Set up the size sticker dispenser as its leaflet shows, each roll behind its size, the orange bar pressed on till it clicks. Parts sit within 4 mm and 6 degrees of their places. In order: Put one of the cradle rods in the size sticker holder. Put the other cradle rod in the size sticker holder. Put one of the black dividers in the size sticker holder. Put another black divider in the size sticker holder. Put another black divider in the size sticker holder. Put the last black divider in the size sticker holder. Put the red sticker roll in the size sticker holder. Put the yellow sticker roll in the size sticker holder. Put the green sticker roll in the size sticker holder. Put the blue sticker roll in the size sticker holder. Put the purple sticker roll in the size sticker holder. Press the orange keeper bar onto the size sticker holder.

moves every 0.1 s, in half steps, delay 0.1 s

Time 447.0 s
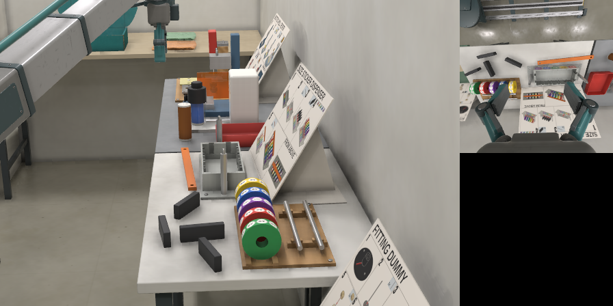C518 R456592707500600500497500600096e447542684

hold
B500505500
B500516500
B500532500
B500546500
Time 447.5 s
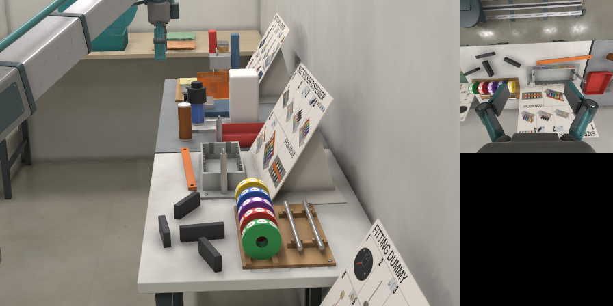C518 R456592712500600500497500600096e446542691

B499555500
B499557500
B500555501
B500548501
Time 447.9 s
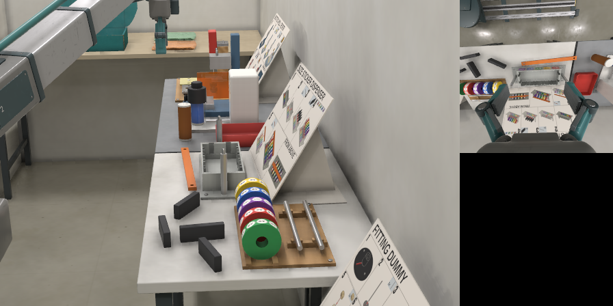C518 R454592737500600500497500600096e445542715

B500536500
B500520500
hold
hold
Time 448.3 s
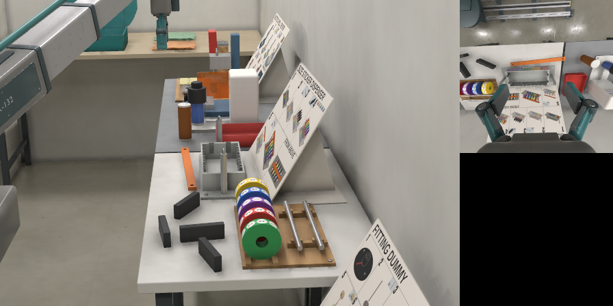C518 R454592748500600500497500600096e445542726

hold
hold
hold
hold
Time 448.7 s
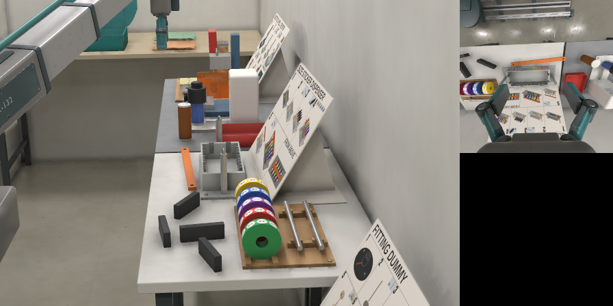C518 R454592747500600500497500600096e445542725

hold
hold
R511508488500506500500
R525516473500514500492
R548528450500526500500
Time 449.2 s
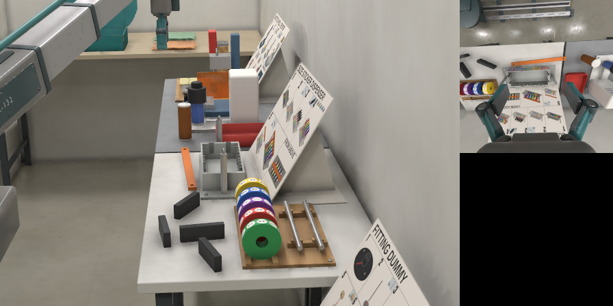C518 R455593746500600500500500600096e446543723

R566538433500534500486
R579546420500542500500
R586550413500546500494
R589552408500548500500
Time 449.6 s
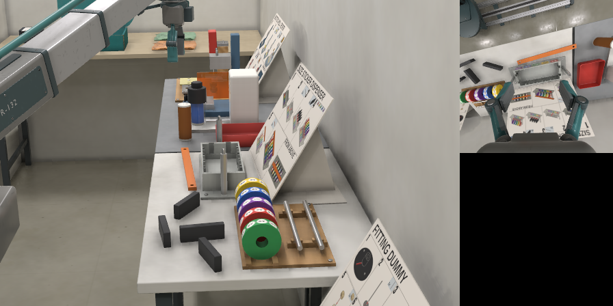C518 R466600734500600500520500598077e456549712

R591554406500548500493
R591554406500548500500
R591552406500548500493
R591552406500548500500
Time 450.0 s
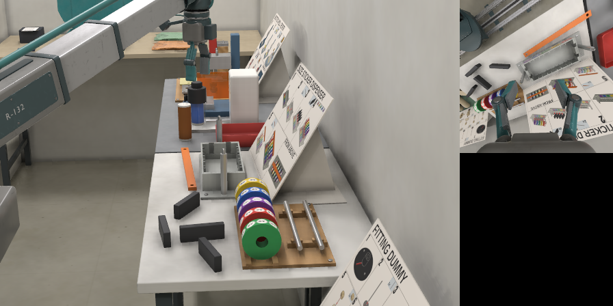C518 R481608719500600500545500589065e468557698

R591554406499548498493
R591554406499548498500
R591554406499550498493
R591554406500550500500
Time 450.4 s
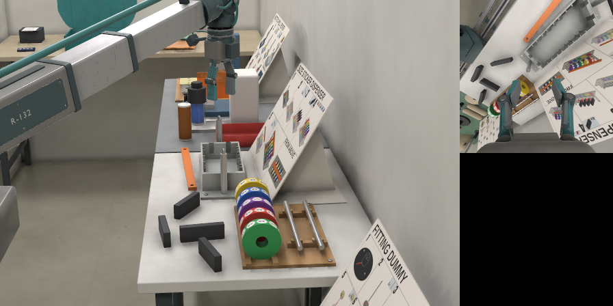C518 R495617704500600500568500574053e480565685

R591554406500548500494
R591552406500548500500
R591552406500548500493
R591554406500548500500
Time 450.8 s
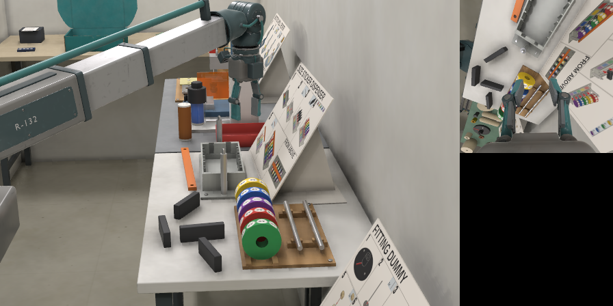C518 R510625689500600500585500553042e493572671

R591554406500548500493
R591554406499548498500
R589554408499548498494
R586550410499548498500
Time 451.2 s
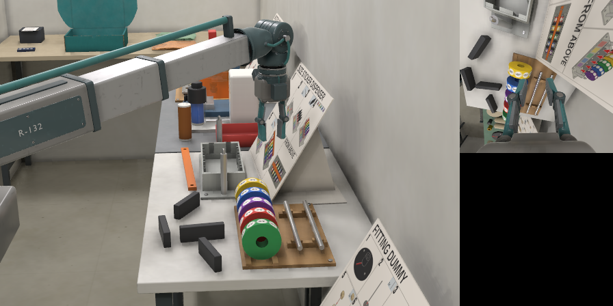C518 R524634674500600500596500528030e506580658

R581546416500544500500
R565538432500536500500
R548528450500526500500
R529518471
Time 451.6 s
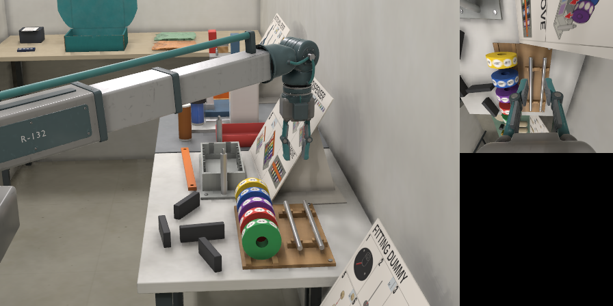C518 R536641662500600500600500507030e515586647

R516510484499508498497
hold
hold
hold
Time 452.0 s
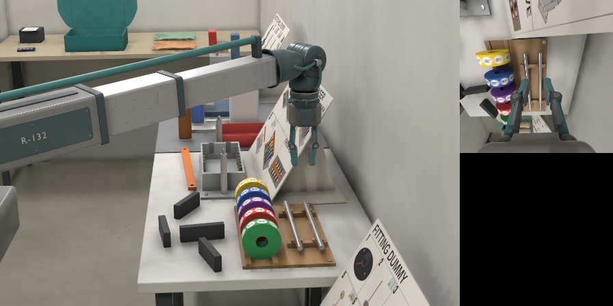C518 R538642660500600500600500504027e517587646

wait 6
R502510484
R505524468
R509546443
R514564421
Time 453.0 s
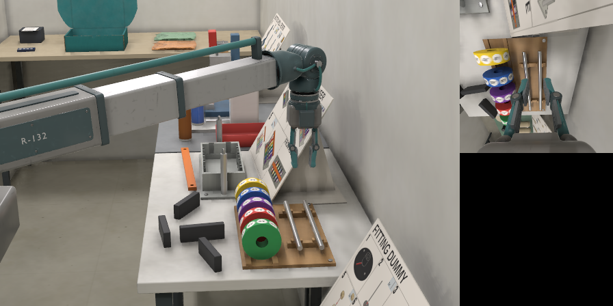C518 R538644657500600500600500504027e517590642

R515578408
R516588407
R511594427
R509594453
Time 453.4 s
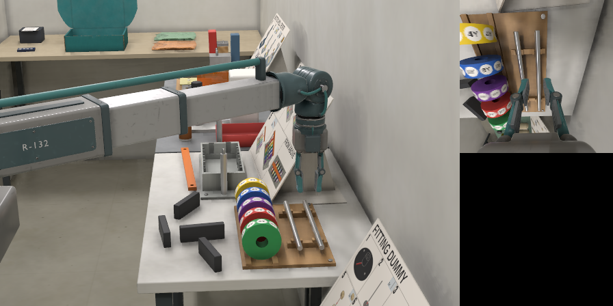C518 R540656643500600500600500504027e519601629

R503582476
R500566490
R501540497
hold
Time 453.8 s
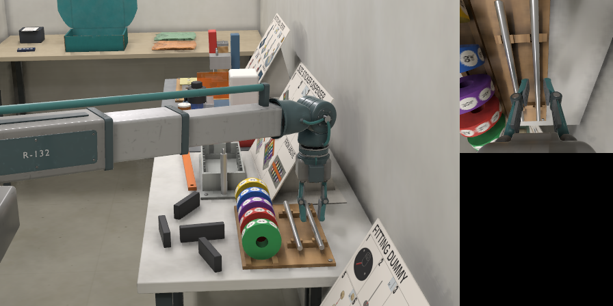C518 R541669639500600500600500504027e519611627

hold
R500502500500500500473
hold
hold
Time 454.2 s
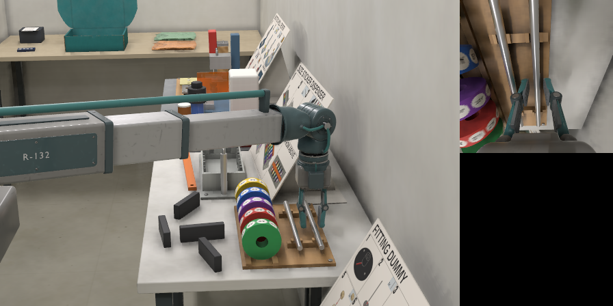C518 R541671639500600500600500504027e519612627

hold
hold
hold
hold
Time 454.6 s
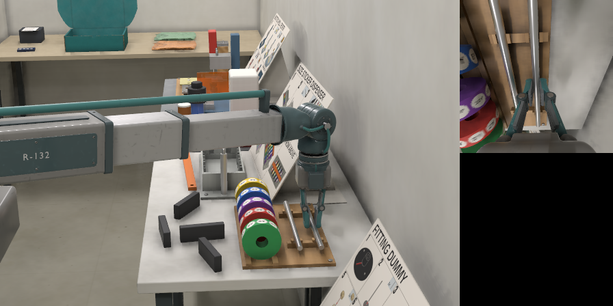C518 R541671639500600500600500504011e519612627

hold
R500480500
R500456500
R500422500
R500394500
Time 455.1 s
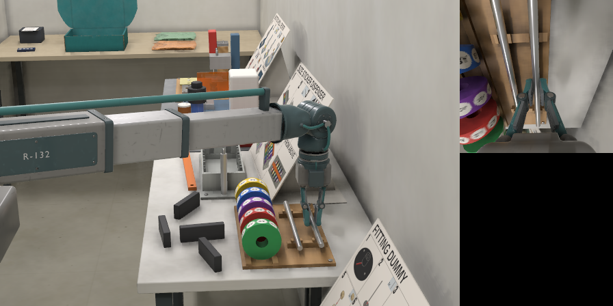C518 R541667639500600500600500504010e519607627

R500374500
R500362500
R496360508
R490364521
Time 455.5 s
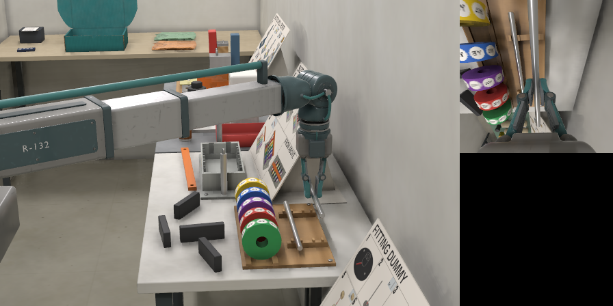C518 R541647639500600500600500504010e519589627

R476392553
R461426585501500502500
R447466611
R444494623
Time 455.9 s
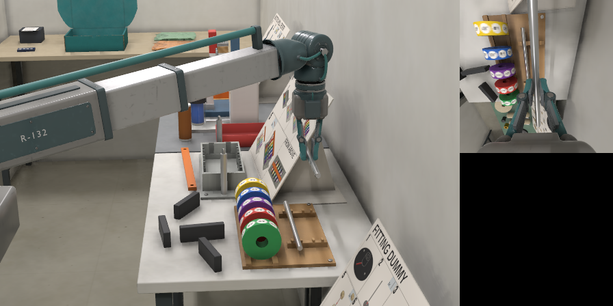C518 R537631648500600500600500504010e515577636

R440510628
R439516631
R438516632503500501500
R436516630
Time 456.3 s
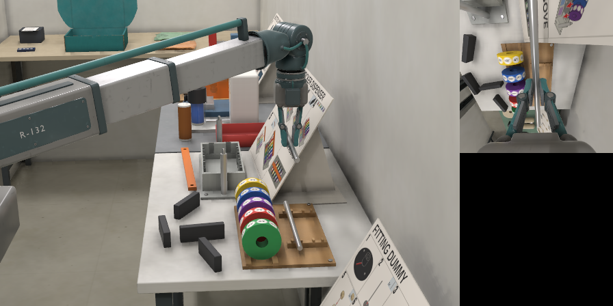C518 R528632668500600500600500504010e507578655

R438516629
R438516629
R439516631503500501500
R438516632
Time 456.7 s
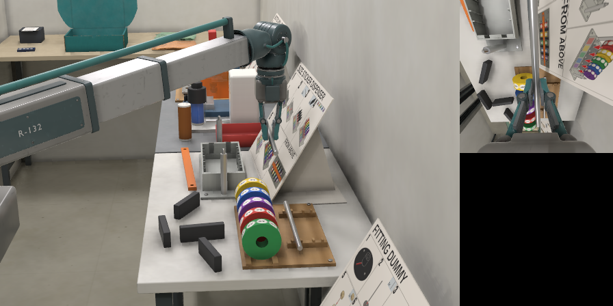C518 R518635689500600501600500504010e499581673

R438516632
R439516631
R439516631
R440518628503500501500
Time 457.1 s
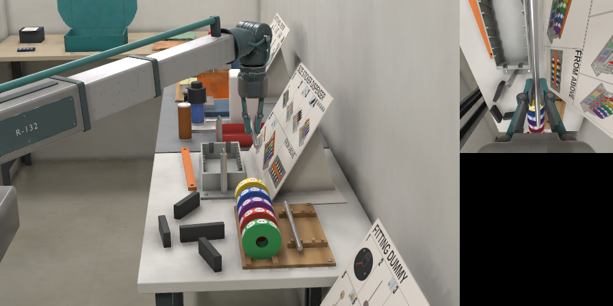C518 R508637710500600502600500504010e492583692

R440532625
R445550615
R458578587
R472596558
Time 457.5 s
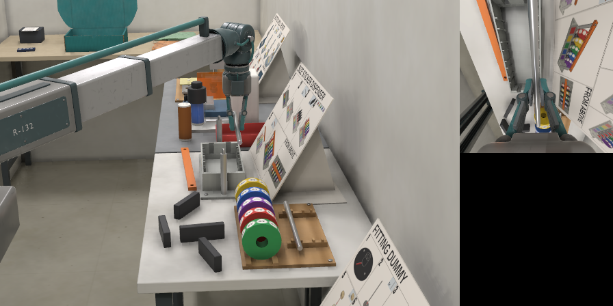C518 R499643730499600503600500504010e485589710

R486592529
R493574512
R498544504502500499500
R500524500
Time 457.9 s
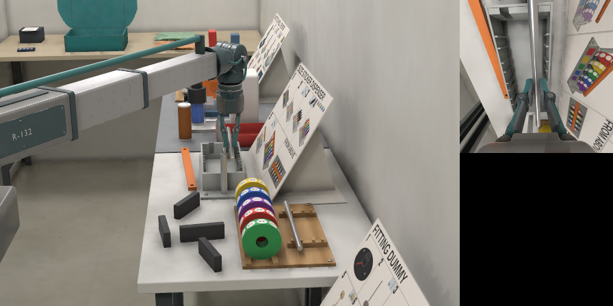C518 R497657735499600503600501504010e483601713

hold
hold
hold
hold
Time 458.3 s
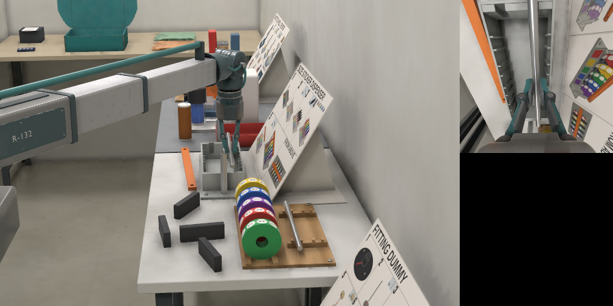C518 R497659735500600503600500504010e483602713

hold
R500506500
R502514499
R502516499
R502514499
R502512499
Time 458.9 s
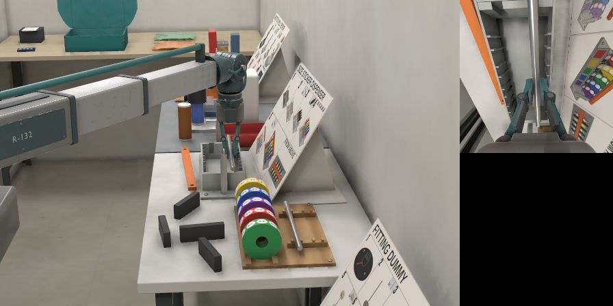C518 R497661735500600503600500504010e483604712

R501514497
R501518497
R499522498497502499500
R500528500496502501500
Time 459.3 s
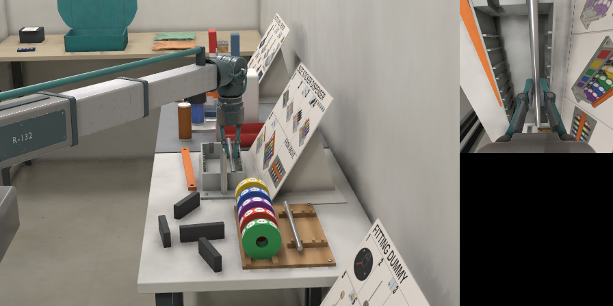C518 R497664735500600503600500504010e483606712

R498534501493500500500
R501534502
R500528500
R500518500
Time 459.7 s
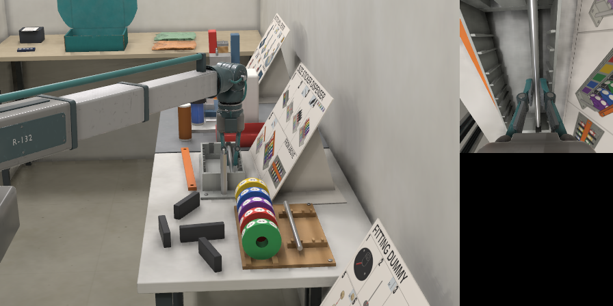C518 R497669735500600500600500503010e484610714

hold
hold
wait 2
R500500500500500500510
R500500500500500500506
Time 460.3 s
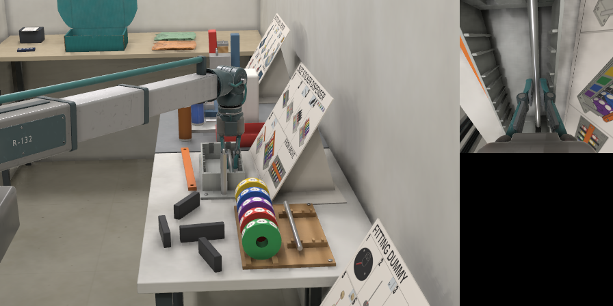C518 R497670735500600500600500504010e483612714

hold
hold
hold
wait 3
R500480500
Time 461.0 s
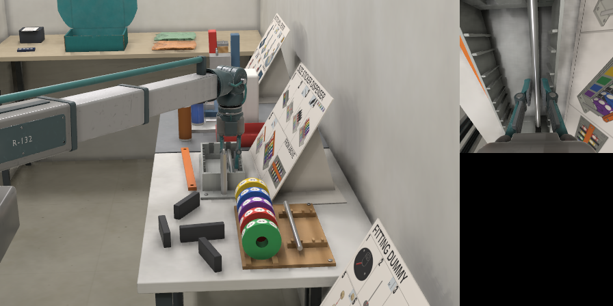C518 R497670735500600500600500504017e483612714

R500456500
R500426500
R502404496
R510388479
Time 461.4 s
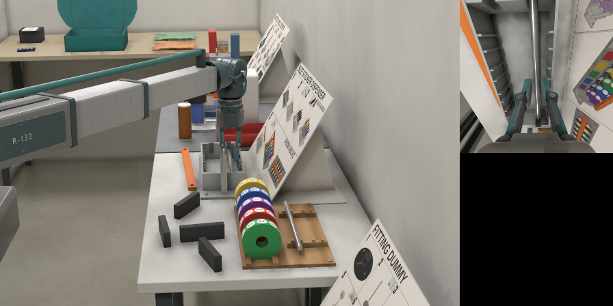C518 R497661735500600500600500504017e483603714

R518386456500500500503
R534408421
R546440394500500500504
R554470374
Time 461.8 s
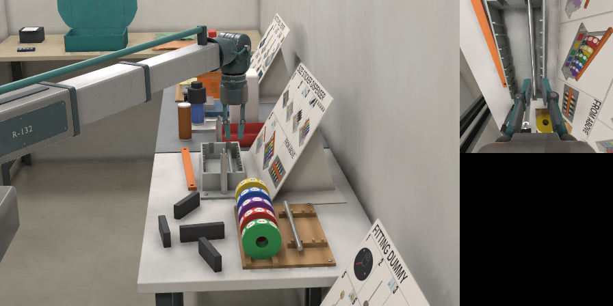C518 R501645725500600500600500504021e487590705

R559486366
R559492363
R558494361500500500503
R560496360
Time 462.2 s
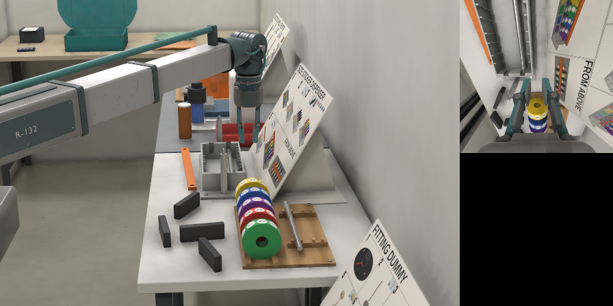C518 R511643703500600501600500504024e494588684

R560496360
R560496360
R561496362497500499504
R559496366
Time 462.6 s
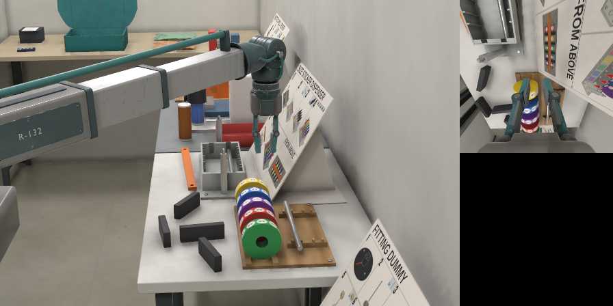C518 R520642681500600501600500504027e502587664

R554496374
R546498396500500500500
R534498421
R521500452
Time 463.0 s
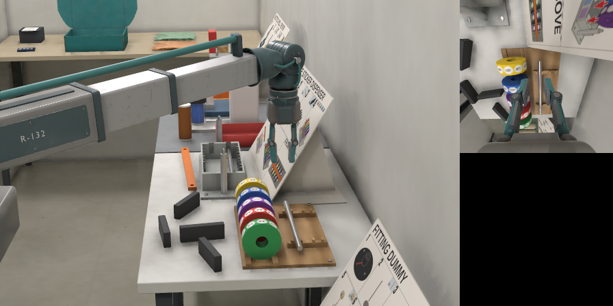C518 R528642663500600500600500504028e508587648

hold
hold
hold
hold
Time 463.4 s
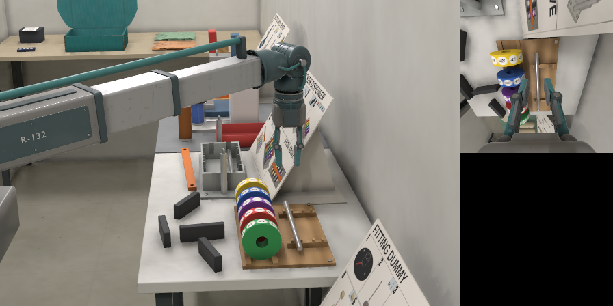C518 R529642660500600500600500504028e509587645

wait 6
R502510484
R502524467
R503546440
R504564420
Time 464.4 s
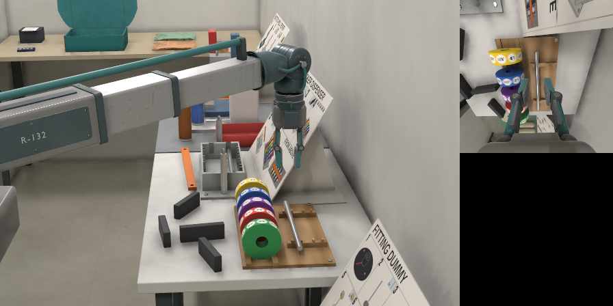C518 R529644657500600500600500504028e509590641

R503578408
R505588407
R501594427
R501594451
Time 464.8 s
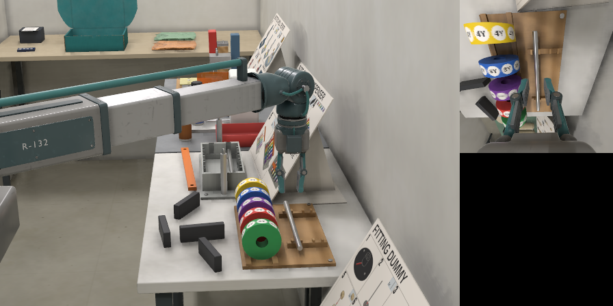C518 R530656643500600500600500504028e509601628

R500582476
R500566490
R502540496
hold
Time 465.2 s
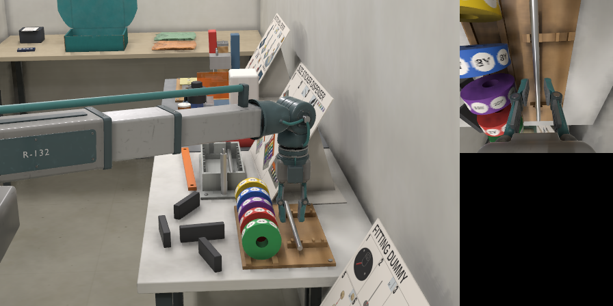C518 R530669639500600500600500504028e508611626

R500506500
R500502500500500500472
hold
hold
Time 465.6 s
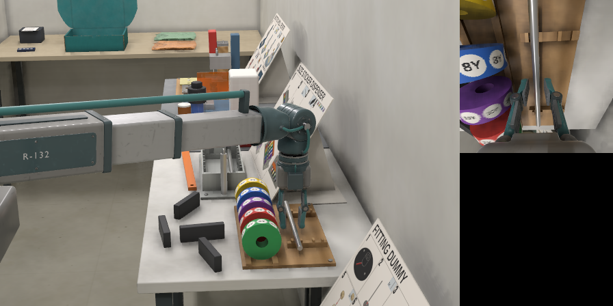C518 R530671639500600500600500504027e509612626

hold
hold
hold
hold
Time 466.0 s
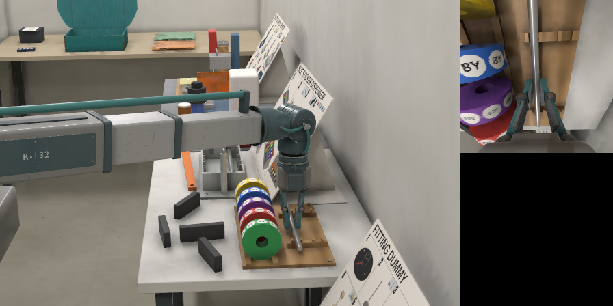C518 R530671639500600500600500504011e509612626

hold
R500480500
R500458500
R500422500
R498396504
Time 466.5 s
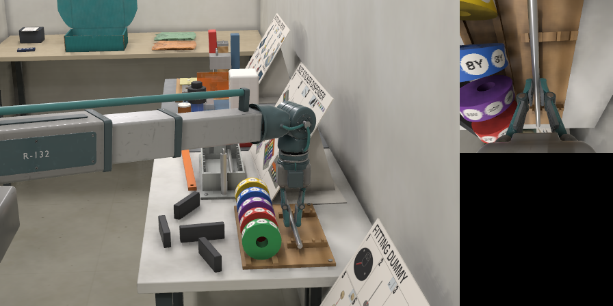C518 R530667639500600500600500504010e508607626

R492380517
R482380537
R467400566
R455426594
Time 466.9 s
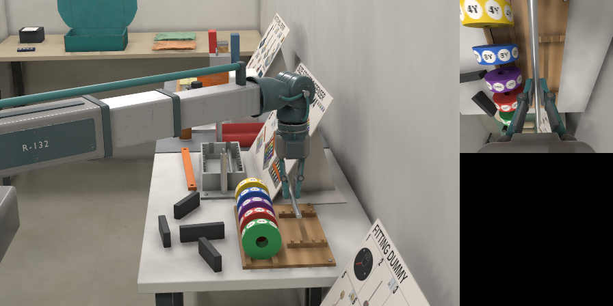C518 R528649642500600500600500504010e507591630

R445452615
R442466624503500501500
R440474628
R440476628
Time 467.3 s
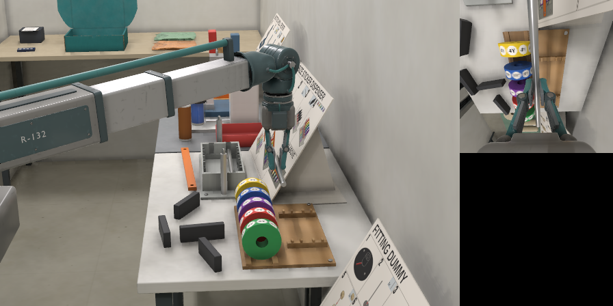C518 R520641660500600500600500504010e500585646

R438478629
R437478628
R437478628
R437478628503500501500
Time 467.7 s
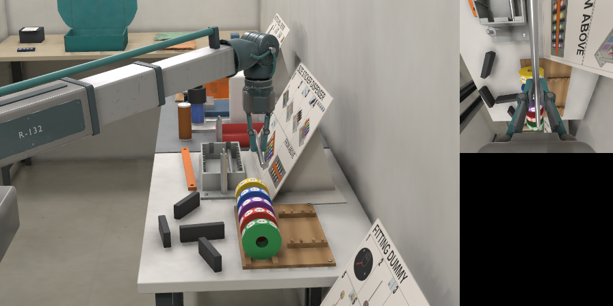C518 R510637680500600501600500504010e492582665

R438478629
R440478628
R440476628
R440476628503500501500
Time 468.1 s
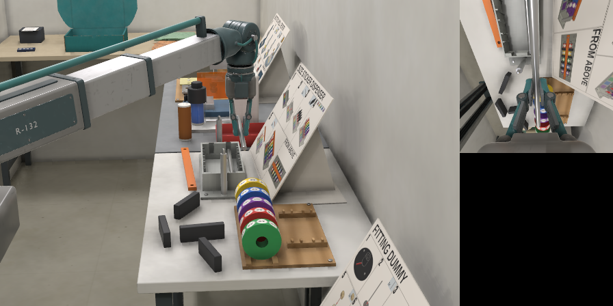C518 R501634701500600502600500504010e484579683

R438476629
R439482627
R441502623
R446530612
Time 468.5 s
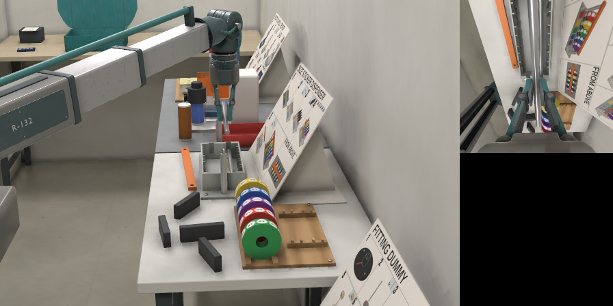C518 R491630721500600503600500504010e477577702

R460572583503500501500
R476604550
R489624522
R496624508
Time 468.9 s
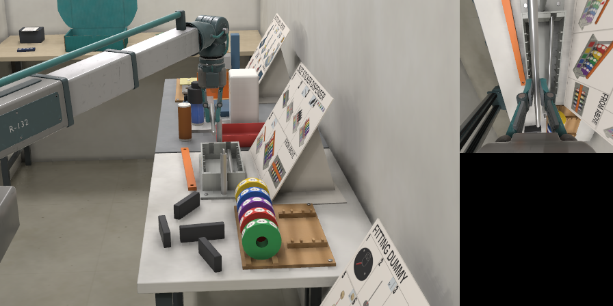C518 R485642734500600503600500503010e473589711

R498604501
R500576500
R500544500
R500524500
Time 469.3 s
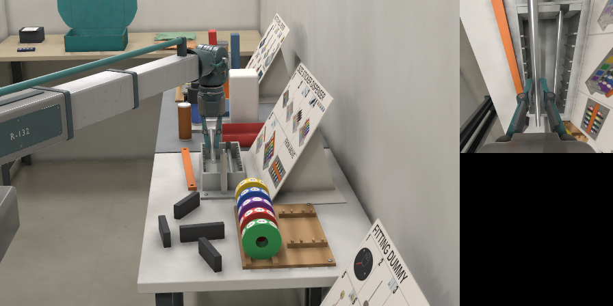C518 R485658735500600504600500503010e472601711

hold
hold
hold
hold
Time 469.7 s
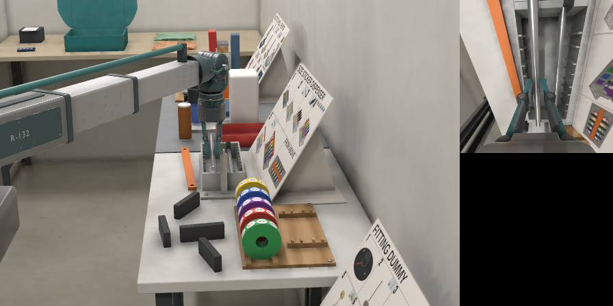C518 R485660735500600504600500503010e472603711

hold
R500506500
R501512497
R501516497
R499516496
R501518497497500499500
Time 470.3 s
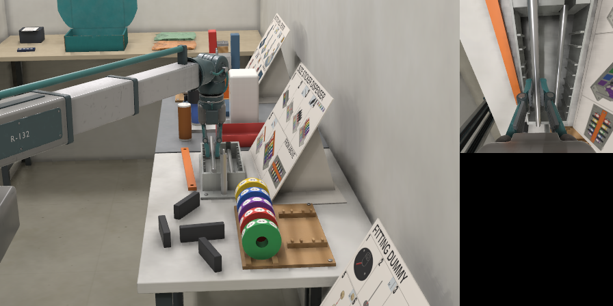C518 R485662735500600504600500503010e472604711

R501522497
R500530500494500499500
R500534500494500499500
R499532503
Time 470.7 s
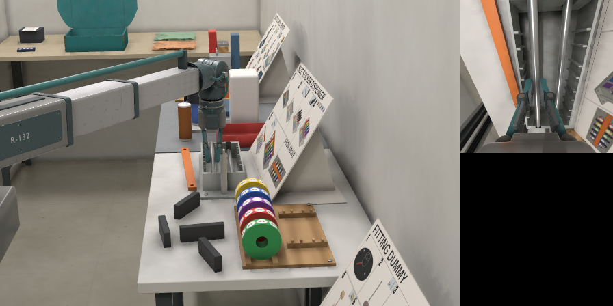C518 R485666734500600502600500503010e472608712

R501528502497500499500
R500518500
hold
hold
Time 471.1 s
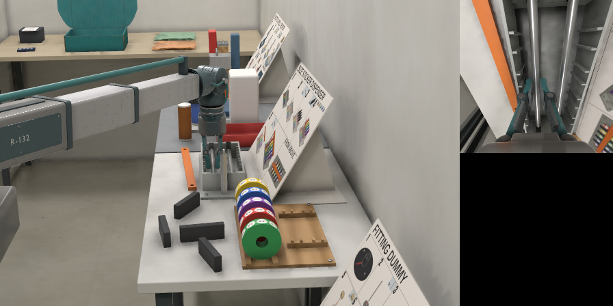C518 R485670735500600500600500503010e472611713

hold
R500502500500500500510
R500500500500500500506
hold
R500500500
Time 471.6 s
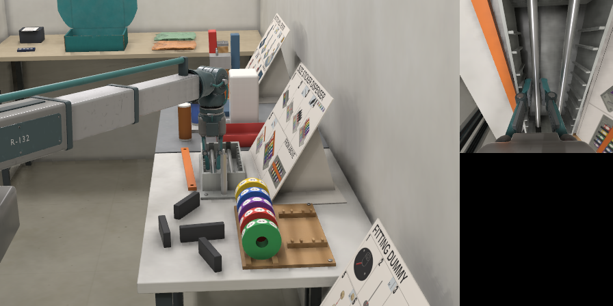C518 R485670735500600500600500503017e472612713

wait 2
R500480500
R500456500
R500426500
R498406497
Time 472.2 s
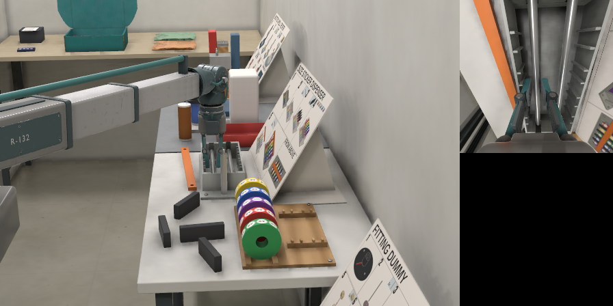C518 R485666734500600500600500503017e472607713

R495390479500498500500
R491390451498496501503
R485418414498494501500
R481454383500492500505
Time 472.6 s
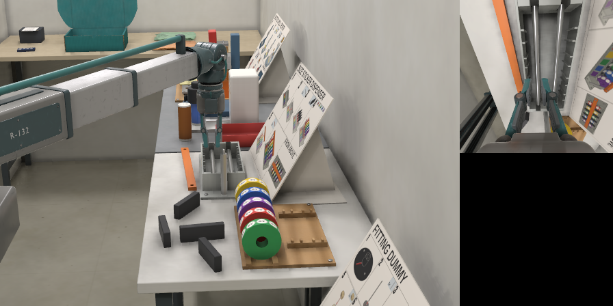C518 R484650730500600500600500505017e471592707

R477488363500490500500
R477504356500488500500
R475510353500488500500
R475512353500488500504
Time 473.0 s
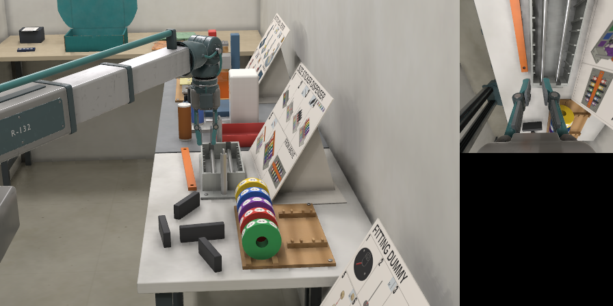C518 R480647709500600500599500510022e466591685

R478514350500490500500
R481514351498490501500
R486514352498490501500
R491514351498488501504
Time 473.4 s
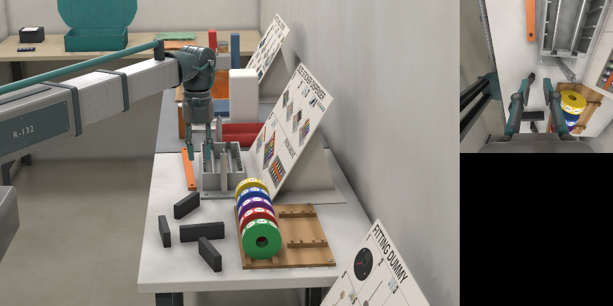C518 R477649685500600501599500516026e462593662

R498514351500488500500
R502514351499488498500
R510514351499488498500
R514514350497488499504
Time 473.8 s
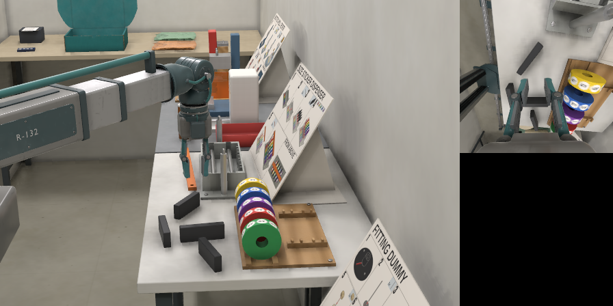C518 R476651662500600501597500523030e460595640

R520514351498490501500
R522514352500490500500
R525514352500490500500
R525514355499488498503
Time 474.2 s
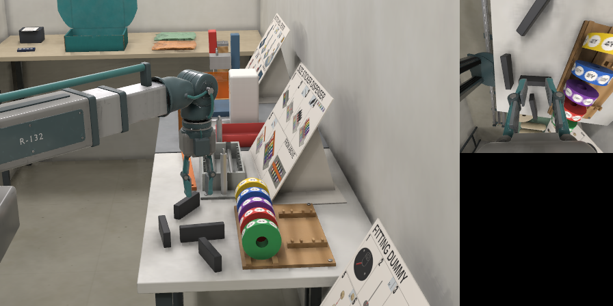C518 R479653638500600501596500528034e461597618

R524512358499488498500
R522512366499490498500
R519510390498492501500
R514508418498494501500
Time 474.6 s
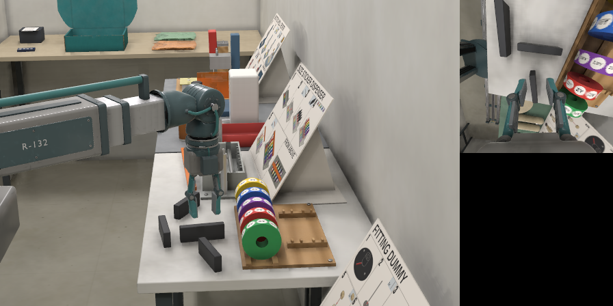C518 R483655615500600501594500534037e462599599

R509506450
hold
hold
R501500497
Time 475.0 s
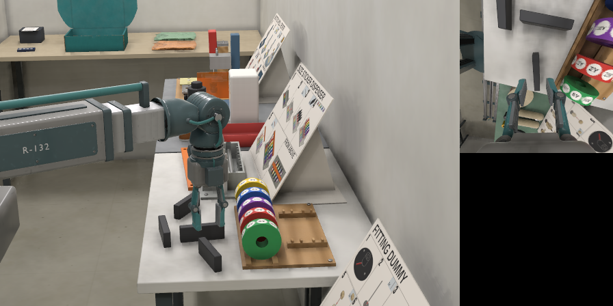C518 R484656607499600500593500536037e463599594

hold
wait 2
R500488500
R500480500500500500496
R500488500
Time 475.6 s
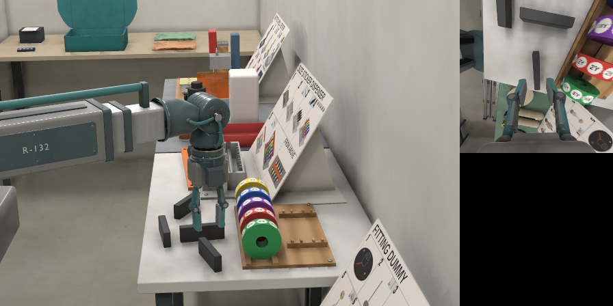C518 R484655607500600500593500536037e463598594

R499510498500500500495
R499540498
R500564500
R500574500
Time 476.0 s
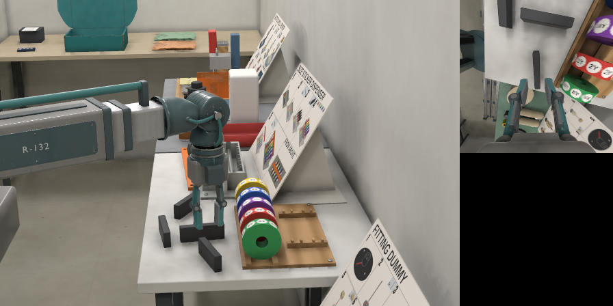C518 R484658607500600500593500536032e463602594

R500572500
R500562500
R500552500
R500534500
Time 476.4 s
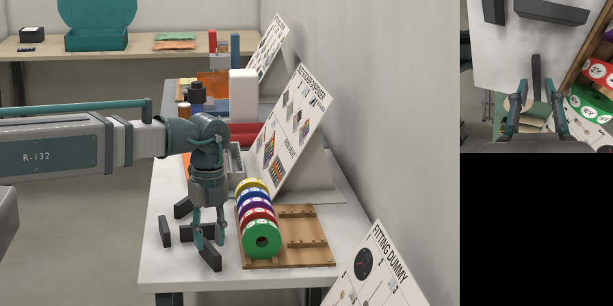C518 R484669607499600500593501536032e463610594

hold
hold
R500502500500500500468
hold
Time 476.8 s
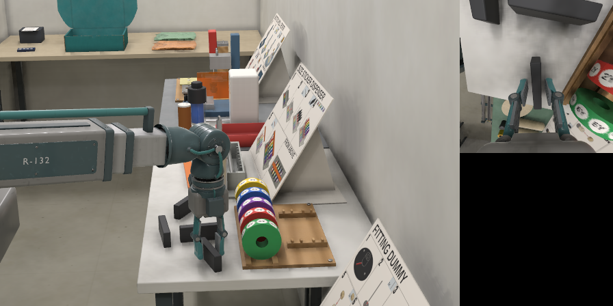C518 R484672607500600500593500536032e463612594

hold
hold
hold
hold
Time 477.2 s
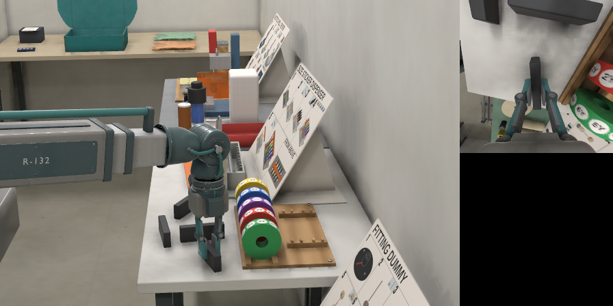C518 R484672607500600500593500536015e463612594

hold
hold
R500478500
R501454502
R501420512500498500500
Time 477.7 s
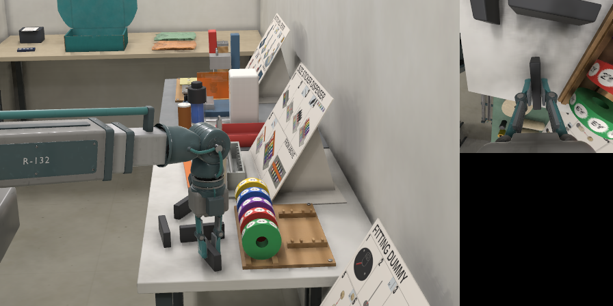C518 R484669607500600500593500536015e463610594

R501396526500494500500
R501398562500484500500
R502414595500476500500
R504438626500470500500
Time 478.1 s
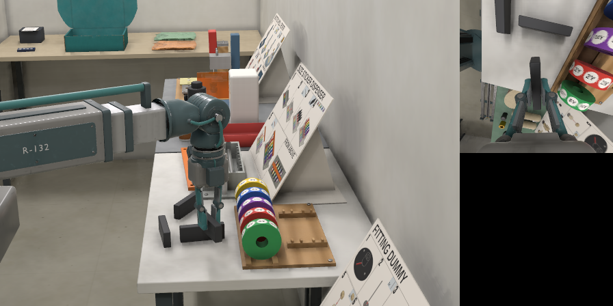C518 R485654614500600500591500542015e464597601

R505454642500466500500
R505464649500464500500
R505470649500464500500
R503470650503464501500
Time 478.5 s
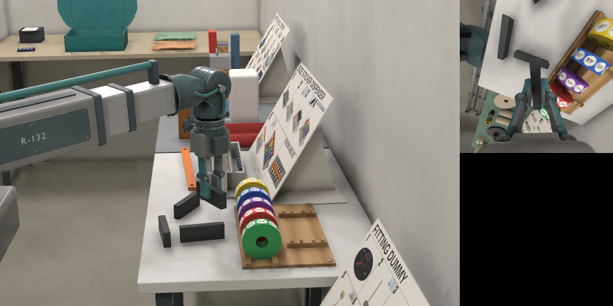C518 R486647637500600499581500559015e466592622

R503470650503464501500
R504472652503464501500
R506472651500464500500
R506472651500464500500
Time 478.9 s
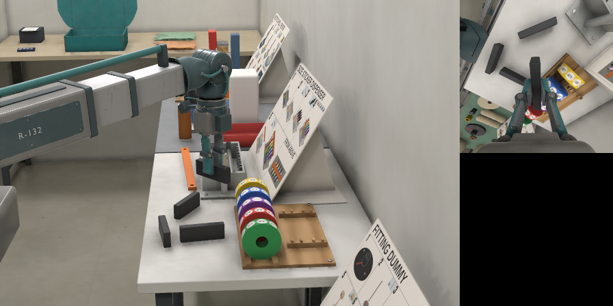C518 R487643661500600500568500573015e469588643

R505470649500464500500
R503470650500464500500
R503470650501464502500
R503472650503464501500
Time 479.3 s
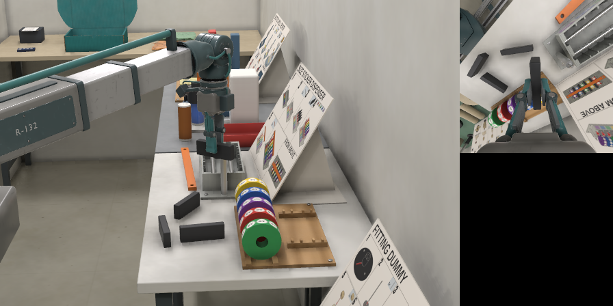C518 R488638685500600499552501586015e472584666

R505472649503464501500
R505472649502464499500
R505472649500464500500
R505470649500464500500
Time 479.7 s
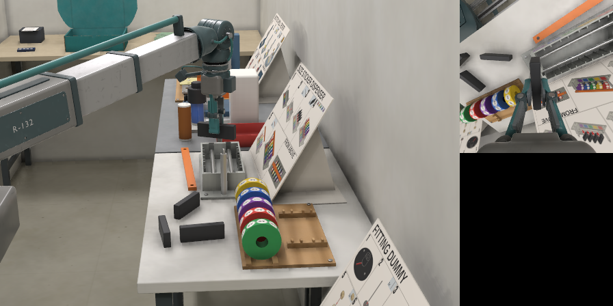C518 R489634709500600500534500594015e474579689

R505470649500464500500
R503470650502462499500
R503474650502462499500
R504488648502464499500
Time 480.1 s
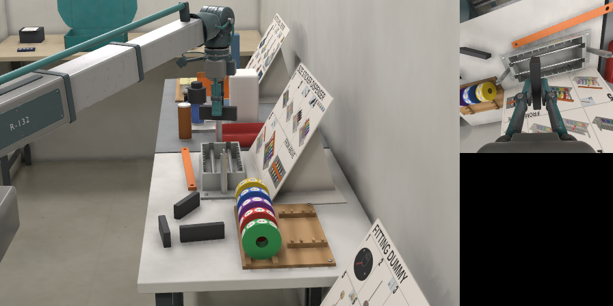C518 R490629733500600500514500599015e476575712

R504510640501466502500
R504554609501474502500
R502596571
R500626536500492500500
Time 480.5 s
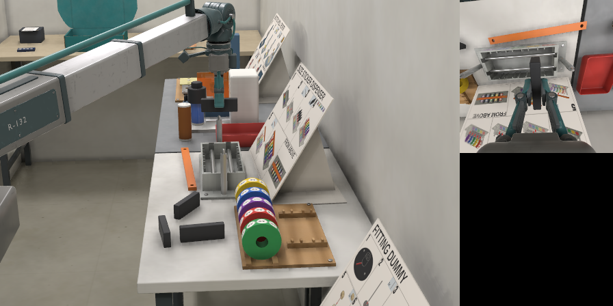C518 R490635752500600500498500600015e478580730

R500632514
R501612504
R500584500
R499550498
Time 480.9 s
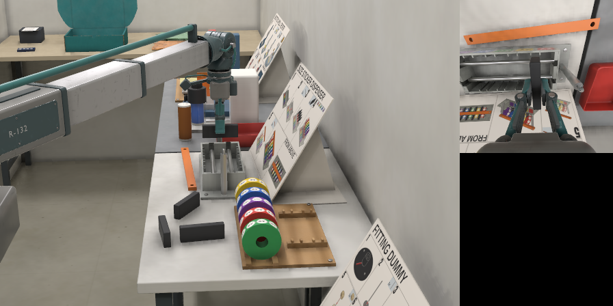C518 R490654754500600500497500600015e478597732

R499526498
R500510500
hold
hold
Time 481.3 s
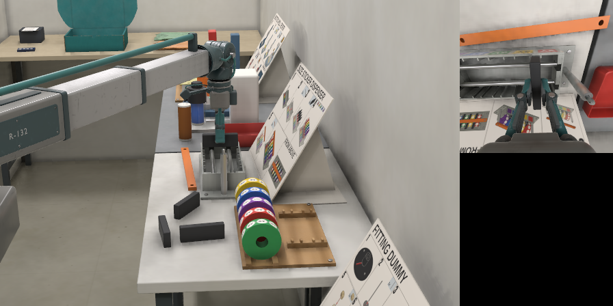C518 R490657754500600500497500600015e478600732

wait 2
R502502499
R502504499
R502510499
R500514500
R500514500
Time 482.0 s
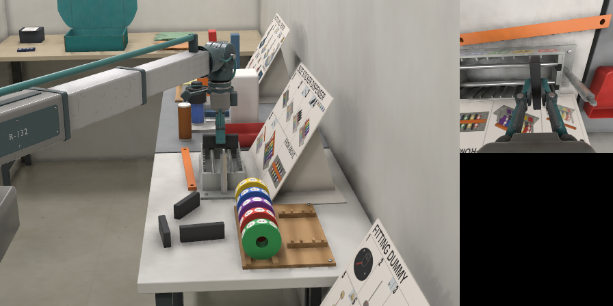C518 R490658754500600500497500600015e478601732

hold
hold
hold
hold
R500510500
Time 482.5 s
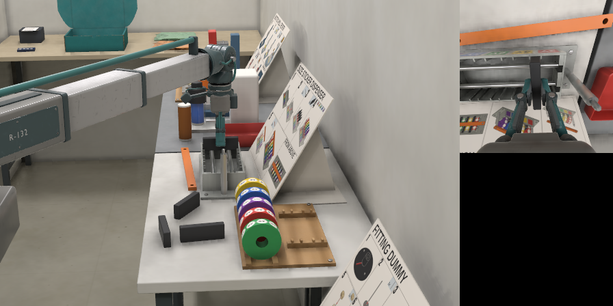C518 R490659754500600500497500600015e478602732

R500518500
R500522500
R500520500
hold
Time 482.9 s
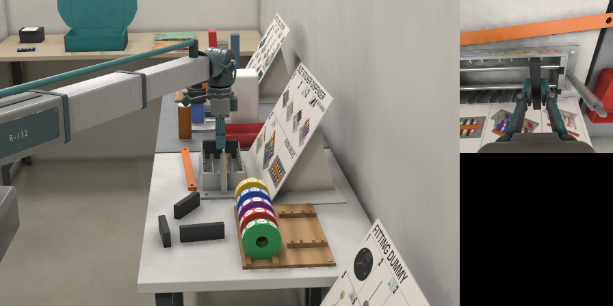C518 R490662754500600500497500600015e478605732

hold
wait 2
R500502500500500500510
R500502500500500500507
hold
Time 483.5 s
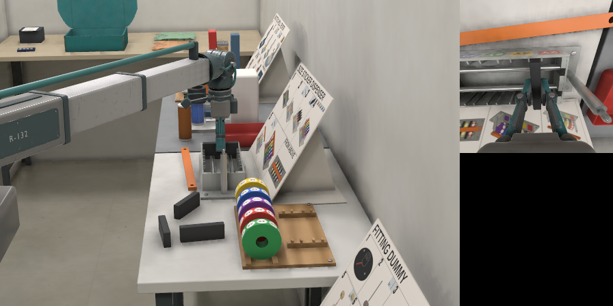C518 R490663754500600500497500600015e478605732

hold
hold
hold
hold
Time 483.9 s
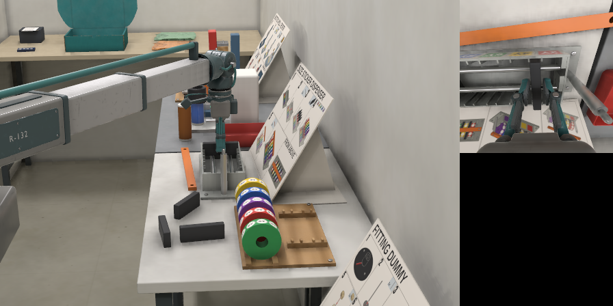C518 R490663754500600500497500600022e478606732

hold
hold
R500480500
R499458498500498500500
R497430485500494500500
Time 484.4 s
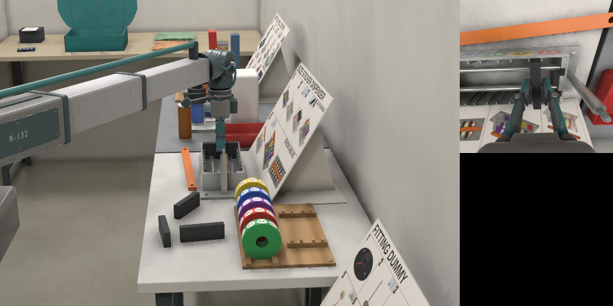C518 R490661754500600500496500600022e478604732

R492418467500488500503
R483434432500476500500
R476462400500464500505
R470488378500454500500
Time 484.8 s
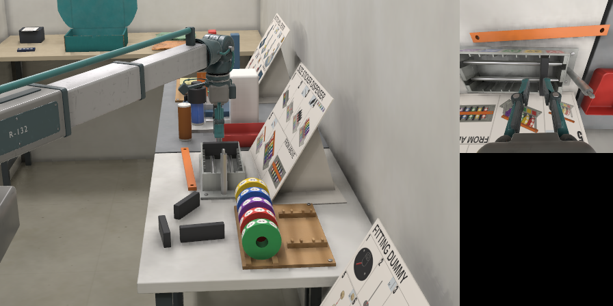C518 R488650745500600500486500599027e476594724

R469500369500450500500
R466504366500450500500
R466506366500450500504
R468506364500450500500
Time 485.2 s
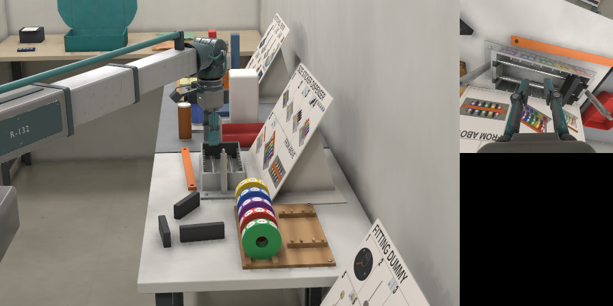C518 R483650724500600500459500591031e470594703

R468506364500450500500
R466506366500450500500
R466506366500450500504
R466506366500450500500
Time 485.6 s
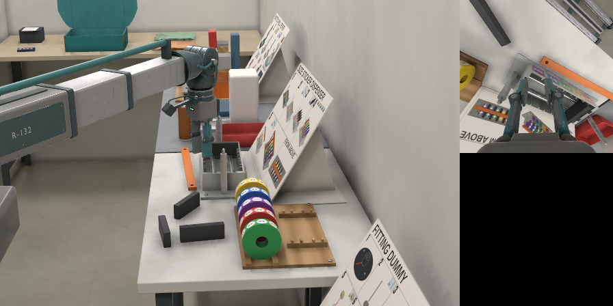C518 R478652702500600501436500576035e464595681

R466506366498450501500
R466506368498450501500
R470508378499454498503
R477518406499466498500
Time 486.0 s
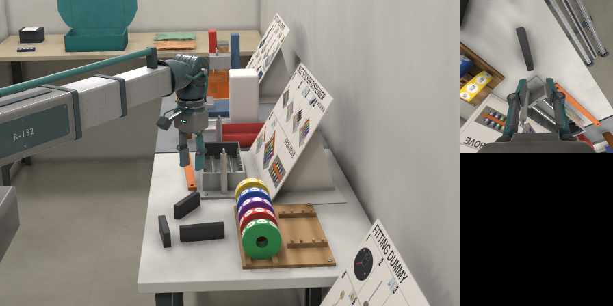C518 R472653681500600500417500556038e458596661

R484526438500478500500
R493524468498488501500
R497516485
hold
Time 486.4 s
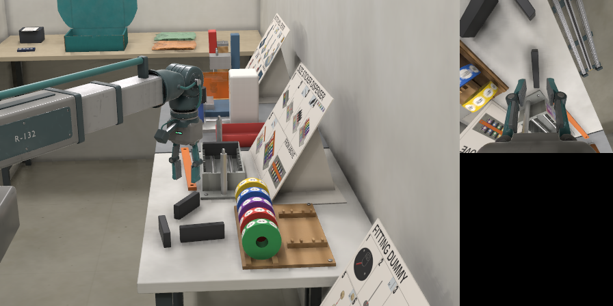C518 R470656674500600500412500547038e455599654

hold
hold
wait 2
R500488500
R500480500500500500495
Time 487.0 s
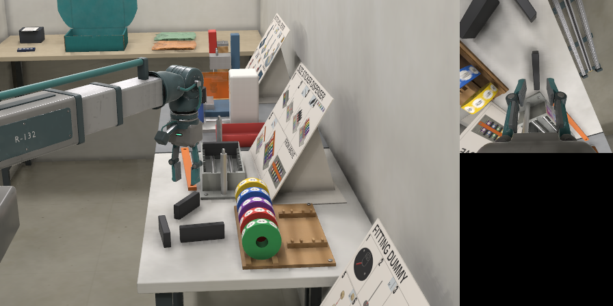C518 R470656673500600500412500547038e455599654

R500488500
R500510500502500499494
R500540500
R500564500
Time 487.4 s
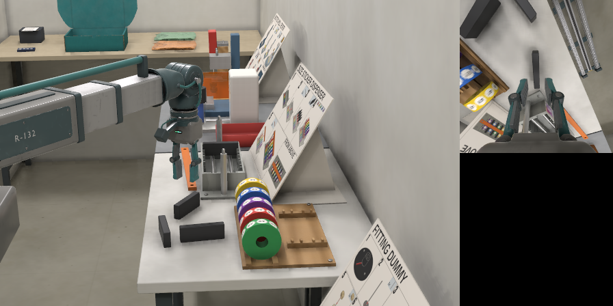C518 R470656673500600500412500547032e455599653

R499574498
R500574500
R500564500
R500552500
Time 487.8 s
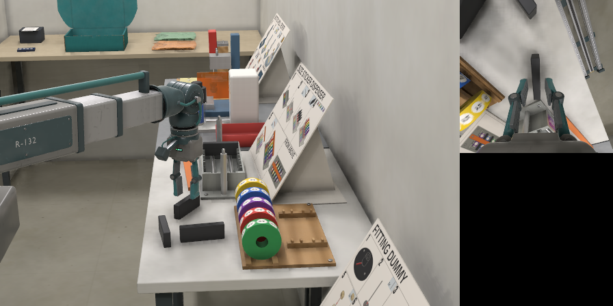C518 R470668673500600500412500547032e455609653

R500534500
hold
hold
R500502500500500500468
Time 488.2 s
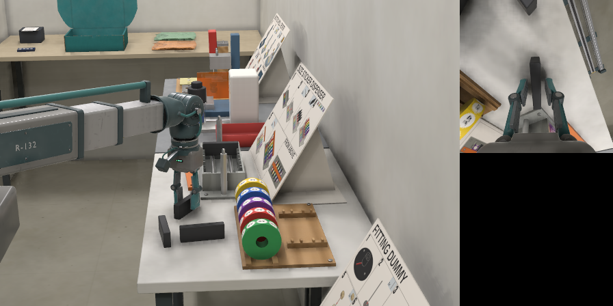C518 R470672673500600500412500547032e455613653

hold
hold
hold
hold
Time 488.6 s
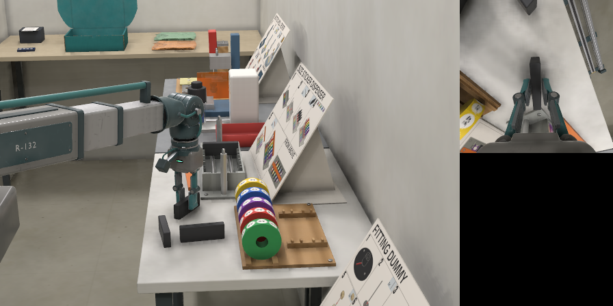C518 R470672673500600500412500547015e455613653

hold
hold
hold
R500480500
R500456500
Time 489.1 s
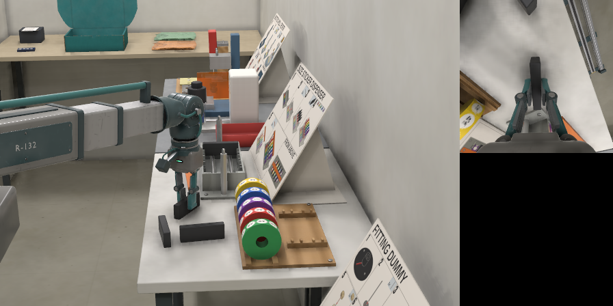C518 R470672673500600500412500547015e455613653

R503422508500504500500
R506400520500510500500
R515398550498522501500
R523412576498534501500
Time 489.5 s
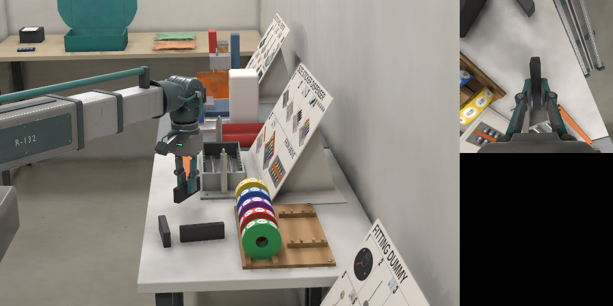C518 R471658676500600500414500551015e456601656

R529436599498542501500
R533456608500548500500
R533468613500548500500
R533474616500550500500
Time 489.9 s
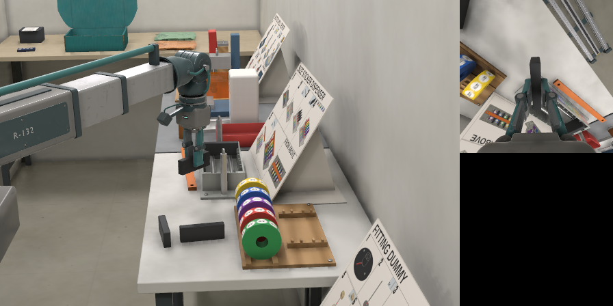C518 R476649692500600500429500571015e462593672

R534476614500550500500
R533476616502550499500
R533476616502550499500
R532476614502550499500
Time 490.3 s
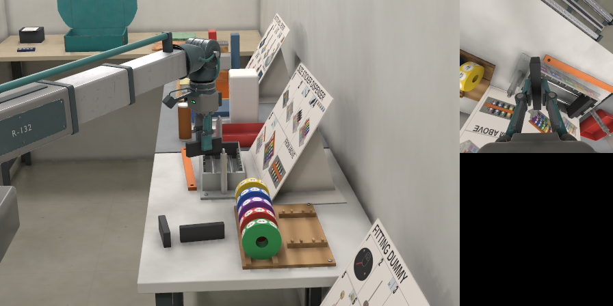C518 R481645711500600500451500587015e468590690

R534476614500550500500
R533478613500550500500
R533490613500550500500
R531508610500548500500
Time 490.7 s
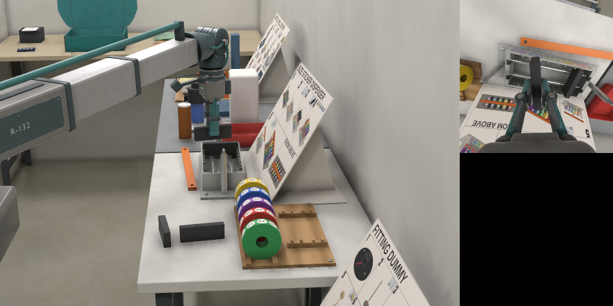C518 R487642729500600499478501597015e474587708

R526546588500540500500
R520578561502528499500
R511584534
R505572514
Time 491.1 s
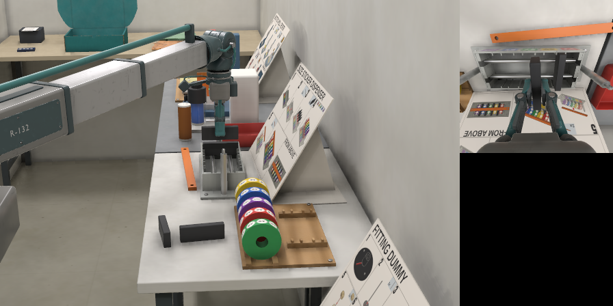C518 R491650740500600499495501600015e477592718

R501544504
R500524500
R500510500
hold
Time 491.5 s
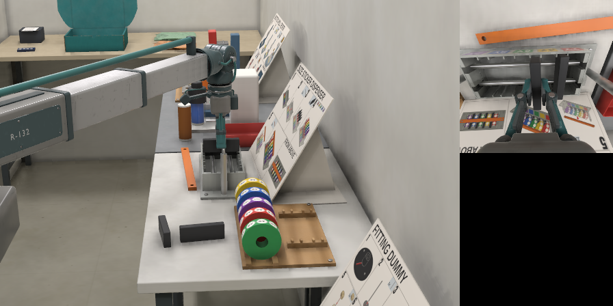C518 R491657741501600500496500600015e478600719

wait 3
R500500500
R500504500
R500510500
R500516500
hold
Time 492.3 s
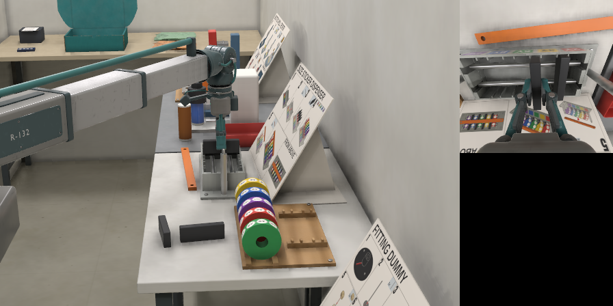C518 R491658741501600500496500600015e478601720

hold
hold
hold
R500510500
R500520500
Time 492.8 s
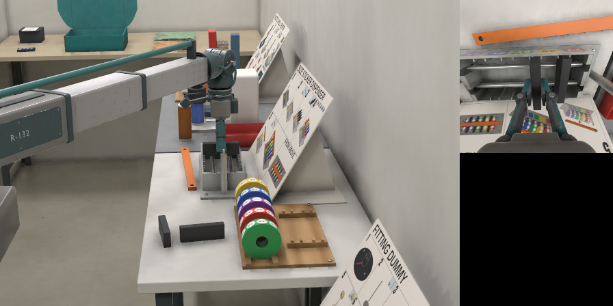C518 R491659741501600500496500600015e478602720

R500524500
R500520500
R500512500
hold
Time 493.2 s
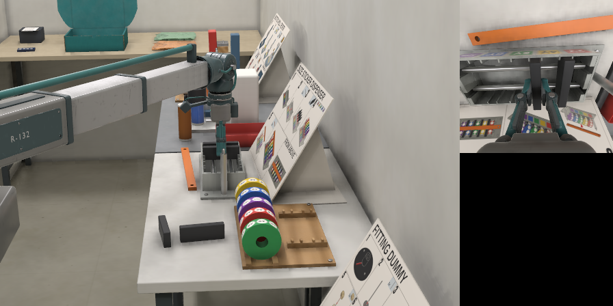C518 R491663741501600500496500600015e478605720

hold
hold
R500502500500500500510
R500502500500500500507
hold
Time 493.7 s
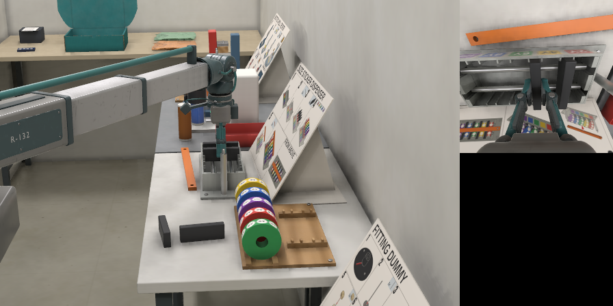C518 R491663741501600500496500600016e478606720

hold
hold
hold
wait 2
R500480500
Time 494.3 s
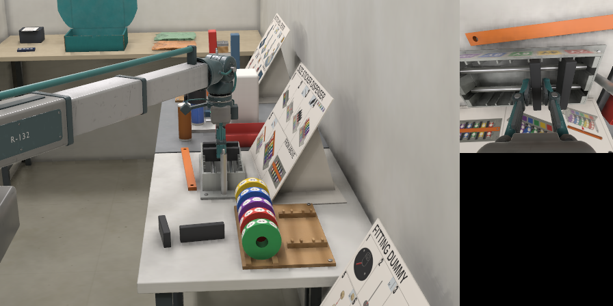C518 R491663741501600500496500600022e478606720

R499458498
R495430486
R489418469500500500503
R479432434500498500500
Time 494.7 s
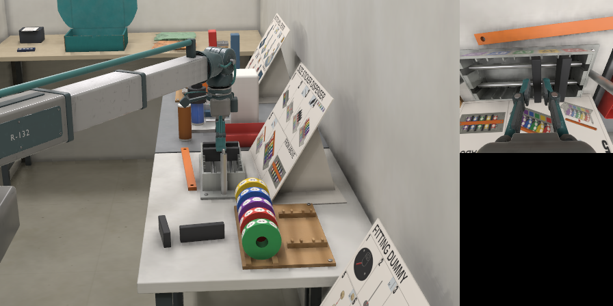C518 R490655739501600500496500600022e477598718

R468460400498496501504
R462486376
R459498366500494500500
R459502361500494500500
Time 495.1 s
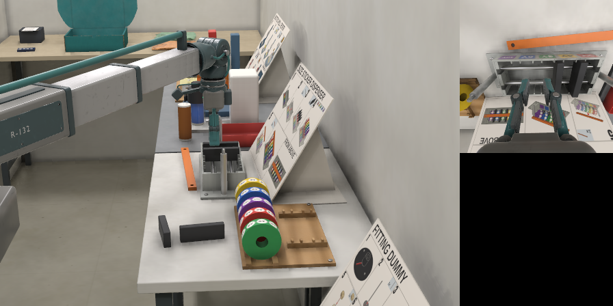C518 R485650722500600500494500600026e471594701

R460504360500494500503
R465504359500494500500
R471506358
R477506356498494501500
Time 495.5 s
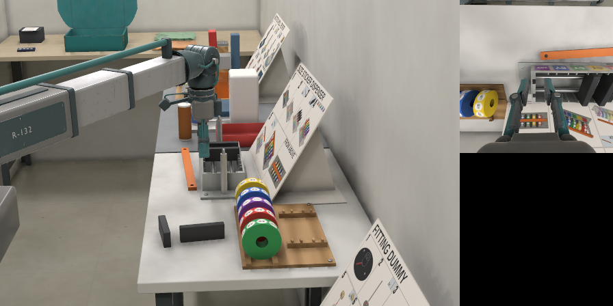C518 R479651700501600501491500600029e464594679

R482506357498494501504
R491504356498494501500
R496504355500494500500
R503504355
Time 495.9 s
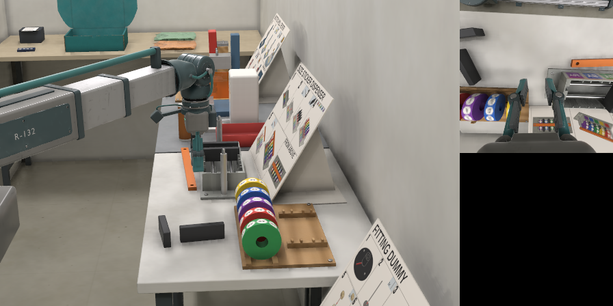C518 R477651677500600500488500599033e461595657

R507504355500494500503
R513504356
R514504357498494501500
R515506362
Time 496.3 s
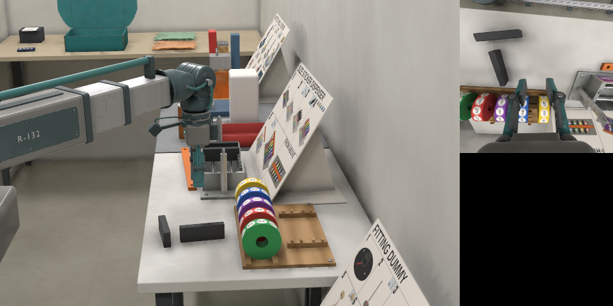C518 R478652654500600501485499599036e461596635

R514508372497496499500
R510516401499496498500
R507524435
R505524468
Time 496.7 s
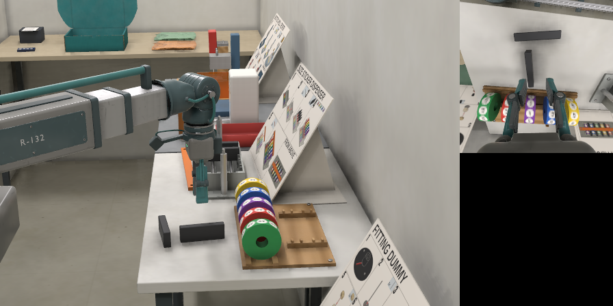C518 R480654636500600500483500598036e461598620

R503516486
hold
hold
hold
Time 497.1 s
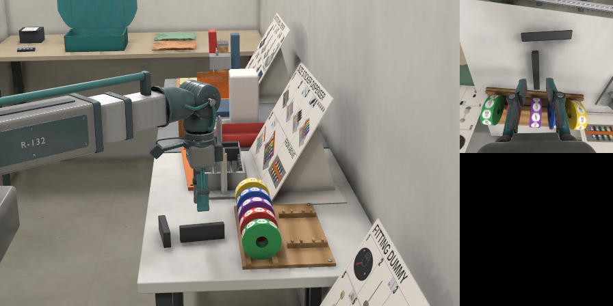C518 R480656634500600500482500598036e461599618

hold
R500488500
R500480500500500500497
R499490498
R499514498500500500496
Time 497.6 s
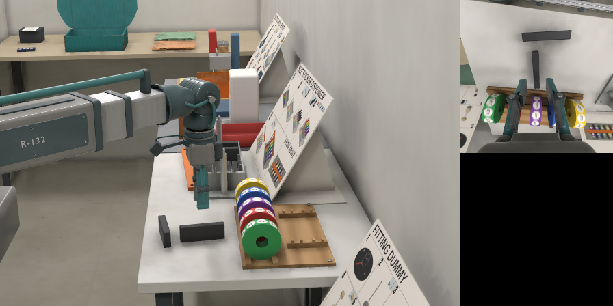C518 R480654634500600500482500598033e461598618

R499544498
R500566500
R500574500
R500572500
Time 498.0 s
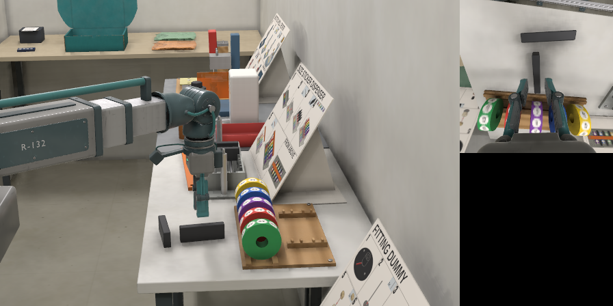C518 R480663634500600500482500598031e461605618

R500560500
R499550498
R500532500
hold
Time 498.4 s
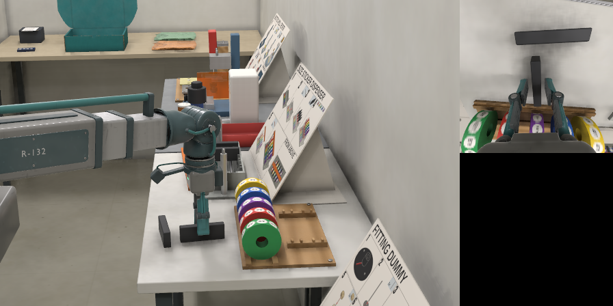C518 R480672634500600500482500598031e461612618

hold
R500500500500500500468
hold
hold
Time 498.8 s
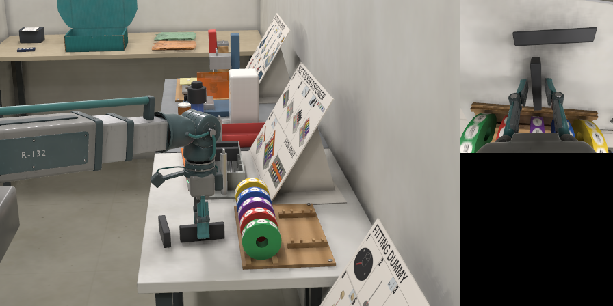C518 R480672634500600500482500598030e461612618

R500500500
hold
hold
hold
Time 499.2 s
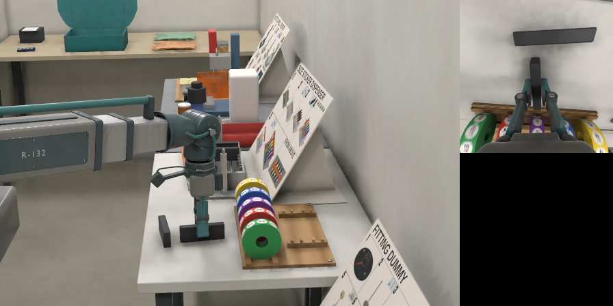C518 R480672634500600500482500598015e461612618

hold
R500480500
R500454500
R500416500
R500386500
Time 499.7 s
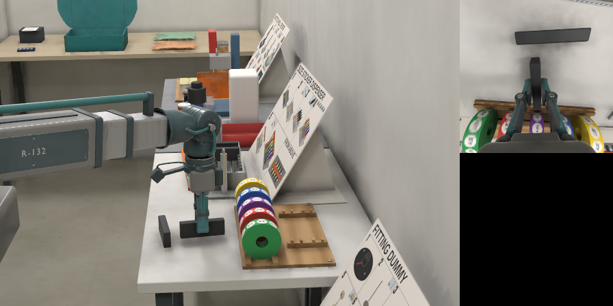C518 R480666634500600500482500598015e461608618

R501368509
R501362523
R506382559500502500500
R511410594498504501500
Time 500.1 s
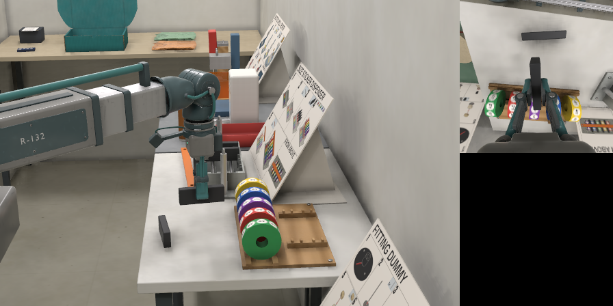C518 R480645637501600500483500598015e461590621

R513444626498506501500
R516466644500506500500
R515480650501506502500
R516486651501506502500
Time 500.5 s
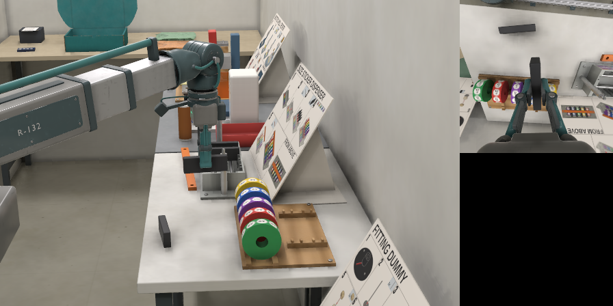C518 R483638658500600499486501599015e465584641

R516488651501508502500
R517488653
R517488653502506499500
R517488653502506499500
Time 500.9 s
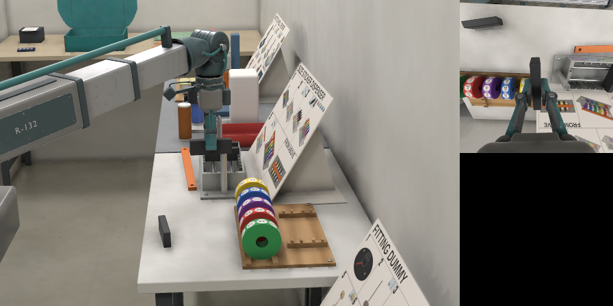C518 R486636682500600499489500599015e470582663

R516490651502508499500
R516490651
R516490651500506500500
R516496648500506500500
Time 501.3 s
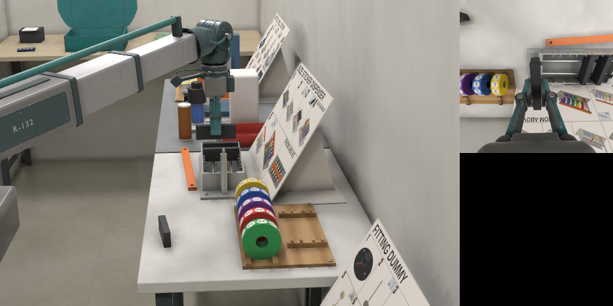C518 R489634707500600500493500600015e474580687

R514524638500506500500
R512558617502506499500
R509594581
R506614544
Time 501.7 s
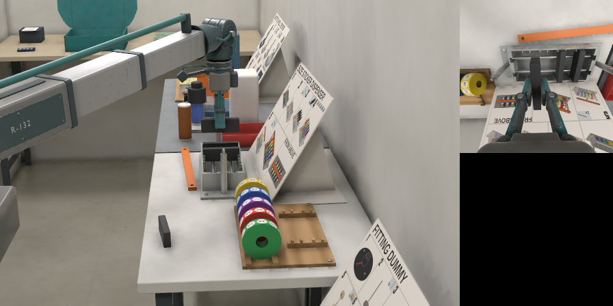C518 R491641726500600499496501600015e477586706

R502604518
R499582506
R498550501
R500526500
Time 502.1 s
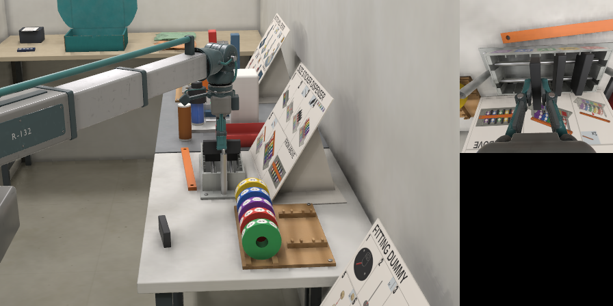C518 R491656729501600500496500600015e477599708

hold
hold
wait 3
R499502498
R499504498
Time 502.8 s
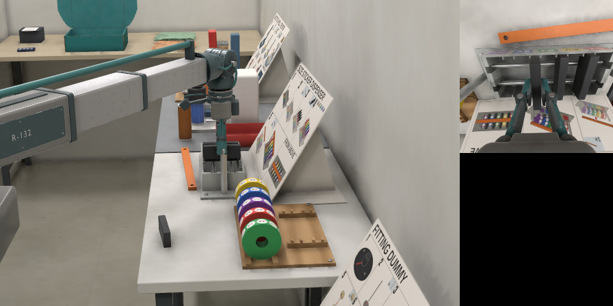C518 R491657729501600500496500600015e477600708

R499510498
R500514500
R500512500
R500508500
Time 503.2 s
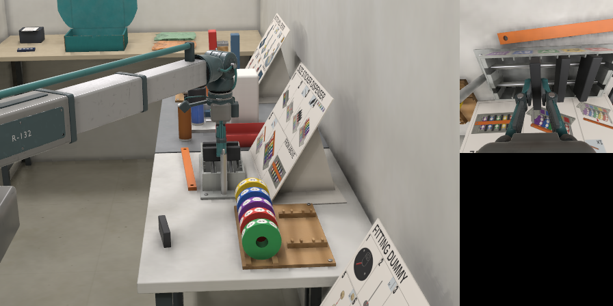C518 R491659728500600500496500600015e477602707

hold
hold
hold
R500510500
R500518500
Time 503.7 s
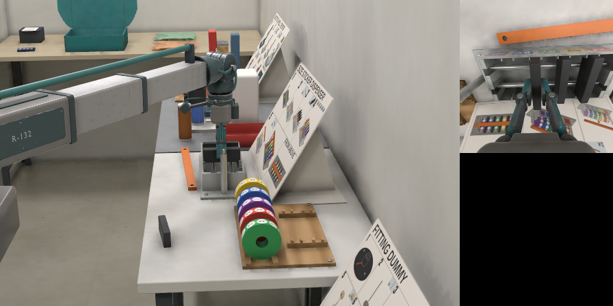C518 R491660728501600500496500600015e477602707

R500522500
R500520500
R500514500
hold
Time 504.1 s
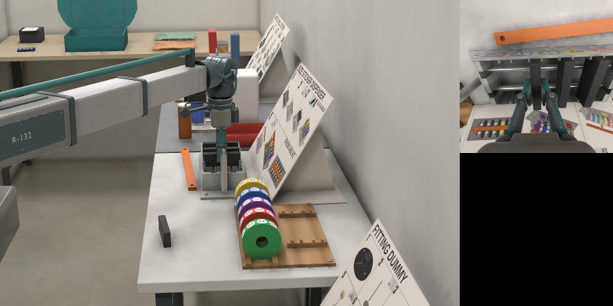C518 R491663728501600500496500600015e477605707

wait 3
R500502500500500500510
R500502500500500500507
hold
hold
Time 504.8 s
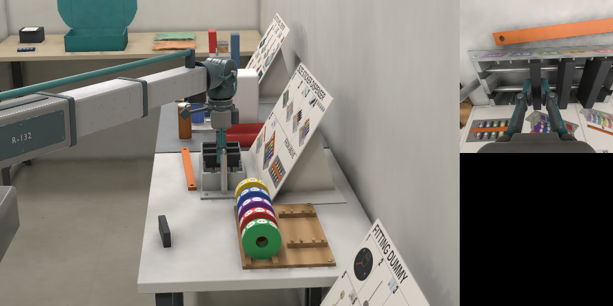C518 R491663728500600500496500600018e477606707

hold
hold
R500478500
R499456498500502500500
R494430485500508500500
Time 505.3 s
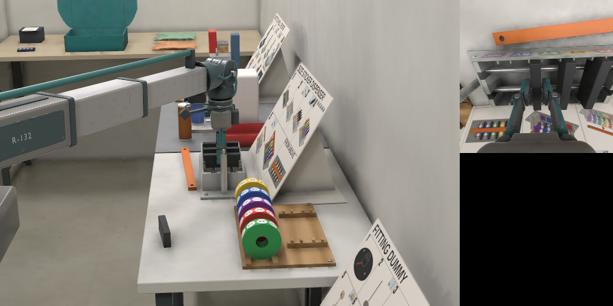C518 R491662729500600500496500600022e477603707

R489420466500516500503
R479436437500528500500
R471466411498538501504
R464490394498546501500
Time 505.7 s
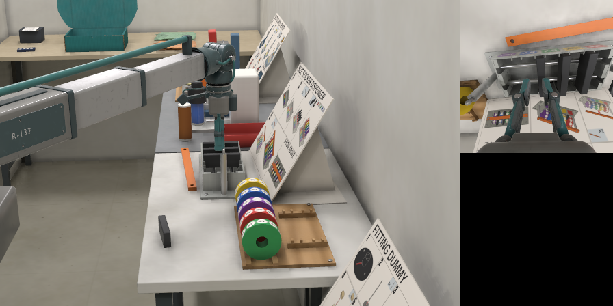C518 R489651723501600500506500600026e474594700

R461504386500550500500
R459508383500552500500
R459508383500552500503
R461508382500552500500
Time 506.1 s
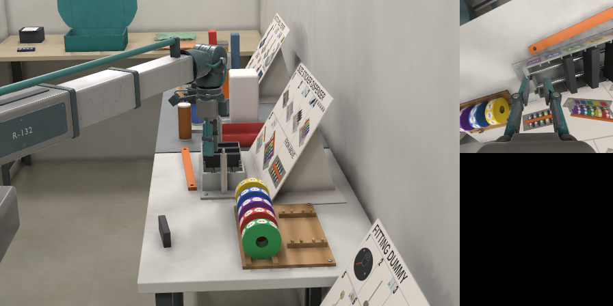C518 R483651705500600500533500594027e467595682

R462508383500552500500
R462508383498552501500
R460508384498552501503
R460510384498550501500
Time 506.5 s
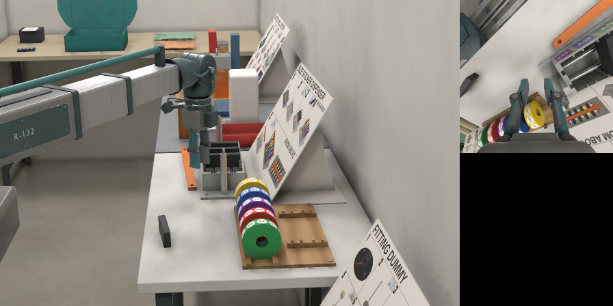C518 R476652686500600500559500581030e460596663

R461510382500550500500
R461510382500552500500
R461508382500552500504
R460508384500552500500
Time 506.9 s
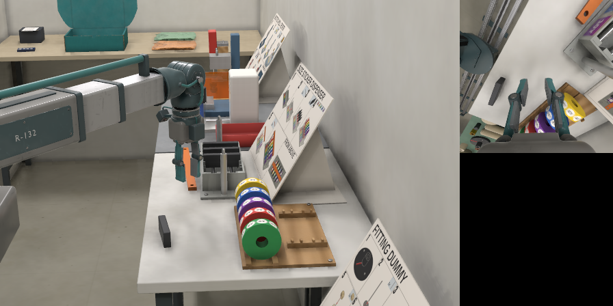C518 R470654667500600500579500561033e453598645

R460508384498552501500
R460510384498550501500
R461510389498548501500
R467508406500542500500
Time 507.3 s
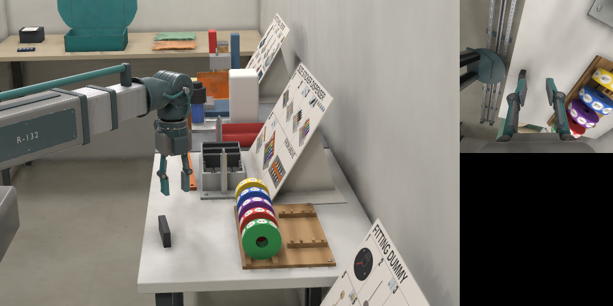C518 R463655649500600500593500536036e446599628

R475506428500532500503
R486502454500520500500
R493502476
hold
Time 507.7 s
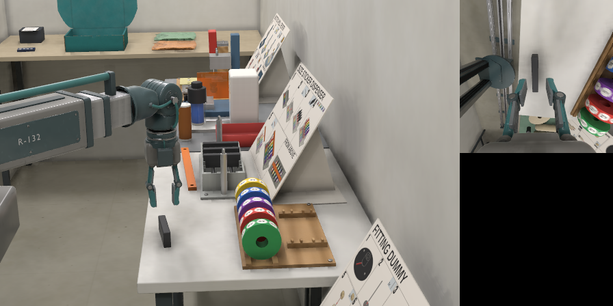C518 R459656637500600501598500520038e442599618

R499500498497502499500
hold
hold
R500500500500500500500
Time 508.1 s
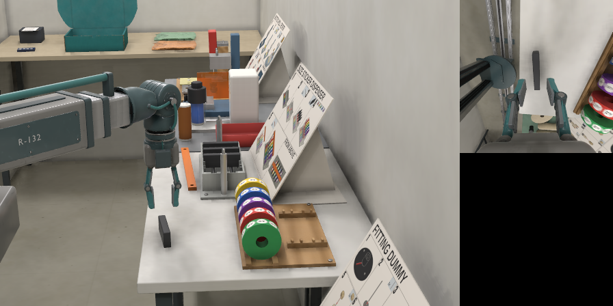C518 R459656637500600500598500519039e442599619

hold
hold
R500488500
R500480500500500500494
R500488500
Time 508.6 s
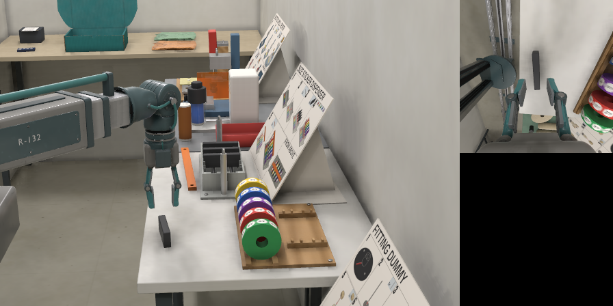C518 R459655637500600500598500519039e442598619

R500508500500500500493
R500540500
R500564500
R500574500
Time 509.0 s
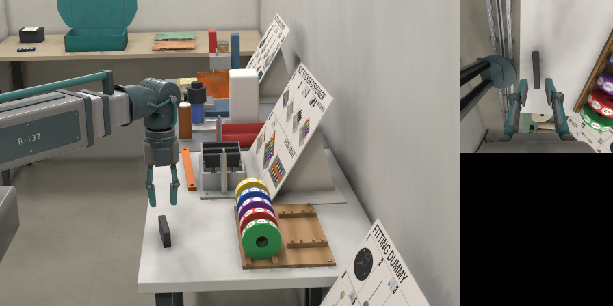C518 R459658637500600500598500519032e442602619

R500572500
R500564500
R500552500
R500534500
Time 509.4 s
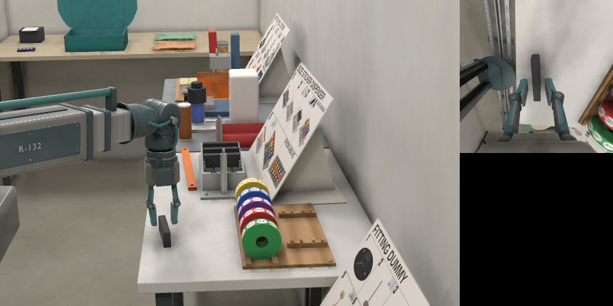C518 R459669637500600500598500519032e442610619

hold
hold
R500502500500500500468
hold
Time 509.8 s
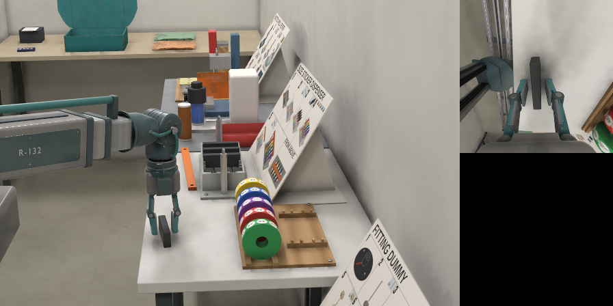C518 R459672637500600500598500519032e442612619

hold
hold
hold
hold
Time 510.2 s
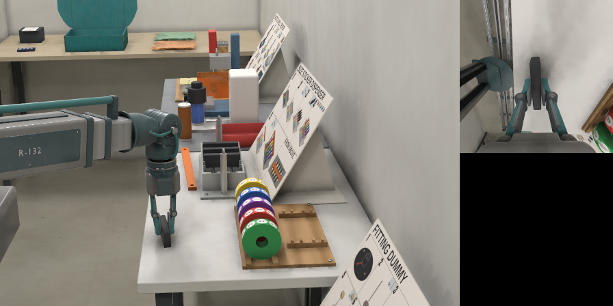C518 R459672637500600500598500519015e442612619

hold
hold
R500480500
R498458501
R498424508500496500500
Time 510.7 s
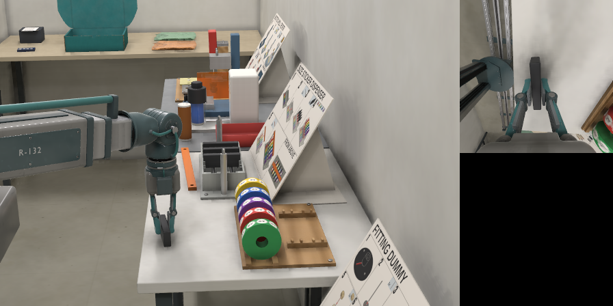C518 R459670637500600500598500519015e442610619

R500402522500490500500
R502402549500478500500
R503416575500466500500
R505442596500456500500
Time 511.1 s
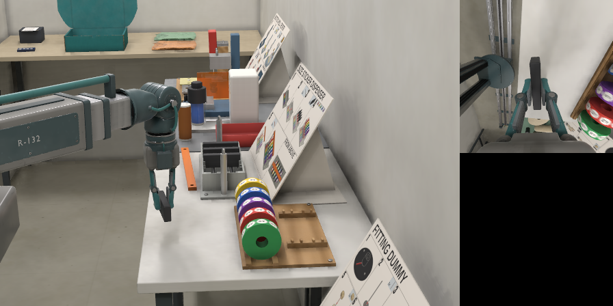C518 R459655643500600500596500528015e443598624

R506462608500452500500
R505474610501452502500
R505480610501450502500
R505482610501450502500
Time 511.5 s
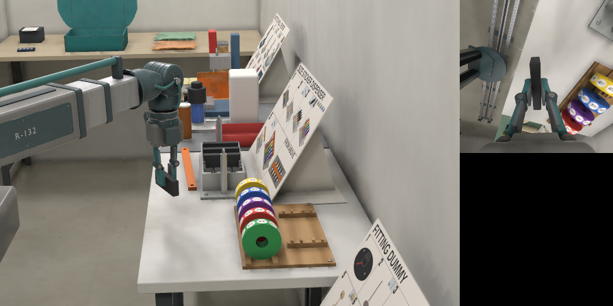C518 R460650660500600500585500552015e445594640

R505482610500450500500
R505482610500450500500
R505482610502450499500
R511482609502450499500
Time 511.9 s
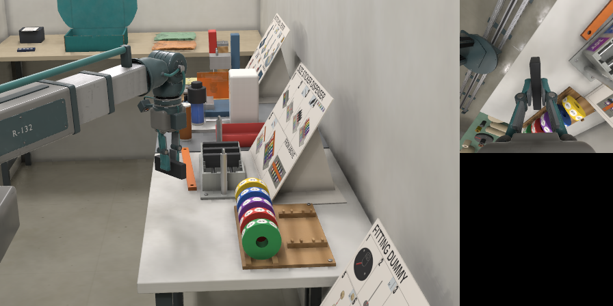C518 R461647678500600499568500574015e447591657

R516482608502450499500
R525482604500452500500
R532482600501452502500
R544482593501452502500
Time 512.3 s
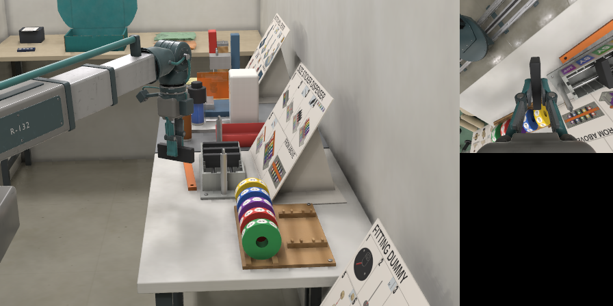C518 R465644694500600500545500589015e451589673

R556482590500450500500
R574482583500450500500
R589484577502450499500
R604498567502452499500
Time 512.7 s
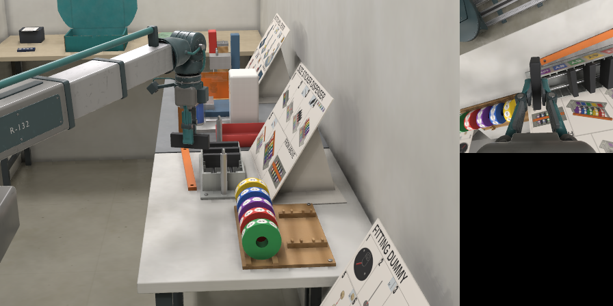C518 R475641708500600500519500598015e462586687

R607516558502456499500
R587552540500468500500
R560582524500478500500
R530588511
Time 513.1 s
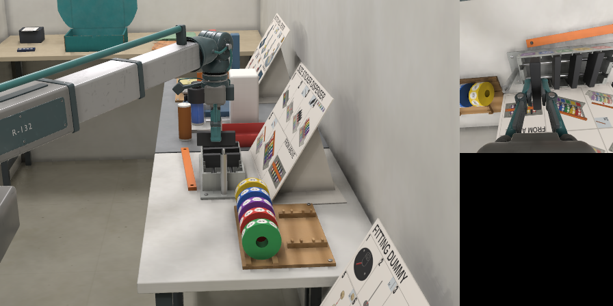C518 R490647715500600500499500600015e476591695

R512572504
R503546501
hold
hold
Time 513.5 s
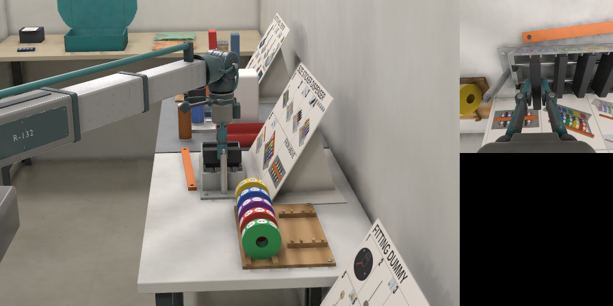C518 R492657716500600500496500600015e477600695

R500502500
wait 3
R500502500
R501504502
R501512502
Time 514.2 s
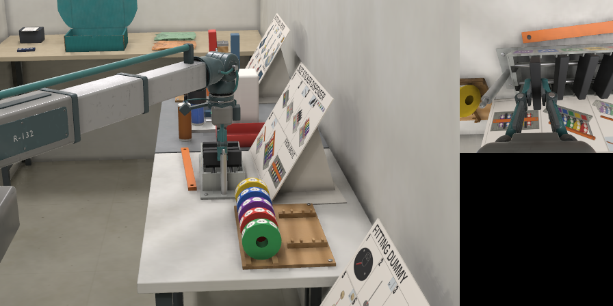C518 R492657716500600500497500600015e477600695

R500516500
R500514500
hold
hold
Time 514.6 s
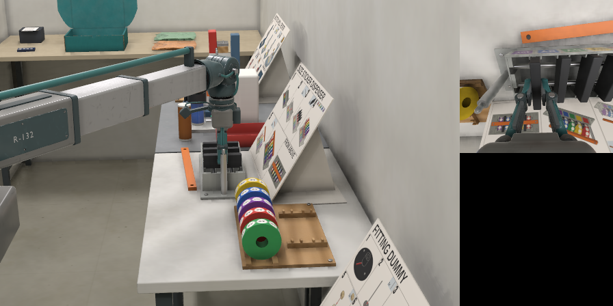C518 R492659716500600500497500600015e477602696

hold
R500510500
R500518500
R500522500
R500520500
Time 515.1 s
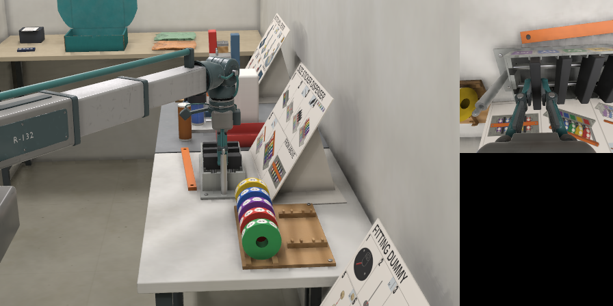C518 R492661716500600500497500600015e477603696

hold
hold
hold
hold
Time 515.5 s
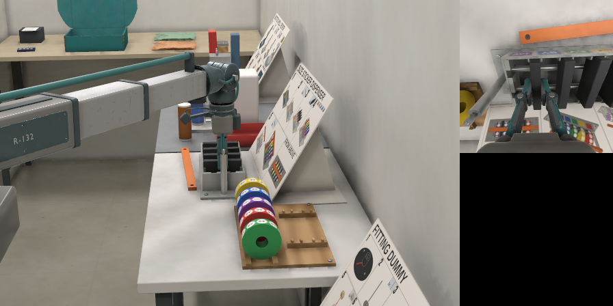C518 R492663716500600500497500600015e477605696

R500502500500500500510
R500502500500500500507
hold
hold
hold
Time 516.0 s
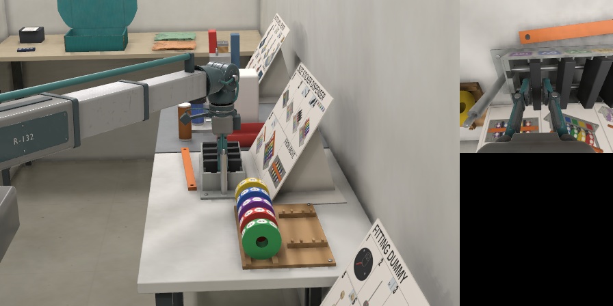C518 R492663716500600500497500600022e477606696

hold
R500478500
R500454500
R501422494
R502398489500500500503
R508384466
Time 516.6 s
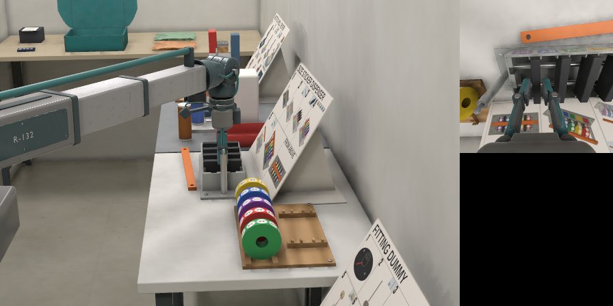C518 R492656716500600500497500600022e477597695

R513386441500500500505
R521410406
R524440382
R527474365
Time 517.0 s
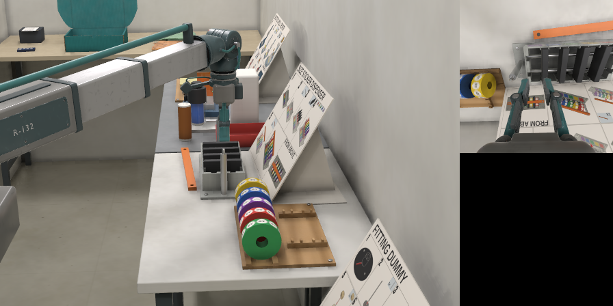C518 R493640708500600500497500600027e479585688

R528496357500500500505
R531512353
R531516353500500500503
R531518353
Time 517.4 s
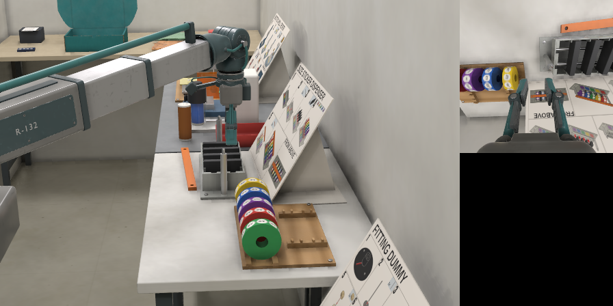C518 R498638683500600501497499600033e482584662

R531518353497500499503
R531518353
R531518353497502499503
R531518353500502500500
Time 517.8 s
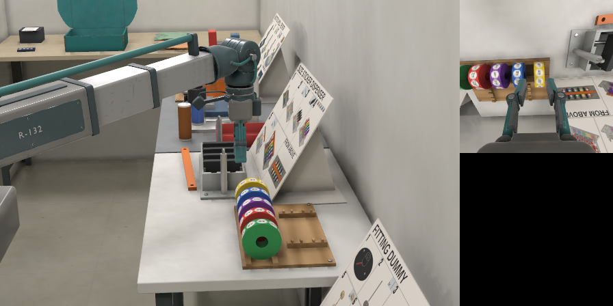C518 R503640663500600500497500600037e484585646

R529518354
R530516359
R528516367499500498503
R522514390
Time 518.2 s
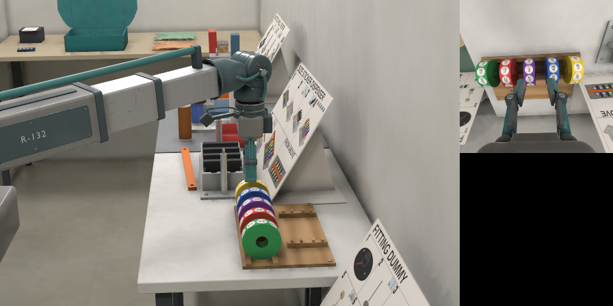C518 R508643637500600501497499600042e488589620

R517510418
R511506452
R505502475
hold
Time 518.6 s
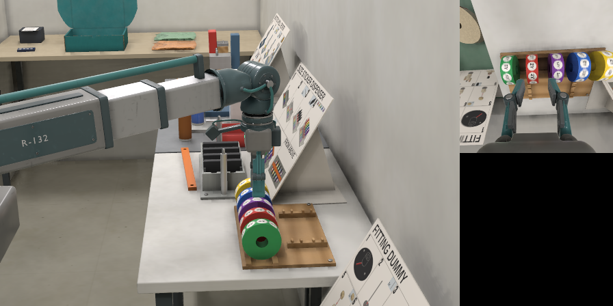C518 R510645624500600500497500600043e489590611

R501500497
hold
hold
hold
hold
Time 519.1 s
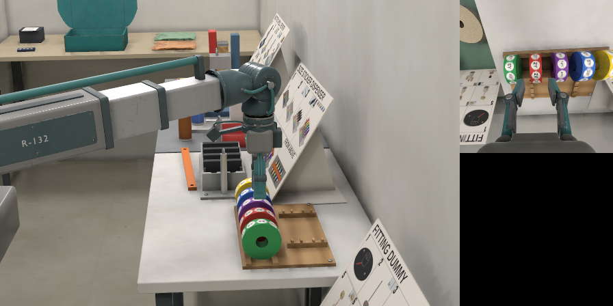C518 R510645623500600500497500600043e489590610

R499494498
R499492498501498502496
R499516498
R500548500
R500572500
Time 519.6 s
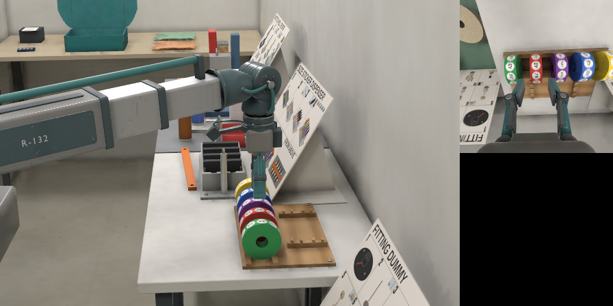C518 R510647623500600500496500600040e489591610

R500580500
R500574500
R499562498
R500542500
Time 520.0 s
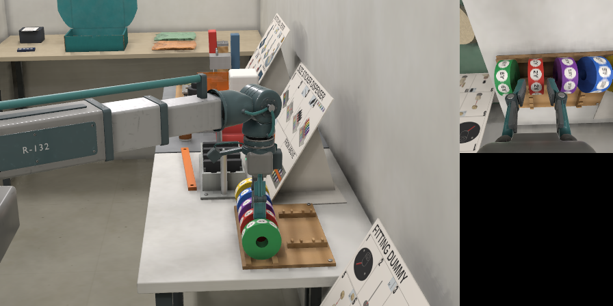C518 R510659623500600500496500600040e489602610

R500522500
hold
R500502500500500500460
hold
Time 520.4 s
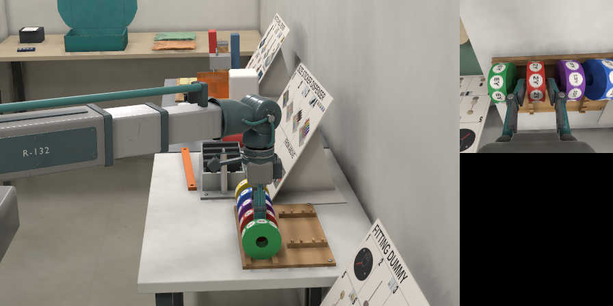C518 R510662623500600500496500600040e489604610

hold
hold
hold
hold
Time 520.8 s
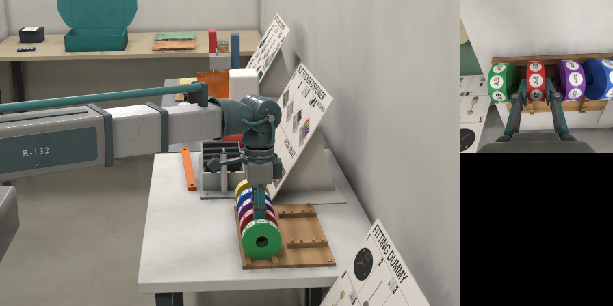C518 R510662623500600500496500600027e489604610

hold
hold
R500480500
R500458500
R500422500
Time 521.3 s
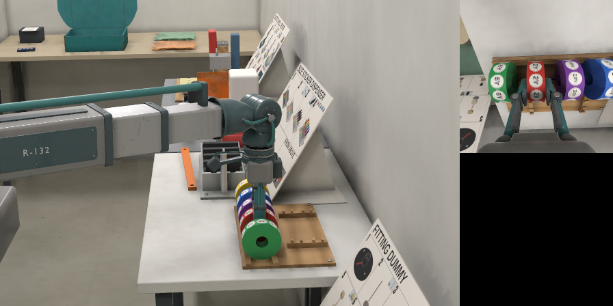C518 R510659623500600500496500600027e489602610

R499396503
R497378514
R495376535
R488396568
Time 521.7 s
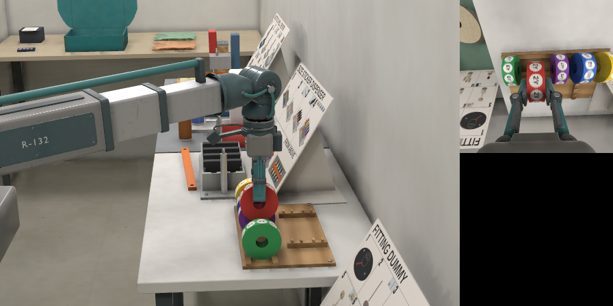C518 R510642625500600501496499600027e489587612

R485424602
R479454626
R478472638
R476480642500500500500
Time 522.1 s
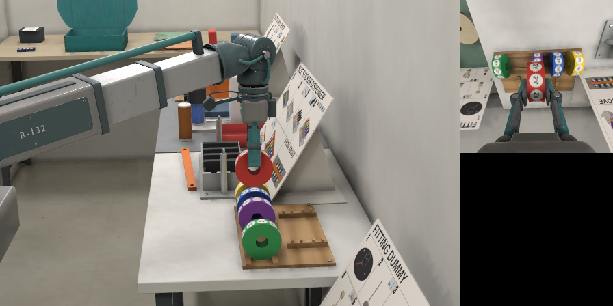C518 R507632642500600500496500600027e488578628

R477484644
R477484644
R477486644
R477484644
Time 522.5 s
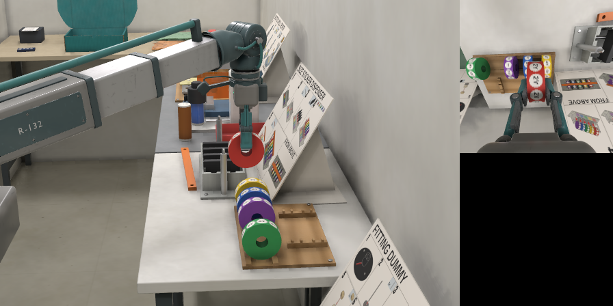C518 R504629665500600500497500600027e486576649

R477484644
R477484644
R477486644
R477486644
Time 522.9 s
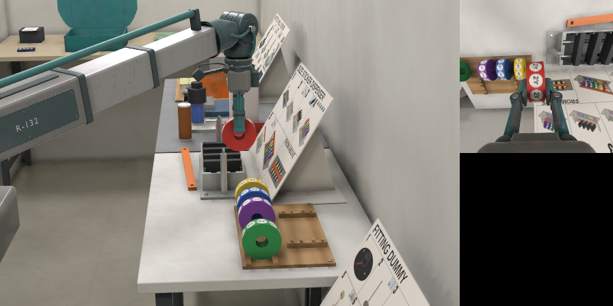C518 R501627688500600500496500600027e484574670

R477486644
R477484644
R477484644
R477484644
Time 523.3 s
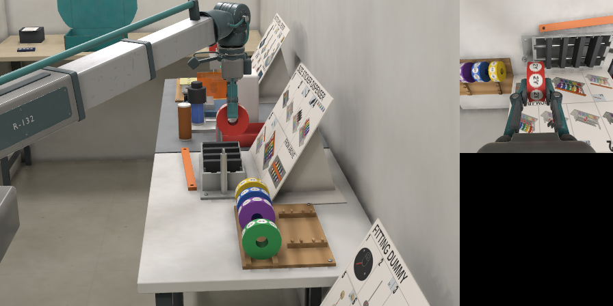C518 R497625711500600500497500600027e483571692

R477484644
R477486644
R476486642
R476488642
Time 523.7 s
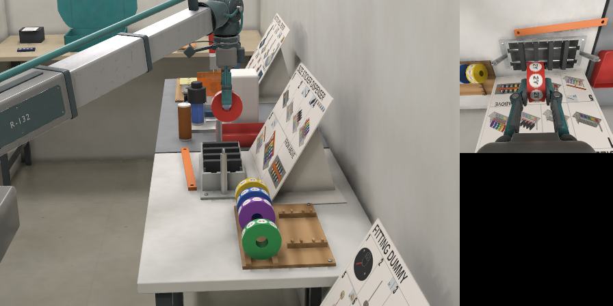C518 R494622734500600500496500600027e481569714

R478496641
R480526627
R484562605
R488596568
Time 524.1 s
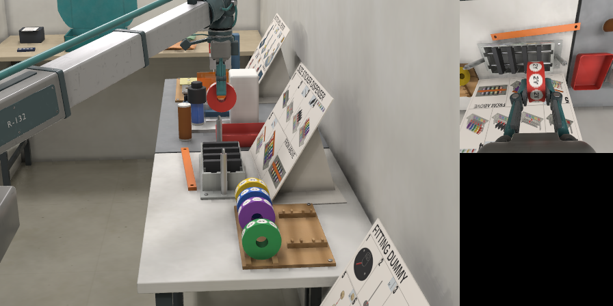C518 R491625755500600500496500600027e479571734

R495612535
R496598512
R498576504
R498546501
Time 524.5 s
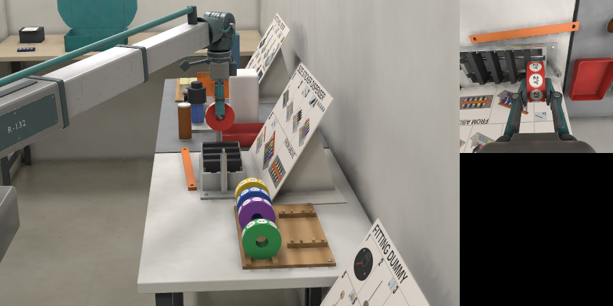C518 R490641760500600500496500600027e478586738

hold
hold
R500502500
hold
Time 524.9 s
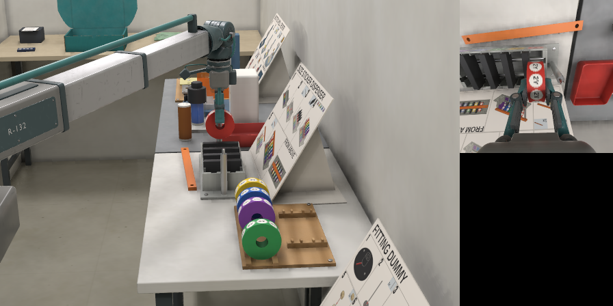C518 R490644760500600500496500600027e478589738

hold
R502502499
R502506499
R502520499
R500534500
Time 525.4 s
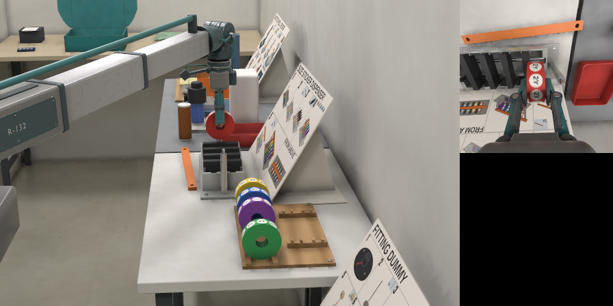C518 R490645760500600500496500600027e478590738

R500548500
R500554500
R500550500
R500538500
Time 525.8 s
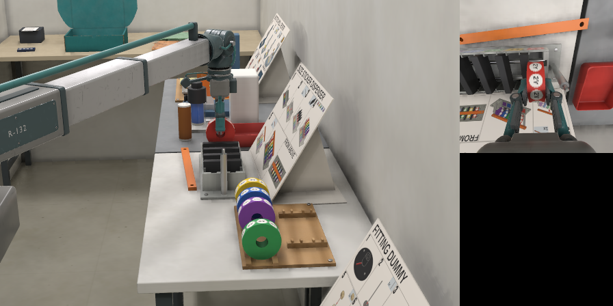C518 R490652760500600500496500600027e478597738

R500524500
hold
hold
hold
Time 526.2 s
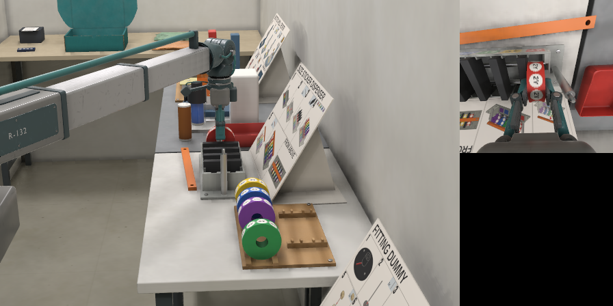C518 R490656760500600500496500600027e478599738

R500502500500500500510
R500502500500500500506
hold
hold
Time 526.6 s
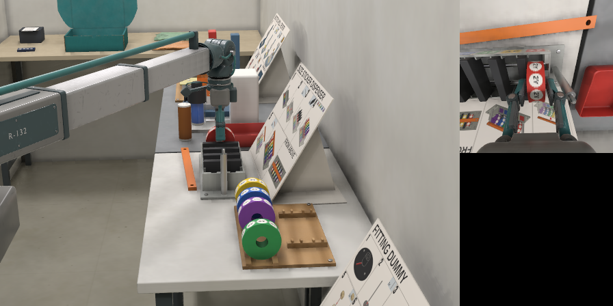C518 R490657760500600500496500600037e478600738

hold
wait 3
R500480500
R500456500
R500426500
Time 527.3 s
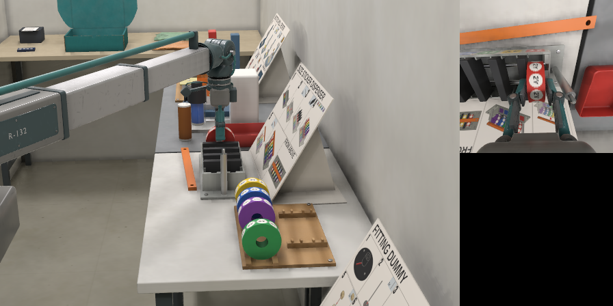C518 R490655760500600500496500600034e478597738

R502404496
R506392477
R511394449500500500503
R519424410
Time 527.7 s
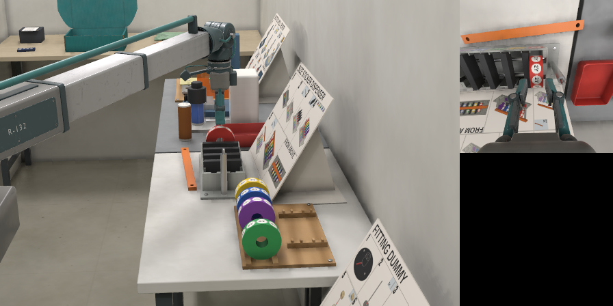C518 R491641758500600500496500600034e479583735

R525462381
R530496363
R530514356
R529520354
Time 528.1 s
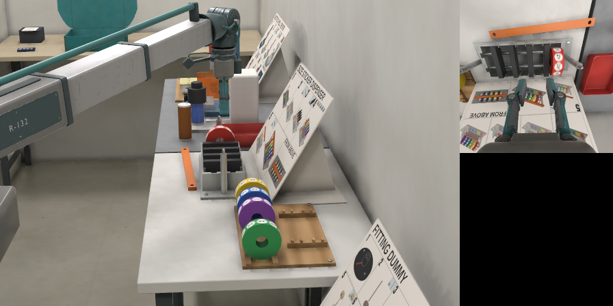C518 R494634740500600501496499600037e482580715

R529522354498500501503
R531522353
R531524353
R531524353
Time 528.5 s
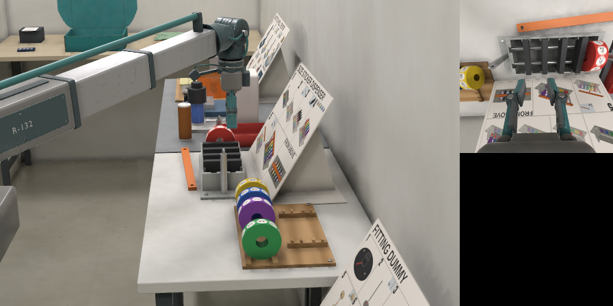C518 R499638716500600500496500600040e485583693

R531522353
R532522355499500498500
R532522355499500498504
R530522359
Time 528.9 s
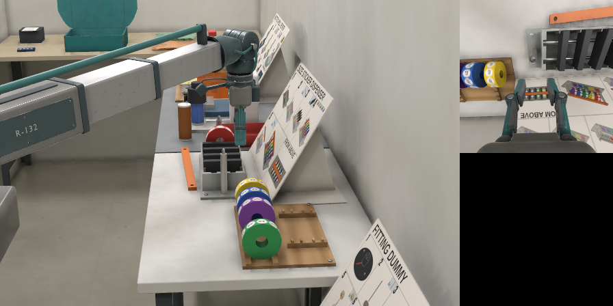C518 R504641693500600500496500600040e488587671

R527522365
R522518390
R517514418
R511508452
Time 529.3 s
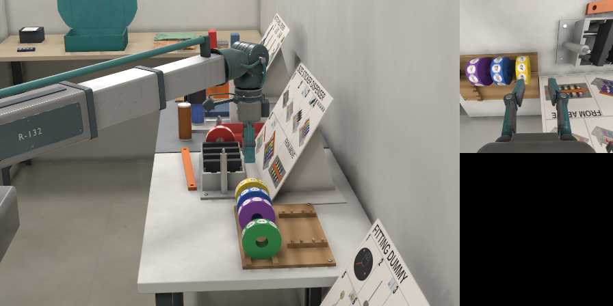C518 R508644673500600500496500600044e490589654

R505504475
hold
hold
hold
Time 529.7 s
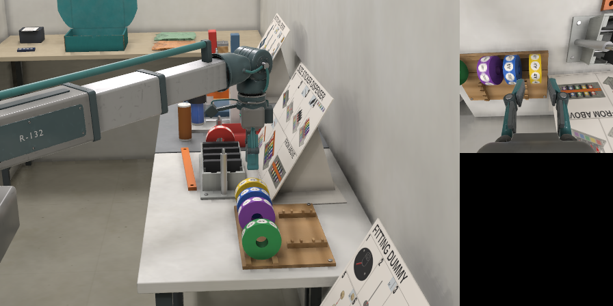C518 R509645668500600500496500600044e490590651

hold
hold
R499520498500500500496
R499542498
R501564497
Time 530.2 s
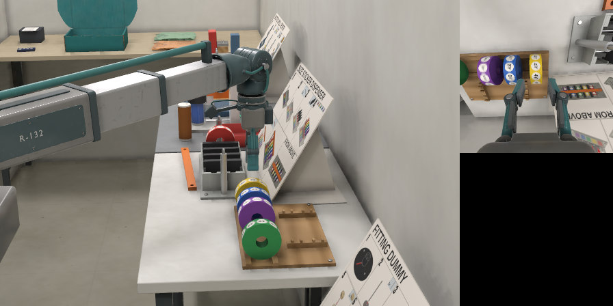C518 R509648668500600500496500600040e490592651

R501572497
R499572498
R499562498
R500542500
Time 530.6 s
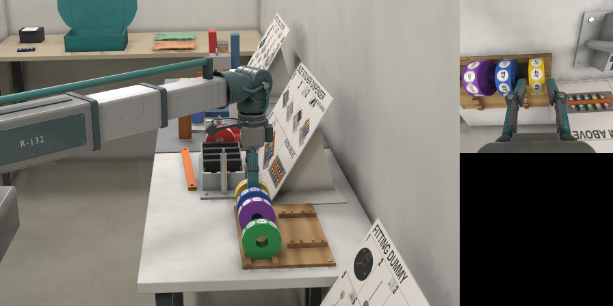C518 R509659668500600500496500600040e490602651

R500522500
hold
R500502500500500500460
hold
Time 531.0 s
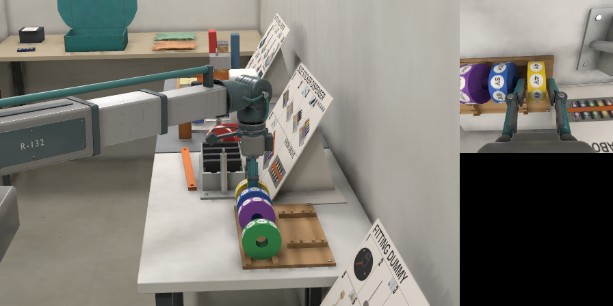C518 R509662668500600500496500600040e490604651

R500500500
hold
hold
hold
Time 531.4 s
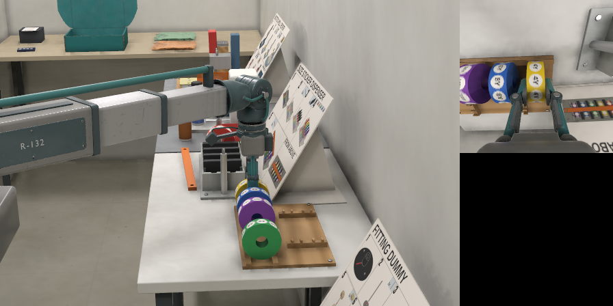C518 R509661668500600500496500600027e490604651

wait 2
R500482500
R500460500
R500426500
R499400503
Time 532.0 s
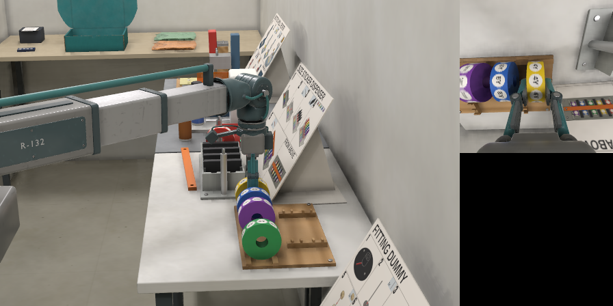C518 R509658668500600500496500600027e490600651

R496382512
R493378529
R486396561
R479420590
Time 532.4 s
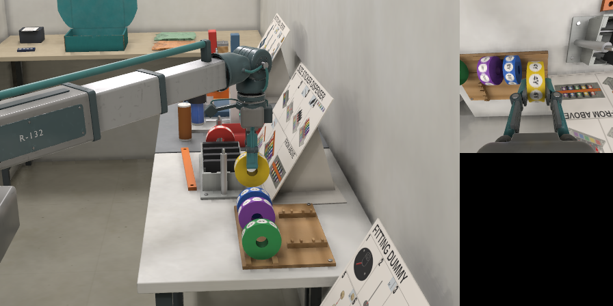C518 R508640670500600500496500600027e490584654

R472450616
R471470628
R469480635
R467484636
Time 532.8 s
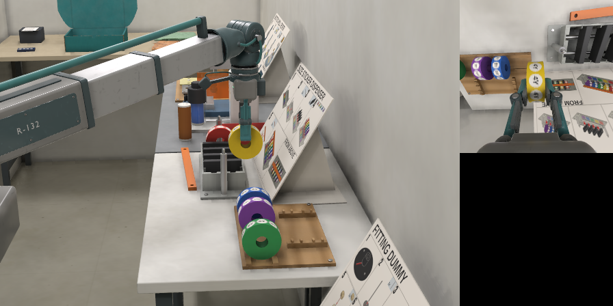C518 R504632688500600500496500600027e487578672

R467486636
R467486636
R467486636
R467486636
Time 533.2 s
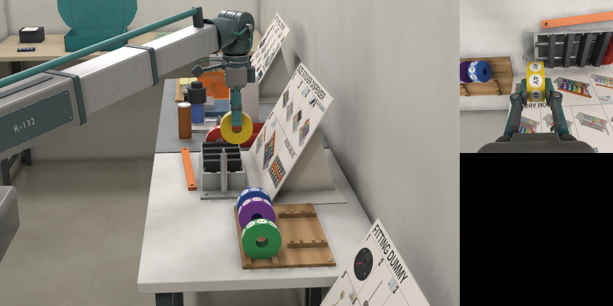C518 R499630710500600500496500600027e484575693

R467486636
R467490636
R468504633
R469526625
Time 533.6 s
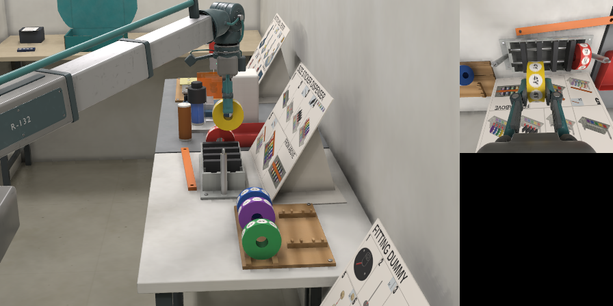C518 R494628732500600500496500600027e480574713

R478558595
R486582561
R493584529
R496570512
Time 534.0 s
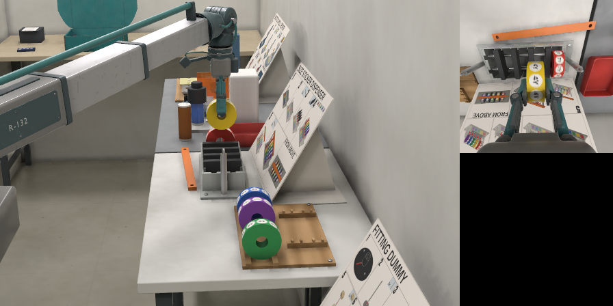C518 R491637746500600500496500600027e478584725

R498542504
R498522501
hold
R500502500
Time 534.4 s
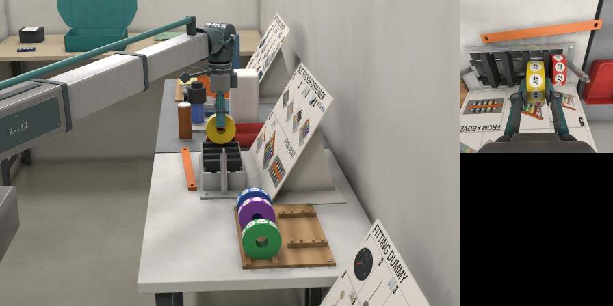C518 R491644747500600500496500600027e478588726

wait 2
R500502500
R500506500
R501520502
R501534502
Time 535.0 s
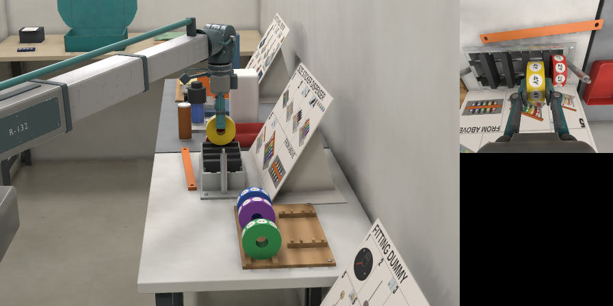C518 R491645747500600500496500600027e478589726

R500548500
R500554500
R499550498
R500540500
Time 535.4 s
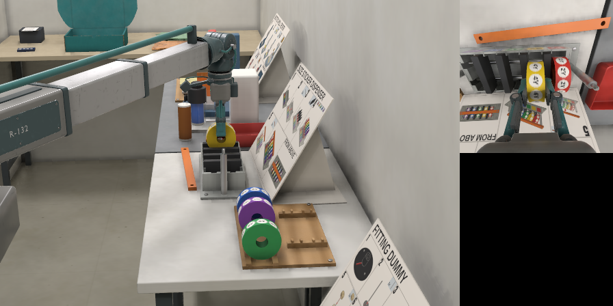C518 R491652747500600500496500600027e478597726

R500524500
hold
hold
hold
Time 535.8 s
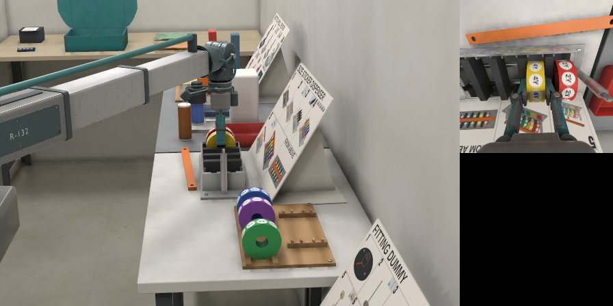C518 R491656747500600500496500600027e478599726

hold
R500502500500498500510
R500502500500498500506
hold
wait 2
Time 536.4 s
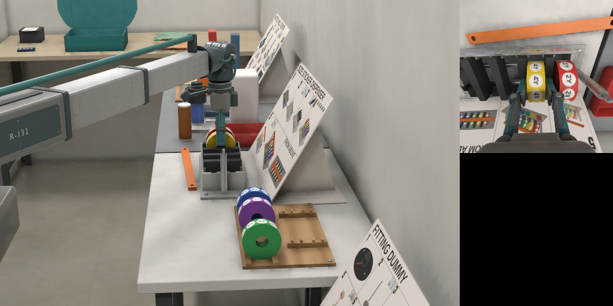C518 R491656747500600500496500600034e478600726

hold
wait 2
R500480500
R500456500
R500426500
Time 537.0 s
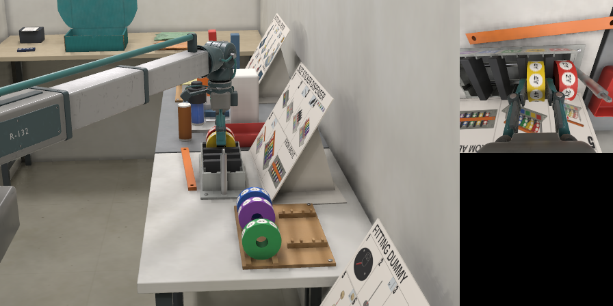C518 R491654747500600500495500600034e478597726

R501406494
R504392478
R508392451
R514418413
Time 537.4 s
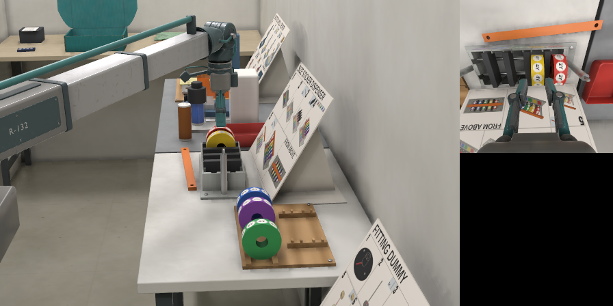C518 R491638745500600500496500600034e478583723

R518454384500500500503
R520488363
R523506356
R523512353
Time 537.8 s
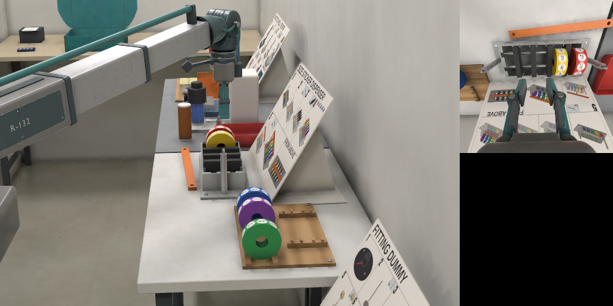C518 R494633725500600500495500600037e480579704

R522514352
R522516352
R522516352
R522516352500502500503
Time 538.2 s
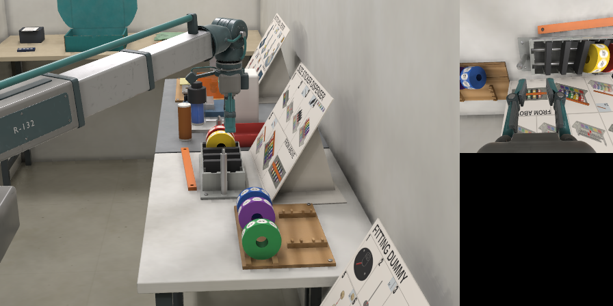C518 R497635704500600500496500600037e481580687

R522516352
R522516352
R523516353
R523516353
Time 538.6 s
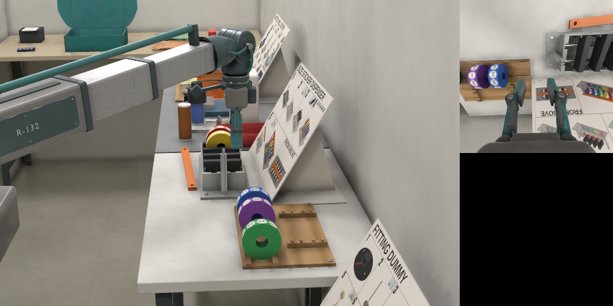C518 R501638677500600501496499600040e484583659

R523514353
R522514352
R522514352497500499503
R522516352
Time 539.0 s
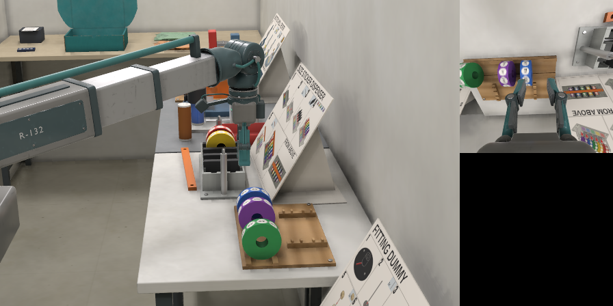C518 R505640654500600501496499600040e485586637

R522516352
R522516352500500500500
R522514354
R521514357
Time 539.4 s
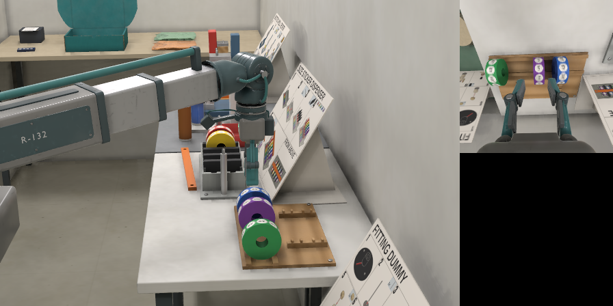C518 R508643630500600501496499600043e487588616

R521514367
R517512389
R512508419
R508504451
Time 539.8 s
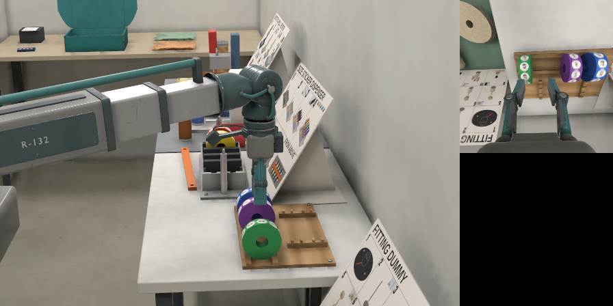C518 R511645611500600501496499600043e488590600

R505502475
R502502489
hold
hold
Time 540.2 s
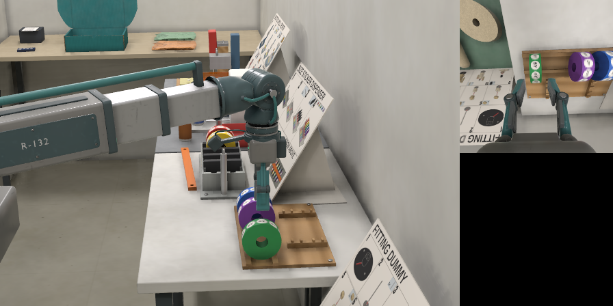C518 R511645608500600500496500600043e489590597

R500500500
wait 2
R499520498500500500497
R499542498
R499564498
R499572498
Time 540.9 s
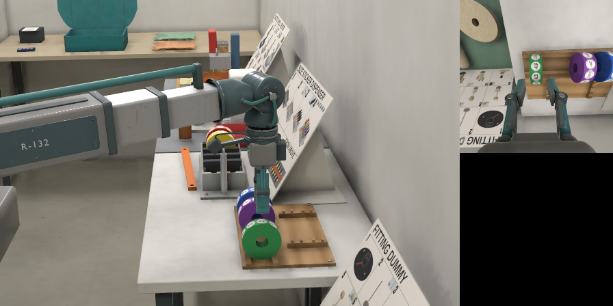C518 R511649608500600500496500600040e489594597

R497570499
R497562499
R500542500
R500522500
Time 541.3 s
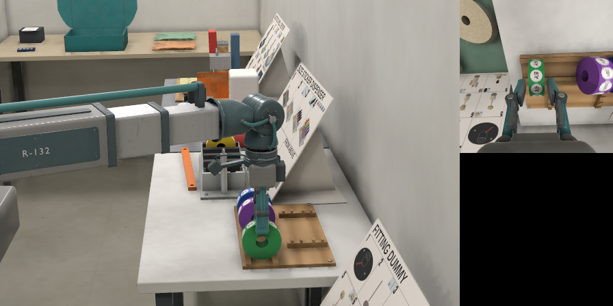C518 R511660608500600500496500600040e488603597

hold
R500502500500500500460
hold
hold
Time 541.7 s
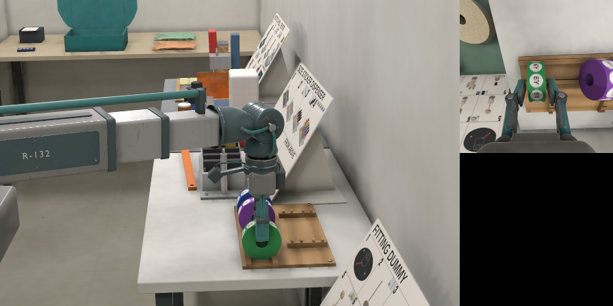C518 R511662608500600500496500600040e488604597

hold
hold
hold
hold
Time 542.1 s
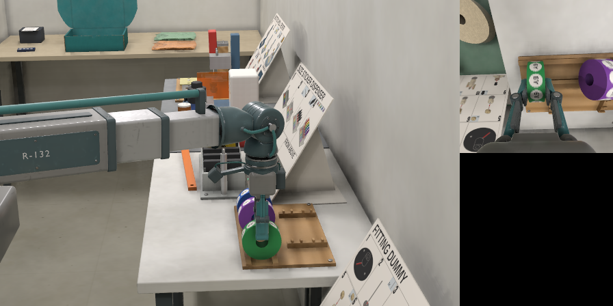C518 R511662608500600500496500600027e488604597

hold
R500480500
R500454500
R500418500
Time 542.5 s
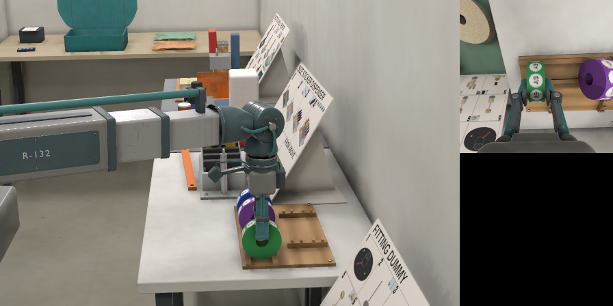C518 R511659608500600500496500600027e488602597

R499390503
R496374519
R492376544
R486402582
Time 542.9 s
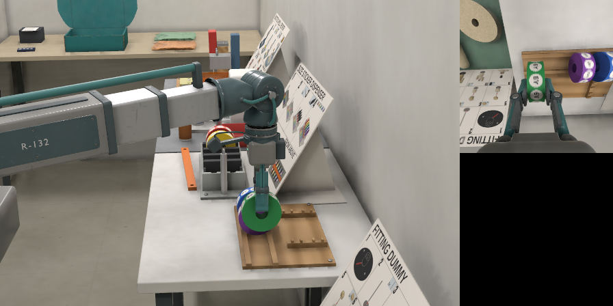C518 R510641610500600500496500600027e488586599

R482434612
R479464636
R475480645
R476486649
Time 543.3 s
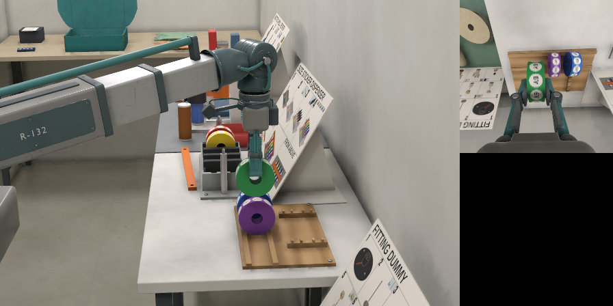C518 R508632629500600500496500600027e487579616

R474488651
R474490651
R474490651
R473492649
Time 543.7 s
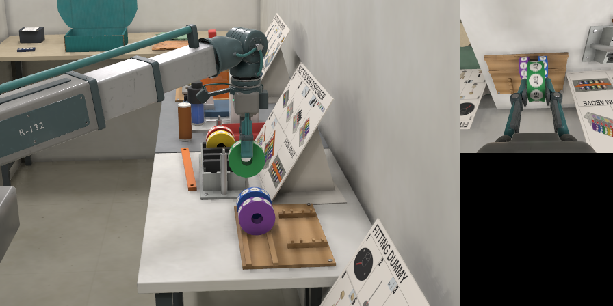C518 R504631653500600500496500600027e485577638

R473490649
R473490649
R476490649
R476490649
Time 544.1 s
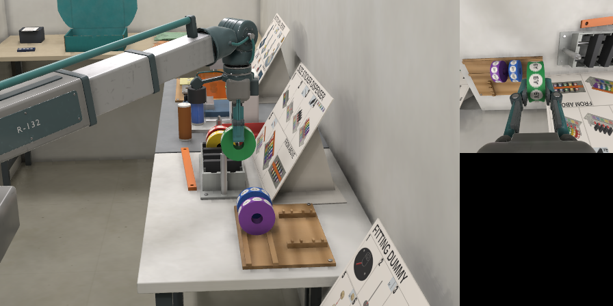C518 R500629677500600500496500600027e483576659

R476490649
R474490651
R474490651500500500500
R474492651
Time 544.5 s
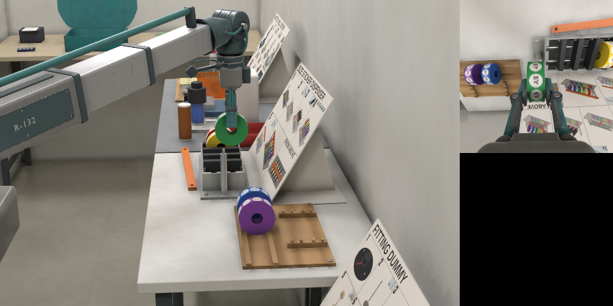C518 R496628701500600500496500600027e481574682

R475494648
R474504646
R476520639
R481554610
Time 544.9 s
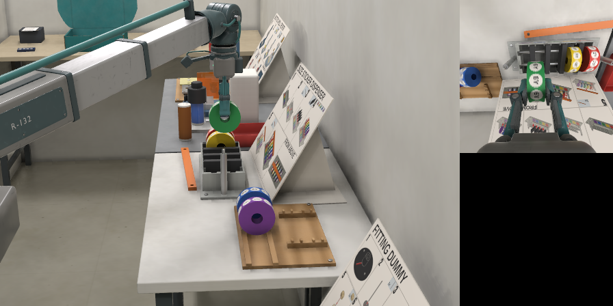C518 R493628725500600500496500600027e479574704

R487584577
R494590541
R497576517
R499548506
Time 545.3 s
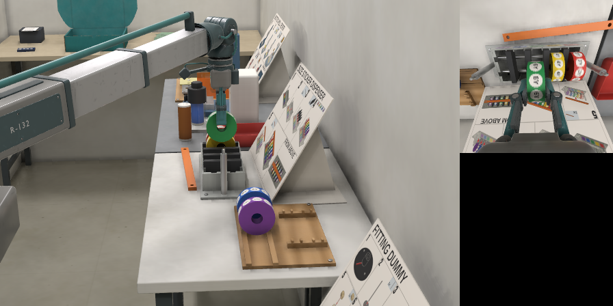C518 R491641735500600500496500600027e478586714

hold
hold
hold
hold
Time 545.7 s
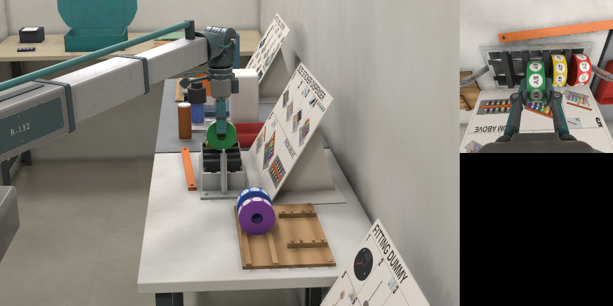C518 R491644735500600500496500600027e478589714

R500502500
R500508500
R500522500
R500534500
R500546500
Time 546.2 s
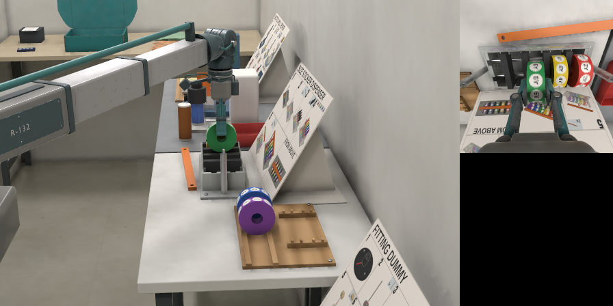C518 R491647735500600500496500600027e478591714

R500554500
R500550500
R500540500
R500524500
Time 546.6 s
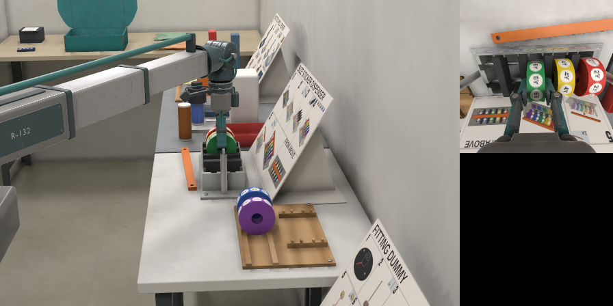C518 R491655735500600500496500600027e478598714

hold
hold
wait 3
R500502500500500500510
R500502500500500500506
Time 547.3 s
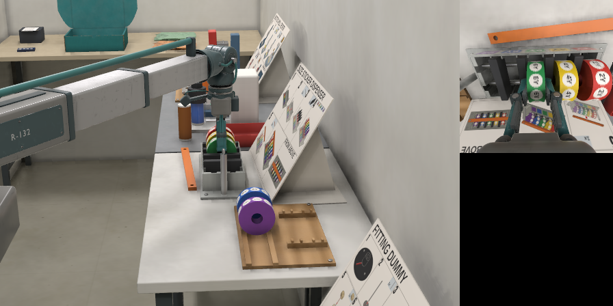C518 R491656735500600500496500600027e478599714

hold
hold
hold
hold
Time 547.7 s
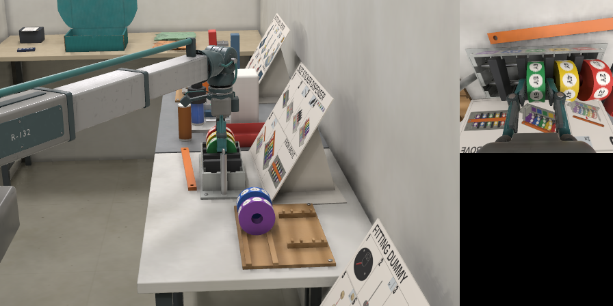C518 R491657735500600500496500600034e478600714

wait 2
R500482500
R500460500
R500434500
R501414497
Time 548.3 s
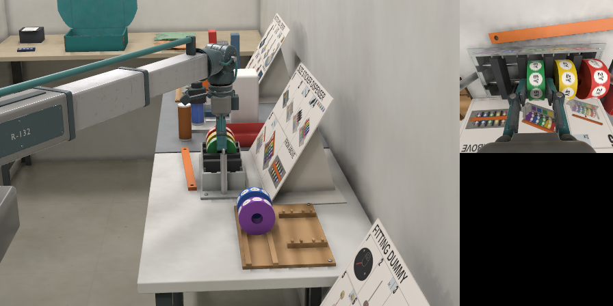C518 R491653735500600500496500600034e478595714

R504398485
R508392466500500500503
R516416431500500500503
R522452400
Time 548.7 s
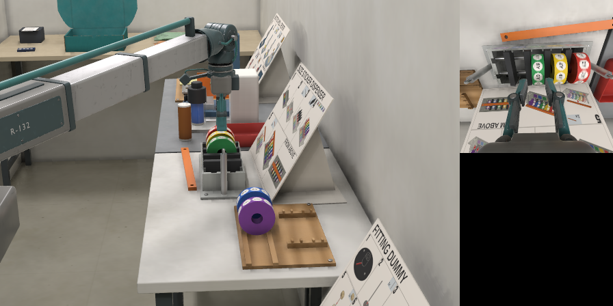C518 R492637732500600500496500600034e479581709

R529488379
R532510369
R531518368
R531522365500500500503
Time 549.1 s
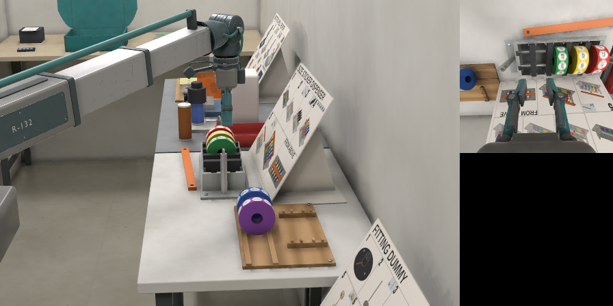C518 R496635713500600500496500600037e482581690

R531524365
R531524365
R531524365
R530524366
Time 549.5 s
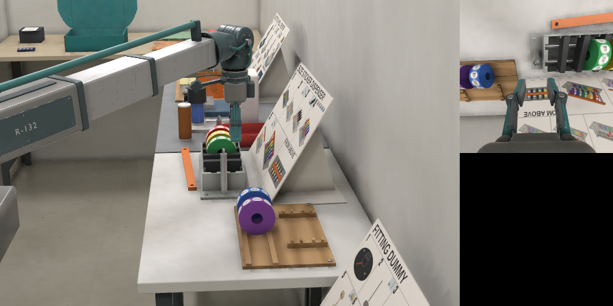C518 R501638692500600501496499600040e485584670

R530524366
R530522366498500501504
R530522370
R527520380
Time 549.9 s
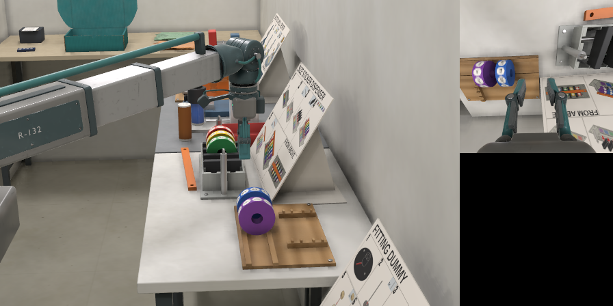C518 R506642670500600500496500600040e488587650

R521518403499500498500
R516512428
R510508457
R506504477
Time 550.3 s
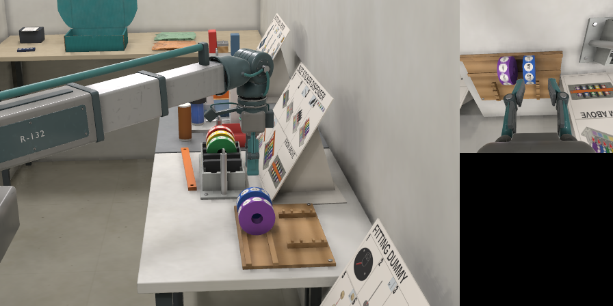C518 R509645655500600500496500600044e490590638

hold
hold
hold
hold
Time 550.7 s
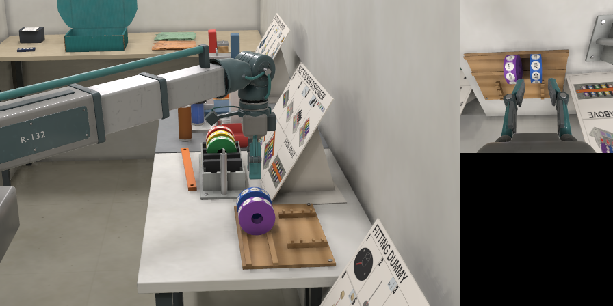C518 R509645653500600500496500600044e490590637

hold
R499520498500500500496
R499542498
R499564498
R500572500
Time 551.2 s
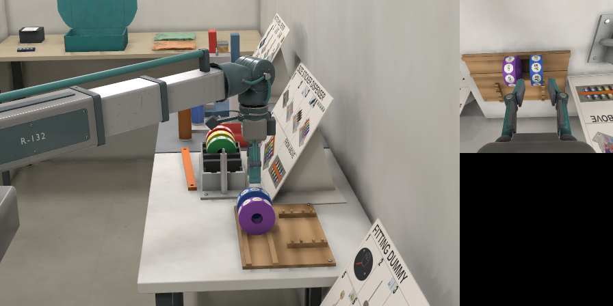C518 R509650653500600500496500600040e490594637

R500572500
R500562500
R499544498
hold
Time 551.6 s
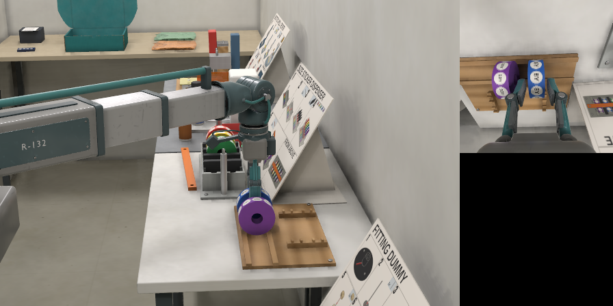C518 R509661653500600500496500600040e490603637

hold
R500502500500500500460
hold
hold
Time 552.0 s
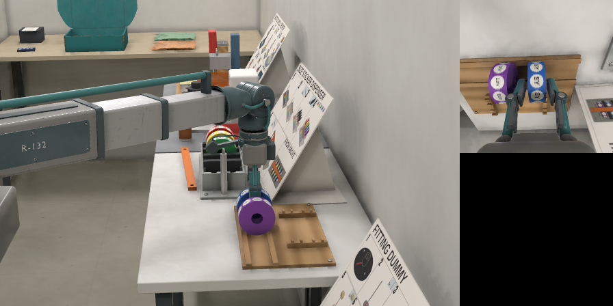C518 R509662653500600500496500600034e490604637

hold
hold
hold
hold
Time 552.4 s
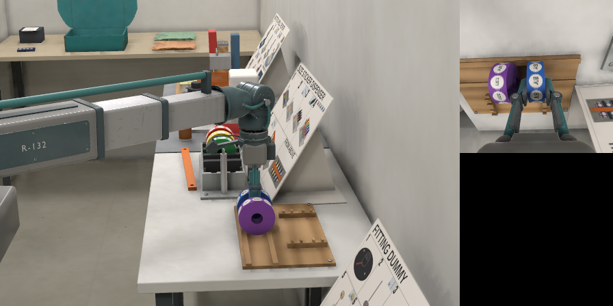C518 R509662653500600500496500600027e490604637

hold
R500480500
R500458500
R500426500
R499400503
R496380512
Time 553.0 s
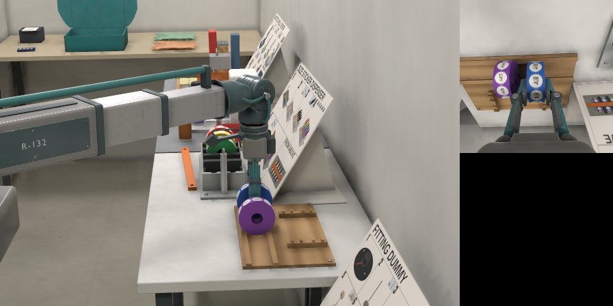C518 R509654653500600500496500600027e490596637

R491376530
R484394562
R475422595
R469450618
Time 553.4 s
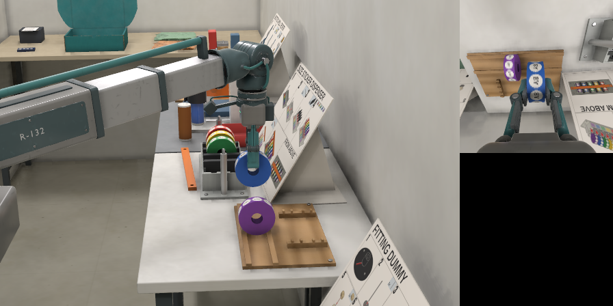C518 R508636658500600500496500600027e488581644

R465468630
R463480634
R463484637
R464486638
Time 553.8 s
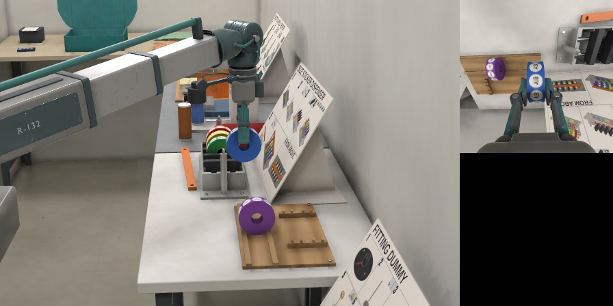C518 R503631679500600499496501600027e485577664

R464484638
R464484638
R463488637
R463502634
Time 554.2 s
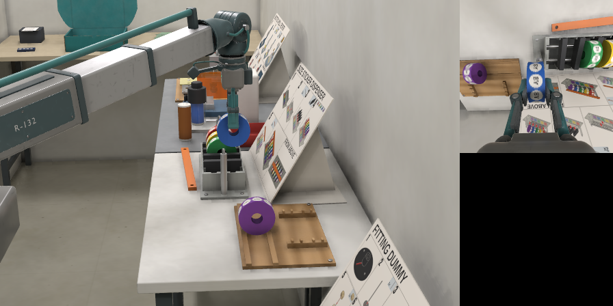C518 R497628701500600500496500600027e481575684

R466522625
R473556596
R482582563
R493584532
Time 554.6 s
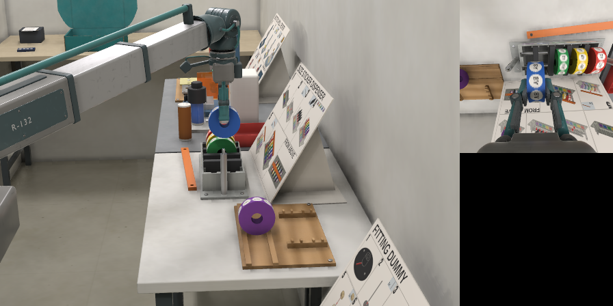C518 R492633720500600499496501600027e478580700

R497570514
R498542504
R498522501
hold
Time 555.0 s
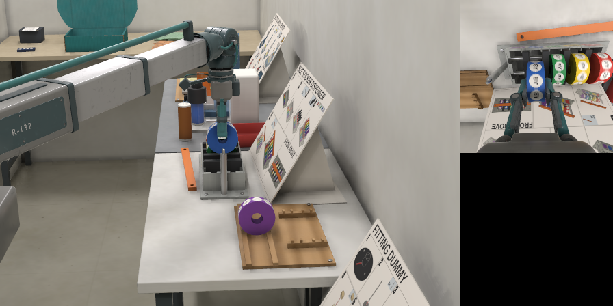C518 R491644722500600500496500600027e477589702

R500502500
hold
hold
R500502500
R502506499
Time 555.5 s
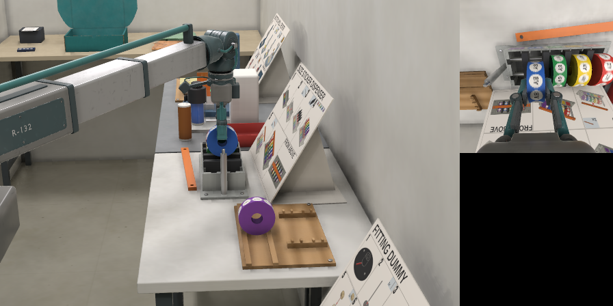C518 R491644722500600500496500600027e477589702

R502520499
R502534499
R500548500
R500554500
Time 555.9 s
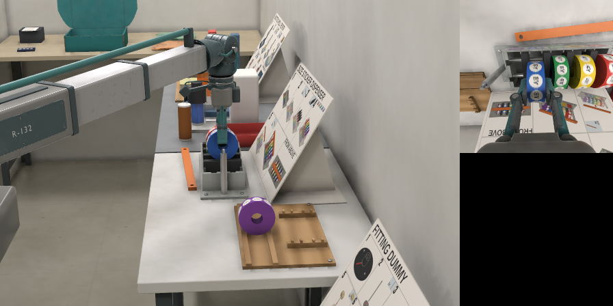C518 R492649722500600500496500600027e478593702

R499550498
R499540498
R500524500
hold
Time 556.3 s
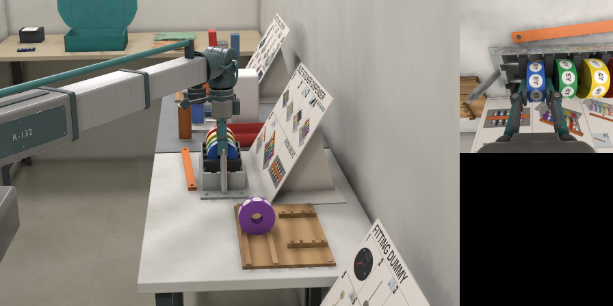C518 R492656722500600500496500600027e478599701

hold
R500502500
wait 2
R500502500500500500510
R500502500500500500506
hold
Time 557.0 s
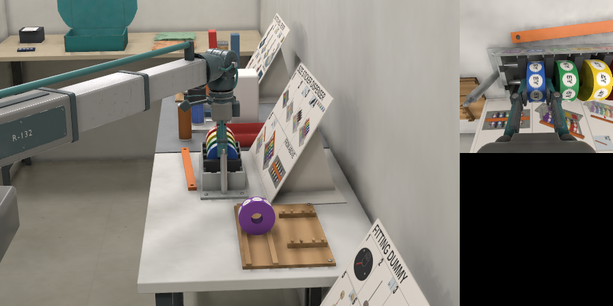C518 R491656722500600500496500600028e477600702

hold
hold
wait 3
R500480500
R500460500
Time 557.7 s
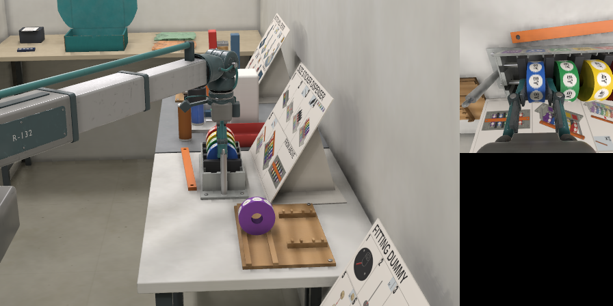C518 R491657722500600500496500600034e477599702

R500432500
R501412497
R505396482
R510392462500500500503
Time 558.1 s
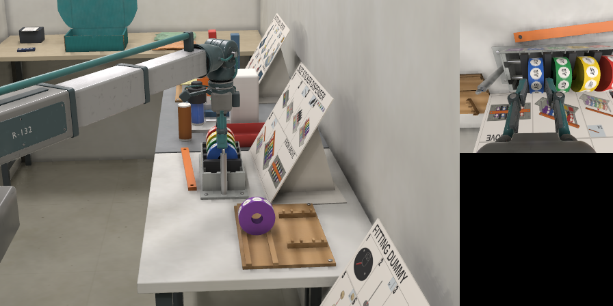C518 R492646722500600500496500600034e478588701

R518418427500502500503
R522456398
R528490374
R530510366
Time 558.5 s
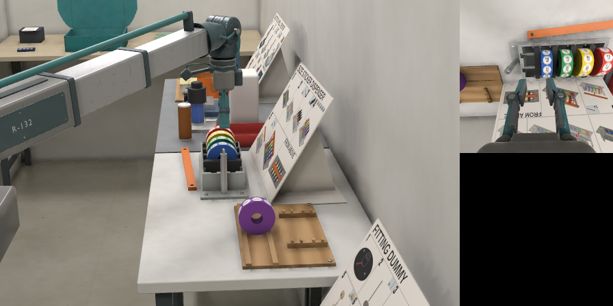C518 R494634710500600500497500600037e480580688

R530518363
R530522363500500500503
R532524362
R532524362
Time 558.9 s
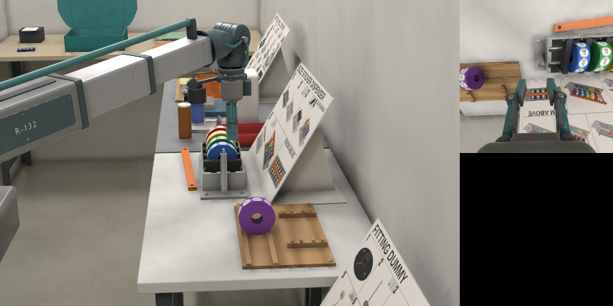C518 R499636689500600500497500600040e483582667

R529524362
R529524362
R529524362
R530522363498500501504
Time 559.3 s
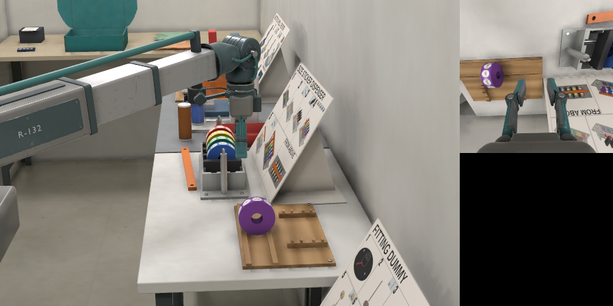C518 R504640666500600501497499600040e486586647

R531522368
R528520377
R523518399499502498500
R517512425
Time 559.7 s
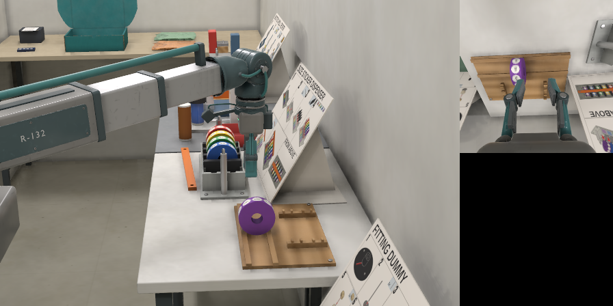C518 R508644646499600500497500600044e489589629

R510508454
hold
hold
hold
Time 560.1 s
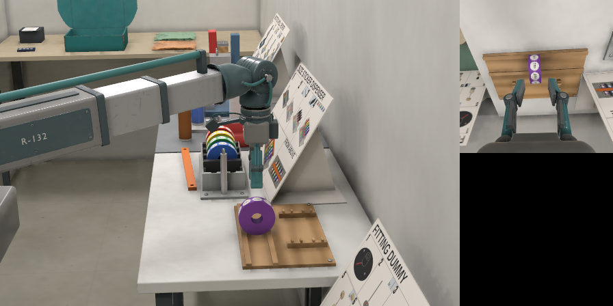C518 R510645638500600500498500600044e489590624

hold
hold
R500500500
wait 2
R500520500500498500496
R499542498
R499564498500496500500
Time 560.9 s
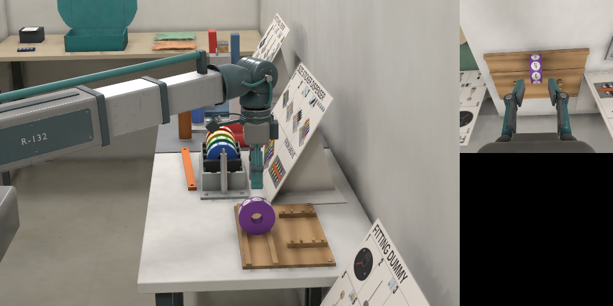C518 R510646638500600500498500600044e489590624

R499572498
R500572500
R500562500
R500542500
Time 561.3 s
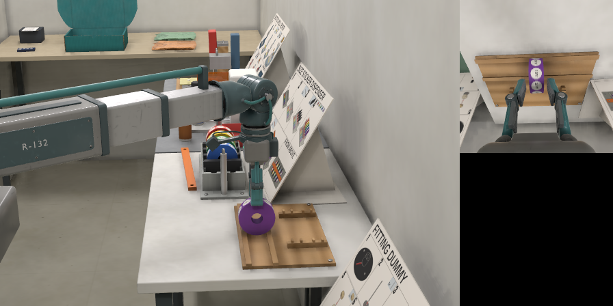C518 R510658638500600500496500600040e489602624

R500522500
hold
R500502500500500500460
hold
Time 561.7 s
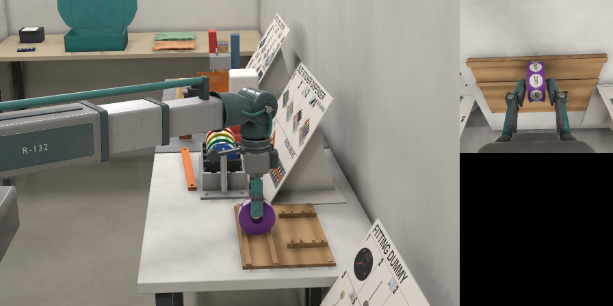C518 R510662638500600500496500600040e489604624

R500500500
hold
hold
hold
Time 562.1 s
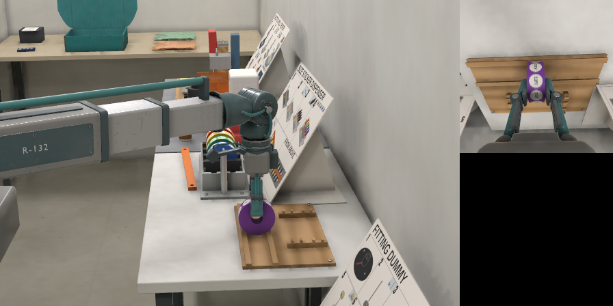C518 R510662638500600500496500600027e489604624

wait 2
R500482500
R499462503
R495440521
R487426545
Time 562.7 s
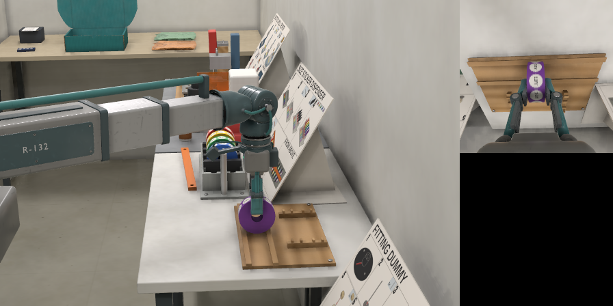C518 R510658638500600500496500600027e489600624

R480426577
R475432602
R471438617
R470442622
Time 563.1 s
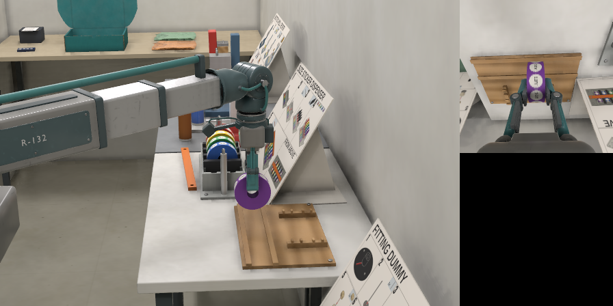C518 R507647650500600500496500600027e487590637

R468442623
R468444623
R468444623
R466444625
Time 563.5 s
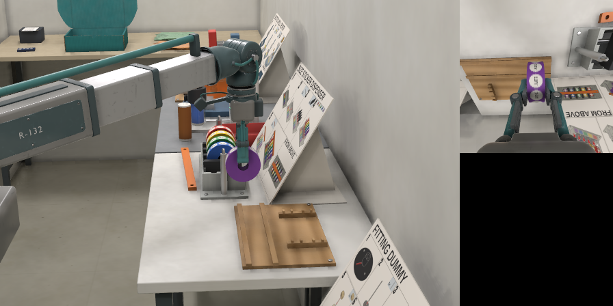C518 R502638670500600500496501600027e483582655

R466444625
R468442623
R467444626
R468454623
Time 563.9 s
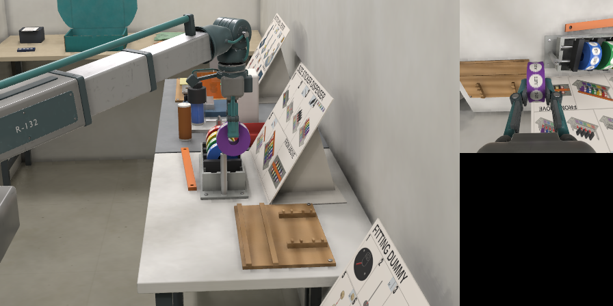C518 R497629690500600500496500600027e480575673

R470492612
R475536595
R484578562
R494598533
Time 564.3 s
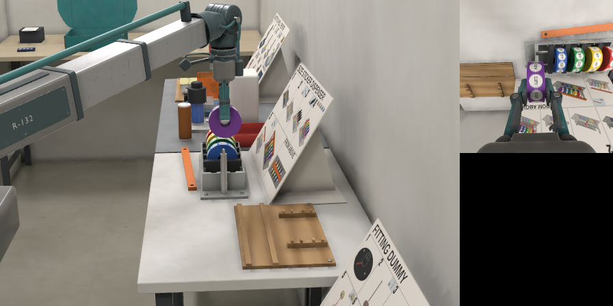C518 R493627706500600499496501600027e478574686

R496592512
R498572504
R497544499
R500522500
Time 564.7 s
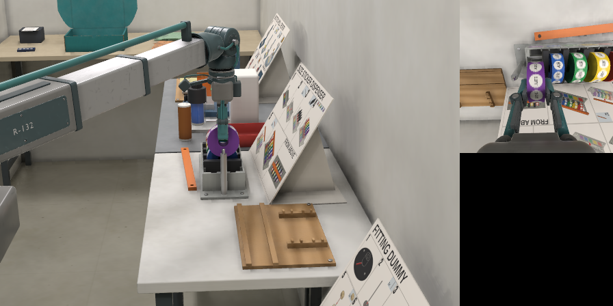C518 R492642710500600500496500600027e477588690

hold
hold
hold
R500502500
R500508500
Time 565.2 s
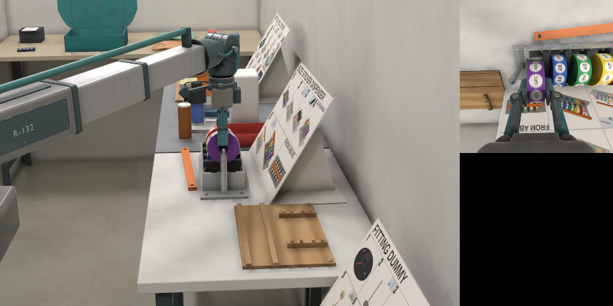C518 R492644710500600500496500600027e477589690

R500520500
R500534500
R500546500
R500552500
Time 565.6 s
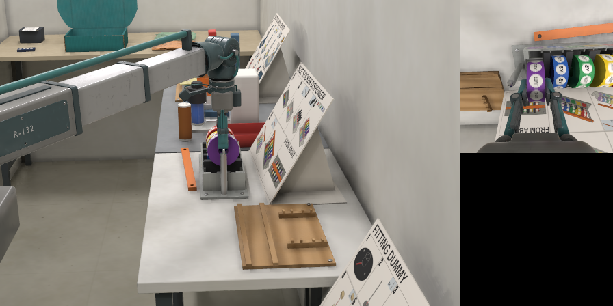C518 R492647710500600500496500600027e477591690

R499550498
R499540498
R500524500
R500512500
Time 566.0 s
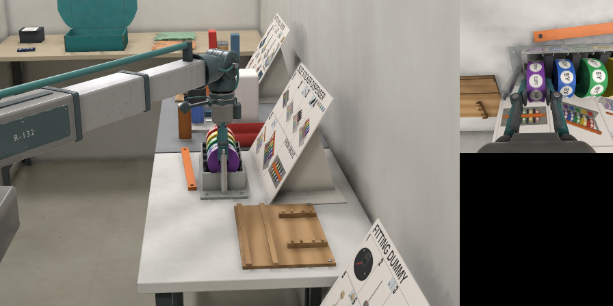C518 R492655710500600500496500600027e477599689

hold
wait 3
R500502500500502500510
R500502500500502500506
hold
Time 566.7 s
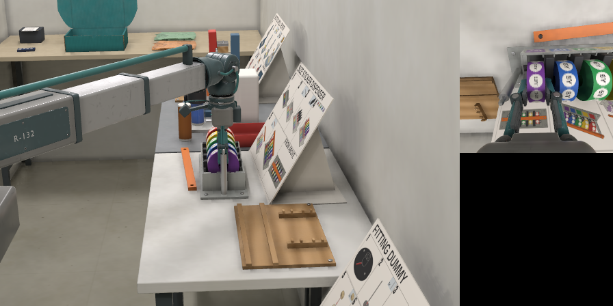C518 R492656710500600500496500600027e477599690

hold
hold
hold
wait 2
R500480500
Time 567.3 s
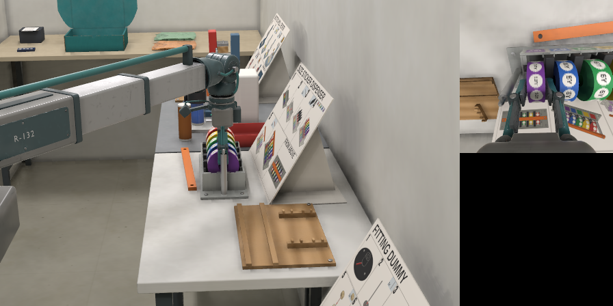C518 R492656710500600500497500600034e477600690

R500458500
R500428500
R500410500500498500500
R495404503500488500500
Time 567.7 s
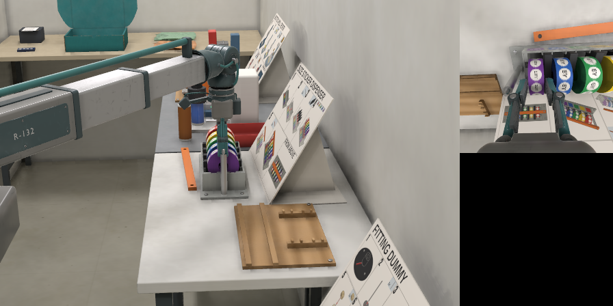C518 R492647710500600500497500600034e477592690

R490412507500476500500
R484434508500464500500
R481458511500456500503
R479480512500452500500
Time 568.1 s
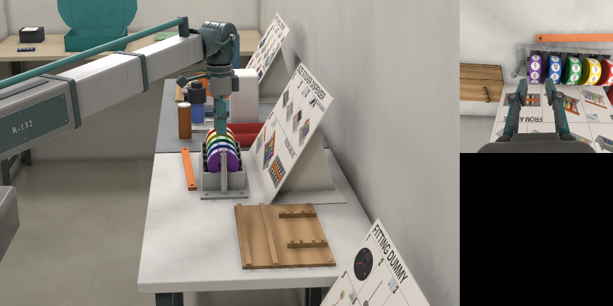C518 R490635711500600500480500598034e475581691

R477496513500450500500
R477504513500450500500
R477510513500450500500
R476514514500450500500
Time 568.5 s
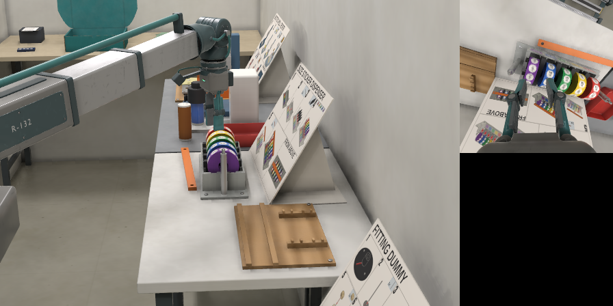C518 R486635713500600500454500589037e472581692

R476516514500450500500
R476518514500448500500
R477518513500448500500
R477518513500450500500
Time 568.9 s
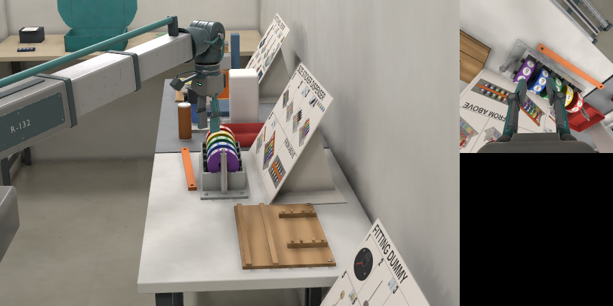C518 R483638715500600500431500573037e469583694

R479516515501450502503
R477516516501450502500
R476516514500450500500
R477518513500450500500
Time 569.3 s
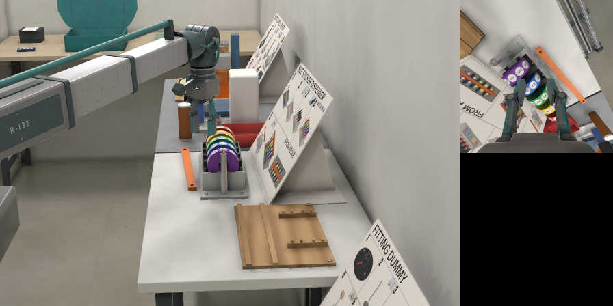C518 R479641718500600500414500551040e466586696

R477518513500450500500
R477518513500448500500
R477518513500448500500
R476518514500448500500
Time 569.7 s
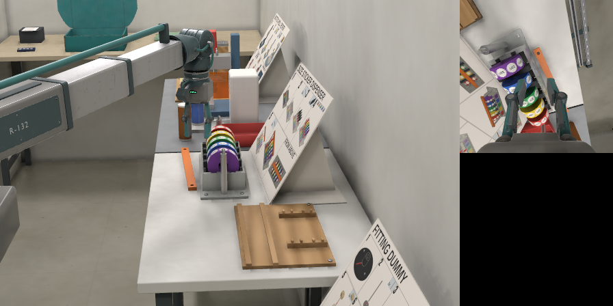C518 R475644720500600500403500524040e463588698

R477518513500450500503
R477516513500452500500
R481514511500456500500
R487510509500468500500
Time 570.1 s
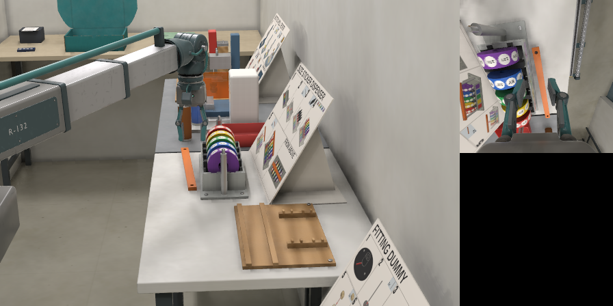C518 R472646722500600500400500498043e459591700

R492506506
hold
hold
hold
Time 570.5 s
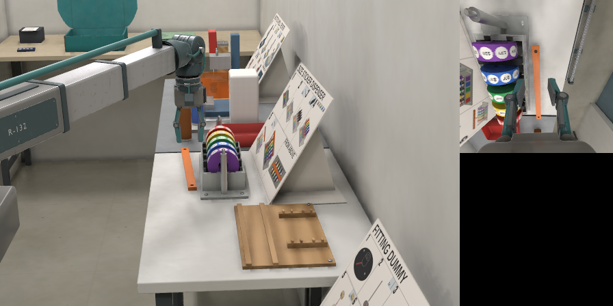C518 R471647723500600500401500490043e459591701

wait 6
R497500517502500499486
R494500538501500497500
R491500569501500494500
R489502594500500493500
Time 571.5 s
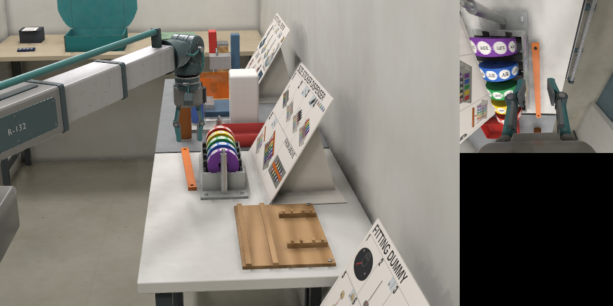C518 R470647727501600500401501490031e458591705

R486512611502500492500
R486528614502500492500
R488560596500500493500
R491590569
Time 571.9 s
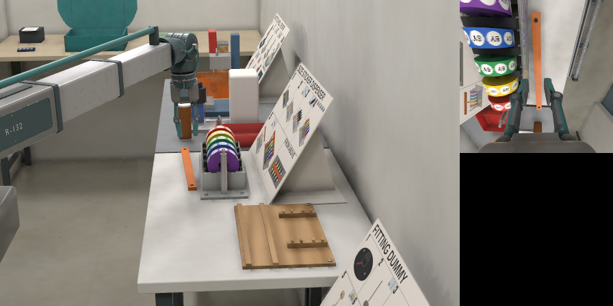C518 R468651744506600501401506490029e454595721

R494604538501500497500
R497602517
R499584506
R500568500
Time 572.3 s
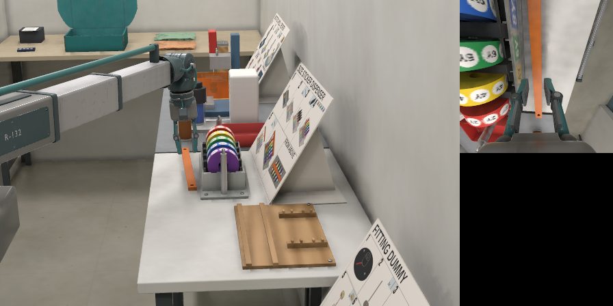C518 R467667749507600500401507490029e453609726

R500552500
R500542500
R500528500
hold
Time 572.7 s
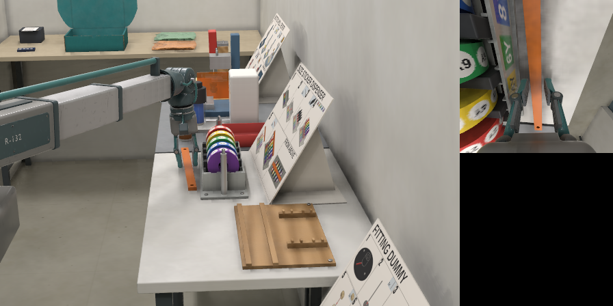C518 R467674749507600501401507490029e453614726

hold
R500500500500500500471
R500500500
hold
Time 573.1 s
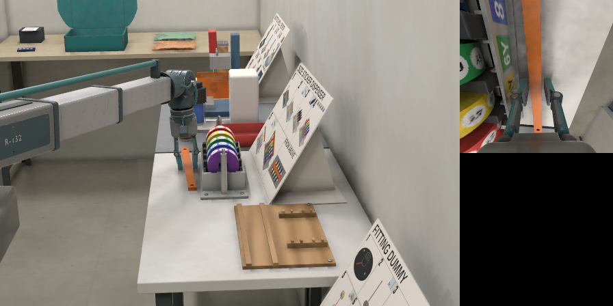C518 R467675749507600501401507490021e453616726

hold
hold
hold
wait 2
R500482500
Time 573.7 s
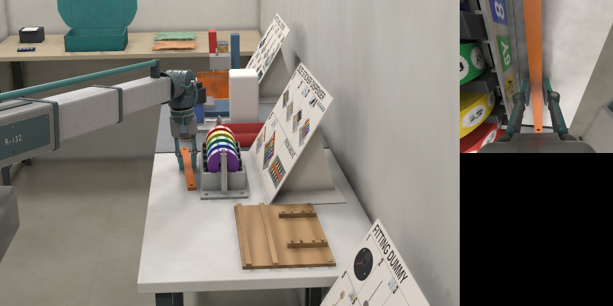C518 R467675749507600501401507490021e453616726

R500460500
R500424500
R500396500
R502376499
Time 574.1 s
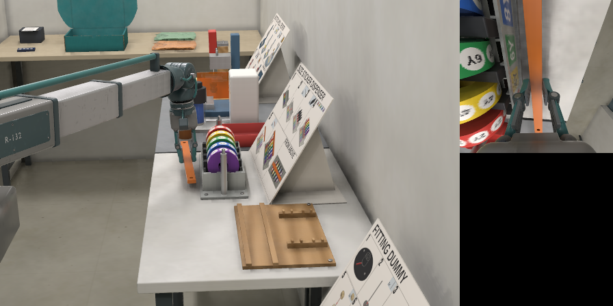C518 R467665749507600501401507490021e453608726

R507366495
R521366485499502503500
R539372476
R562386463499506506500
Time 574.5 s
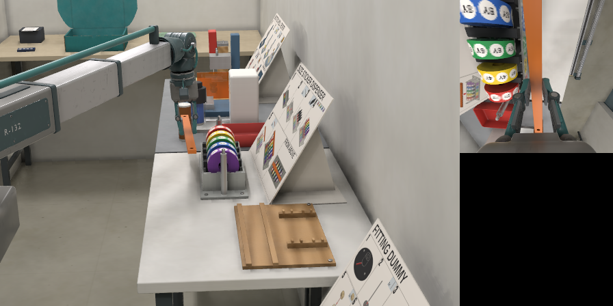C518 R470644748506600501401506490021e456589725

R579404453499506506500
R594424443498508508500
R599448440498508508500
R584500450500508507500
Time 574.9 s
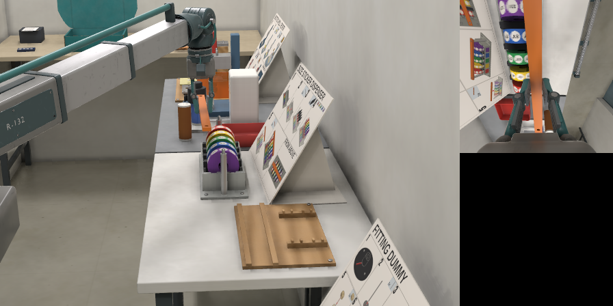C518 R484631739502600500400502494021e470577718

R558550465
R529572483
R513566491
R505542497
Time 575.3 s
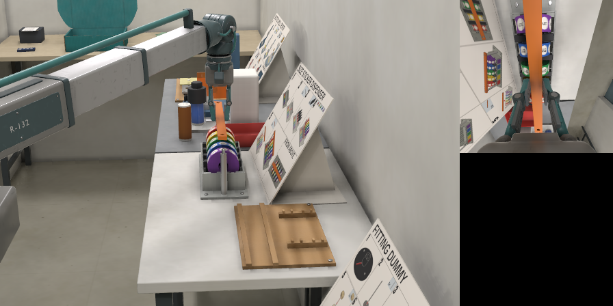C518 R491639735500600500400500496021e478584714

R502522499500500500500
hold
hold
hold
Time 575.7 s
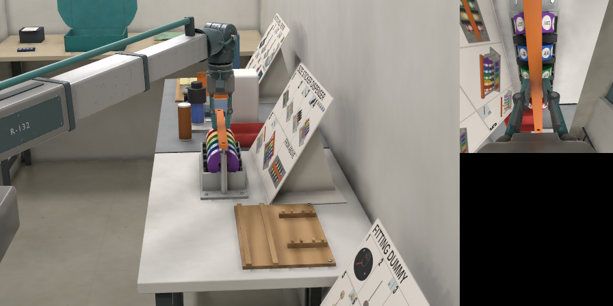C518 R491642735500600500400500496021e478587713

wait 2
R498500501501500494500
R497500499500500490500
R497502499499500488500
R499504498500500490500
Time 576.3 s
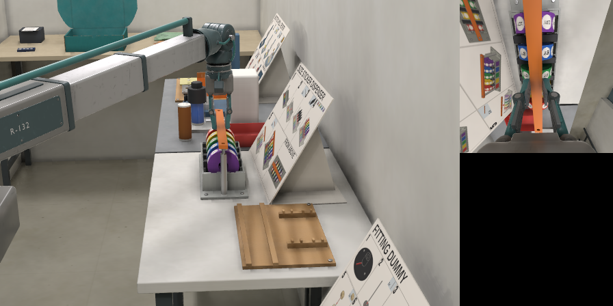C518 R491642735504600500400504496021e476587713

R500508500
R500514500
R500518500
R500522500
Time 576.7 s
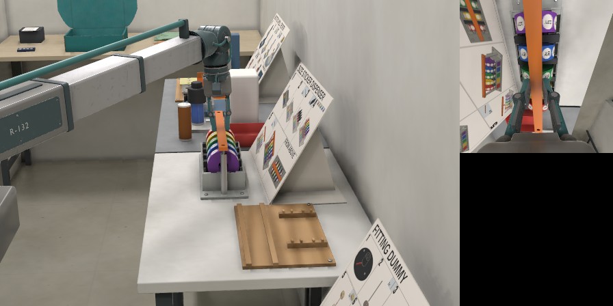C518 R491644735506600501400506496021e474589713

R500518500
hold
hold
R500502500
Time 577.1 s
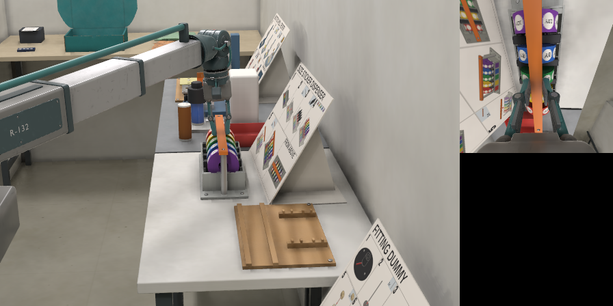C518 R491646735507600500400507497021e474590713

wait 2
R500508500
R500516500
R500522500
R500528500
R500532500
hold
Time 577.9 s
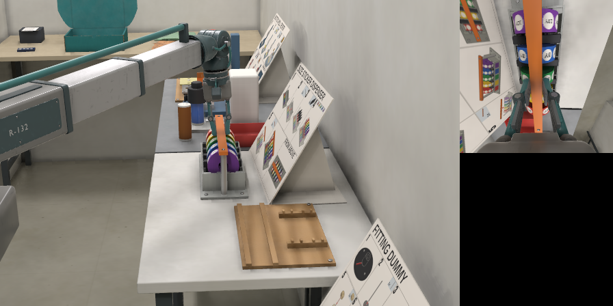C518 R491646735507600501400507496021e474591713

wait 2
R500520500
R500508500
R500500500
R500492500
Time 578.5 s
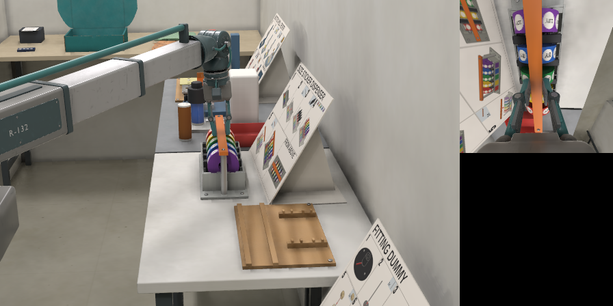C518 R491646735507600501400507496021e474591713

hold
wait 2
R500494500
R500498500498500501519
R500500500
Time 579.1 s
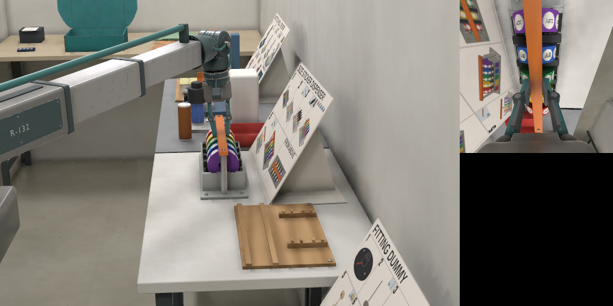C518 R491646735507600501400507496021e474590713

hold
hold
hold
hold
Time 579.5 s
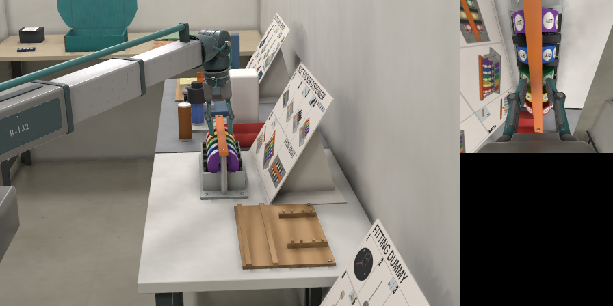C518 R491646735506600500400506496040e474590713

R500498500
R500482500
R497460499500500500516
R487432499
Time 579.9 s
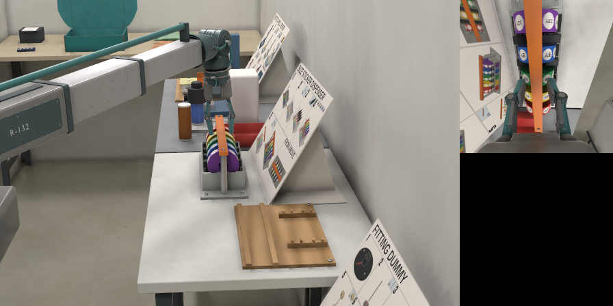C518 R491644735506600500400506496041e474588713

R473410499500500500540
R456404499500500500534
R446410498500500500535
R447428497
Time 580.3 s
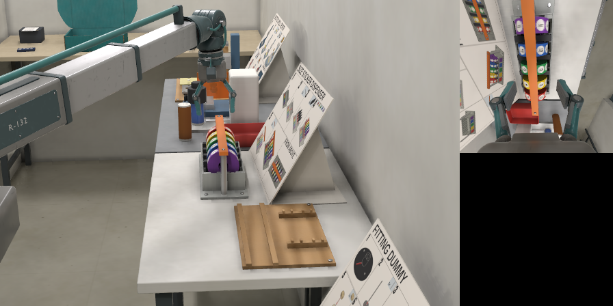C518 R485630735506600500400506496087e469576713

R457446498
R473468496
hold
hold
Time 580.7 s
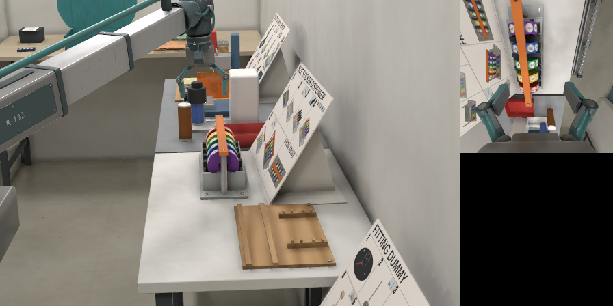C518 R480623734506600500400506497095e464570712

R498498501
hold
hold
hold
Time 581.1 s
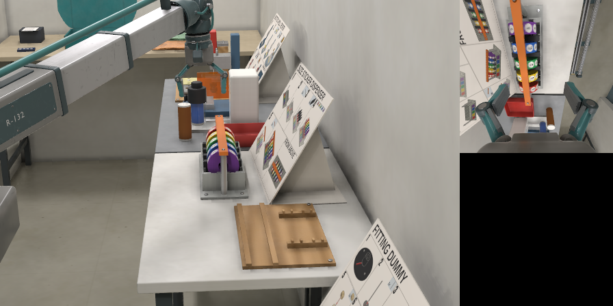C518 R480622734506600500400506496095e464569713

hold
hold
hold
hold
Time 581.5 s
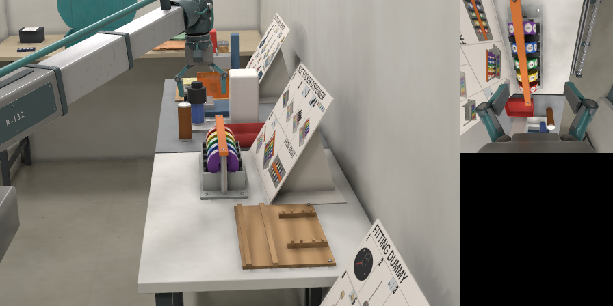C518 R480622734506600500400506496095e464569713

done
